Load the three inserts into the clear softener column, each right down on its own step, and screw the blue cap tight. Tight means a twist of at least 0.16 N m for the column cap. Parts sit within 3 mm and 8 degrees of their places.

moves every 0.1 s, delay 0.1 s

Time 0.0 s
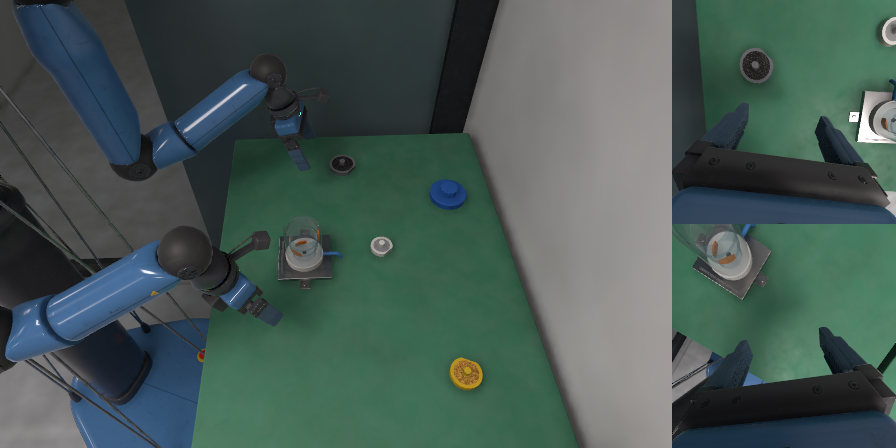C551 R470687355531593517569489429094e379656323 L490688458530596503489506401094e405657422

hold
R500497500 L500497500
R500490500e500491500 L500490500e500491500
R500482500e500482500 L500482500e500482500
R500477500e500478500 L500477500e500478500
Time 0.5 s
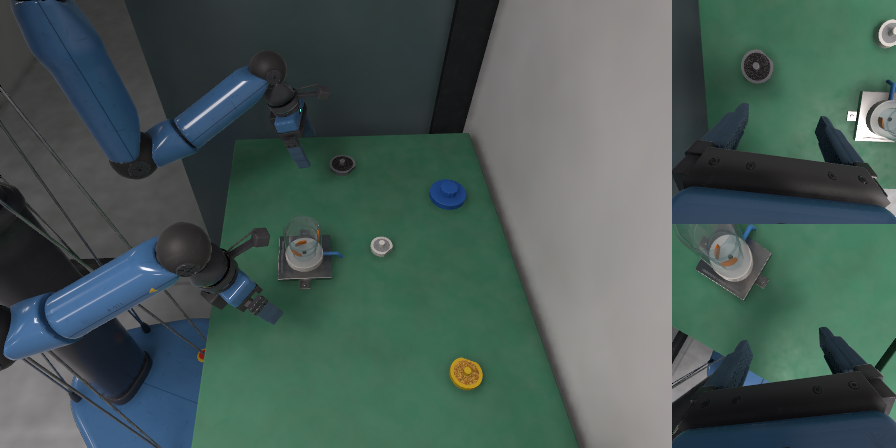C551 R470684355531593517569489429094e379655323 L490685458530595503489506401094e405656422

R499478500e500479500 L499478500e500479500
R500481500e500480500 L499481500e499480500
R500488500e499484500 L500488500e499484499
R500495500 L500495500
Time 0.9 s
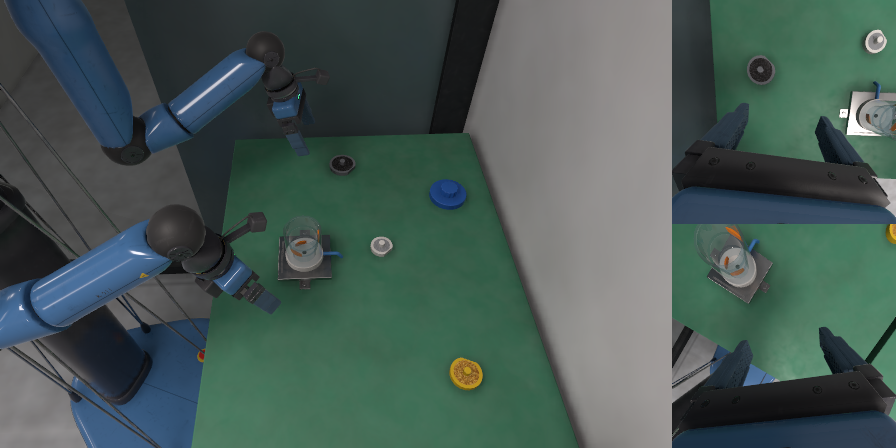C551 R470675355531593517569489429094e379645323 L490676458530595503489506401094e405646422

hold
hold
hold
hold
L503501496501503499460
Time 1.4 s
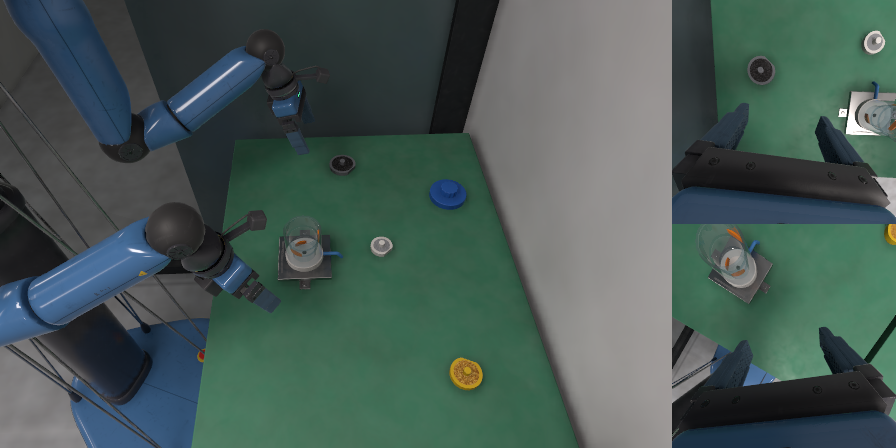C551 R470675355531593517569489429094e379644323 L490675458529596503489506401094e405645422

L507504491502507499460
L512507483503512499460
L518510475504517498500
L523514468506522496460
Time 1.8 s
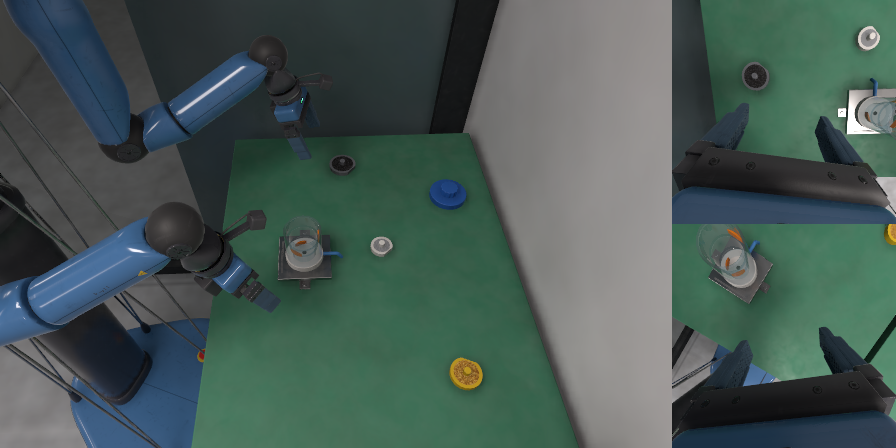C551 R470675355531593517569489429094e379644323 L493677454531595502479509403087e405645422

L526516463507526495463
L527516461508527495500
L528515461509527495500
L527516461509527495500
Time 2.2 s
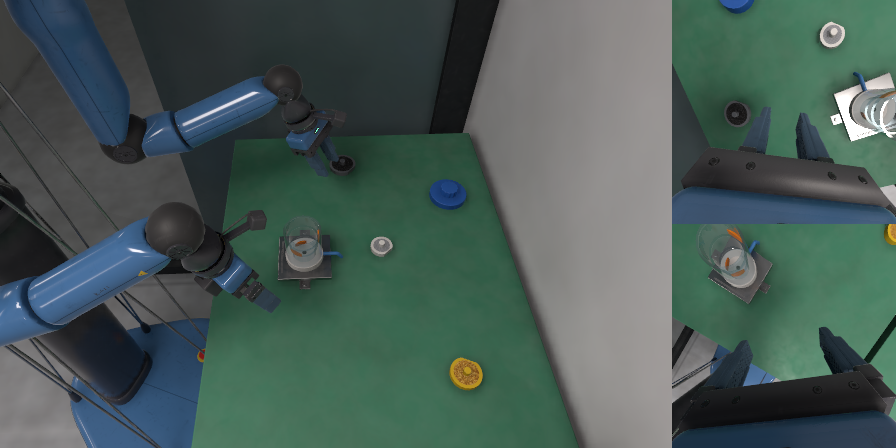C551 R470675355531593517569489429094e379644323 L504684438537593500446521418036e406645421

L527516462509527494500
L528516462510527494500
L527516462510526494500
L524513466509523495500
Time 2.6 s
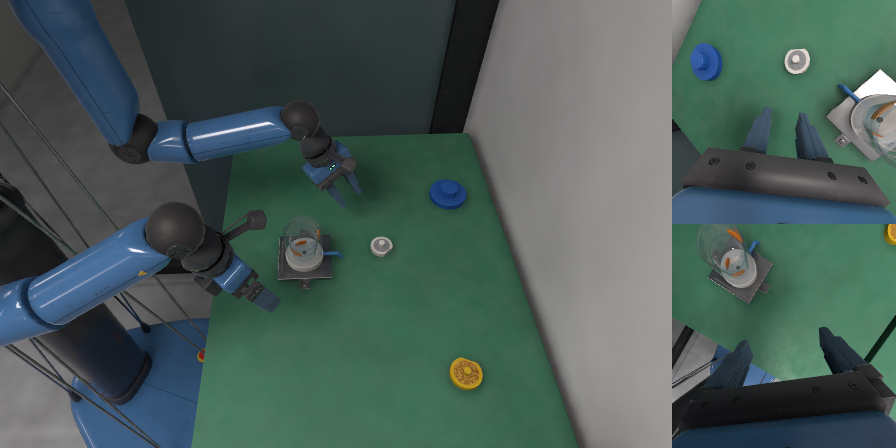C551 R470675355531593517569489429094e379644323 L516691421543590497421537451036e411644421

L520511472508519496500
L514508480506513496500
L508504488503508497500
L503501495501504499500
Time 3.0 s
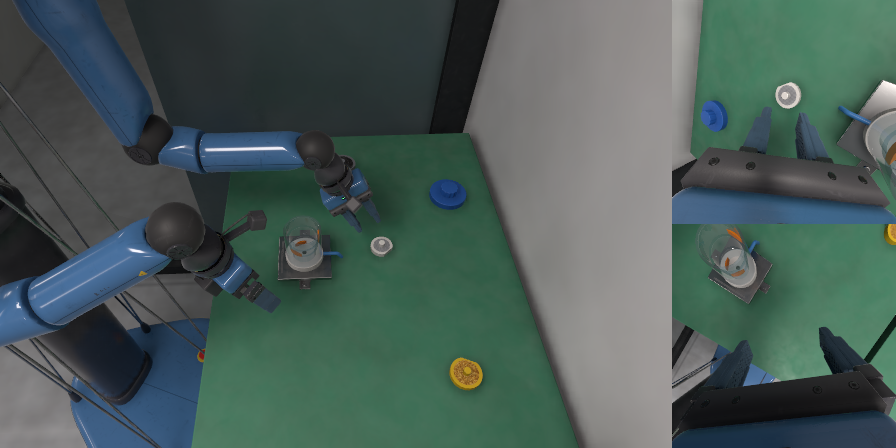C551 R470675355531593517569489429094e379644323 L525697408548588495414546480036e417643419

L501500499
hold
hold
hold
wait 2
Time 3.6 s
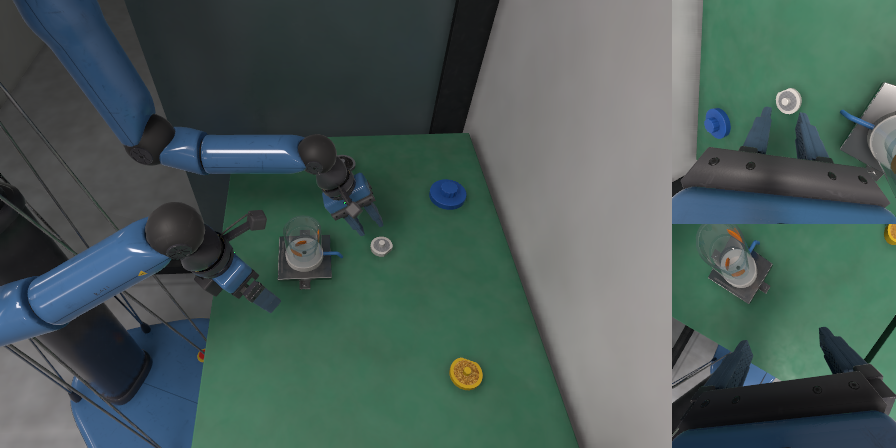C551 R470675355531593517569489429094e379644323 L526697407549587494413547484036e418643419

L501501500501500502500
L502503500501500505500
L504507499501500509500
L506511499501500513500
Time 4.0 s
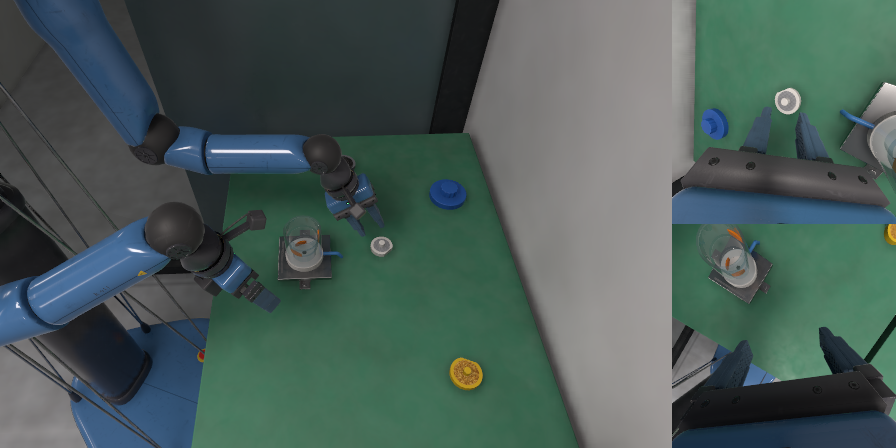C551 R470674355531593517569489429094e379644323 L526698407544590495411543484036e420643419

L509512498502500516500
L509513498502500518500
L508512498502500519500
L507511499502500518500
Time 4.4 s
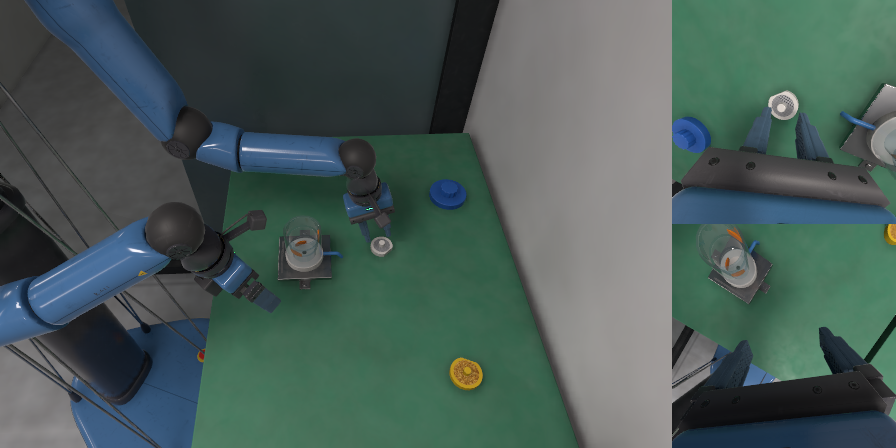C551 R470675355531593517569489429094e379644323 L530704406520598498403520485036e437638417

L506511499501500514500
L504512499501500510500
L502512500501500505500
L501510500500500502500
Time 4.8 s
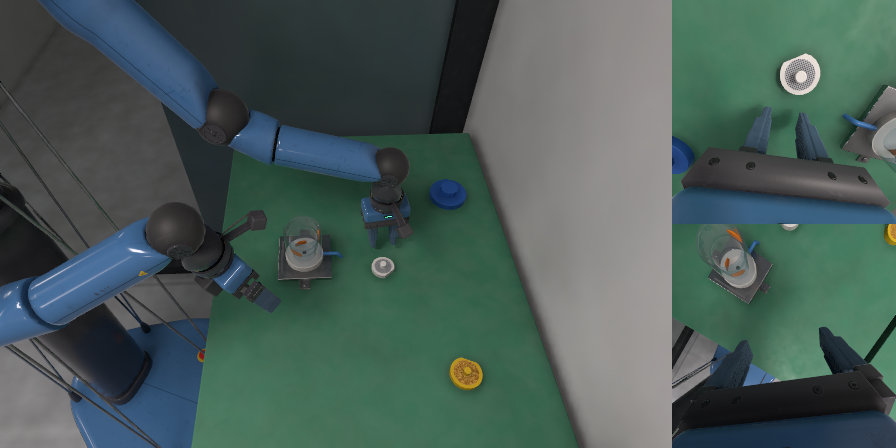C551 R470675355531593517569489429094e379644323 L533710406501600500401501485036e455627414

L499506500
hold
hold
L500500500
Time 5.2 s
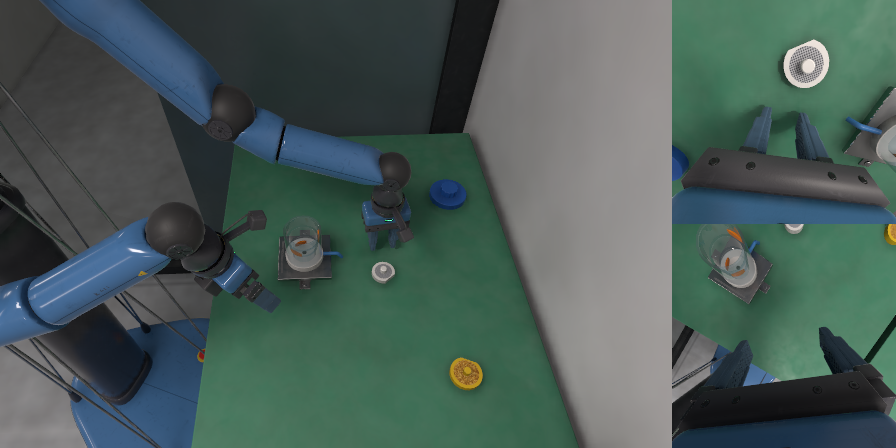C551 R470675355531593517569489429094e379644323 L533712406500600500401500485036e459625414

hold
L500499500
L500495500
L500490499
L500486495500497500500
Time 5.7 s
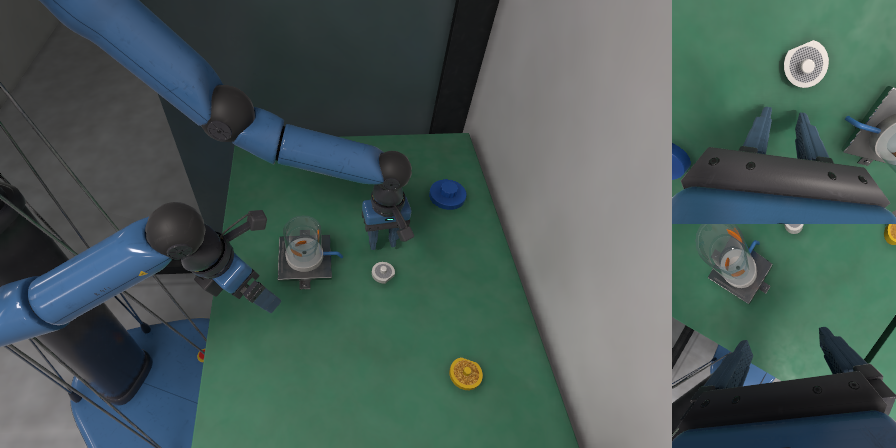C551 R470675355531593517569489429094e379644323 L533711406500600500401500485036e458625414

L499485489500493500500
L500490481500488500500
L500496476500485500500
L500499474500484500500
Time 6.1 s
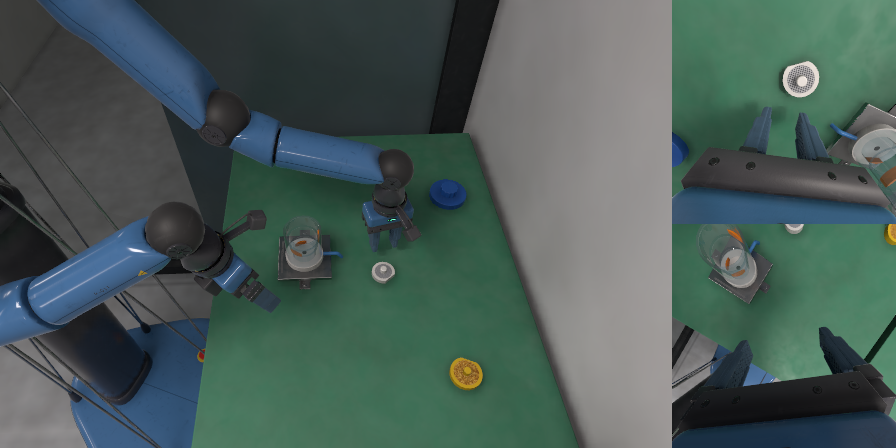C551 R470675355531593517569489429094e379644323 L533706399500600500404500472036e456626412

L500500475500485500500
L500501479500487500500
L499504485500490500500
L500508492500494500500
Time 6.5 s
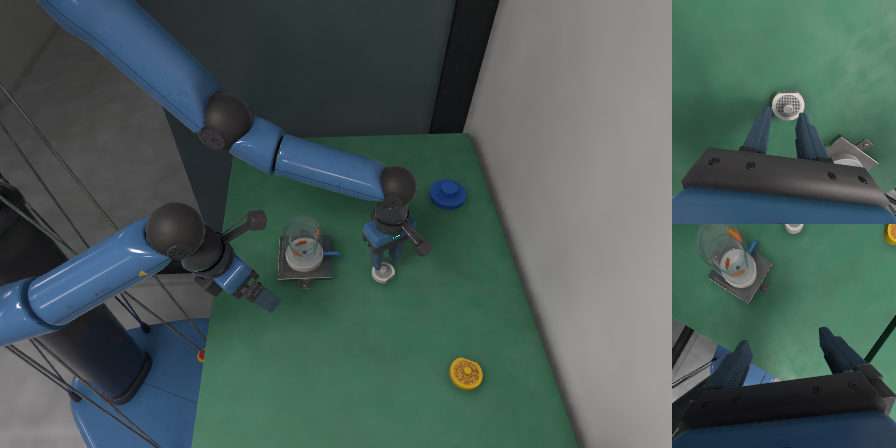C551 R470675355531593517569489429094e379644323 L533706389500600500412500452036e458624407

L500511496
L500512499
L500509500
L499505500
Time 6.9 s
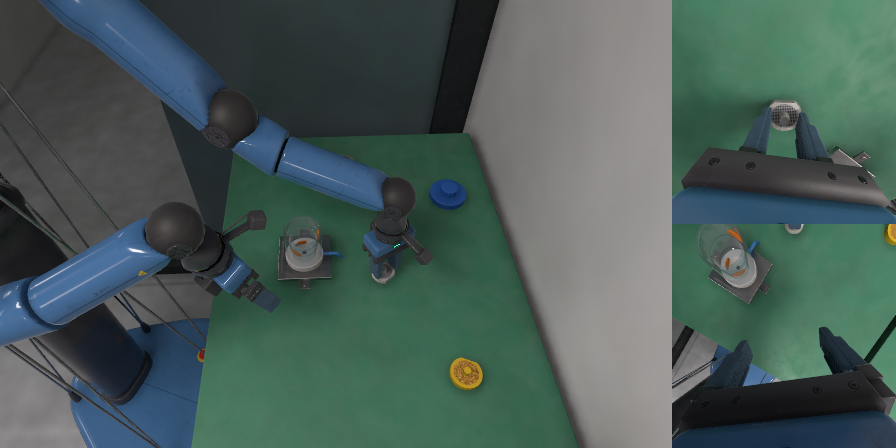C551 R470675355531593517569489429094e379644323 L533711388500600500414500449036e461621406

hold
hold
hold
L500500500500500500464
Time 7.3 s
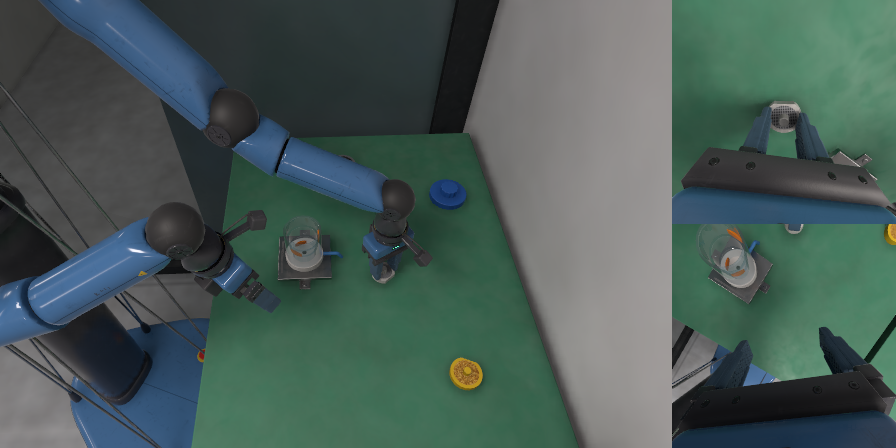C551 R470675355531593517569489429094e379644323 L532712388500600500414500449036e462621406

hold
hold
L500499500
hold
hold
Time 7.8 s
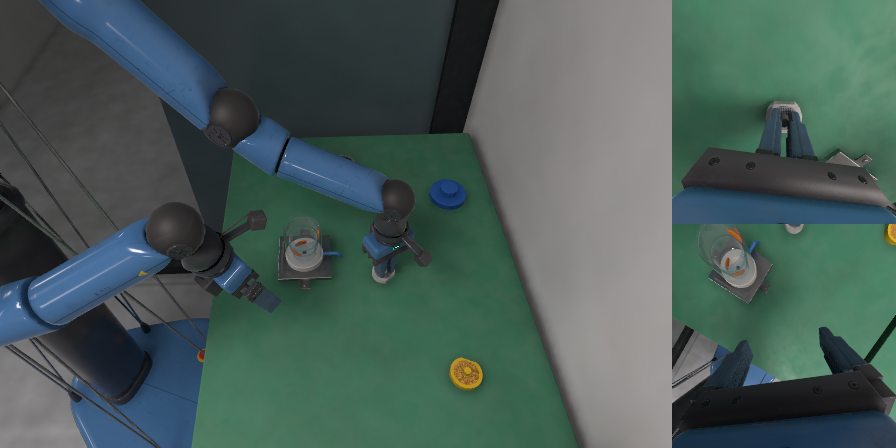C551 R470675355531593517569489429094e379644323 L532712388500600500414500449013e462621405

L500499500
L500495500500502500500
L499488500500506500500
L495482502500516500500
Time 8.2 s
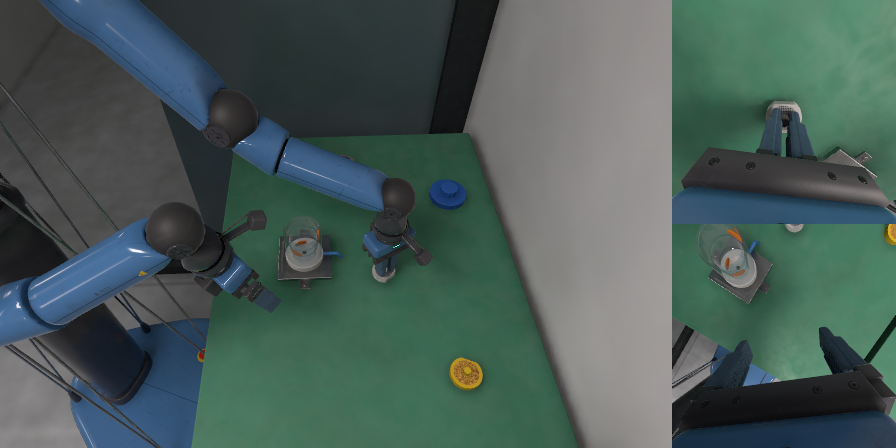C551 R470675355531593517569489429094e379644323 L533710388500600500413500451012e461621406

L490478503500527500500
L485478504500537500500
L482481504500543501500
L481483504500545501500
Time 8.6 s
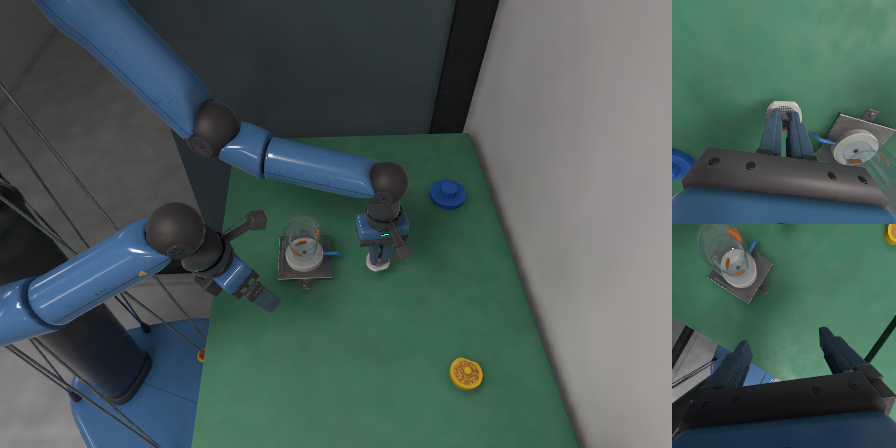C551 R470675355531593517569489429094e379644323 L528701389501600500400501495012e452628408

L482483505500546500500
L482483505500546500500
L481483505500546501500
L481483504501546501500
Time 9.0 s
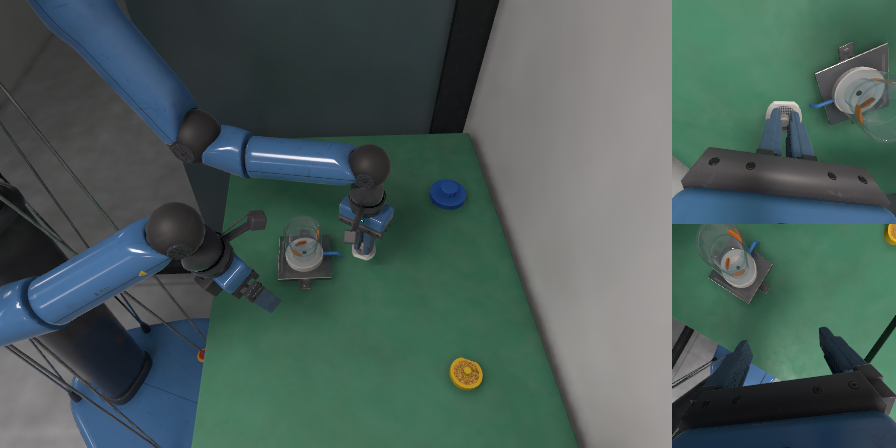C551 R470675355531593517569489429094e379644323 L520693391501600500420501561012e443634410

L481484504501546500500
L481486505500546500500
L480487505500545501500
L479490505500545501500
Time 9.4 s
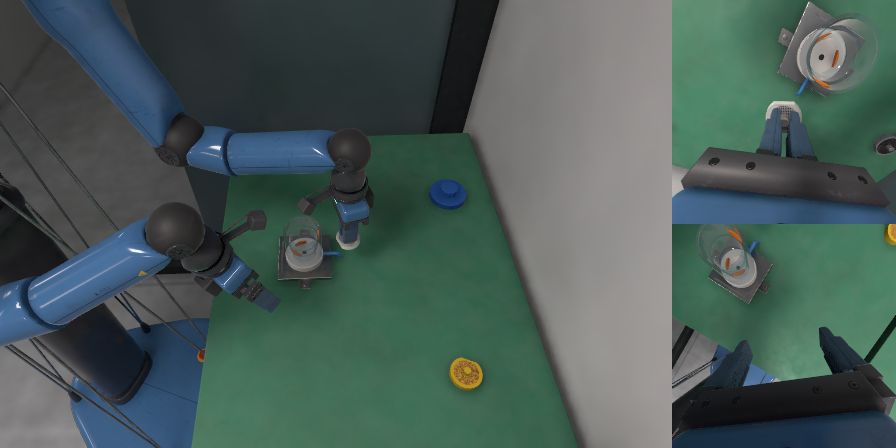C551 R470675355531593517569489429094e379644323 L511686393501600500479500598012e435638412

L479492505500546500500
L478495506500545500500
L477497506501545500500
L476499506501546500500
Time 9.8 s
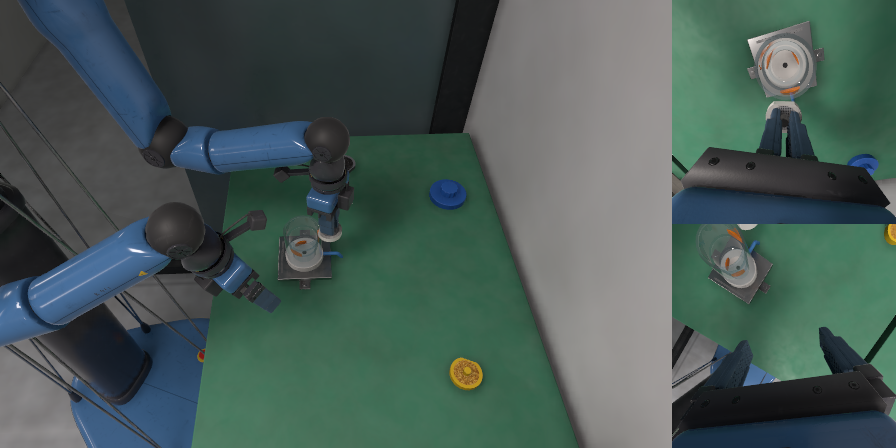C551 R470675355531593517569489429094e379644323 L501683396500600499546500589012e427641415

L476501506500545501500
L478501505500540501500
L482501505500534500500
L487501503500524500500
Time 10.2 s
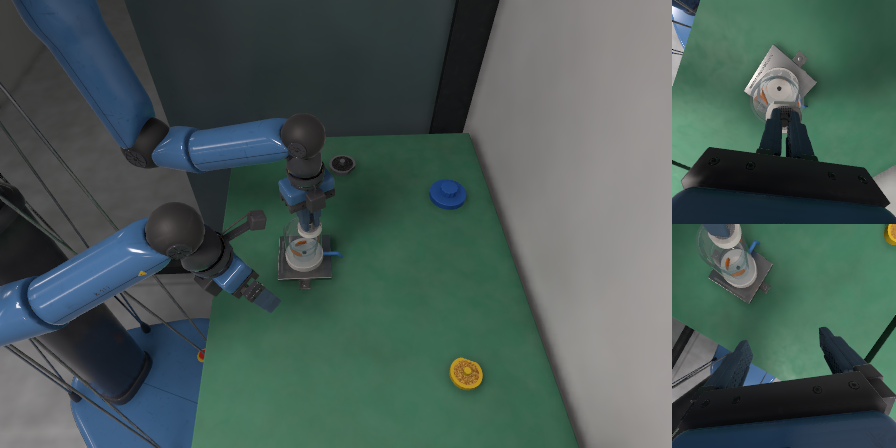C551 R470675355531593517569489429094e379644323 L491683398500600500590500543012e417643417

L492500502500514500500
L497500501500507500500
L499500500
hold
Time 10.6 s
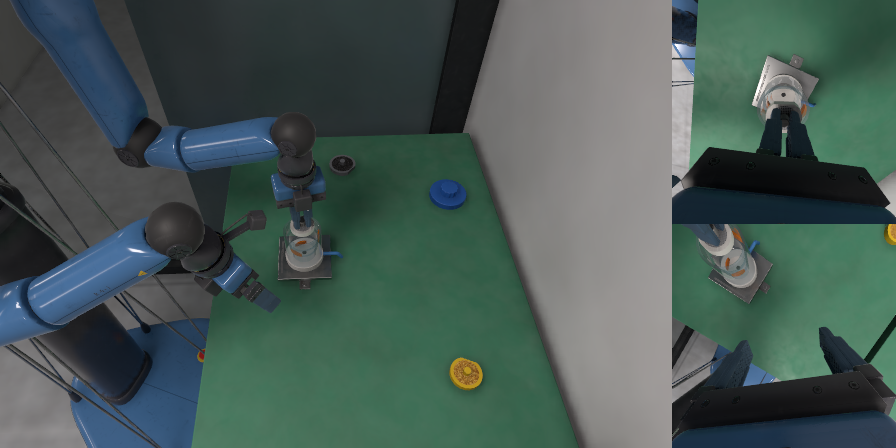C551 R470675355531593517569489429094e379644323 L489684399500600500597500524012e413644418

hold
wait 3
L500505500
L499512501
L499519501
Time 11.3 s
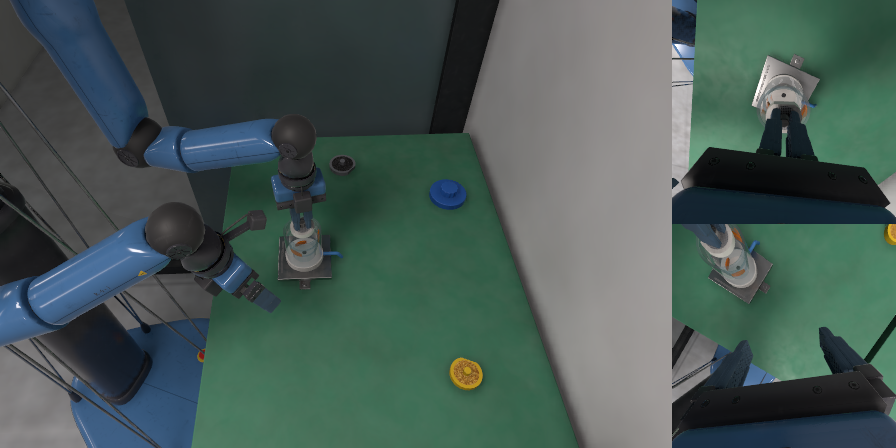C551 R470675355531593517569489429094e379644323 L488685399500600500597500524012e413644418

L500524500
L500525500
L499524500
L499520500
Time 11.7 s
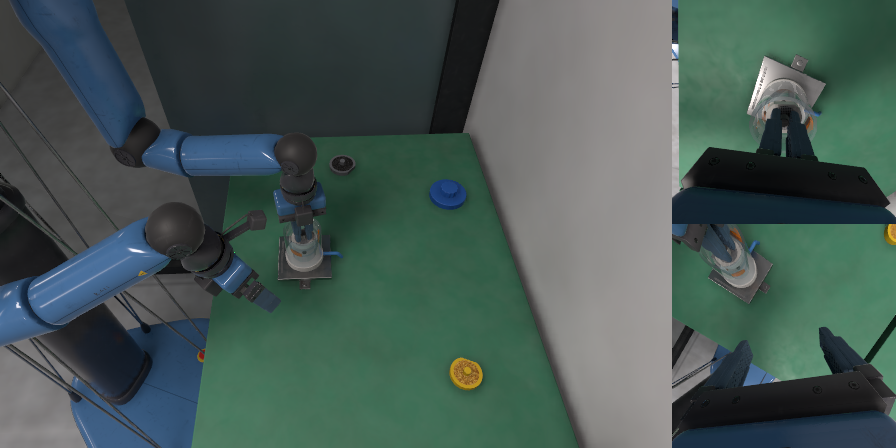C551 R470675355531593517569489429094e379644323 L488696399500600500597500524012e411644418

L500515500
L500513500
L500513500
L500511500
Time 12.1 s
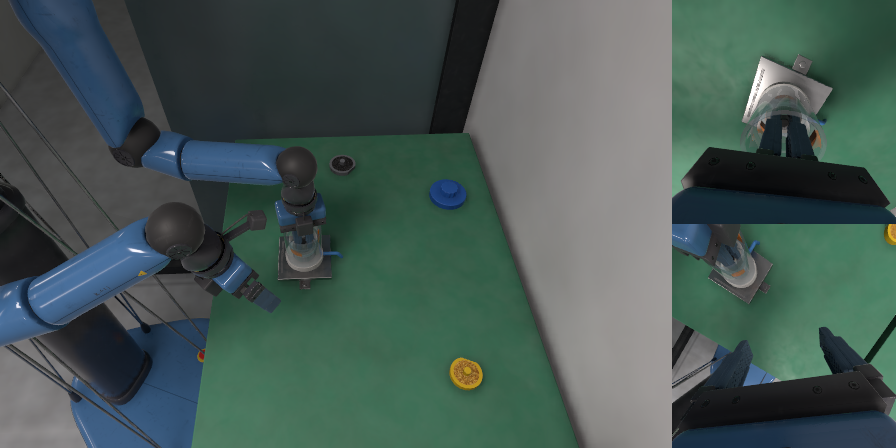C551 R470675355531593517569489429094e379644323 L488703399500600500597500524012e411644419

L500509500
L500505500
hold
hold
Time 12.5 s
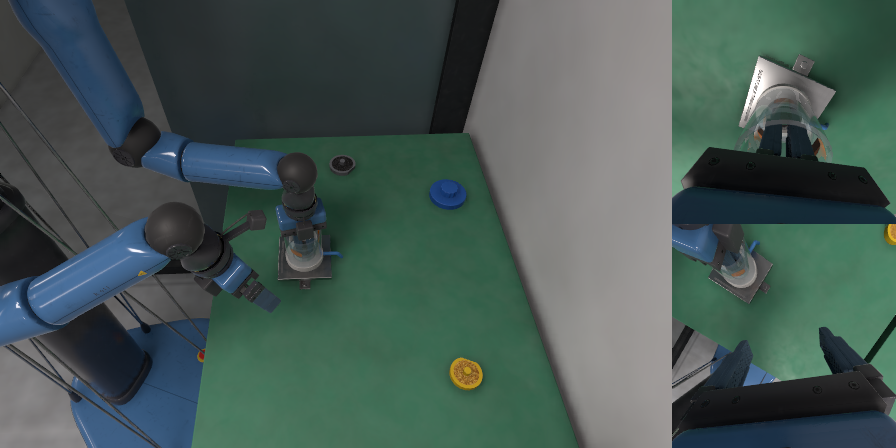C551 R470674355531593517569489429094e379644323 L488706399500600500597500524012e411644418

hold
L499502500500500500514
L499502500500500500506
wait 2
L500501500
hold
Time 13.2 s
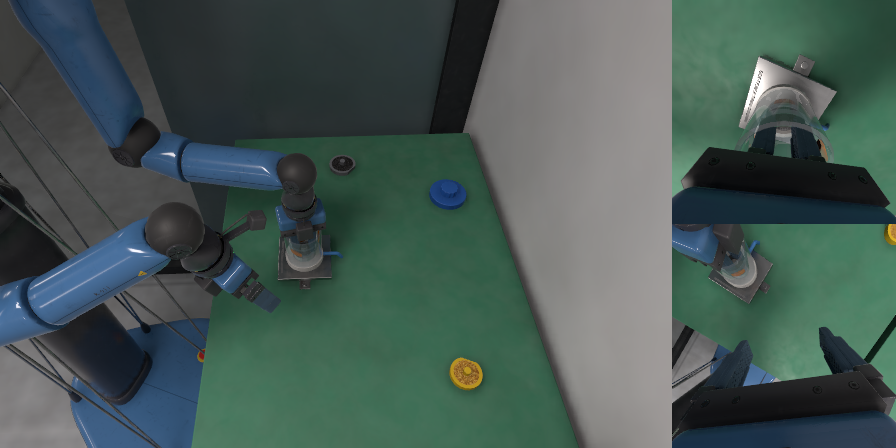C551 R470675355531593517569489429094e379644323 L488706399500600500597500524024e411644419

hold
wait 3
L500495500
L500488500
L500479500
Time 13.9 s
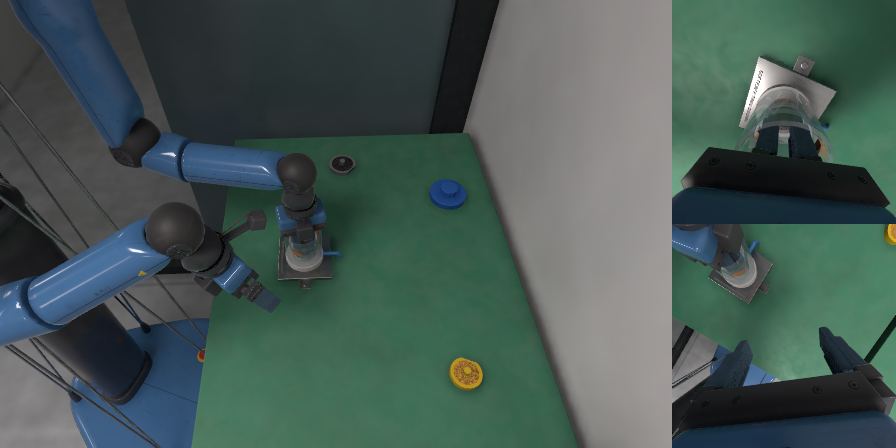C551 R470675355531593517569489429094e379644323 L488706399500600500597500524018e411644419

L500469500
L500460500
L502457502501500499500
L514466510501500494500
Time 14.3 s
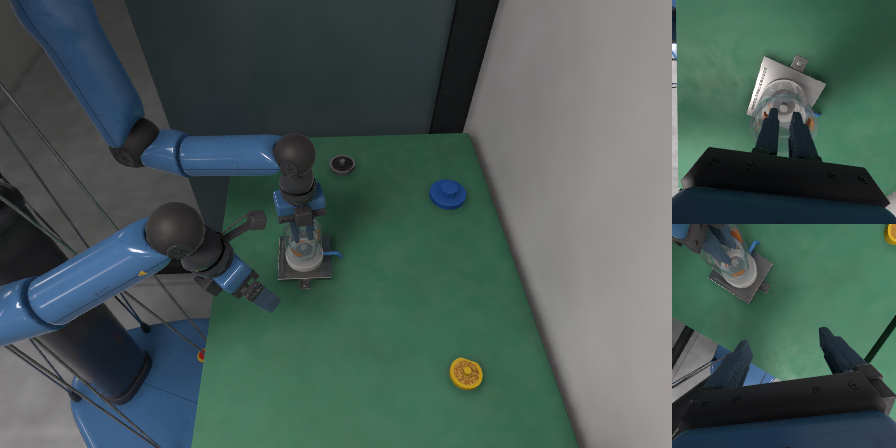C551 R470675355531593517569489429094e379644323 L488692399500600500597500524018e411644418

L527480518500500489500
R500500500 L535490524500500486500
L538496526500500484500
L538498526501500483500
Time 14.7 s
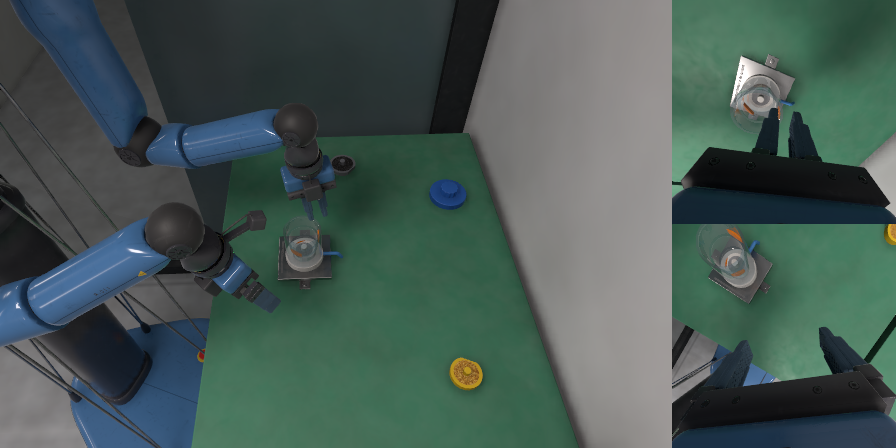C551 R470675355531593517569489429094e379644323 L499682406515599500596485524018e413644419

L537498526501500483500
L533497523500500484500
L527498519500500487500
L518499513501500491500
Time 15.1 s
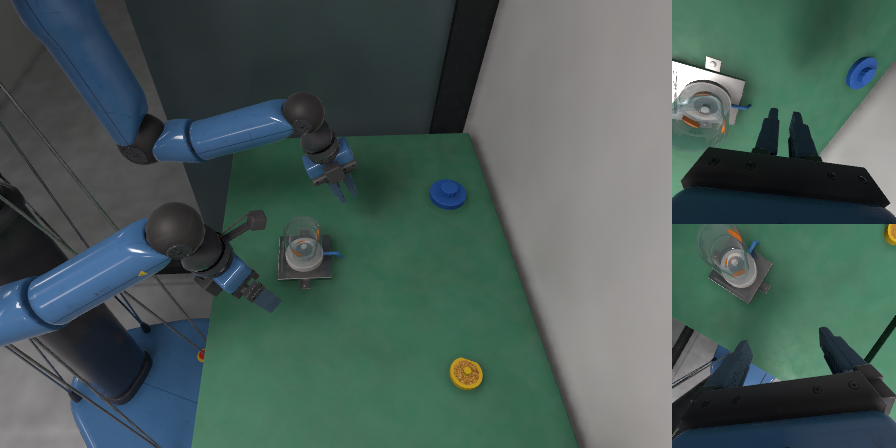C551 R470675355531593517569489429094e379644323 L515681417538592500590463524018e414644420

L511499508501500494500
L505500504
hold
hold
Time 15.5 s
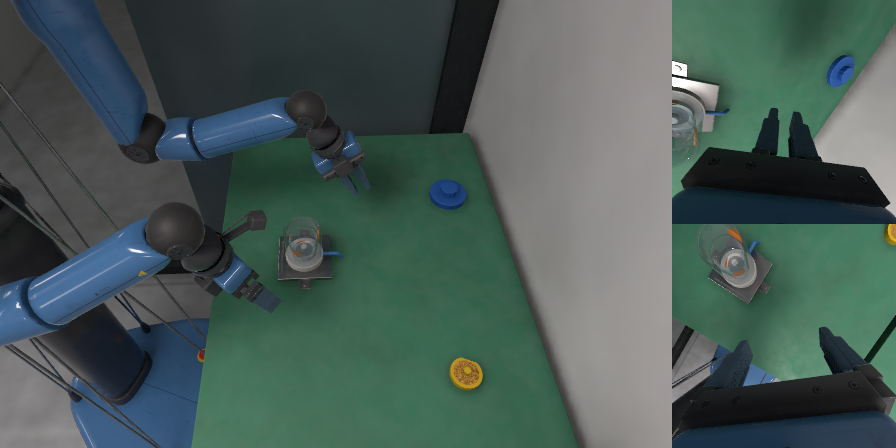C551 R470675355531593517569489429094e379644323 L520681421547588500586455524018e414644421

hold
B502501497
B506502487
B512504472
B519506459
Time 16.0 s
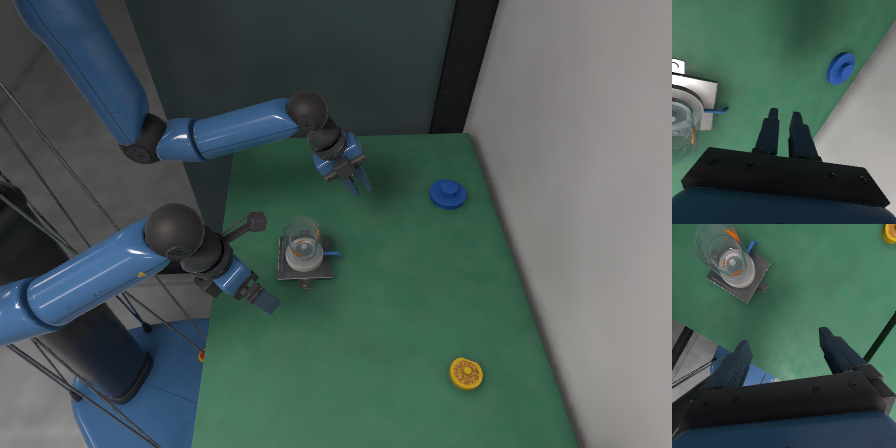C551 R471674353532593516568489428094e379644323 L522681419547588500586454523018e416644420

L503501498500500500500 B524508448
B528509439
B531510433
L500500500 B533510429
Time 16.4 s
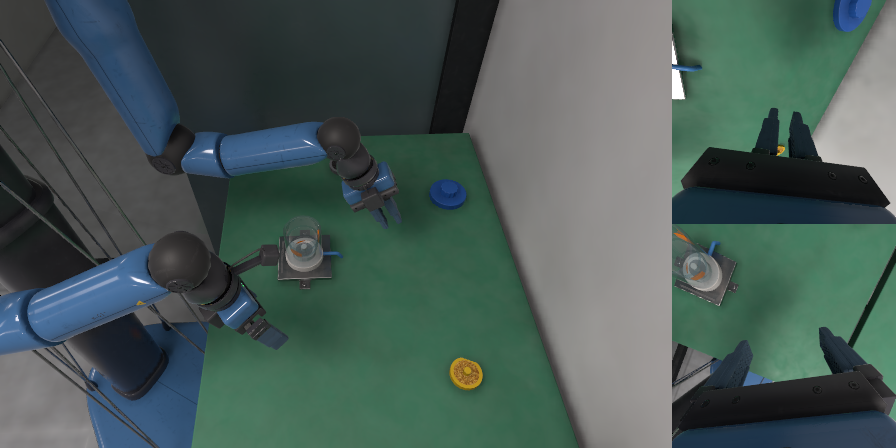C551 R477675337534593511556489418094e381644321 L537681393547588492588454509018e433644411

B532509429
B530509432
B527509439
B524508448
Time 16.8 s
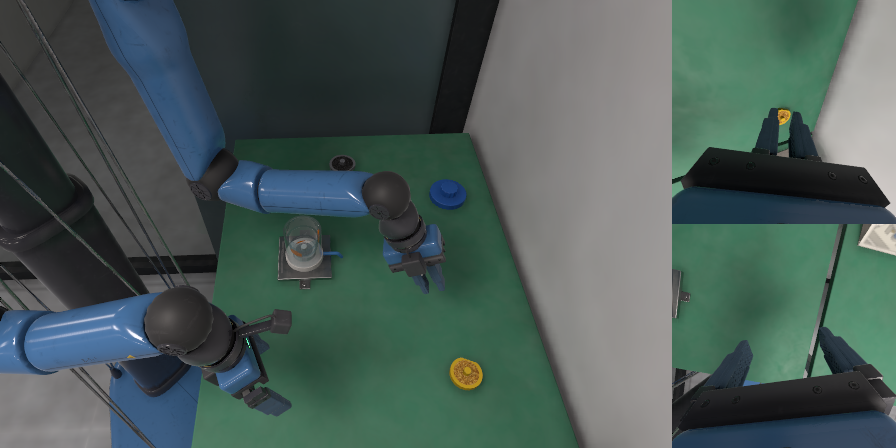C551 R481675312535594504537490408094e383644317 L552681354544588482588454490018e453644394

B519506459
B512504472
B506502486
hold
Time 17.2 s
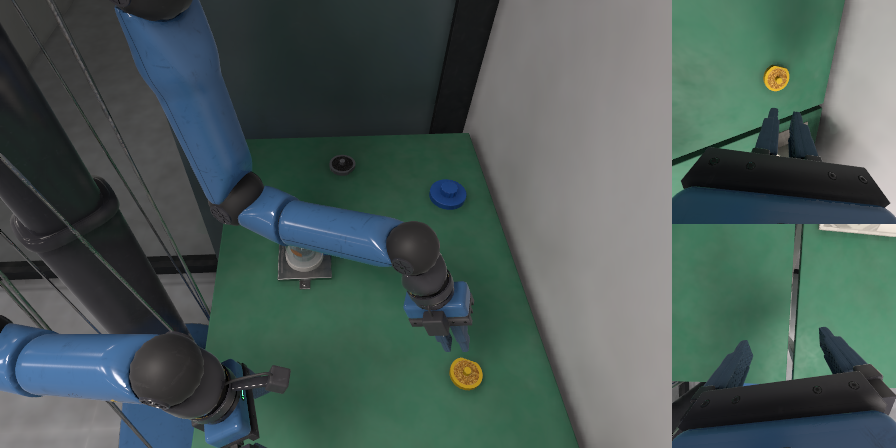C551 R480675296535594499525490404094e384644315 L557681329541588477586454478018e464644382

hold
hold
hold
hold
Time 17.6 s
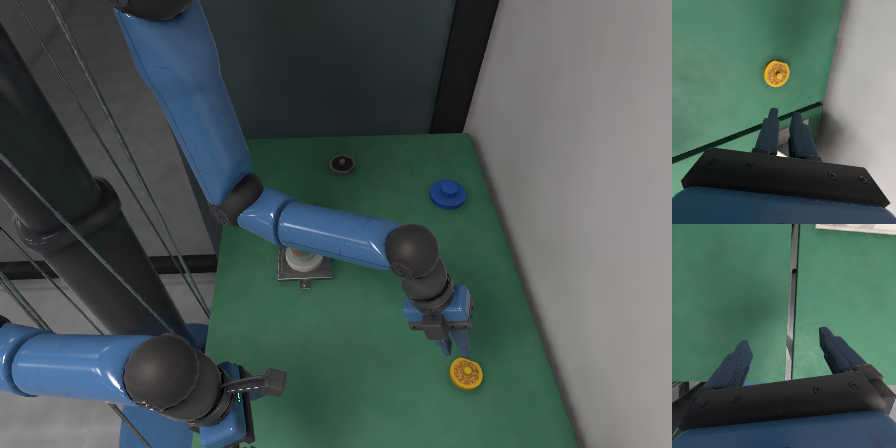C551 R479674296536593499524489404094e384644315 L556681328541588476586454478018e464644381

hold
hold
hold
hold
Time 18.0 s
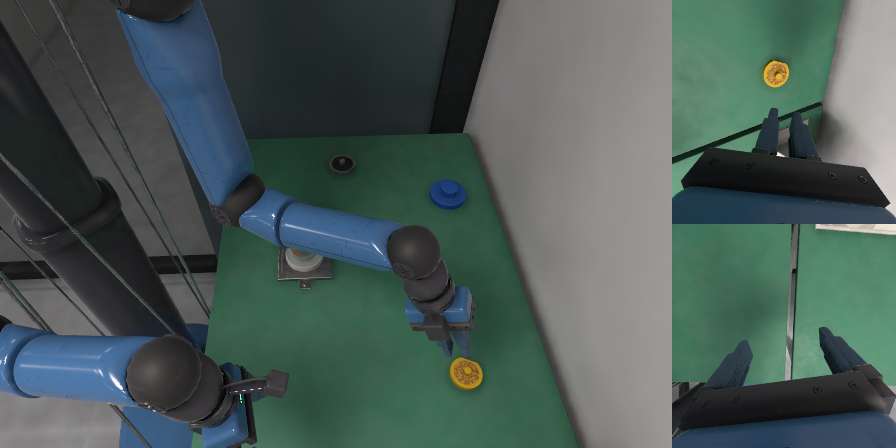C551 R480675296535593499524489404094e384644315 L556681328541588477586454478018e464644381

L501503502500499500517
L503509503
L505517505499498500500
L507524508499497499500
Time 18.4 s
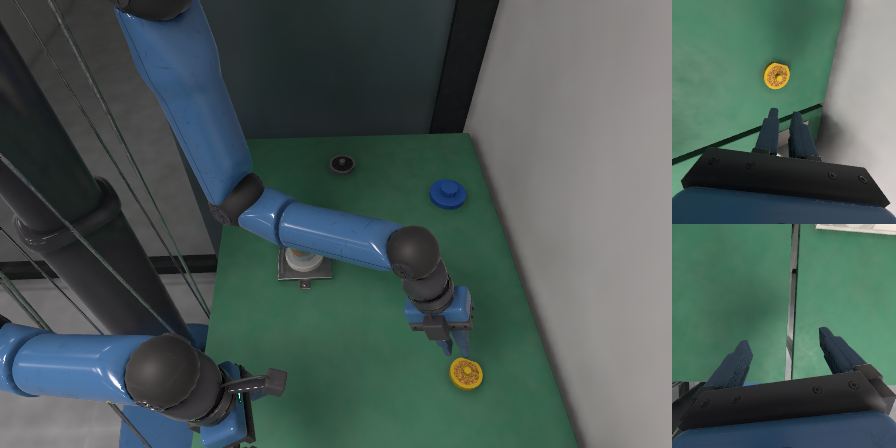C551 R480675296536593499524489404094e384644315 L557683329541588477586454479018e464644381

L507527510499496499500
L507525509499496499500
L505518507
L503511504500499500500
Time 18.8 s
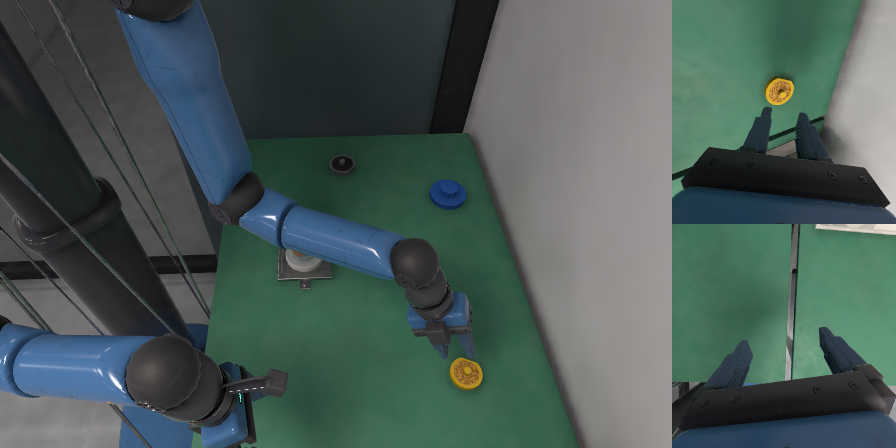C551 R480675296536593499524489404094e384644315 L560694333543587478587453484035e464644382

L501505502500499500500
hold
hold
hold
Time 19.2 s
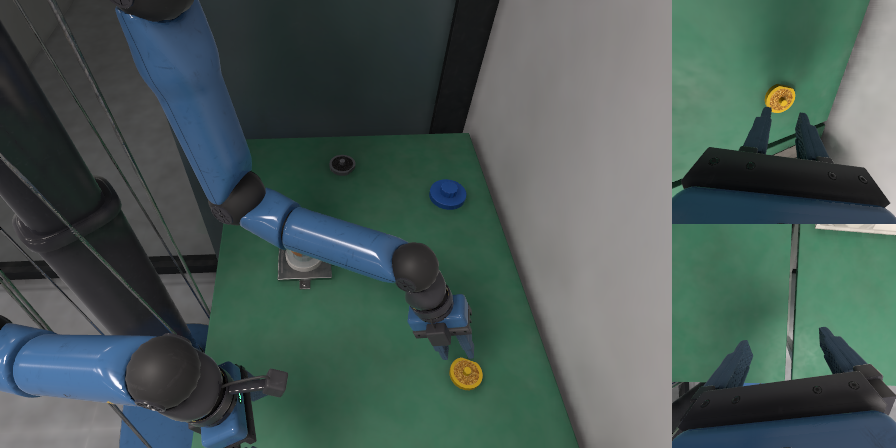C551 R480675296536593499524489404094e384644315 L561697334544587478587453485035e464644382

hold
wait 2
L501501499501500502500
L502503499502500504500
L504507498504500508500
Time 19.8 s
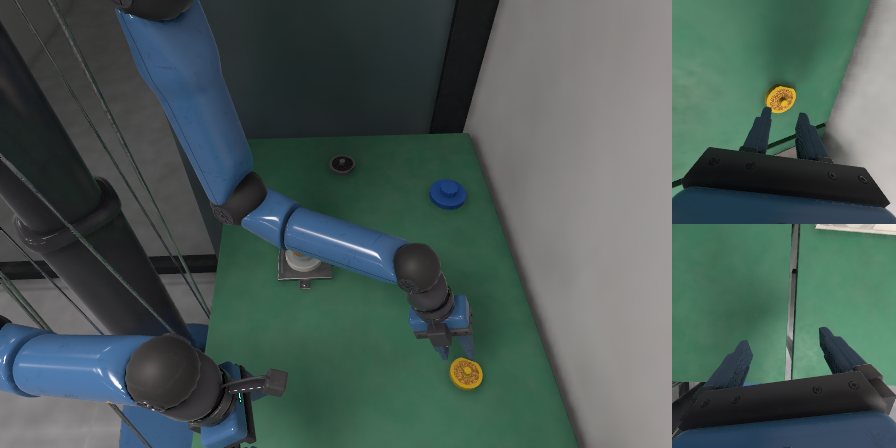C551 R480675296536593499524489404094e384644315 L561697333542588479588455485035e465644382

L506511497506500512500
L508512496507500515500
L508513496508500516500
L508512496508500516500
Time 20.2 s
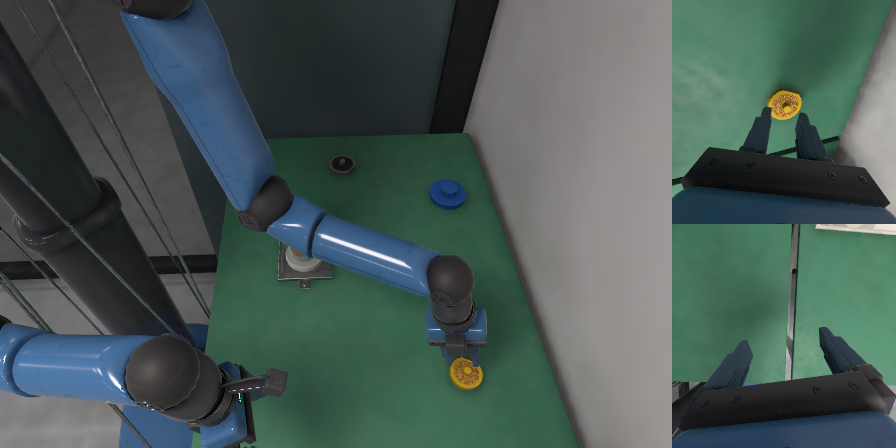C551 R480675296536593499524489404094e384644315 L564702332524596488595474481035e476641376

L507512496508500516500
L506512497506500513500
L504512498504500509500
L501511500503500505500
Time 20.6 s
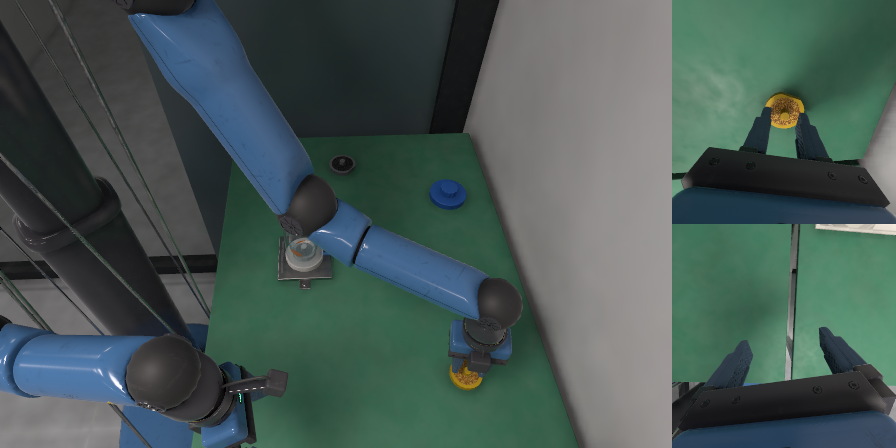C551 R480675296536593499524489404094e384644315 L567708330503600498598497480035e494633367

L500510500
L499506500
hold
hold
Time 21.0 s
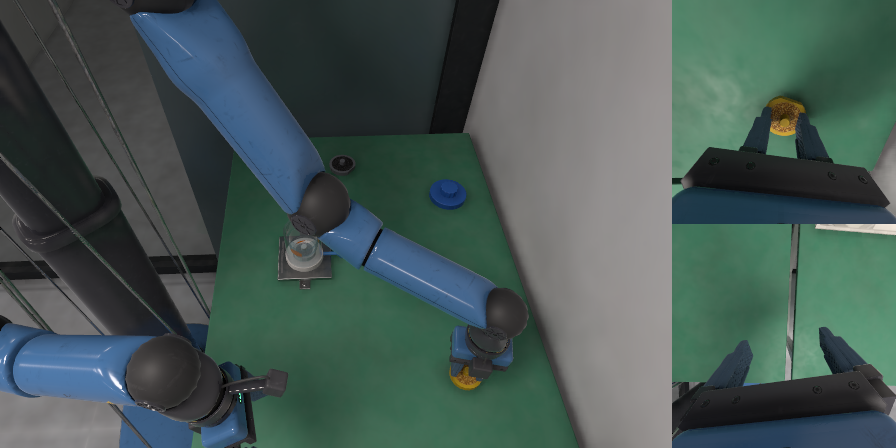C551 R480675296536593499524489404094e384644315 L567712330500600500598500480035e499629365

L500500500500500500464
hold
hold
hold
L500499500
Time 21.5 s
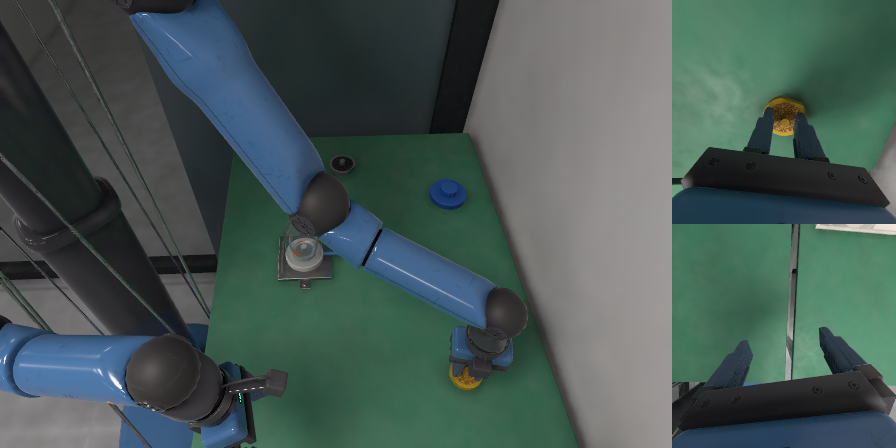C551 R480675296536593499524489404094e384644315 L567712330500600500598500480023e499629365

hold
R499500498 L500498500
R496500495498500499500 L500495500
R492499489496501498500 L500490500
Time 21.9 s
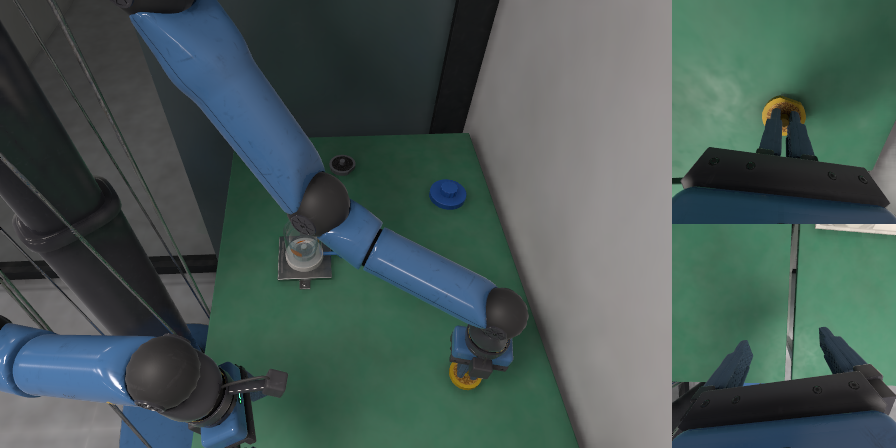C551 R480675296536593499524489404094e384644315 L567712330500600500598500480012e499629365

R488499482495501497500 L500485500
R485499478494501496500 L499484500
R484499476493501496500 L499488501
R486500480494501496500 L499493500
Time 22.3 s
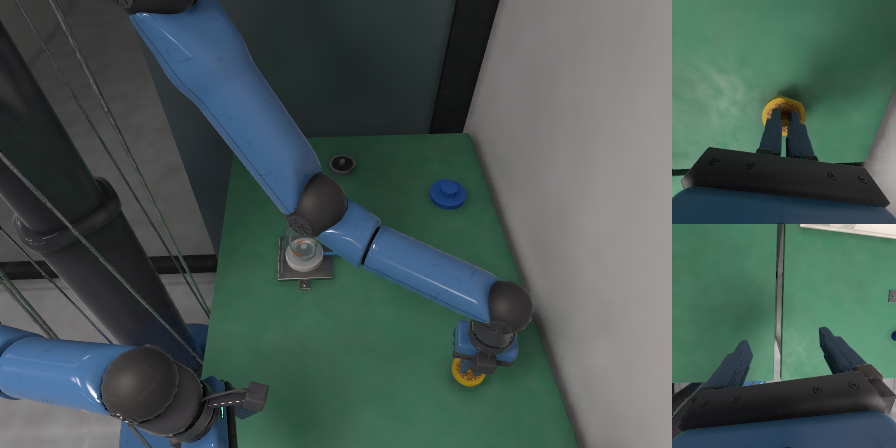C551 R475674289539591491522481404094e378644316 L567706330500600500598500480012e497630365

R491500487496501497500 L500497500
R496500493497501499500
R499500497
hold
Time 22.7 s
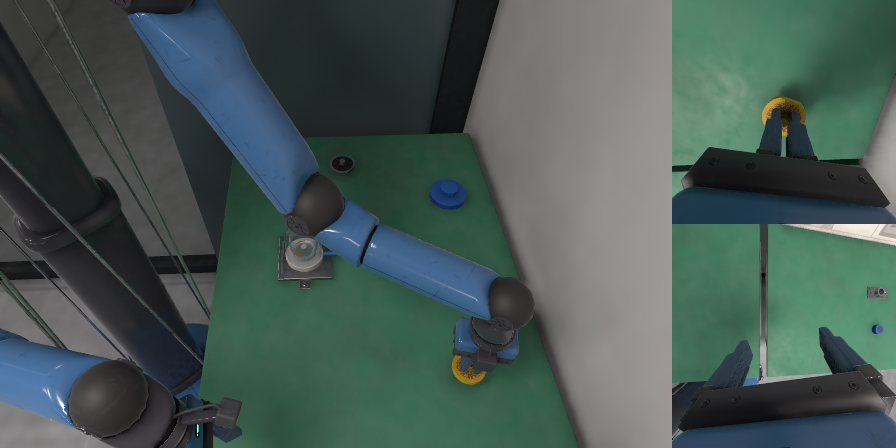C551 R470674282543589485520474406094e373645317 L567704330500600500598500480012e497631366

hold
hold
B498502501
B493506506
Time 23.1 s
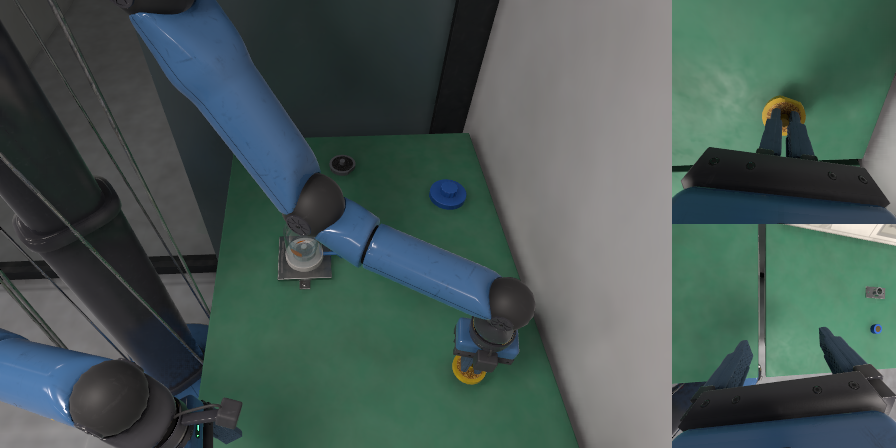C551 R470675282543589484520474406094e373645317 L567704331500600500598500480012e497631366

B486513513
B478519519
B472525523
B469528526
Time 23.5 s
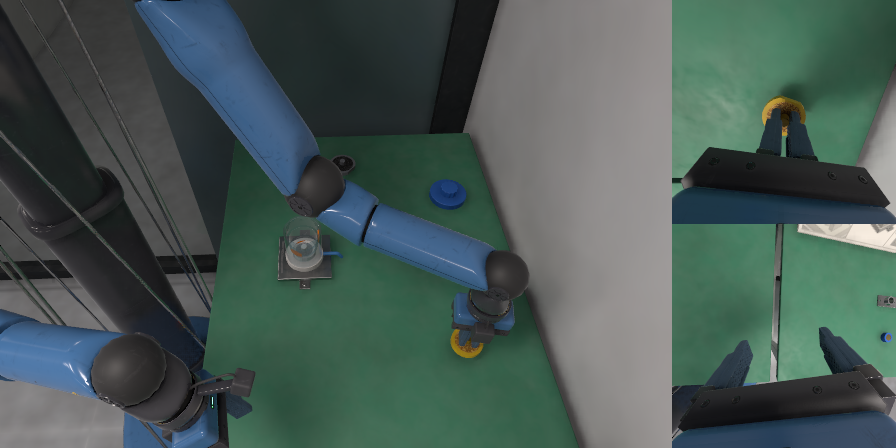C551 R474675294544589487524474406094e375645324 L569705347500600501599500484012e497631377

B467529528
B467528528
B470526526
B474523523
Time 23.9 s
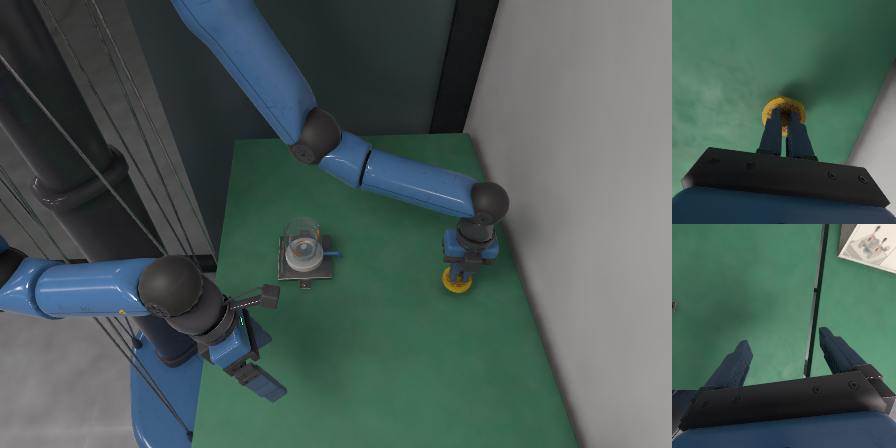C551 R481674322544589490532473409094e379645341 L570705382500600500600500493012e496631404

B479518518
B486513512
R500500498 B494506506
hold
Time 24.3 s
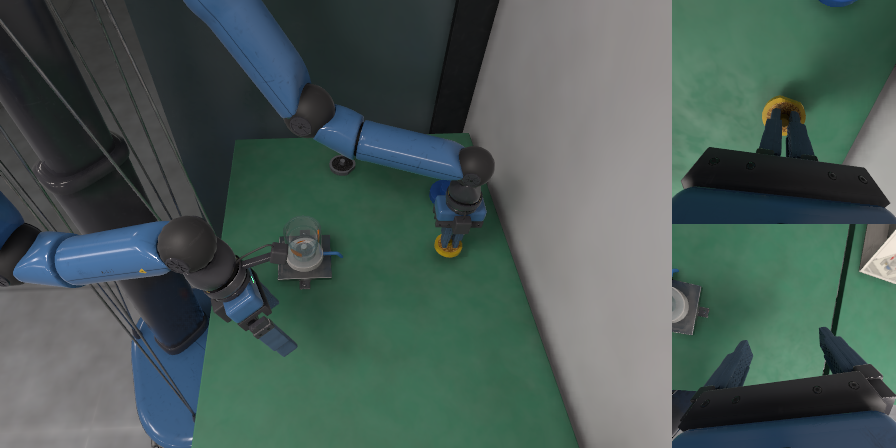C551 R483674337545589492536473411094e380645353 L569704402500600500600500497012e494631422

hold
hold
hold
hold
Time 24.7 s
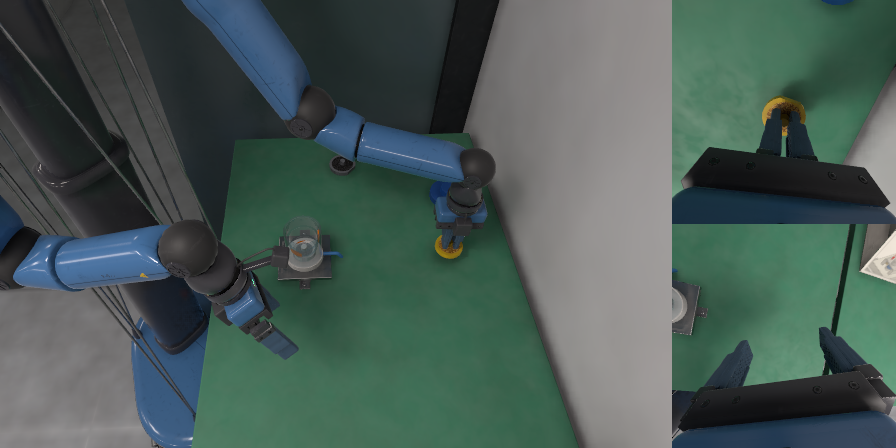C551 R483675335545589492537474411094e381645353 L570705400500600501600500497012e494631423

hold
hold
hold
hold
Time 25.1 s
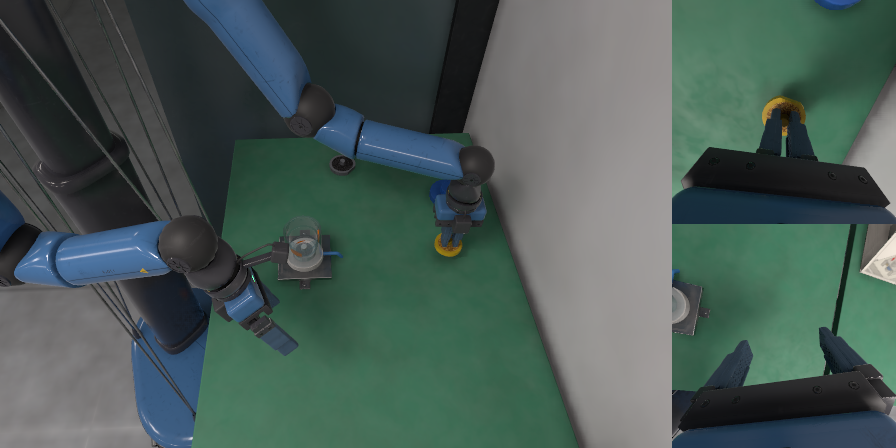C551 R483674336545589492537473411094e381645353 L569704401500600500600500498012e494631423

L499494499500498500500
L497488500500495500500
L488482501500485500500
L476480500500473500500
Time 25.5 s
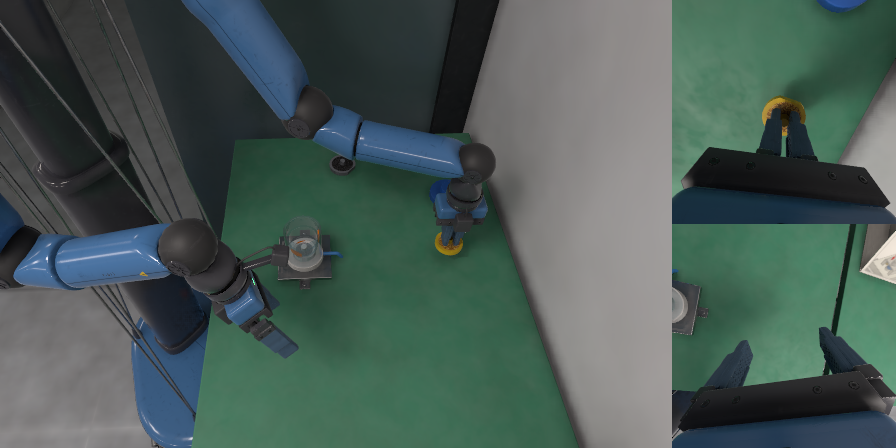C551 R483674336545589492537474411094e381645353 L568701400500600500600500504012e493631423

L463483499500463500500
L454486498500457501500
L451488498500454501500
L451488498500453500500
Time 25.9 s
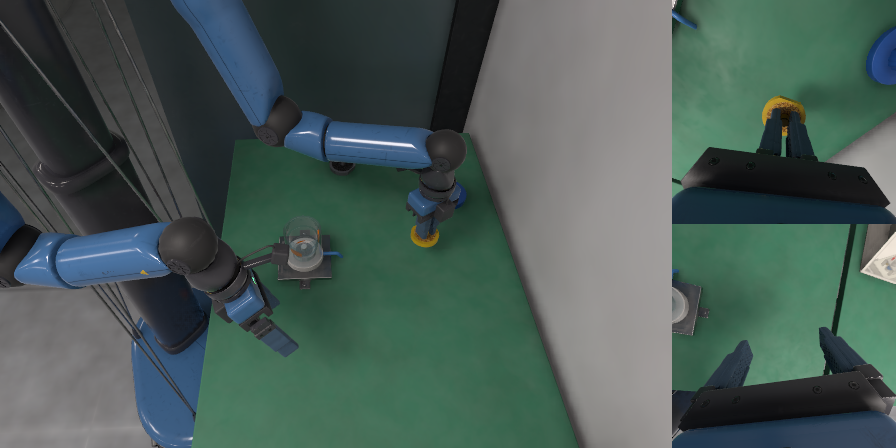C551 R483674336545589492537474411094e381645353 L552693400501600500581499559012e478639426

L452488498500453500500
L452488499499453501500
L452489499499453501500
L451489498500453501500
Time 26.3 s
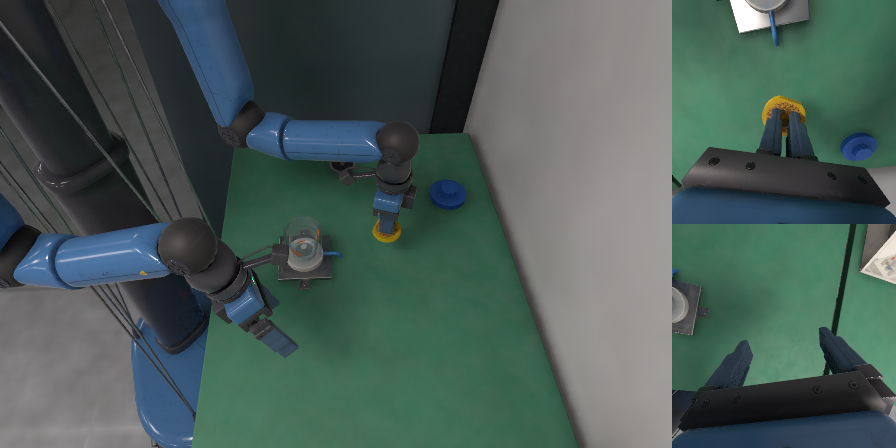C551 R483674336545589492537474411094e381645353 L531688400501600500522500597012e460644431

L451489498500453501500
L451491498500453500500
L451495498500453500500
L451498499499454501500
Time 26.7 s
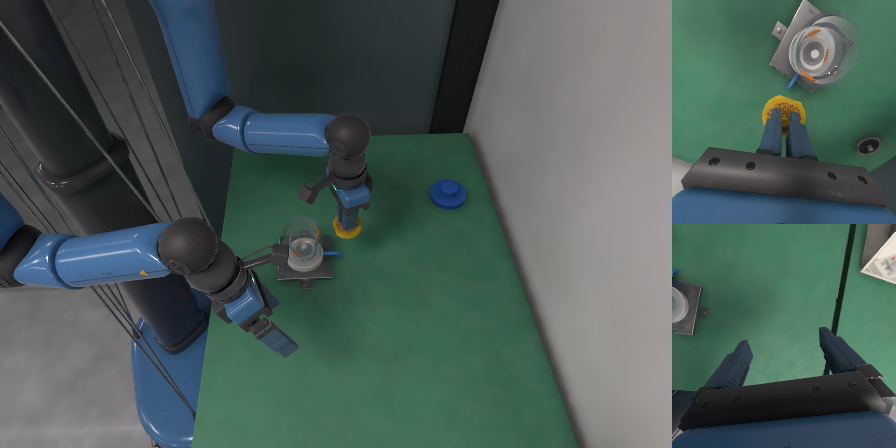C551 R483674336545589492537474411094e381645353 L509684399501600501453500588012e445645438

L456500499499458501500
L462502499500464500500
L473502499500474500500
L484501500499485500500
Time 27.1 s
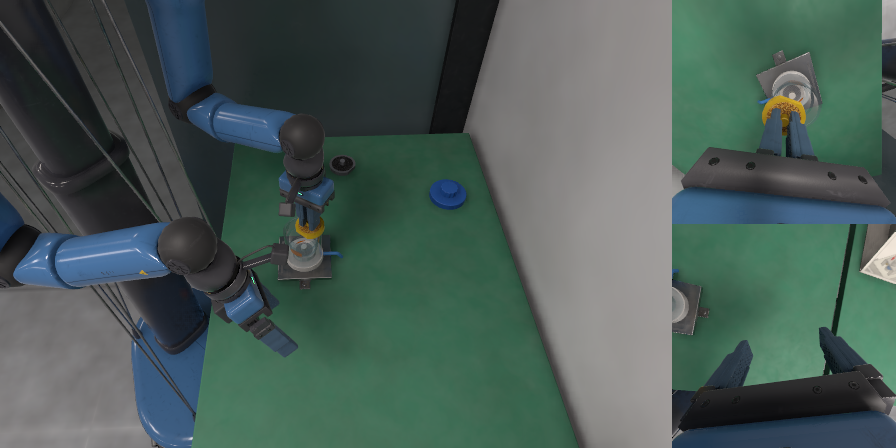C551 R483674336545589492537474411094e381645353 L491684399501600501412500547012e433643449

L493500500499493501500
hold
hold
hold
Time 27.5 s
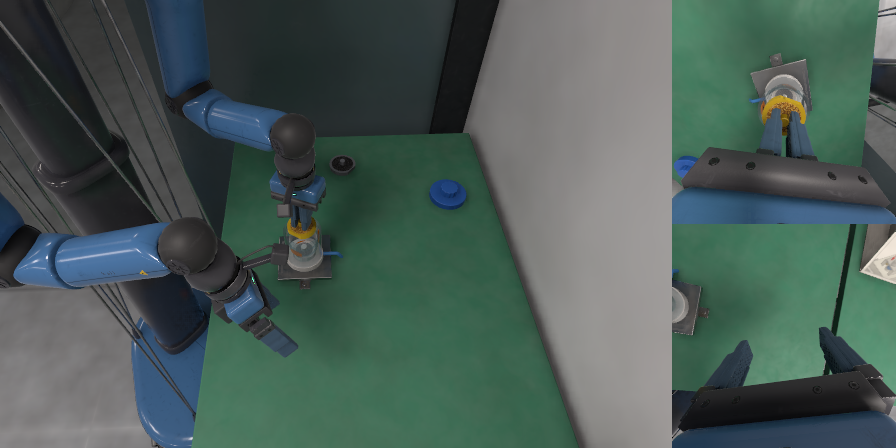C551 R483674336545589492537474411094e381645353 L488684399500600500407500538012e431642452

L500500500
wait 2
L500505500
L500511500
L500516500500501499500
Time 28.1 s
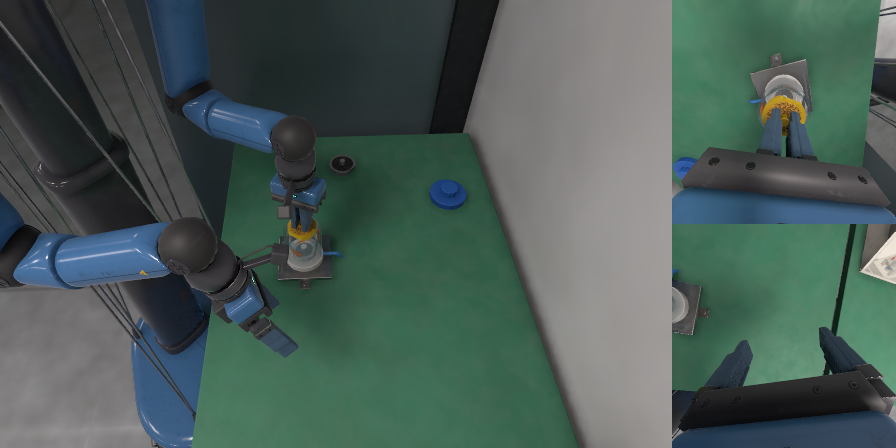C551 R483674336545589492537474411094e381645353 L488686399500600500408500538012e431642452

L499519500
L499518500
L500515501
L500513501
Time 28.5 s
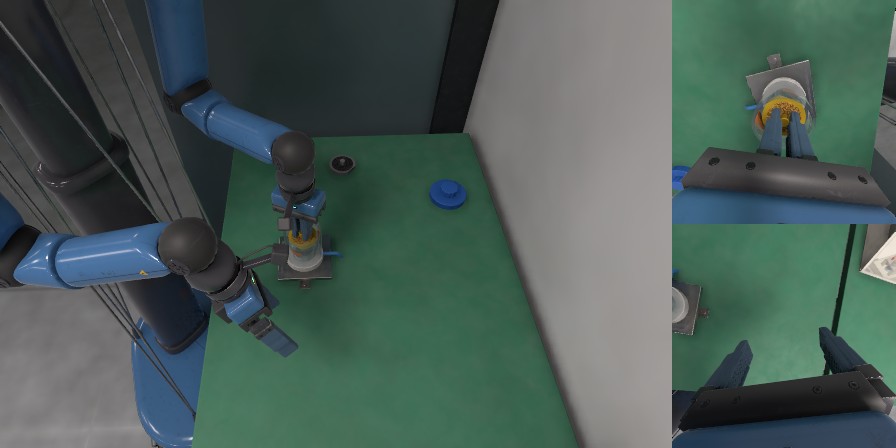C551 R483674336545589492537474411094e381645353 L488693399501600500408500539013e430641453

L500512500
L500511500
L500509500
L500505500
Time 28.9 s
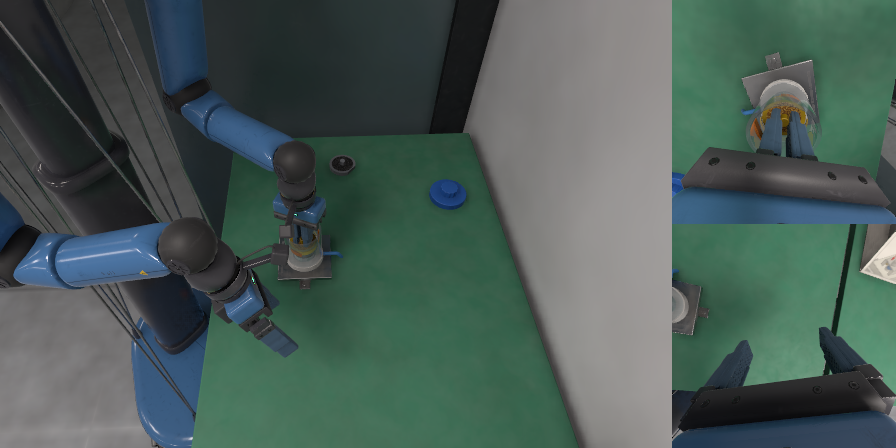C551 R483674336545589492537474411094e381645353 L488699399501600500408500539012e430641453

hold
hold
L500501500500500500514
L500501500500500500512
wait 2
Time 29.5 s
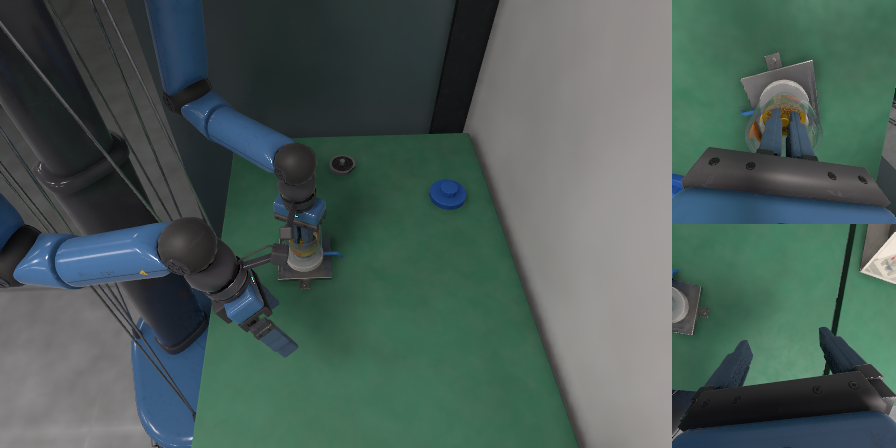C551 R483674336545589492537474411094e381645353 L488699399500600501408500539012e430641453

hold
hold
hold
hold
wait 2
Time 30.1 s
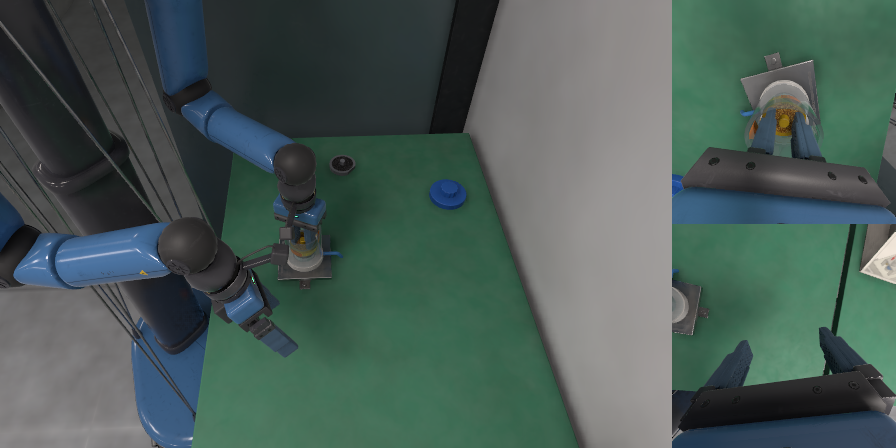C551 R483674336545589492537474411094e381645353 L488700399501600500408500539024e430641453

L500494500
L500486500
L500475500
L502466501
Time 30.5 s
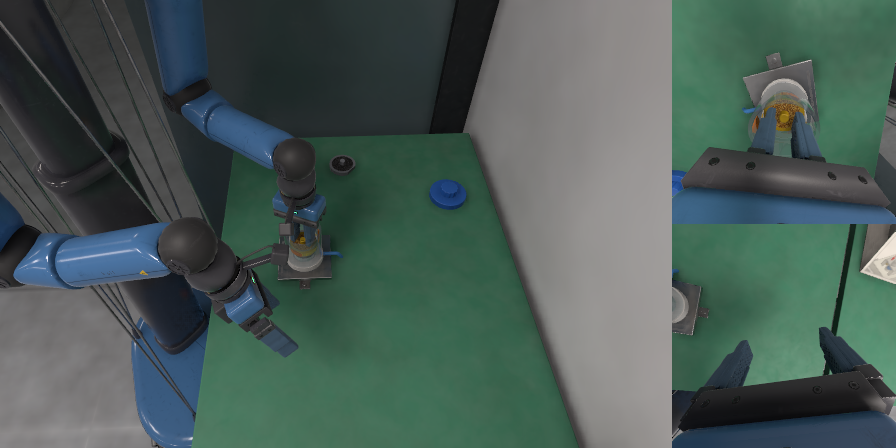C551 R483674336545589492537474411094e381645353 L488695399501600500408500539024e430641453

L513467508500505500500
L526475517500511500500
L536487524500515501500
L542496528501517501500
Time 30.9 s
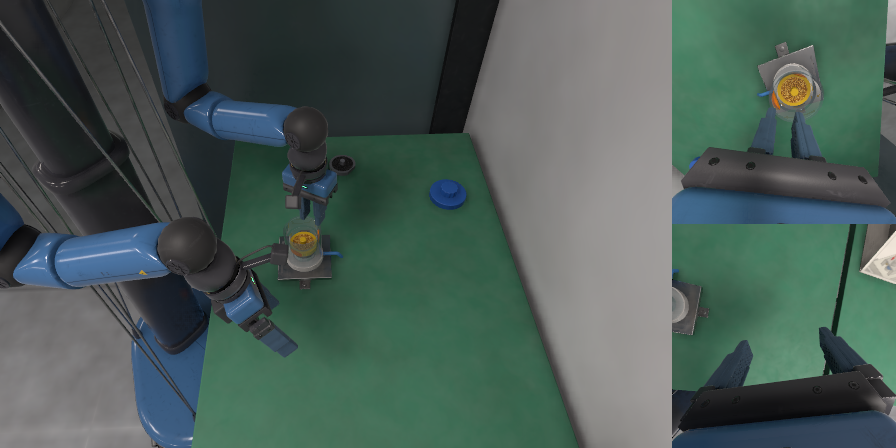C551 R483674336545589492537474411094e381645353 L496683404501600500413501549024e431642449

L540500532501518500500
L535502535501519499500
L526503539501519499500
L517503543501519500500
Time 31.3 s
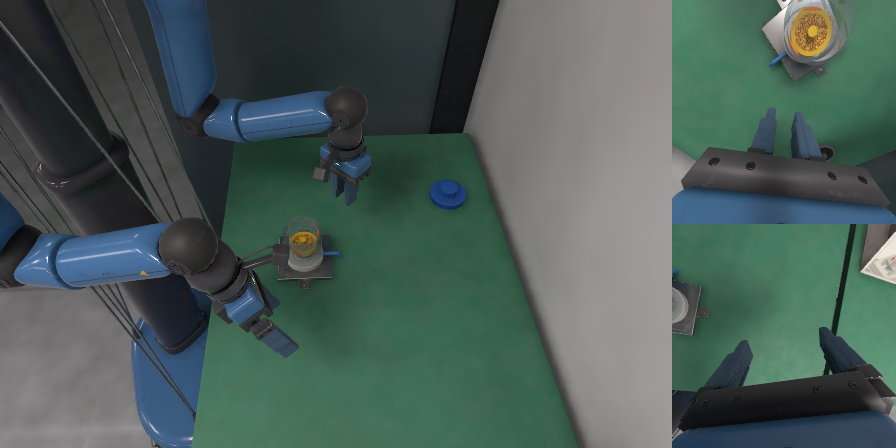C551 R483674336545589492537474411094e381645353 L513683418500600500430500571024e437644440

L508505547501519500500
L502506550501519499500
L497507552501518500500
L494507553501518500500
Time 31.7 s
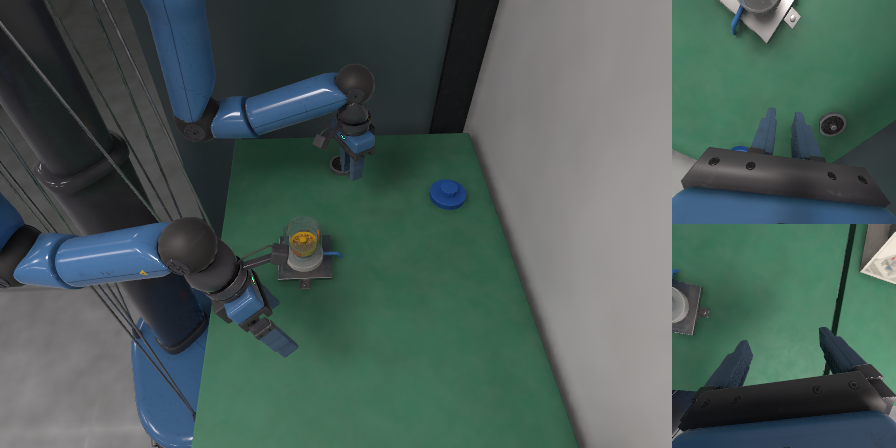C551 R483674336545589492537474411094e381645353 L516685439500600500453500588024e438644437

L493507553501519500500
L493507553501519500500
L495507549501517500500
L496506541501514500500
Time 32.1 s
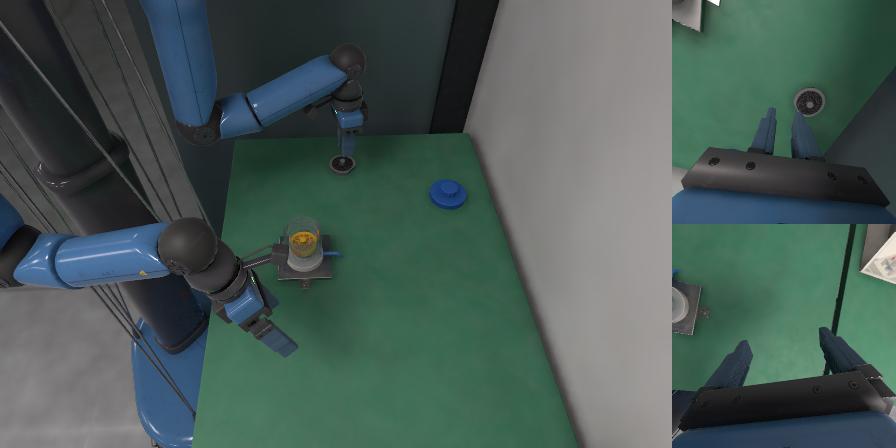C551 R483674336545589492537474411094e381645353 L513688462500600499479501598024e439644434

L496504529501510500500
L497502518501506500500
L499502509501503500500
hold
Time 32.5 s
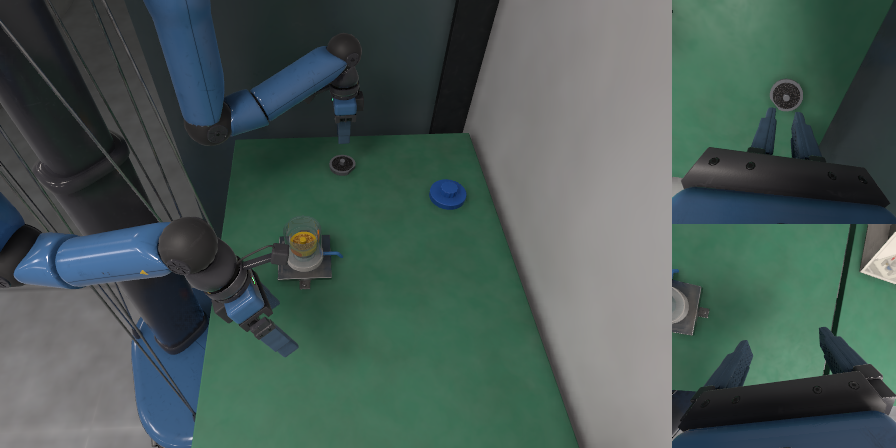C551 R483674336545589492537474411094e381645353 L512689473500600500492500600024e443644434

hold
hold
hold
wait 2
L499504500500496500511
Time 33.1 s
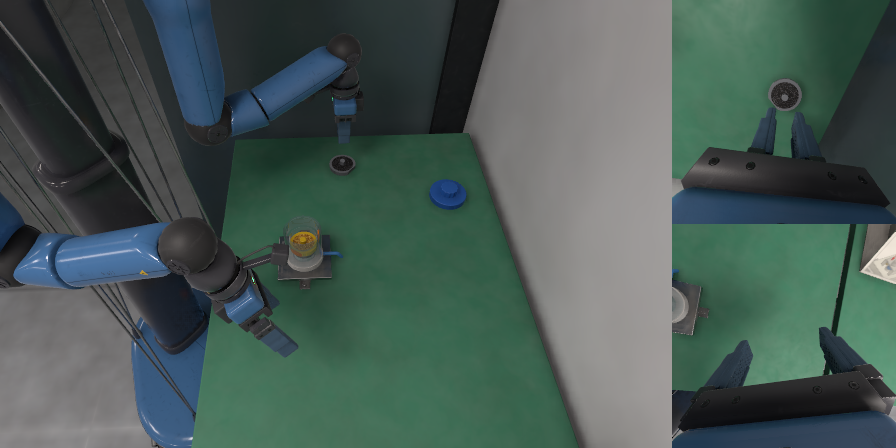C551 R483674336545589492537474411094e381645353 L512690474500600500492500600024e443644434

L499509500500492500500
L500518500500485500500
L500525501500478500500
L499529501500475500500
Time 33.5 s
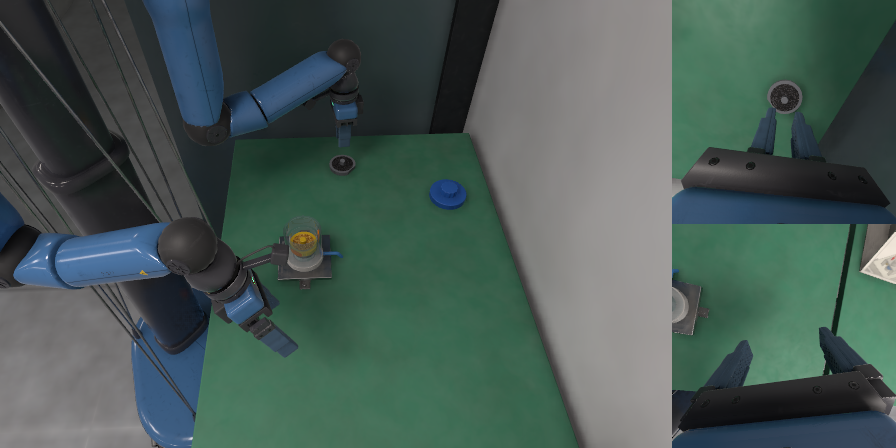C551 R483674336545589492537474411094e381645353 L512694474500600500479500598030e443644434

L499529501500476500500
L500525501500482500500
L500520501500489499500
L500516500500494499500
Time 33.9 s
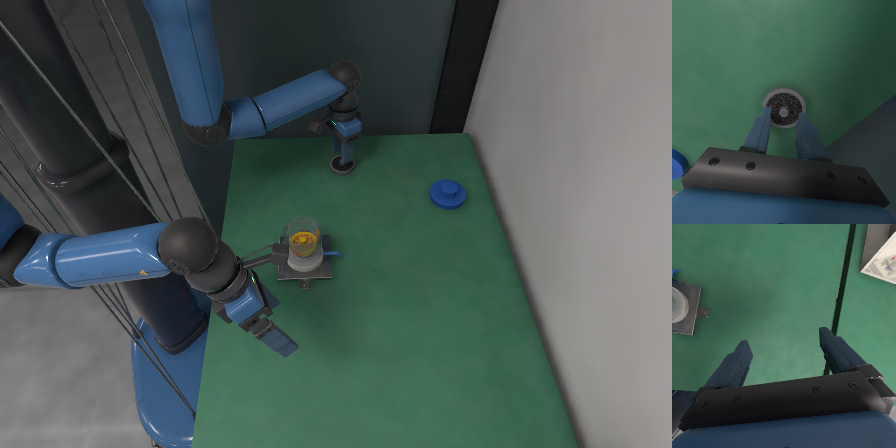C551 R483674336545589492537474411094e381645353 L511707474500600500447500585035e443644434

L500512499
L500506500
L500501500500500500500
hold
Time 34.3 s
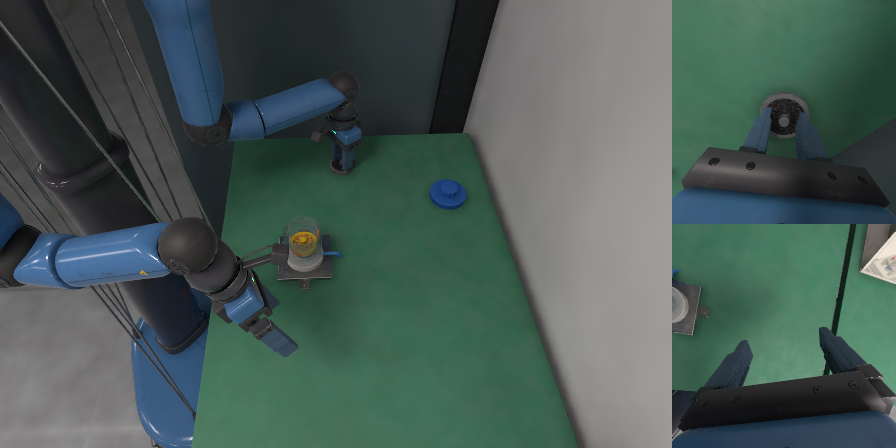C551 R483674336545589492537474411094e381645353 L511712474500600500443500582035e443644434

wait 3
L499500500500500500464
hold
L500500500
hold
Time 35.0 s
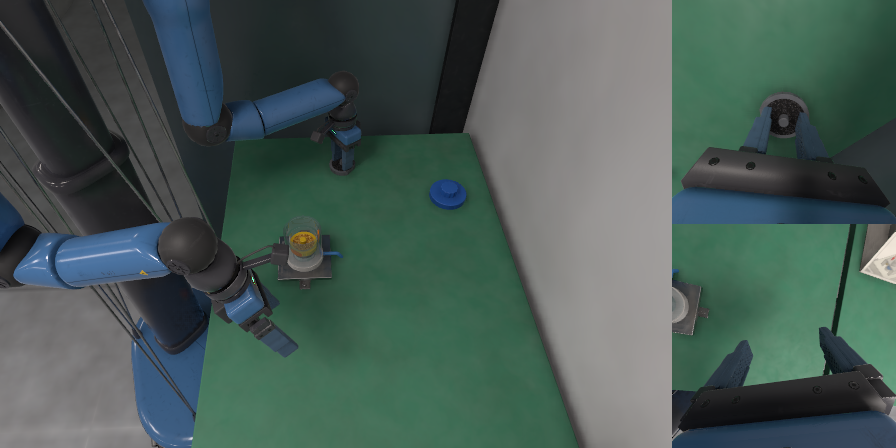C551 R483674336545589492537474411094e381645353 L511712474500600500443500582033e443644434

hold
hold
L500496500
L500490500
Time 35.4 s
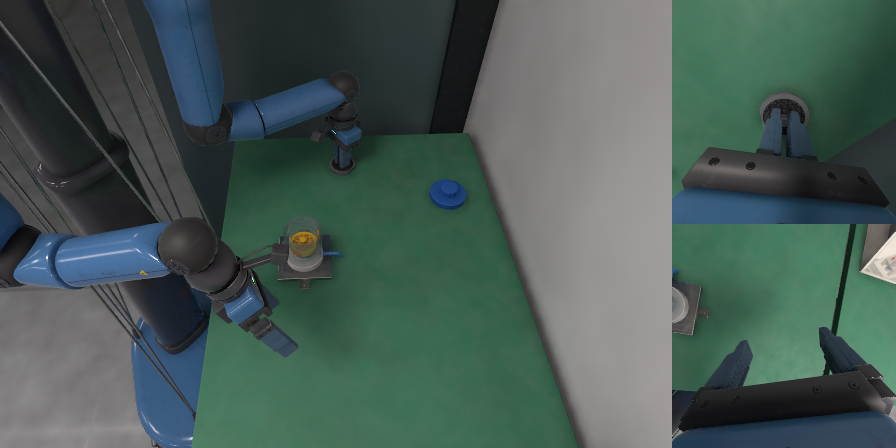C551 R483674336545589492537474411094e381645353 L511712474500600500443500582012e443644434

L501484493500497500500
L503478480500494500500
L505475467500492500500
L506477457500490500500
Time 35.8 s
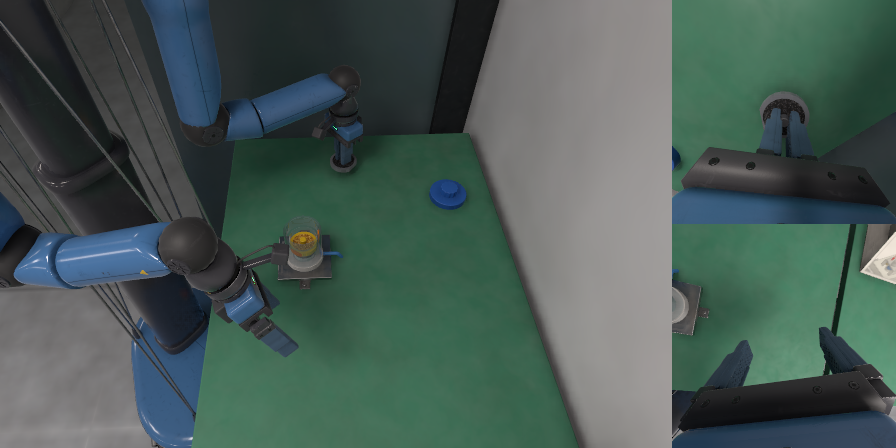C551 R483674336545589492537474411094e381645353 L512705470501600501439500579012e441644433

L507479452499489500500
L508479450499488500500
L508479450499488500500
L507479450499488500500
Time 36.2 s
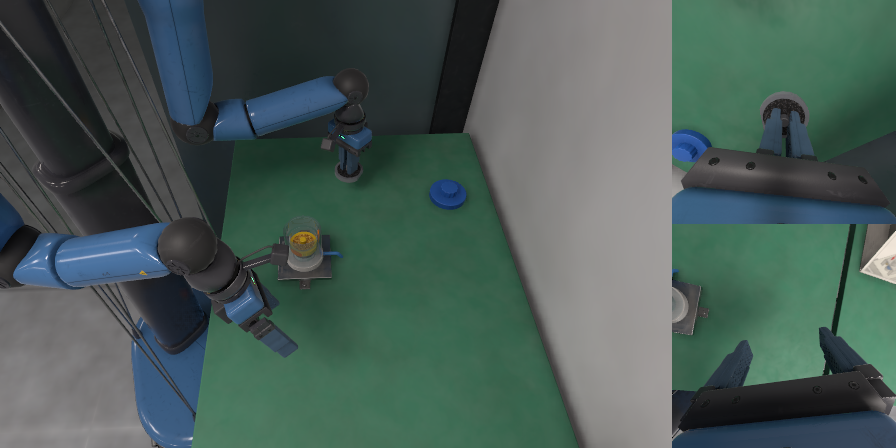C551 R483674336545589492537474411094e381645353 L515695450501600501427500568012e437644435

L504480449499488500500
L498482448499487500500
L488485450498486500500
L477489453498486500500
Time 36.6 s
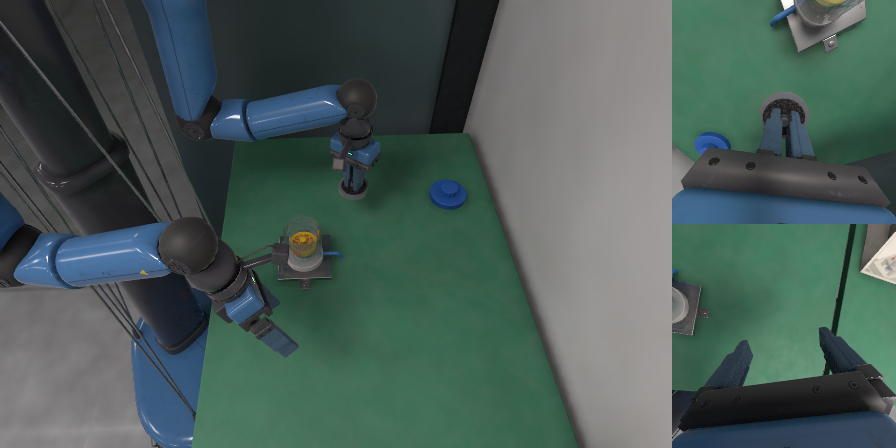C551 R483674336545589492537474411094e381645353 L516687427501600502415500553012e439644438

L467493458499487501500
L460497464499487501500
L459500469499488500500
L461501474499490500500
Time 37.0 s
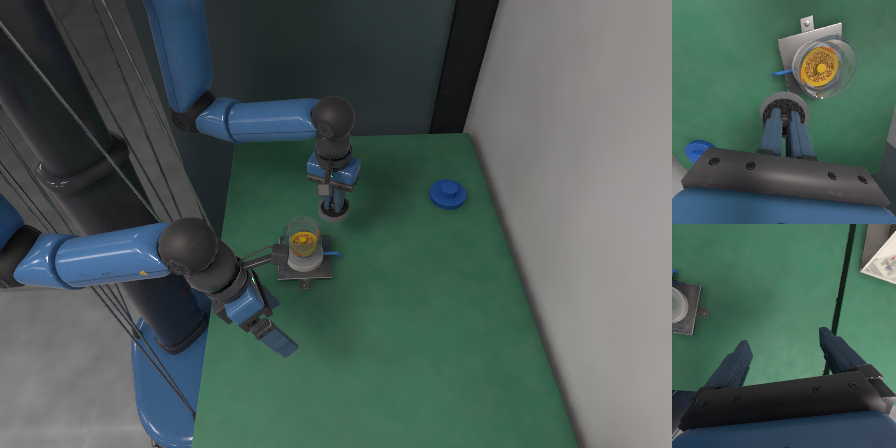C551 R483674336545589492537474411094e381645353 L503683409500600501406500535012e434643444

L469501480499492501500
L479501486499494501500
L489501492
L496501497
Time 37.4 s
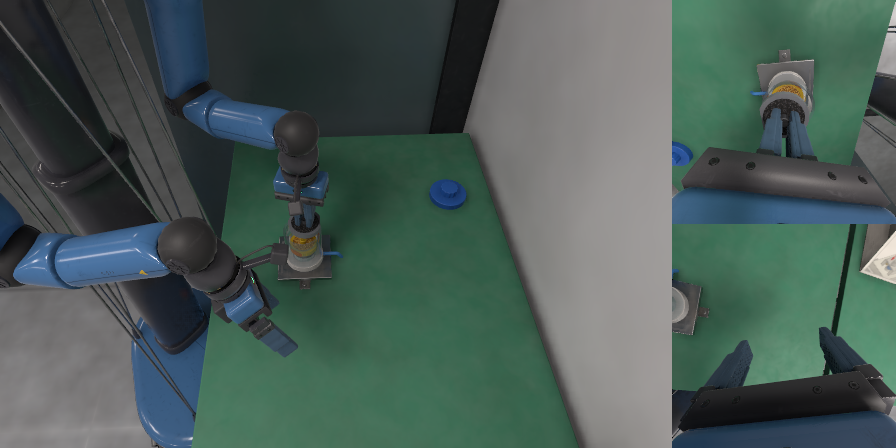C551 R483674336545589492537474411094e381645353 L489683400500600500403500523012e431642451

hold
hold
hold
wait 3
L500503500
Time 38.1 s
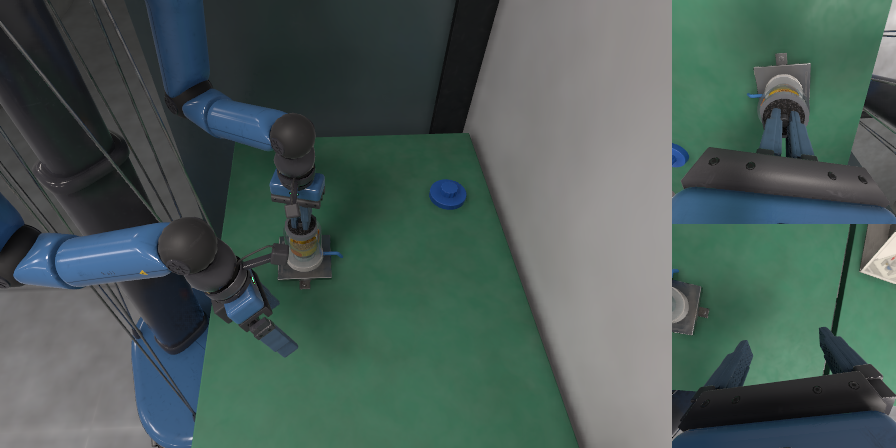C551 R483674336545589492537474411094e381645353 L488684399500600500402500522012e431642452

L500507500
L500509500
L500511500
L500512500
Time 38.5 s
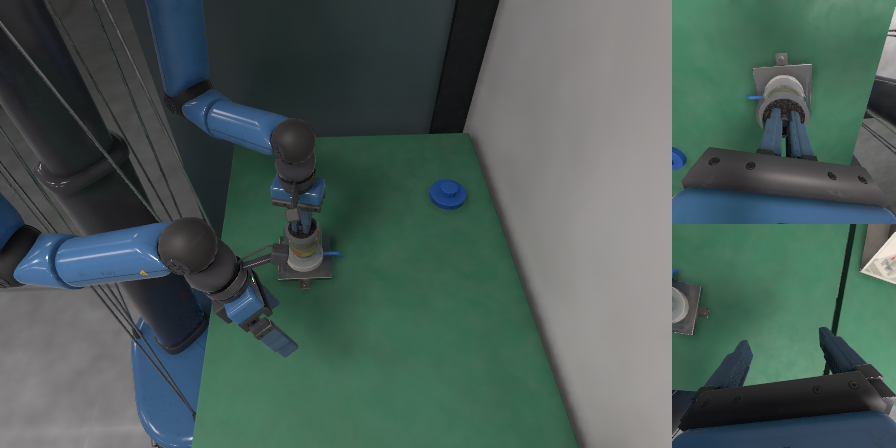C551 R483674336545589492537474411094e381645353 L488687399500600500402500522012e430642452

L500511500
L500510500
L500508500
L500504500
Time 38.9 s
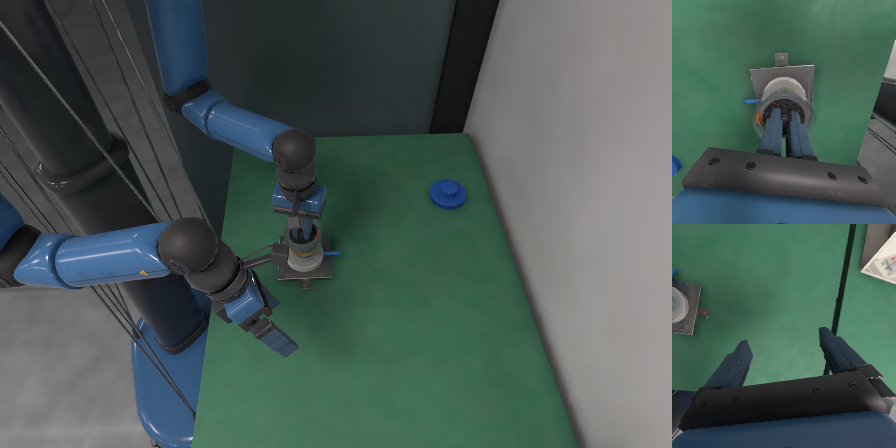C551 R483674336545589492537474411094e381645353 L488692399500600500402500522012e430641453

hold
hold
L500501500500500500526
hold
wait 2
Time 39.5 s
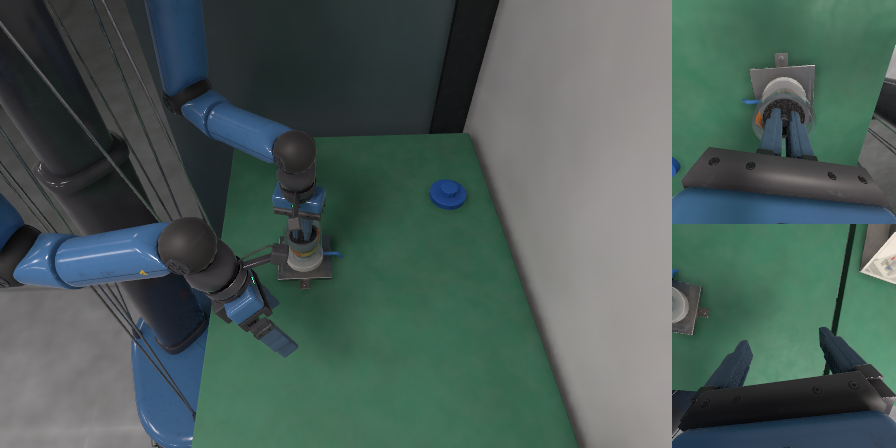C551 R483674336545589492537474411094e381645353 L488693399500600500402500522013e430641453

hold
hold
hold
hold
L499494500
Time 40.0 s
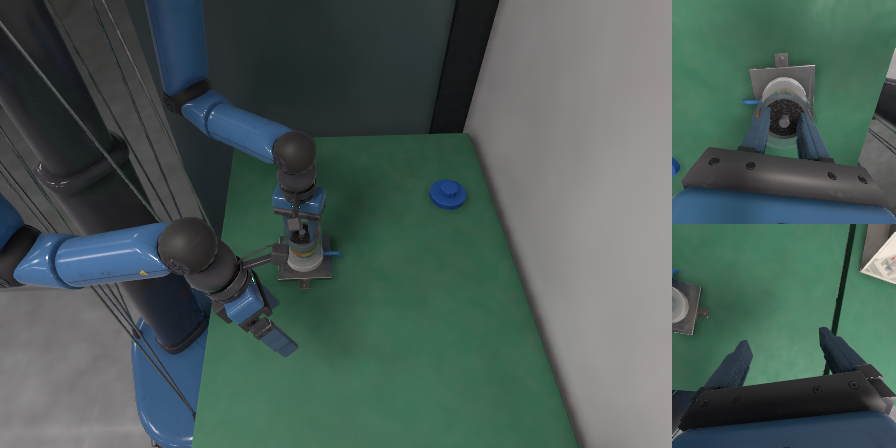C551 R483674336545589492537474411094e381645353 L488693399500600500402500522038e430641453

L500487500
L504479502500500499500
L510474506501500498500
L524485514501498496500
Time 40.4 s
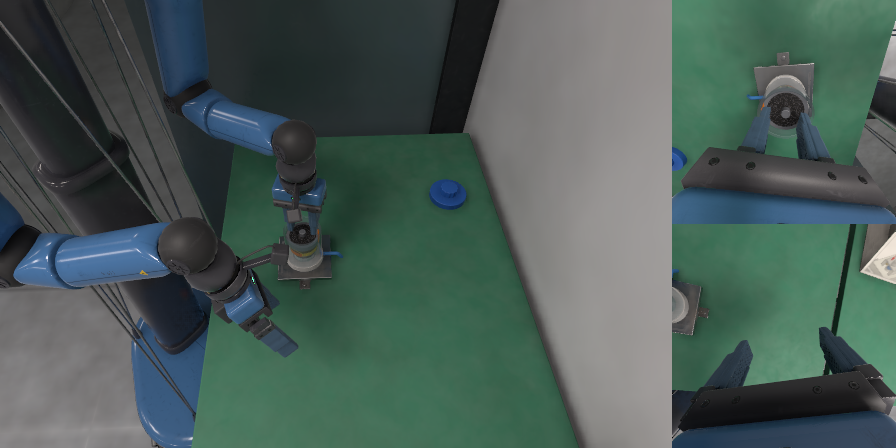C551 R483674336545589492537474411094e381645353 L489686400501600500403501522038e430642452

L539499522501497493500
L545506526501497492500
L546507527500497492500
L546507527500497491500
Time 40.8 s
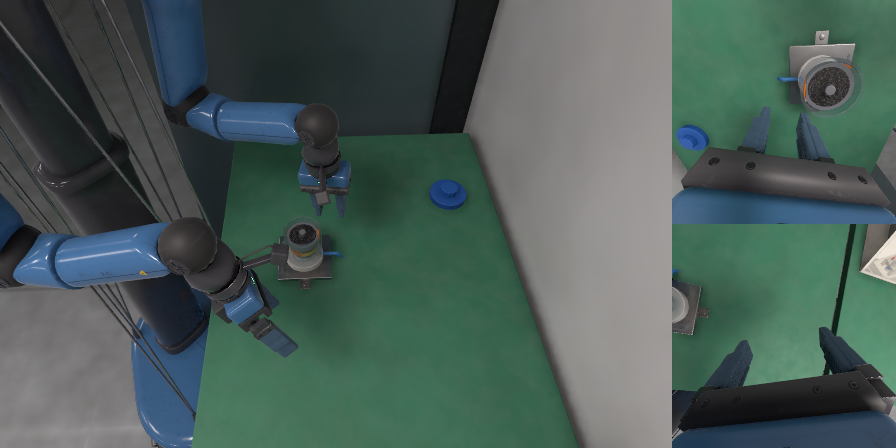C551 R483674336545589492537474411094e381645353 L506685409511599501402510518038e431643446

L546507526501497491500
L546507526501496491500
L546507526501496491500
L546506527500497491500
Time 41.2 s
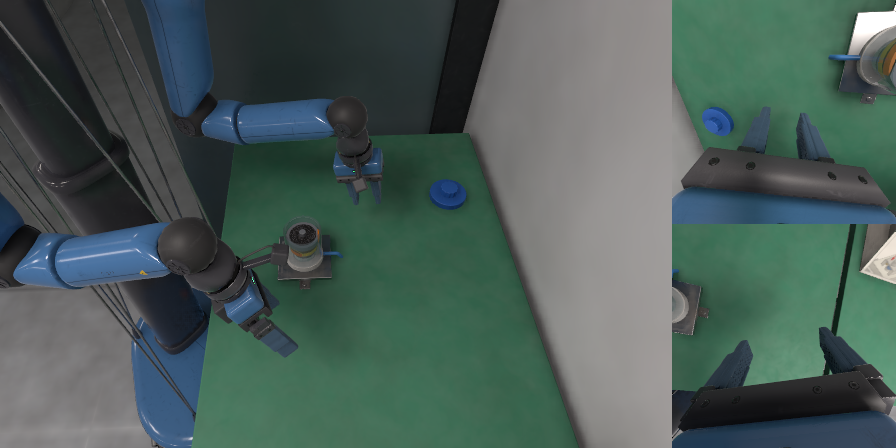C551 R483674336545589492537474411094e381645353 L526688420523597502403522513038e436644440

L546506527500497491500
L546506527500497491500
L546506526500497491500
L545506526500497491500
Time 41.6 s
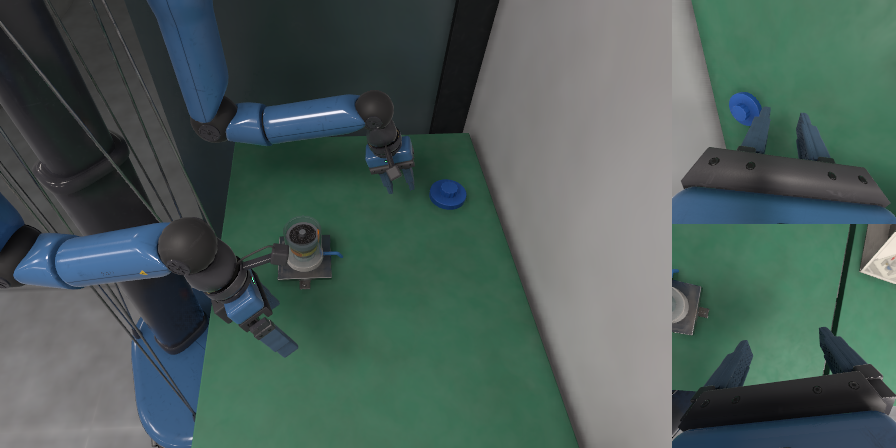C551 R483674336545589492537474411094e381645353 L547691432535594502407535509038e446645437

L544506526500497491500
L540505523500497492500
L534504519500498493500
L524503513500498495500
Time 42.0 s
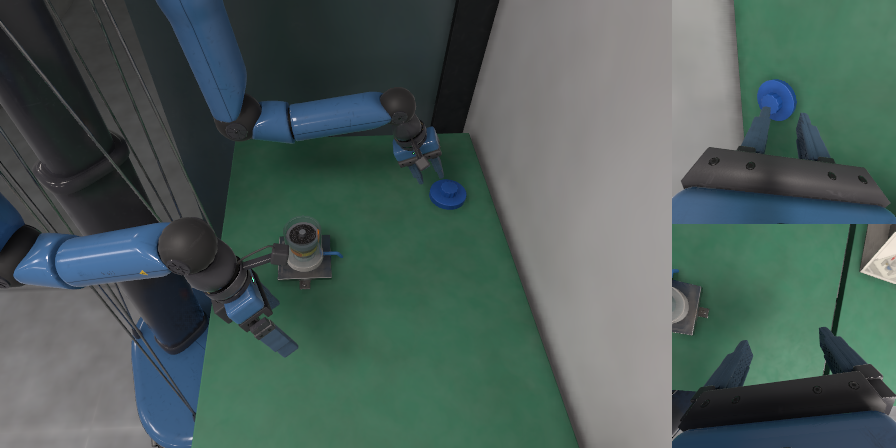C551 R483674336545589492537474411094e381645353 L565693443545589504411545504038e458644437

L514502508500499497500
L506500504
L502500501500500499500
hold
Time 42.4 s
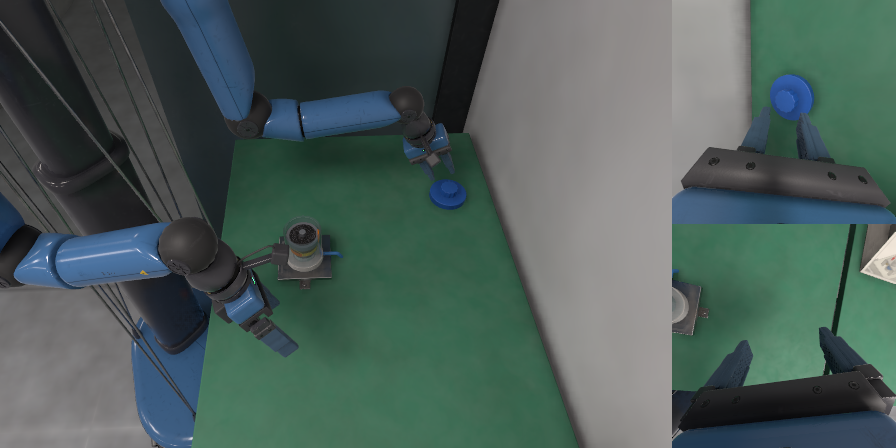C551 R483674336545589492537474411094e381645353 L571694446549587504413549503038e463643438

hold
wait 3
L500501500498498502526
L502504500497495505500
L506507500495490510500
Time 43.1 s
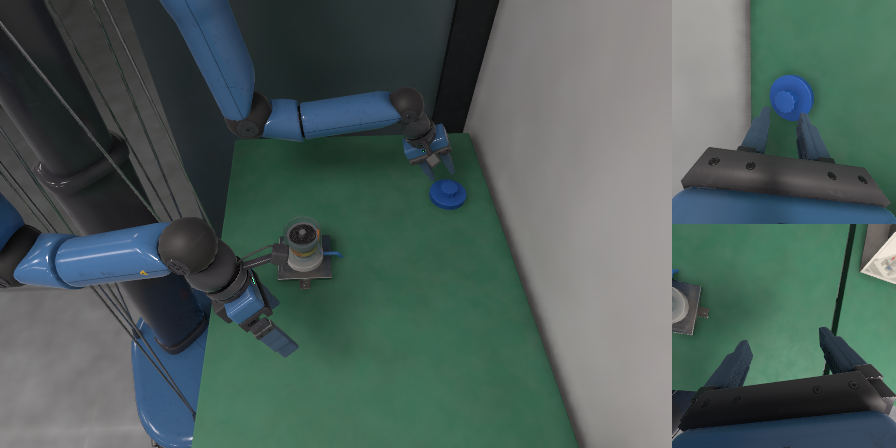C551 R483674336545589492537474411094e381645353 L571695446548588504412548502038e463643438

L508511500493485515500
L510514501492481519500
L511515501492480521500
L510513501494481519500
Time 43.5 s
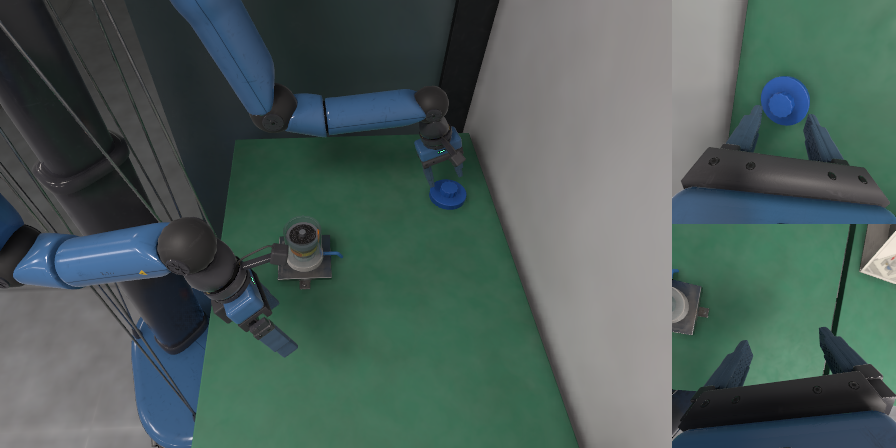C551 R483674336545589492537474411094e381645353 L574700446528596503406527478064e479639439

L507512501496483516500
L504513500498488511500
L502513500499493507500
L500513500
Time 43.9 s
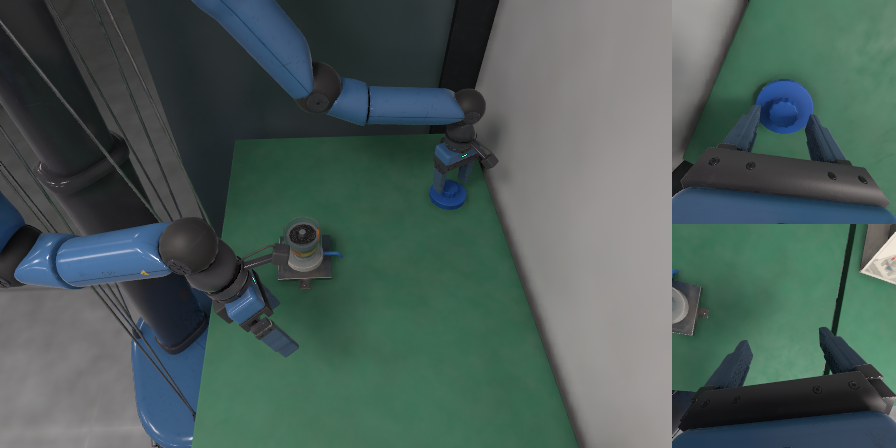C551 R483674336545589492537474411094e381645353 L578706446503600500411503454064e498629440

L500510500
L499506500
hold
L500500500
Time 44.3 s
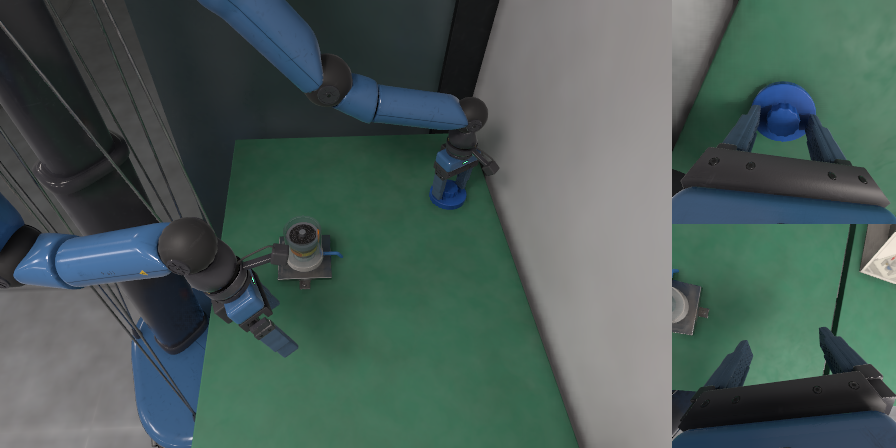C551 R483674336545589492537474411094e381645353 L578710446500600500412500452064e502626441

hold
L500500500500500500460
L500499500500500500460
L500499500500500500460
hold
L500500500500500500460
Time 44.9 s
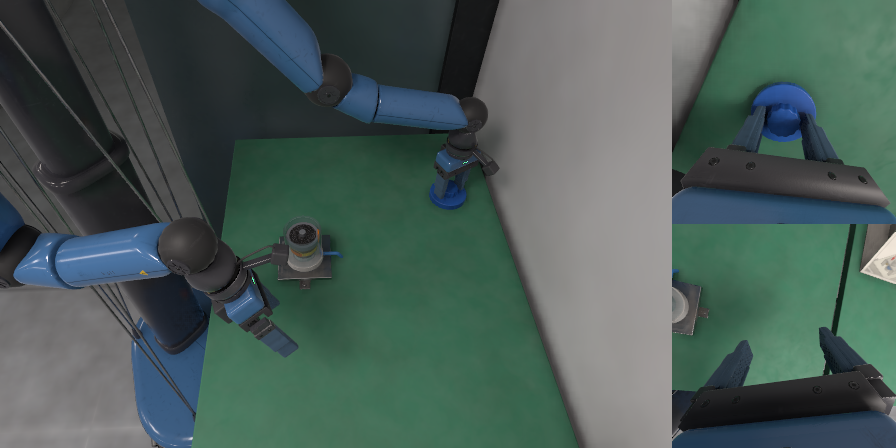C551 R483674336545589492537474411094e381645353 L578711446500600500412500452044e502626441

L500500500500500500460
L500499500
L500494500
L498488498
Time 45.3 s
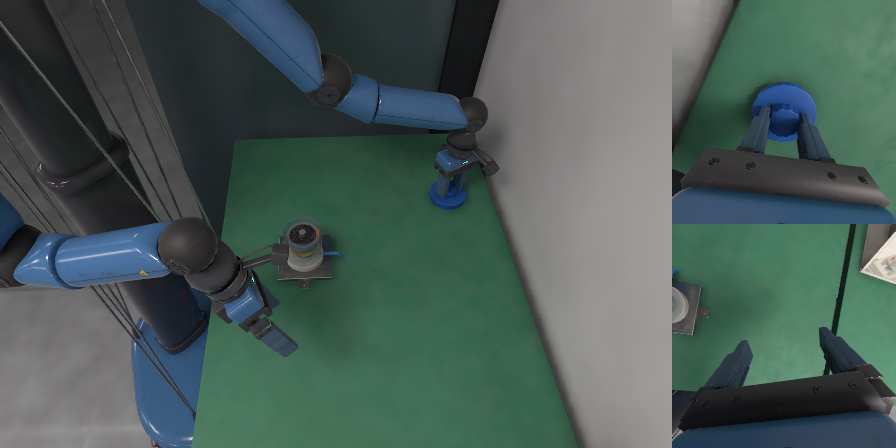C551 R483674336545589492537474411094e381645353 L578710446500600500412500452040e502626441

L488482493
L475478487500499500500
L463479481
L456482477500499501500
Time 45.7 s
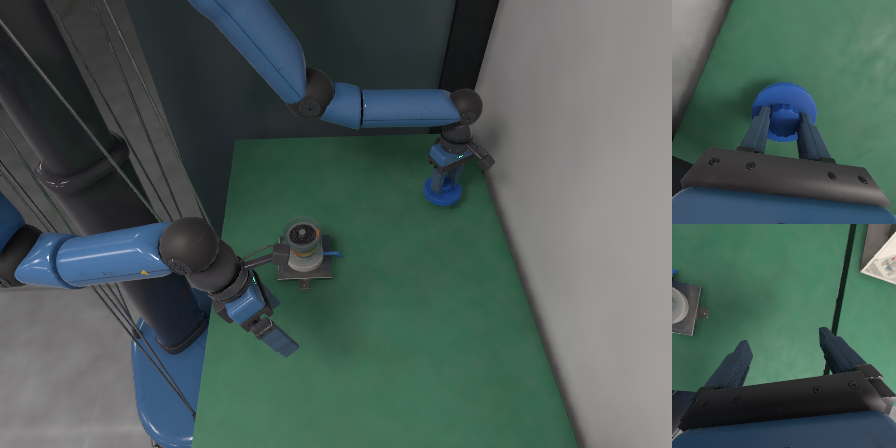C551 R483674336545589492537474411094e381645353 L571702442501600500413501451040e493632439

L453484475500498501500
L453485475
L453486476500499501500
L454485476500499501500
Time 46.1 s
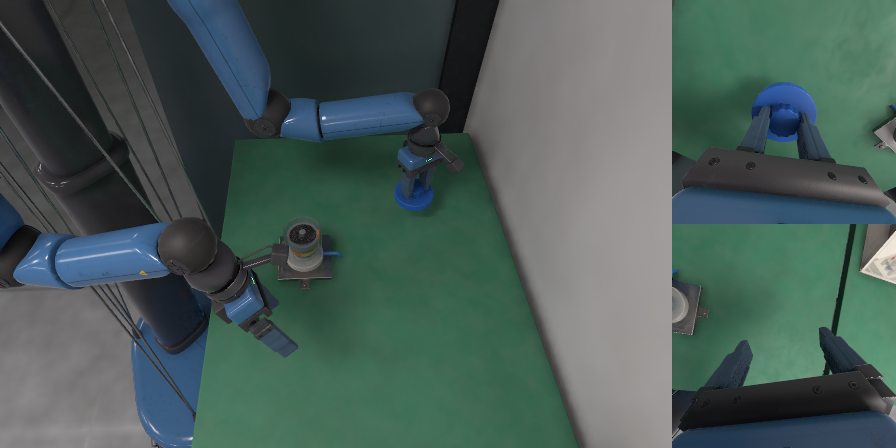C551 R483674336545589492537474411094e381645353 L550695431501600500414501449040e473641436

L454485475500498501500
L453485475
L453485475499499500500
L453485475499499500500
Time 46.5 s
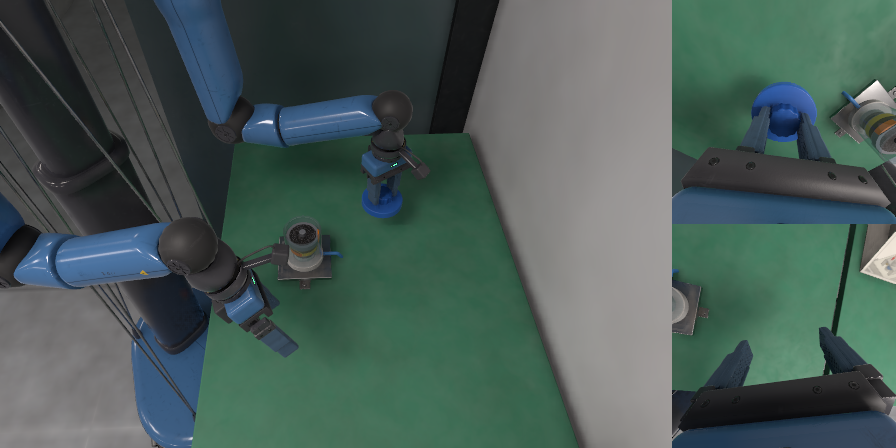C551 R483674336545589492537474411094e381645353 L530688421501600501415501448040e455644435

L453486475500499501500
L453489475500498501500
L453494475
L453498475499499501500
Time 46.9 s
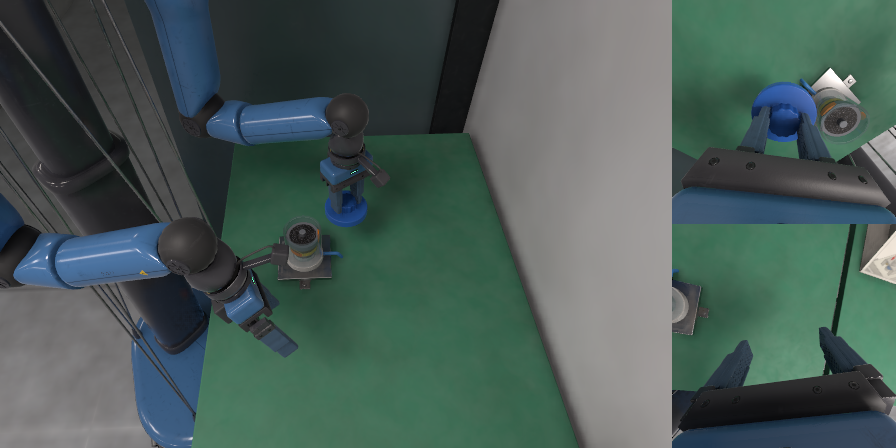C551 R483674336545589492537474411094e381645353 L509682410501600501416501446040e440644440

L456500477499499501500
L462501480
L473502486500499501500
L484501491
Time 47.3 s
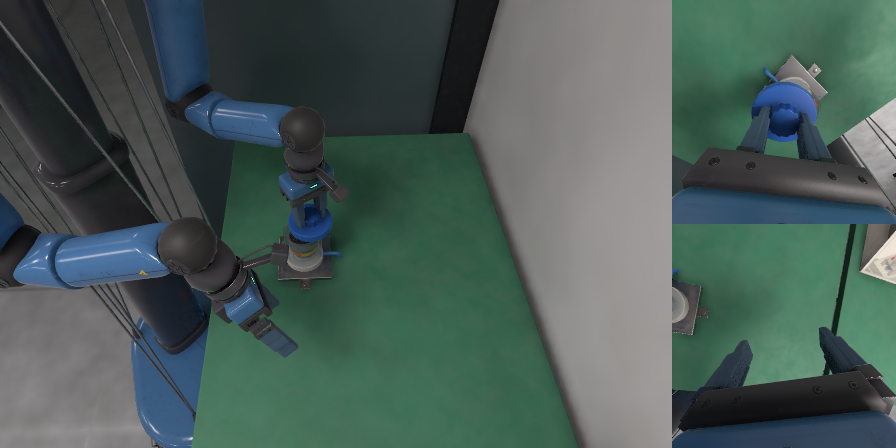C551 R483674336545589492537474411094e381645353 L491682401501600501417501445040e431642449

L493501495
hold
hold
hold
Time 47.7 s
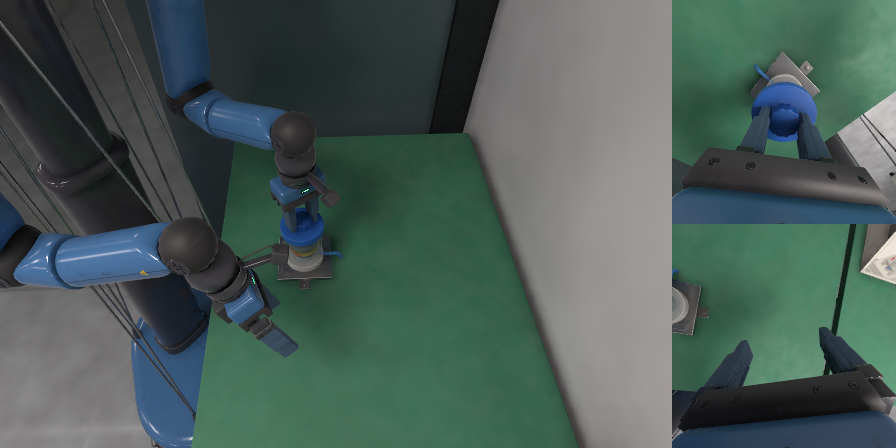C551 R483674336545589492537474411094e381645353 L489683399500600501417500444040e431642451

L499499500
hold
hold
hold
L501503500
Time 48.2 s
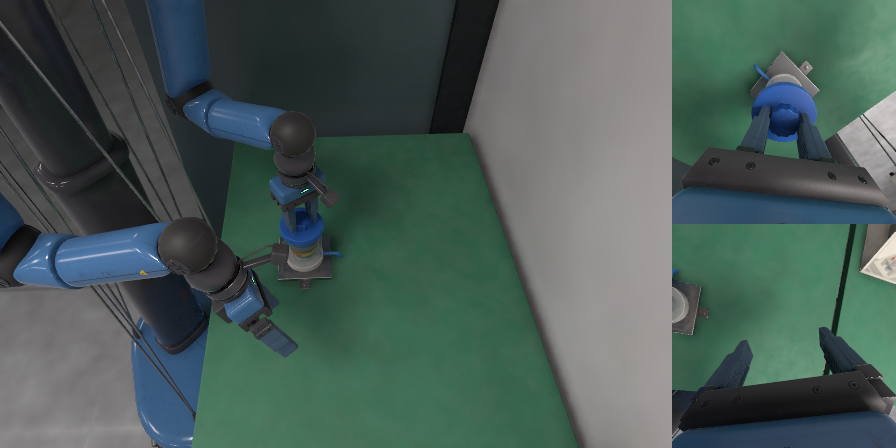C551 R483674336545589492537474411094e381645353 L488682399500600500417500444040e431642451

L501506500
L500507500
L499506500
hold
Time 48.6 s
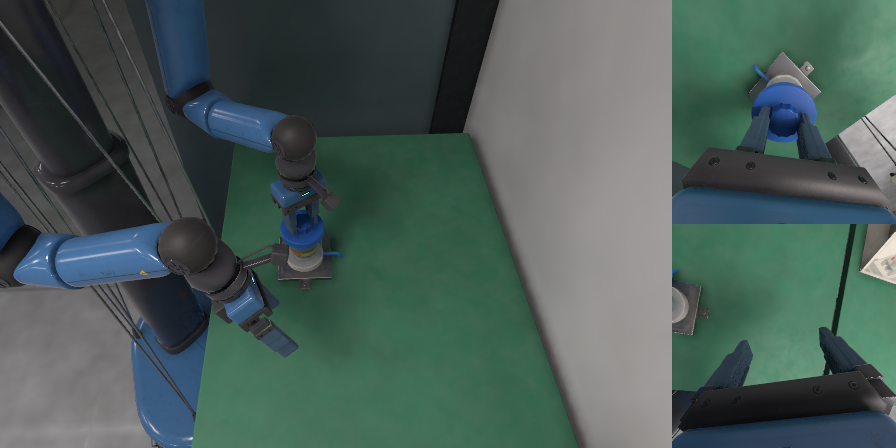C551 R483674336545589492537474411094e381645353 L488685399500600500417500444040e431642452

L500502499500500500500
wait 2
L500503500500515500500
L500503500500532500500
L500503500500543500500
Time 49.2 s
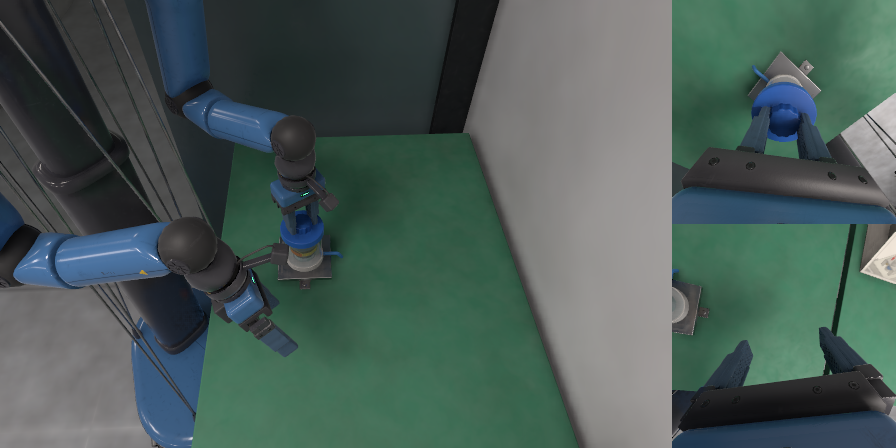C551 R483674336545589492537474411094e381645353 L488685399500600500412500452040e431642452

L500503500500549500500
L500503500500551500500
L500503500500552500500
L500503500500552500500
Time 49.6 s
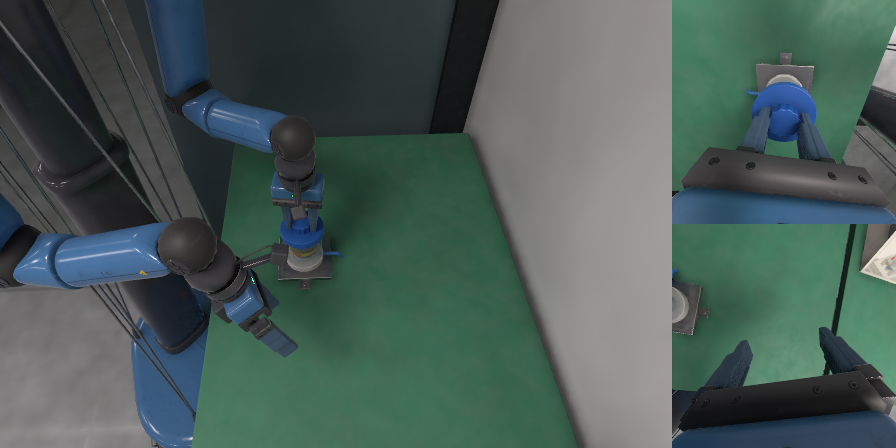C551 R483674336545589492537474411094e381645353 L488685399500600500402500521040e431642452

L500503500500552500500
L500503500500552500500
L500502500500552500500
L500502500500552500500
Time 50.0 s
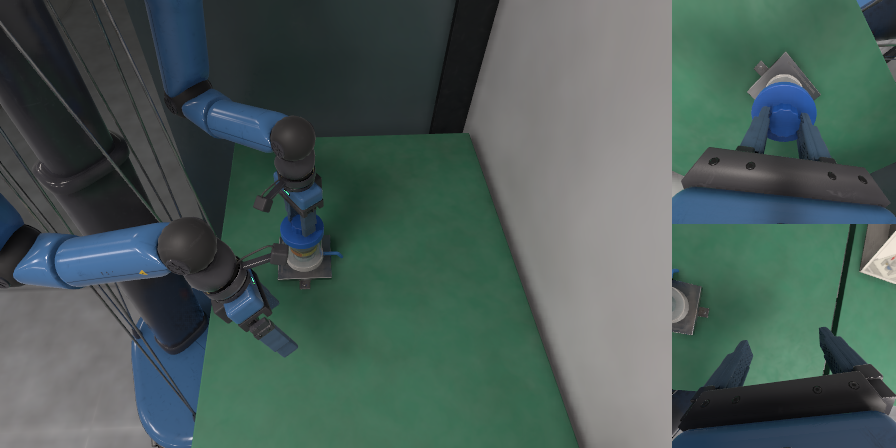C551 R483674336545589492537474411094e381645353 L488685399500600500446500584040e431642452

L500502500500553500500
L500502500500553500500
L500502500500552500500
L500502500500552500500
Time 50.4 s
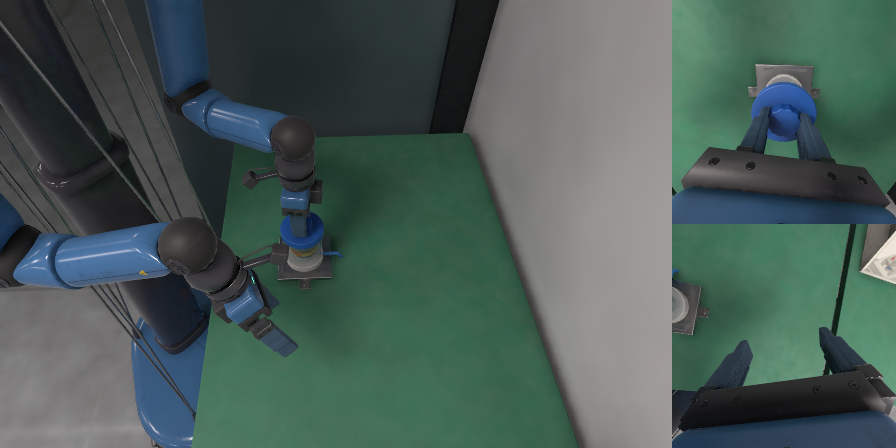C551 R483674336545589492537474411094e381645353 L488685399500600500523500597040e430642452

L500502500500552500500
L500502500500552500500
L500502500500552500500
L500502500500553500500
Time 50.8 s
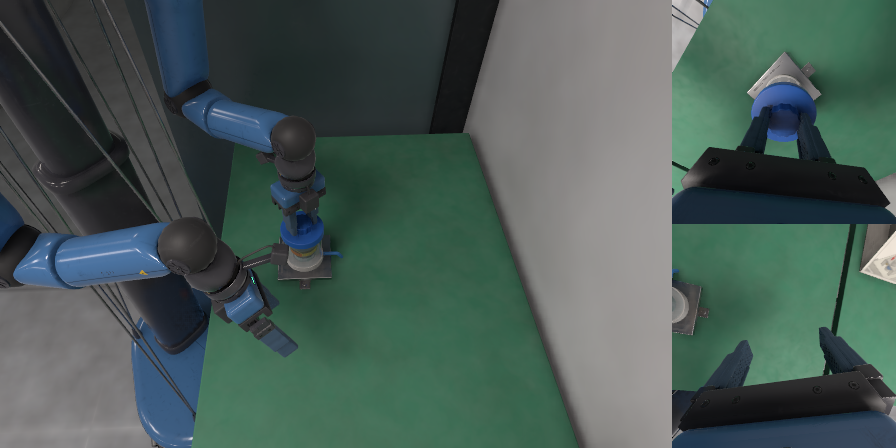C551 R483674336545589492537474411094e381645353 L488685399500600500585500552040e430642452

L500502500500553500500
L500502500500552499500
L500502500500552499500
L500502500500552499500
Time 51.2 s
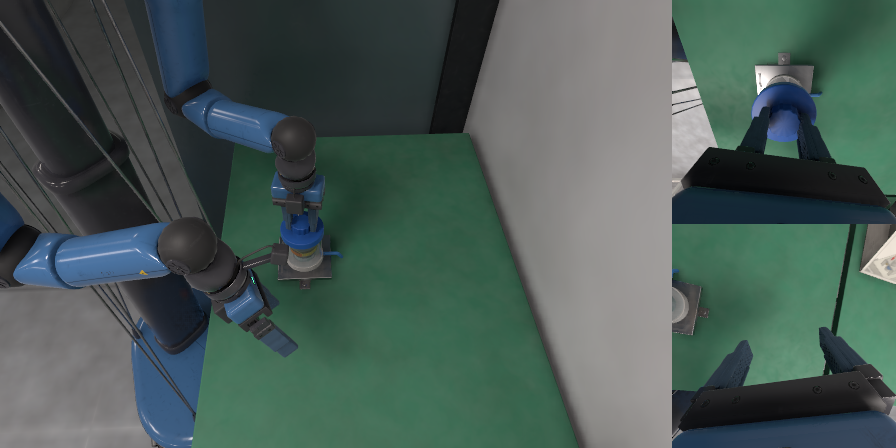C551 R483674336545589492537474411094e381645353 L488685399500600500597500476040e430642452

L500502500500552499500
L500502500500552499500
L500502500500552499500
L500502500500552500500
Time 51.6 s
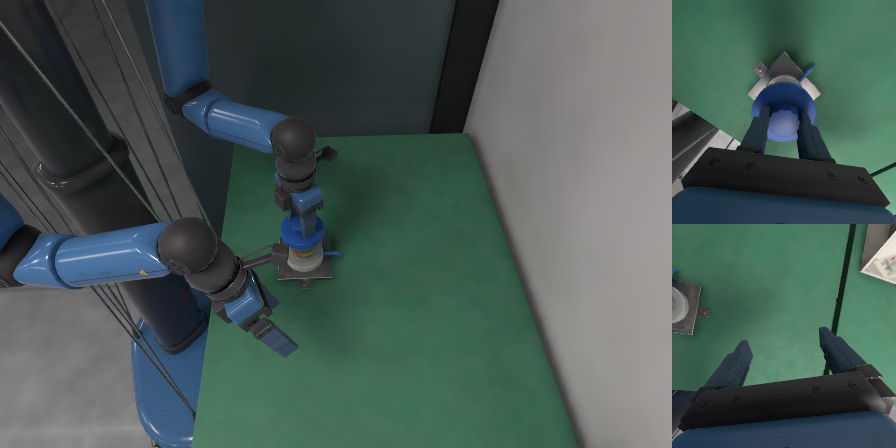C551 R483674336545589492537474411094e381645353 L488686399500600500551500414040e431642452

L500502500500553500500
L500502500500553500500
L500502500500548500500
L500502500500530500500
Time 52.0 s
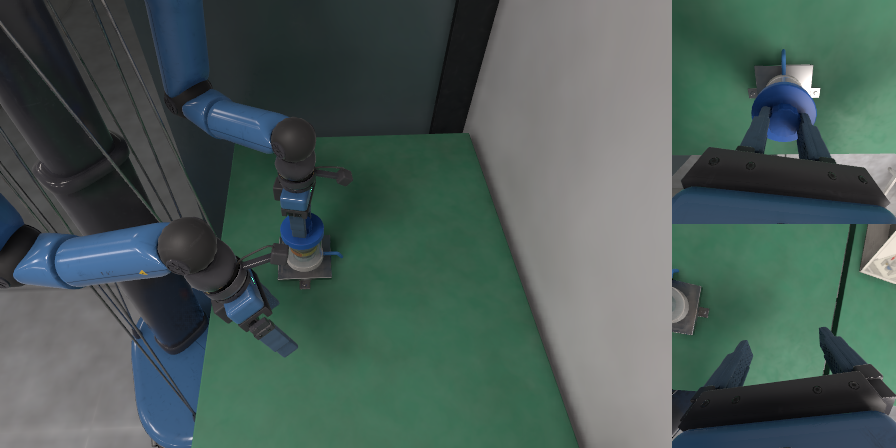C551 R483674336545589492537474411094e381645353 L488686399500600500474500404040e431642452

hold
L500502500500502500500
hold
L500502500500500500514
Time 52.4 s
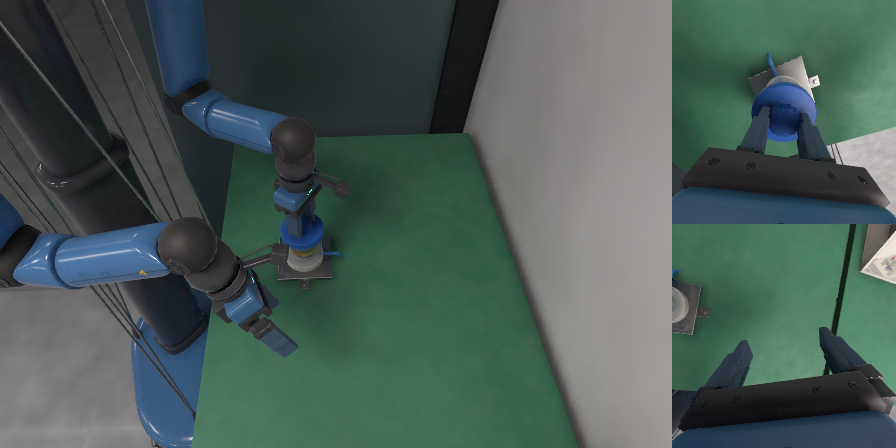C551 R483674336545589492537474411094e381645353 L488686399500600500449500414040e431642452

hold
hold
hold
L500499500500498500500
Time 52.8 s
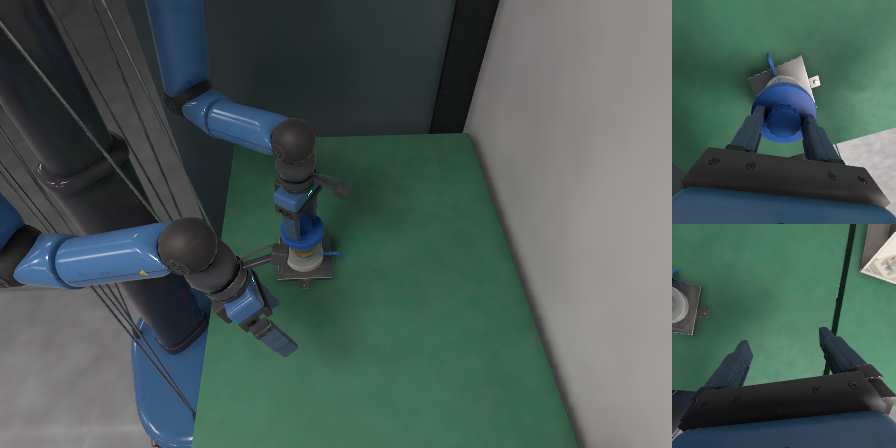C551 R483674336545589492537474411094e381645353 L488686399500600500449500414054e430642452

L500499500500485500500
L500498500500470500500
L500499500500458500500
L500500500500451500500
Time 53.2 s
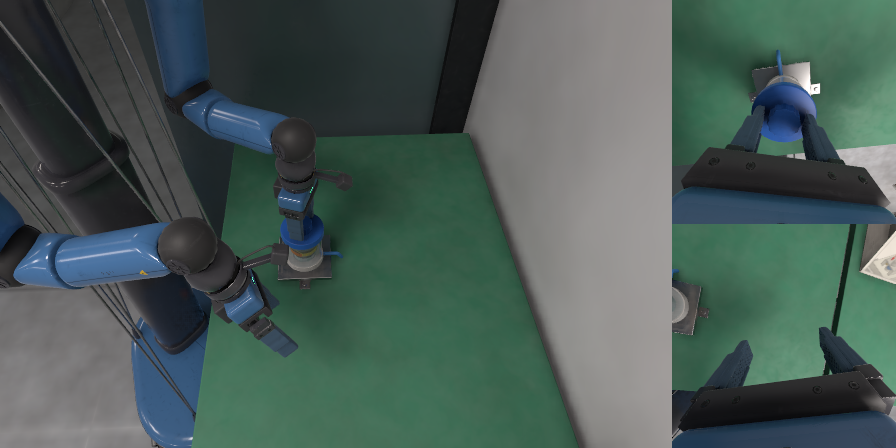C551 R483674336545589492537474411094e381645353 L488686399500600500479500402054e431642452

L500500500500449500500
L500500500500448500500
L500499500500448500500
L500499500500448500500
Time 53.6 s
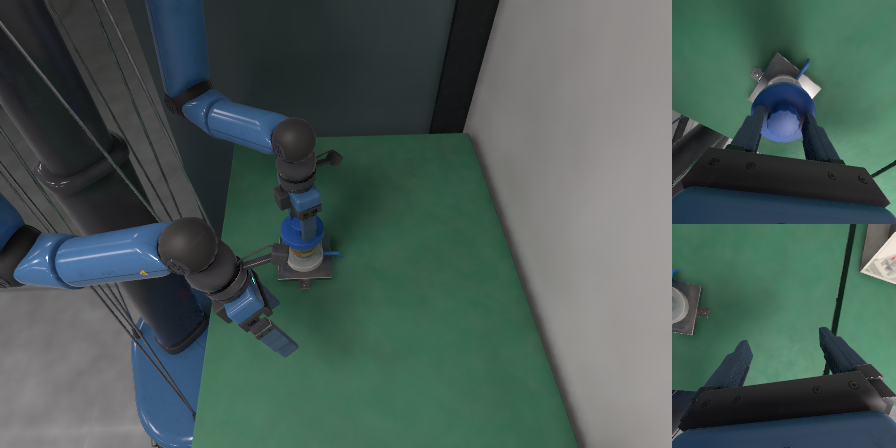C551 R483674336545589492537474411094e381645353 L488686399500600500555500416054e431642452

L500500500500448500500
L500500500500448500500
L500500500500448500500
L500500500500448500500
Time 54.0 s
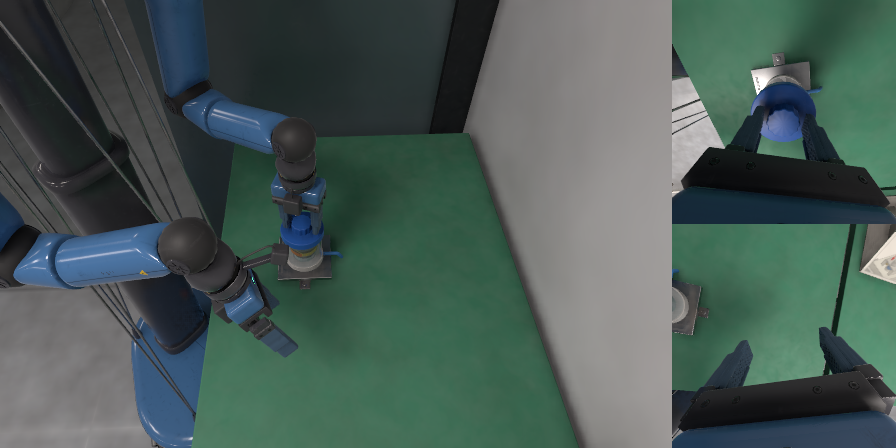C551 R483674336545589492537474411094e381645353 L489686399500600500598500481054e431642452

L500500500500449500500
L499500500500449500500
L499500500500448500500
L500500500500448500500
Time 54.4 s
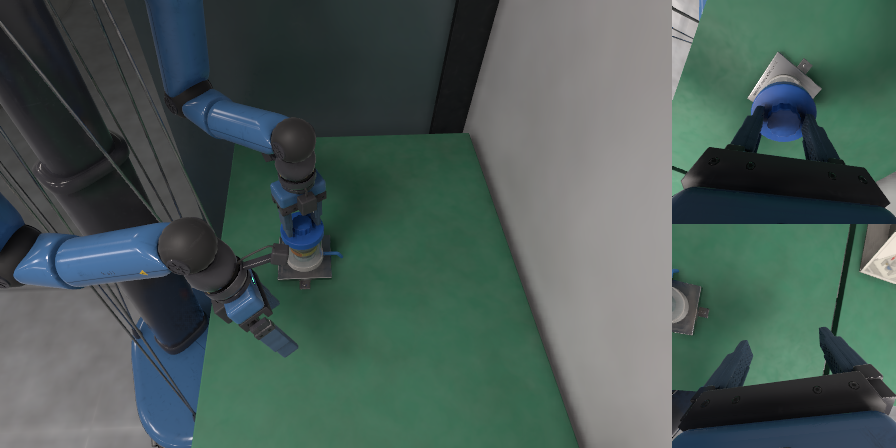C551 R483674336545589492537474411094e381645353 L488686399500600500582500557054e430642452

L500500500500448500500
L500499500500448500500
L500499500500449500500
L500500500499449500500
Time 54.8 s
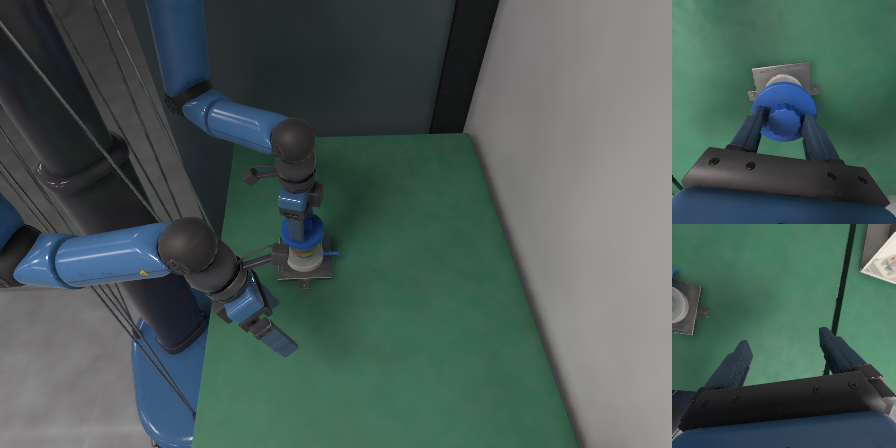C551 R483674336545589492537474411094e381645353 L488686399500600500517500599054e431642452

L500500500499448500500
L500500500500448500500
L500500500500448500500
L500500500500448500500
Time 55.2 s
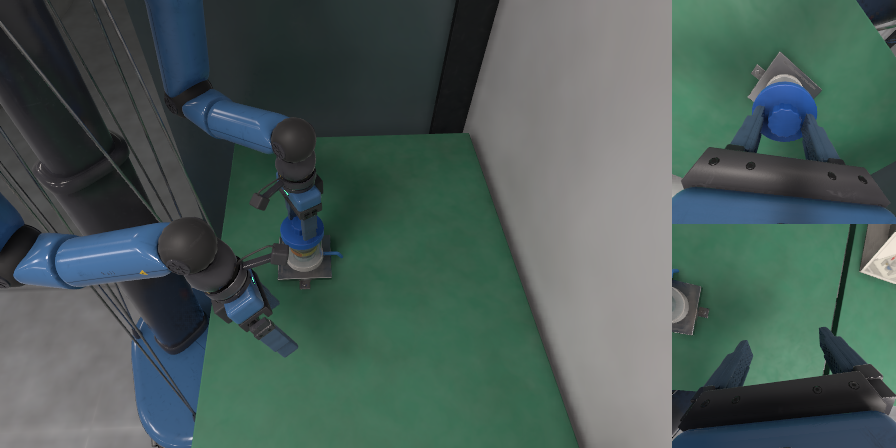C551 R483674336545589492537474411094e381645353 L488686399500600500441500581054e431642452

L500500500500448500500
L500500500500448500500
L500499500500448500500
L500499500500449500500
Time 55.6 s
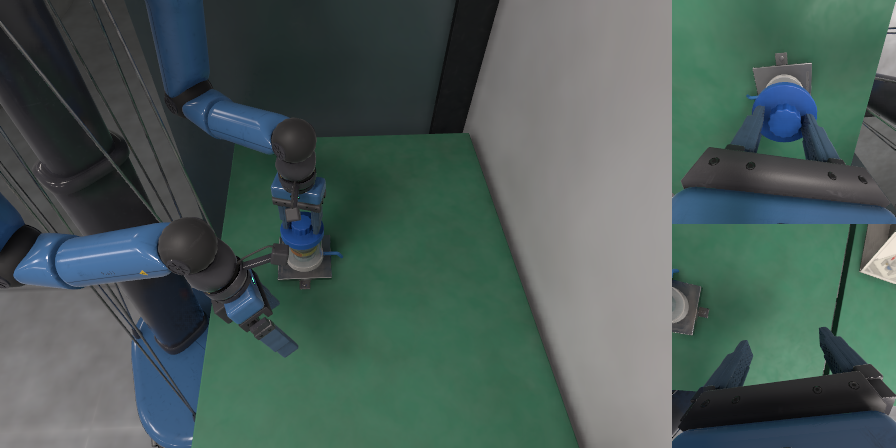C551 R483674336545589492537474411094e381645353 L489686399500600500401500514054e431642452

L500500500500449500500
L500500500500452500500
L500500500500470500500
hold
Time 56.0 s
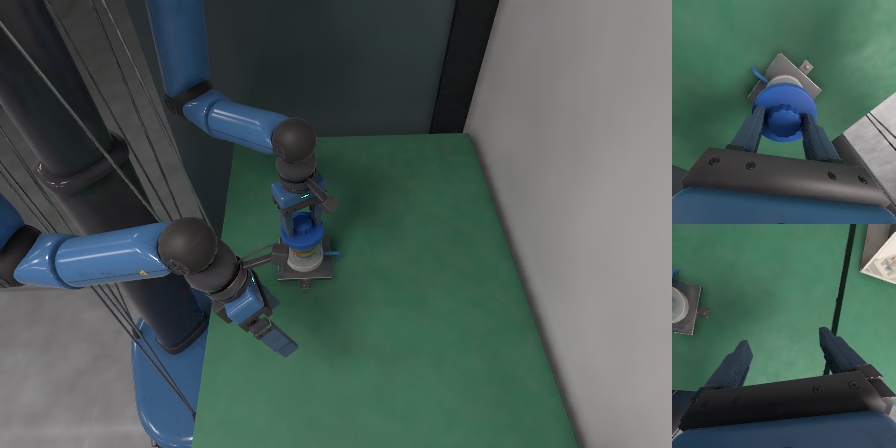C551 R483674336545589492537474411094e381645353 L489686399500600500416500445054e431642452

hold
L499500500500500499500
hold
hold
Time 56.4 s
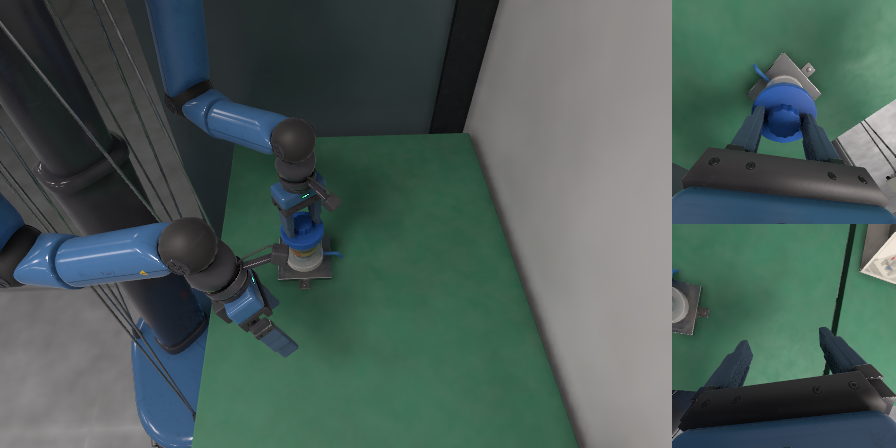C551 R483674336545589492537474411094e381645353 L488686399500600500419500442054e431642452

L500499500500500500460
L500499500500500500460
L501500500500500500460
hold
L500500500500500500460
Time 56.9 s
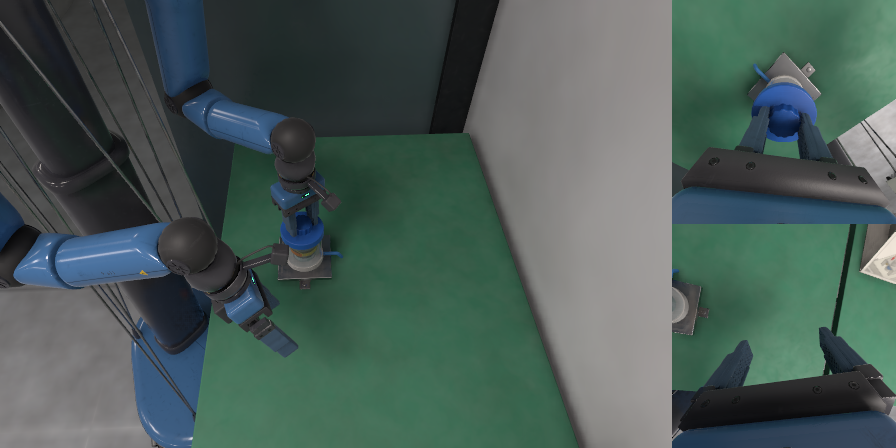C551 R483674336545589492537474411094e381645353 L488686399500600500419500442040e430642452

hold
L500500500500503500500
L500500500500516500500
L500500500500530500500
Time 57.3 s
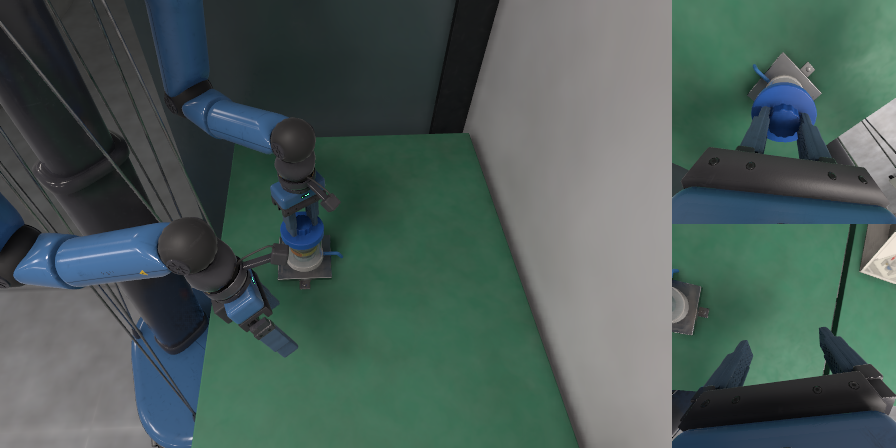C551 R483674336545589492537474411094e381645353 L488686399500600500416500446040e431642452

L500500500500541500500
L500500500500549500500
L500500500500552500500
L500500500500551500500
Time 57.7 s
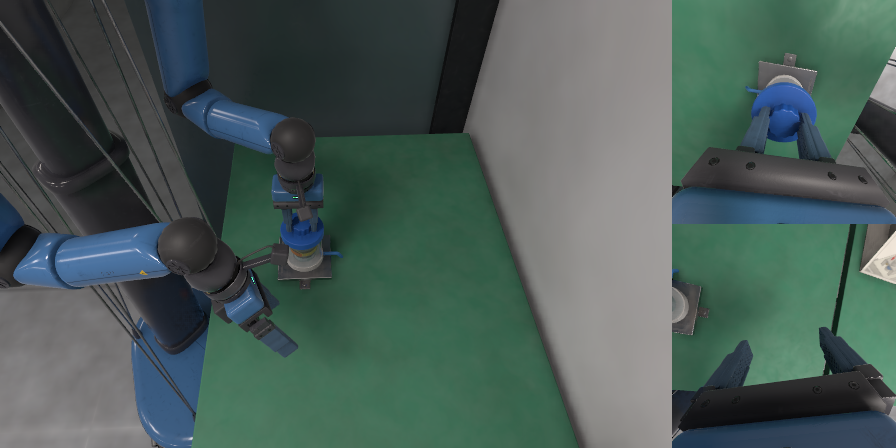C551 R483674336545589492537474411094e381645353 L488686399500600500400500510040e430642452

L501500500500551500500
L501500500501552500500
L501500500501552500500
L501500500500552500500
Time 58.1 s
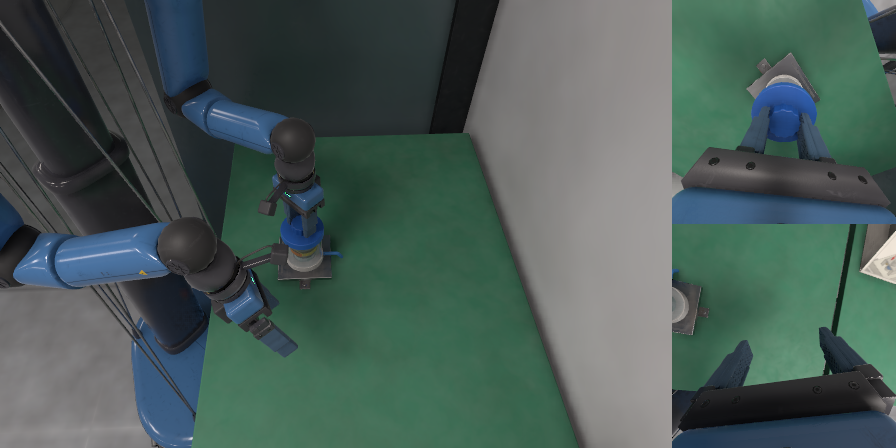C551 R483674336545589492537474411094e381645353 L488686399500600500437500578040e430642452

L501500500500552500500
L501500500501552500500
L501500500501552500500
L501500500501551500500
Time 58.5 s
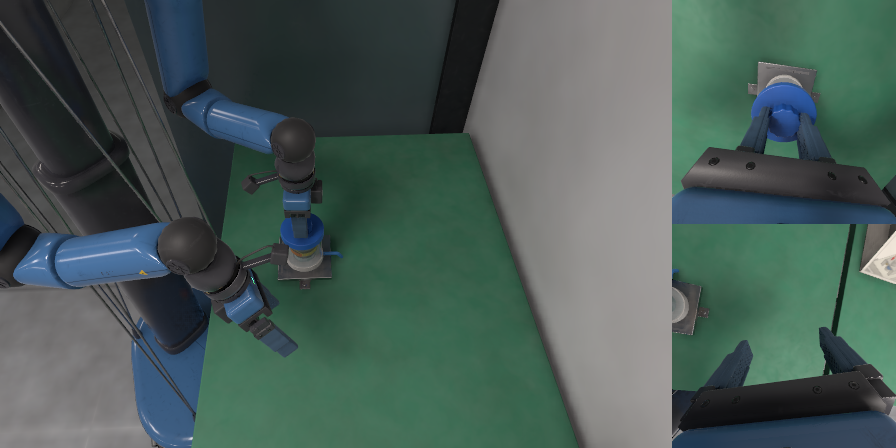C551 R483674336545589492537474411094e381645353 L488686399500600500512500599040e430642452

L501500499501551500500
L501500499501552499500
L501500499500552499500
L501500499500552499500
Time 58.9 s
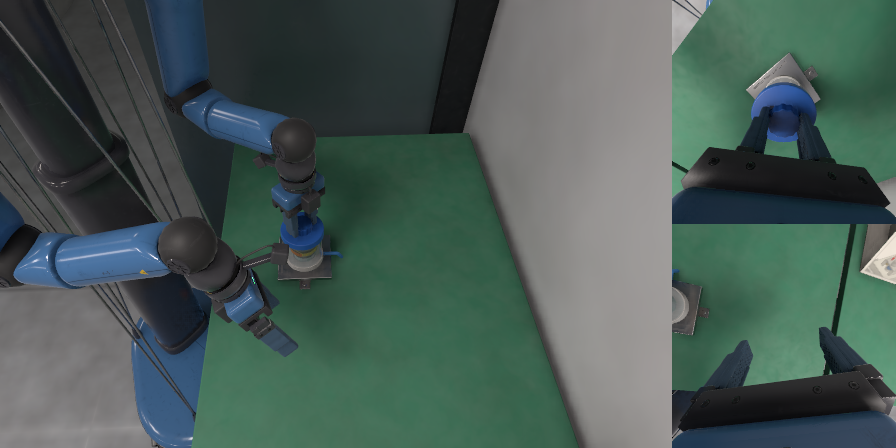C551 R483674336545589492537474411094e381645353 L488686399500600500579500561040e430642452

L501500499500552499500
L501501499500552499500
L501501499500552499500
L500501499500552499500
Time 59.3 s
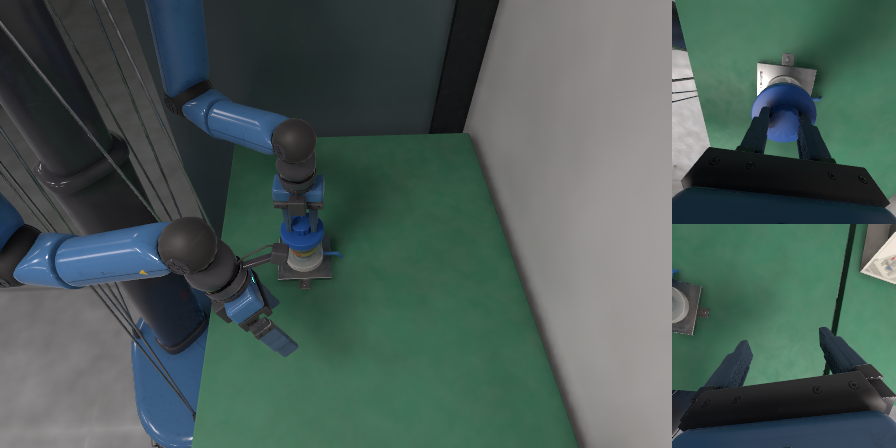C551 R483674336545589492537474411094e381645353 L488687399500600500599501486040e431642452

L500501499500551499500
L500501499500552499500
L500501499500552500500
L500501499500552500500
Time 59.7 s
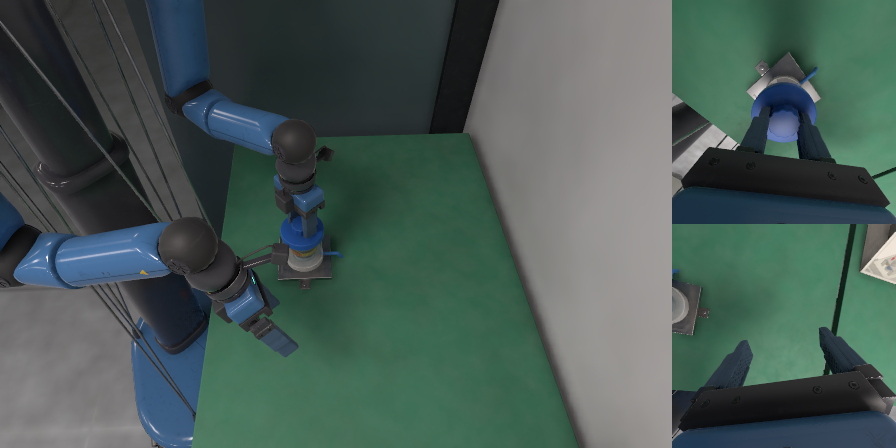C551 R483674336545589492537474411094e381645353 L488687399500600501559501419040e431642452

L500501499499552500500
L500501499499552500500
L500501499500552500500
L500501500500548500500
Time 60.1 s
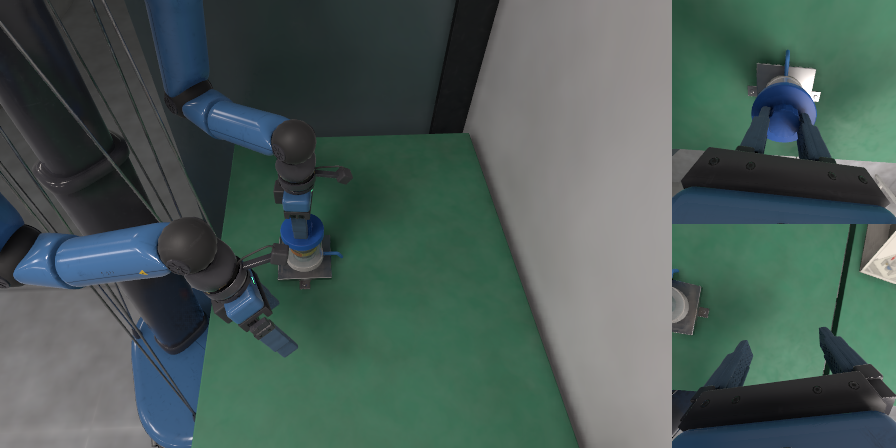C551 R483674336545589492537474411094e381645353 L488687399500600501483501401040e431642452

L500501500500530500500
hold
hold
hold
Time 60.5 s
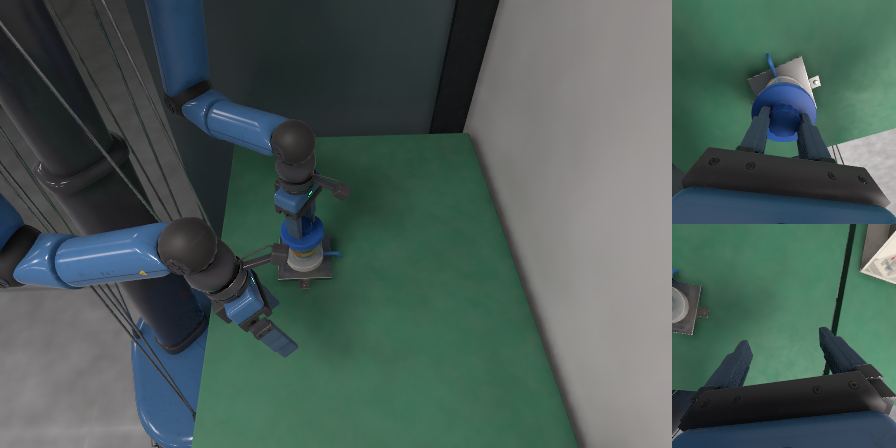C551 R483674336545589492537474411094e381645353 L488687399500600500449500414040e430642452

L500500500500500500515
L500500500500500500513
hold
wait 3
L500500500500492500500
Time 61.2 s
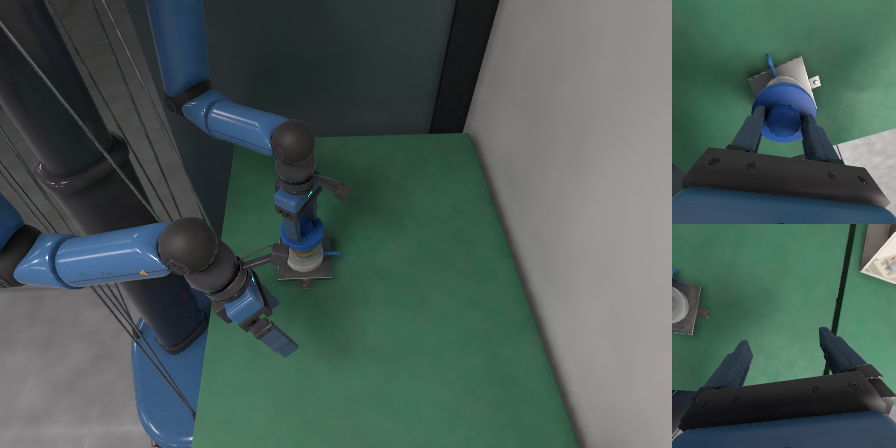C551 R483674336545589492537474411094e381645353 L488687399500600500449500414053e430642452

L500499500500479500500
L500499500499467500500
L500499500499458500500
L500499500500454500500
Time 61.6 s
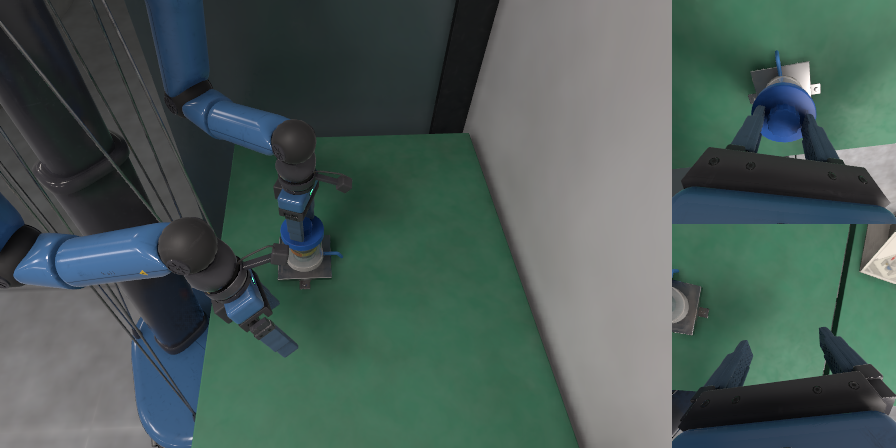C551 R483674336545589492537474411094e381645353 L489687399500600500476500403053e430642452

L500500500500453500500
L500500500500453500500
L499500500500453500500
L500499500500453500500
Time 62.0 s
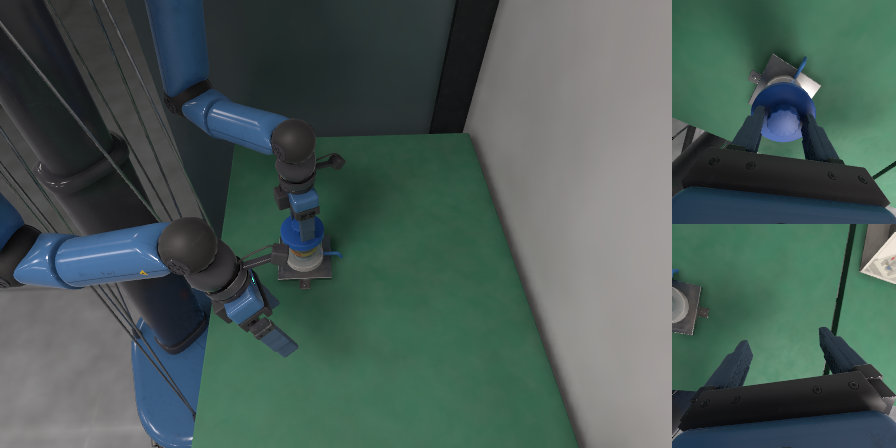C551 R483674336545589492537474411094e381645353 L489687399500600500546500411053e430642452

L500500500500453500500
L500500500500464500500
L500500500500483500500
hold
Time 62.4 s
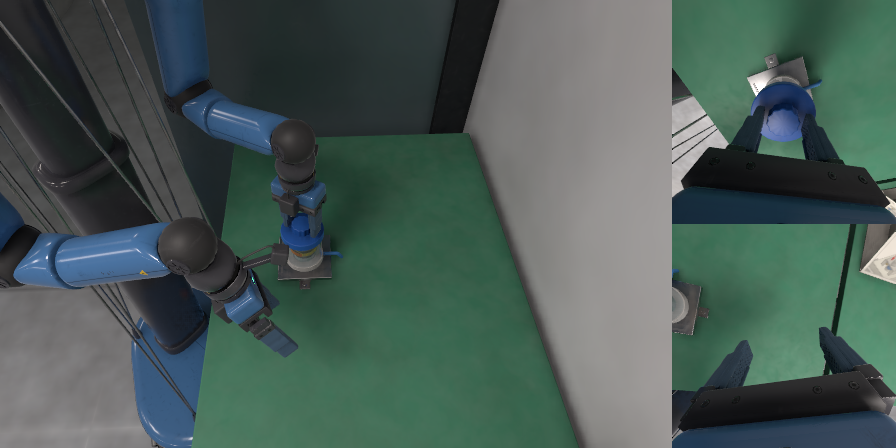C551 R483674336545589492537474411094e381645353 L488687399500600500591500458053e430642452

hold
L500500500500500500493
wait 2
L499499500500501500504
L499499500500501500504
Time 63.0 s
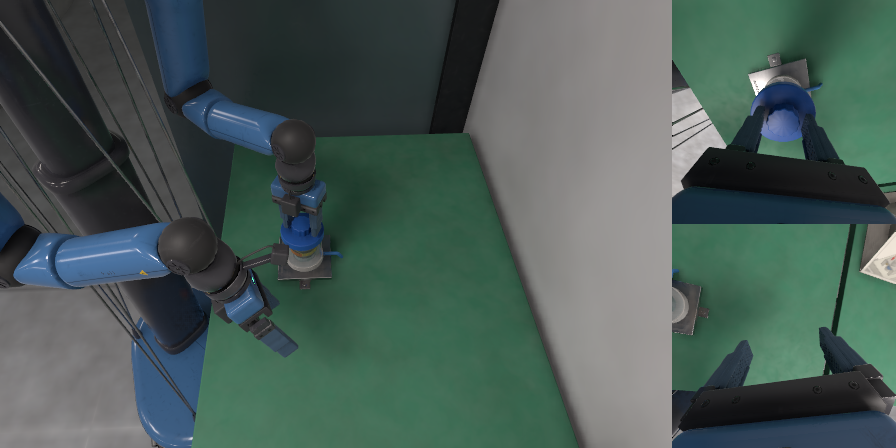C551 R483674336545589492537474411094e381645353 L489687399500600500592500461049e430642452

L500500500500500500504
hold
L500500500500500500504
L501500500500500500504
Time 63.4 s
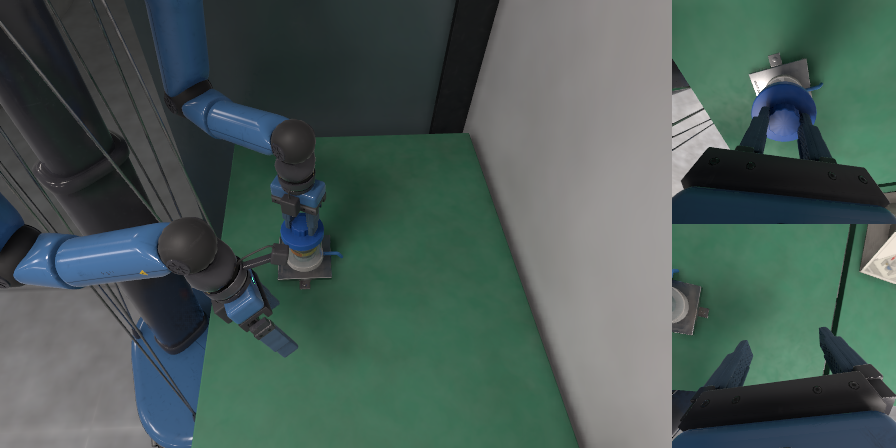C551 R483674336545589492537474411094e381645353 L488687399500600500592500461041e430642452

hold
L500500500500502500500
L500500500500514500504
L500500500500527500500
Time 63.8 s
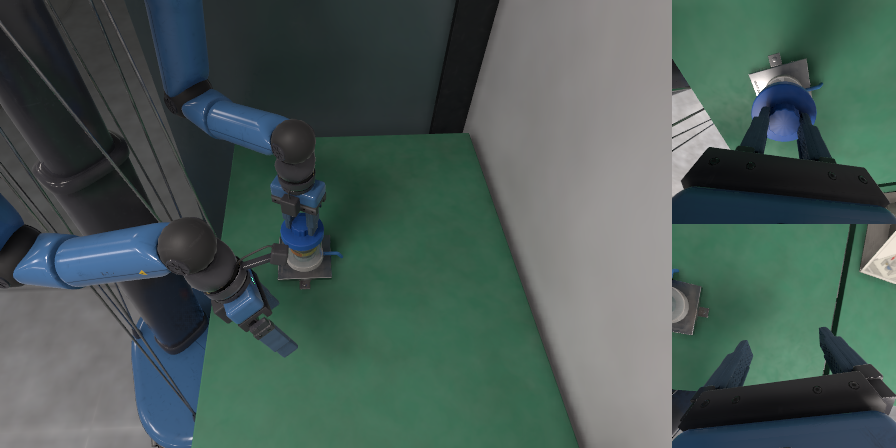C551 R483674336545589492537474411094e381645353 L488687399500600500592500460040e430642452

L500500500500537500500
L500500500500544500500
L500500500500546500500
L500500500500546500500
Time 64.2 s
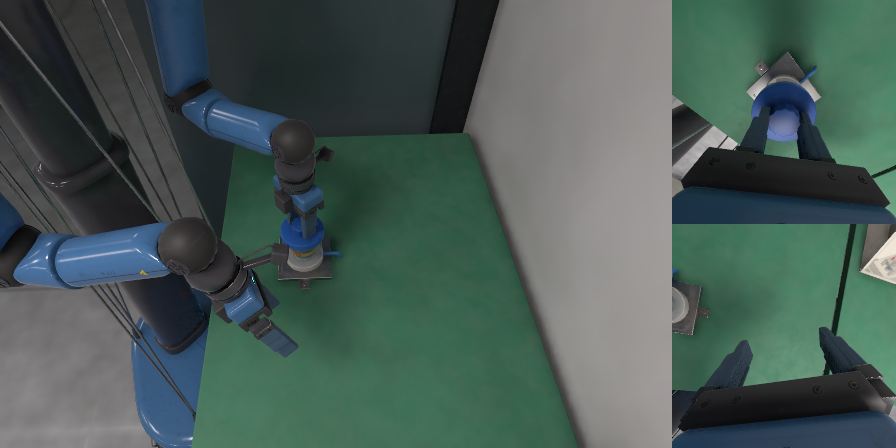C551 R483674336545589492537474411094e381645353 L488687399500600500558500419040e430642452

L500500500500547500500
L500501500500544500500
L500501500500529500504
hold
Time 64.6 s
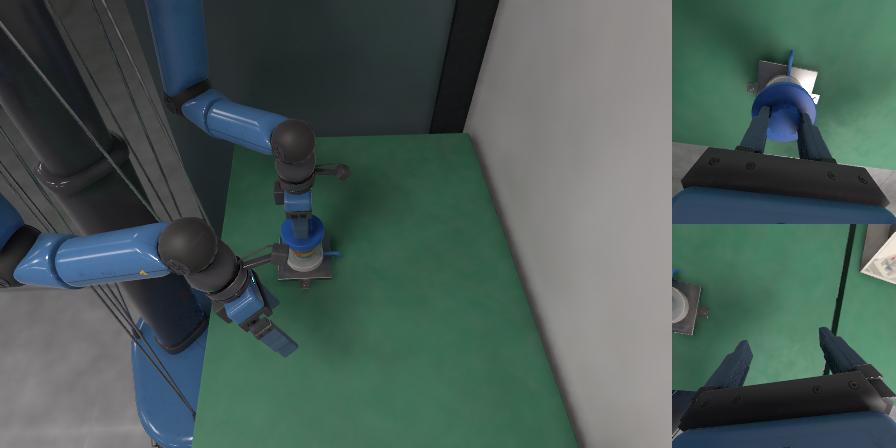C551 R483674336545589492537474411094e381645353 L488687399500600500495500400041e430642452

hold
L500501500500502500504
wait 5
L500501500500502500514
L500501500500502500513
hold
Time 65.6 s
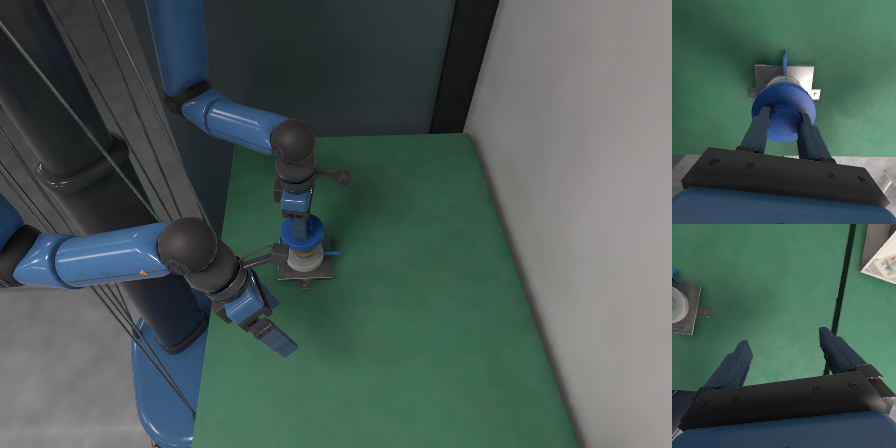C551 R483674336545589492537474411094e381645353 L488687399500600500486500401040e430642452

hold
hold
hold
L500496500
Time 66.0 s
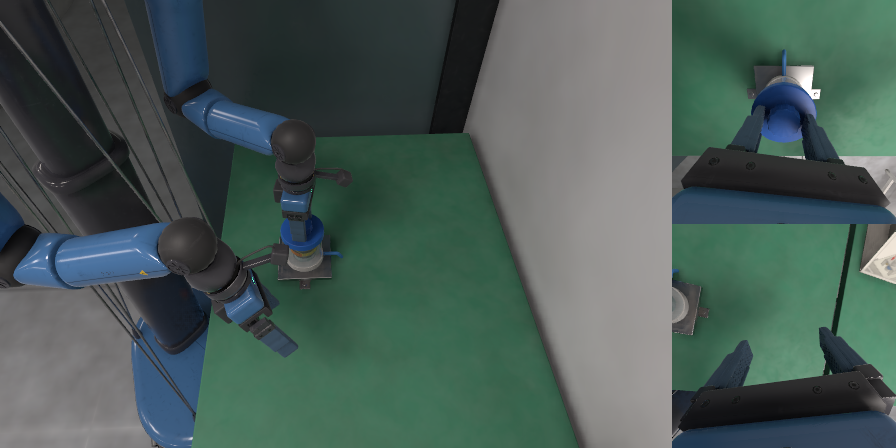C551 R483674336545589492537474411094e381645353 L488687399500600500485500401053e430642452

L499490500
L495482499498502499500
L487474498495506498500
L475472496490512495500
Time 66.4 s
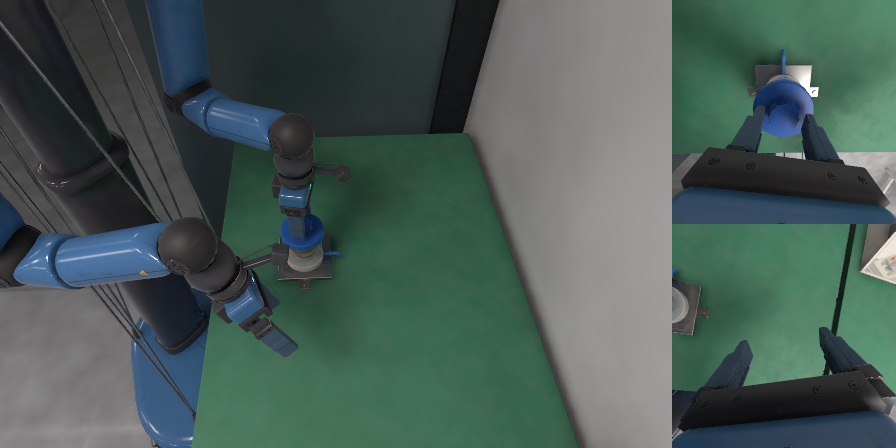C551 R483674336545589492537474411094e381645353 L488683399501600499484499401053e430641453

L463476494485519491500
L458486493483521489500
L460499494484519489500
L468507496487515491500
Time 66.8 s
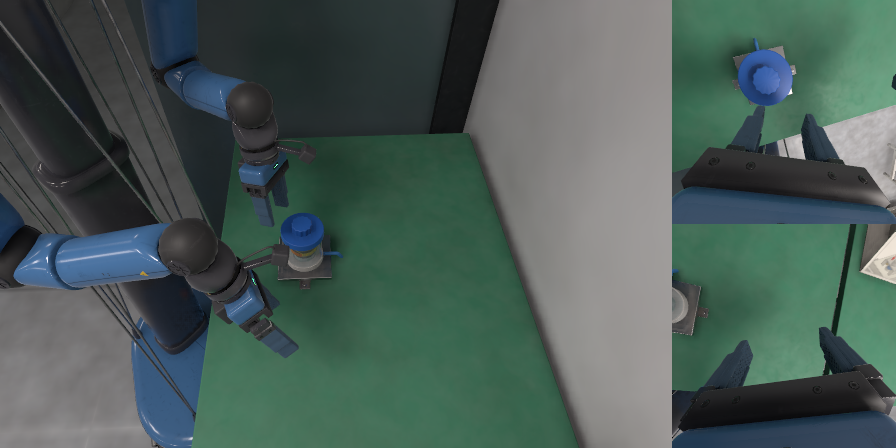C551 R483674336545589492537474411094e381645353 L473673396510597478459484410053e421633472

L480508497491511494500
L490506498495506497500
hold
hold
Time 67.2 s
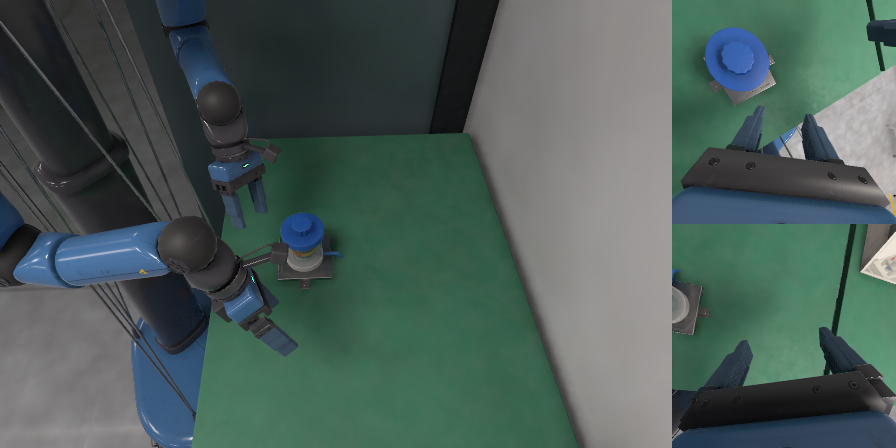C551 R483674336545589492537474411094e381645353 L464676395514592463442477422053e426623491

hold
hold
hold
hold
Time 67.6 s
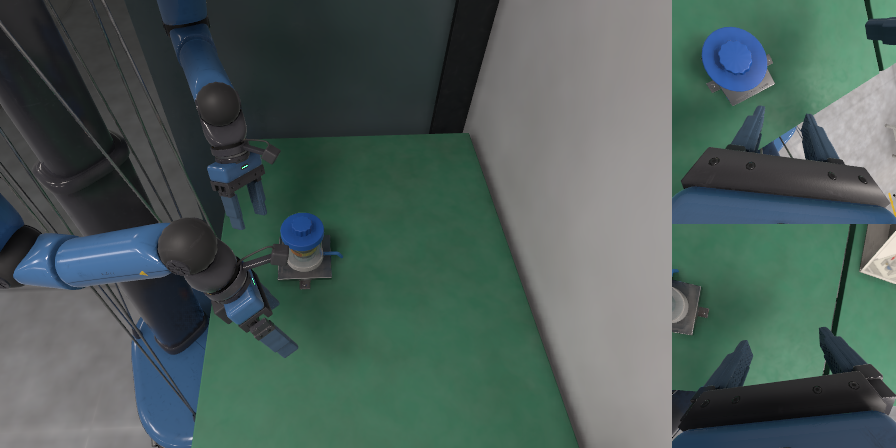C551 R483674336545589492537474411094e381645353 L463676395514591462442477422053e426623492

L500501501
hold
hold
hold
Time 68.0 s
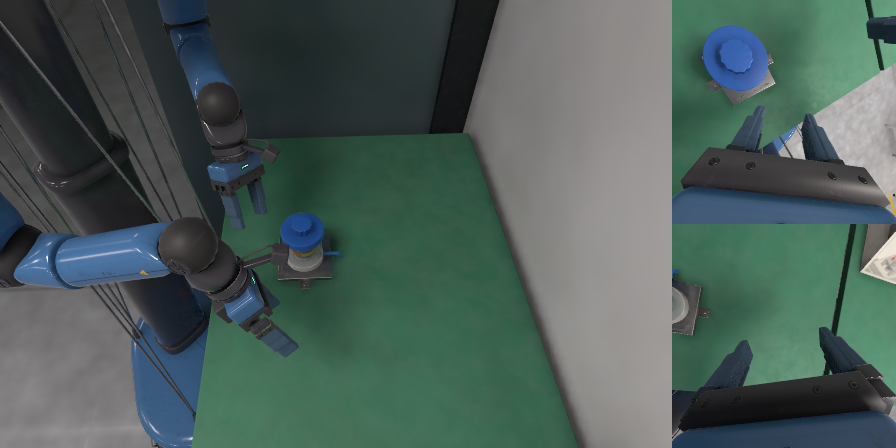C551 R483674336545589492537474411094e381645353 L463676395514591462442477422053e426623492

hold
hold
hold
hold
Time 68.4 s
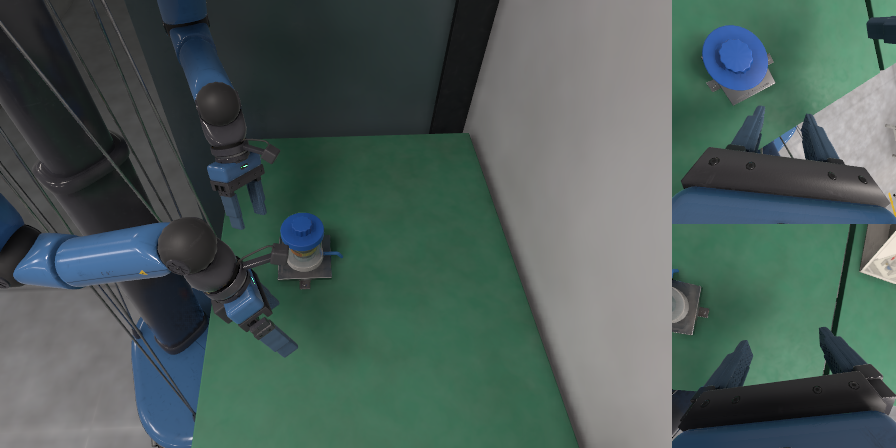C551 R483674336545589492537474411094e381645353 L463676395514591462442477422053e426623492

hold
hold
hold
hold
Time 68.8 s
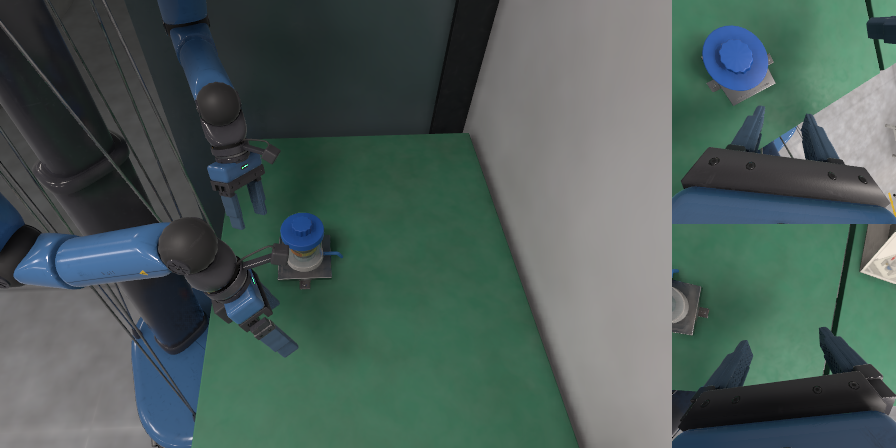C551 R483674336545589492537474411094e381645353 L463676395514592462442477422053e426623492

hold
hold
hold
hold
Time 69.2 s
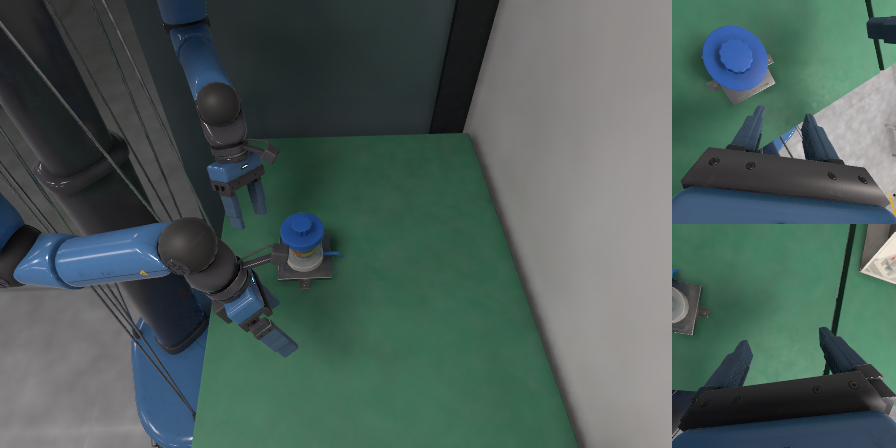C551 R483674336545589492537474411094e381645353 L463676395514592462442477422053e426623492

done
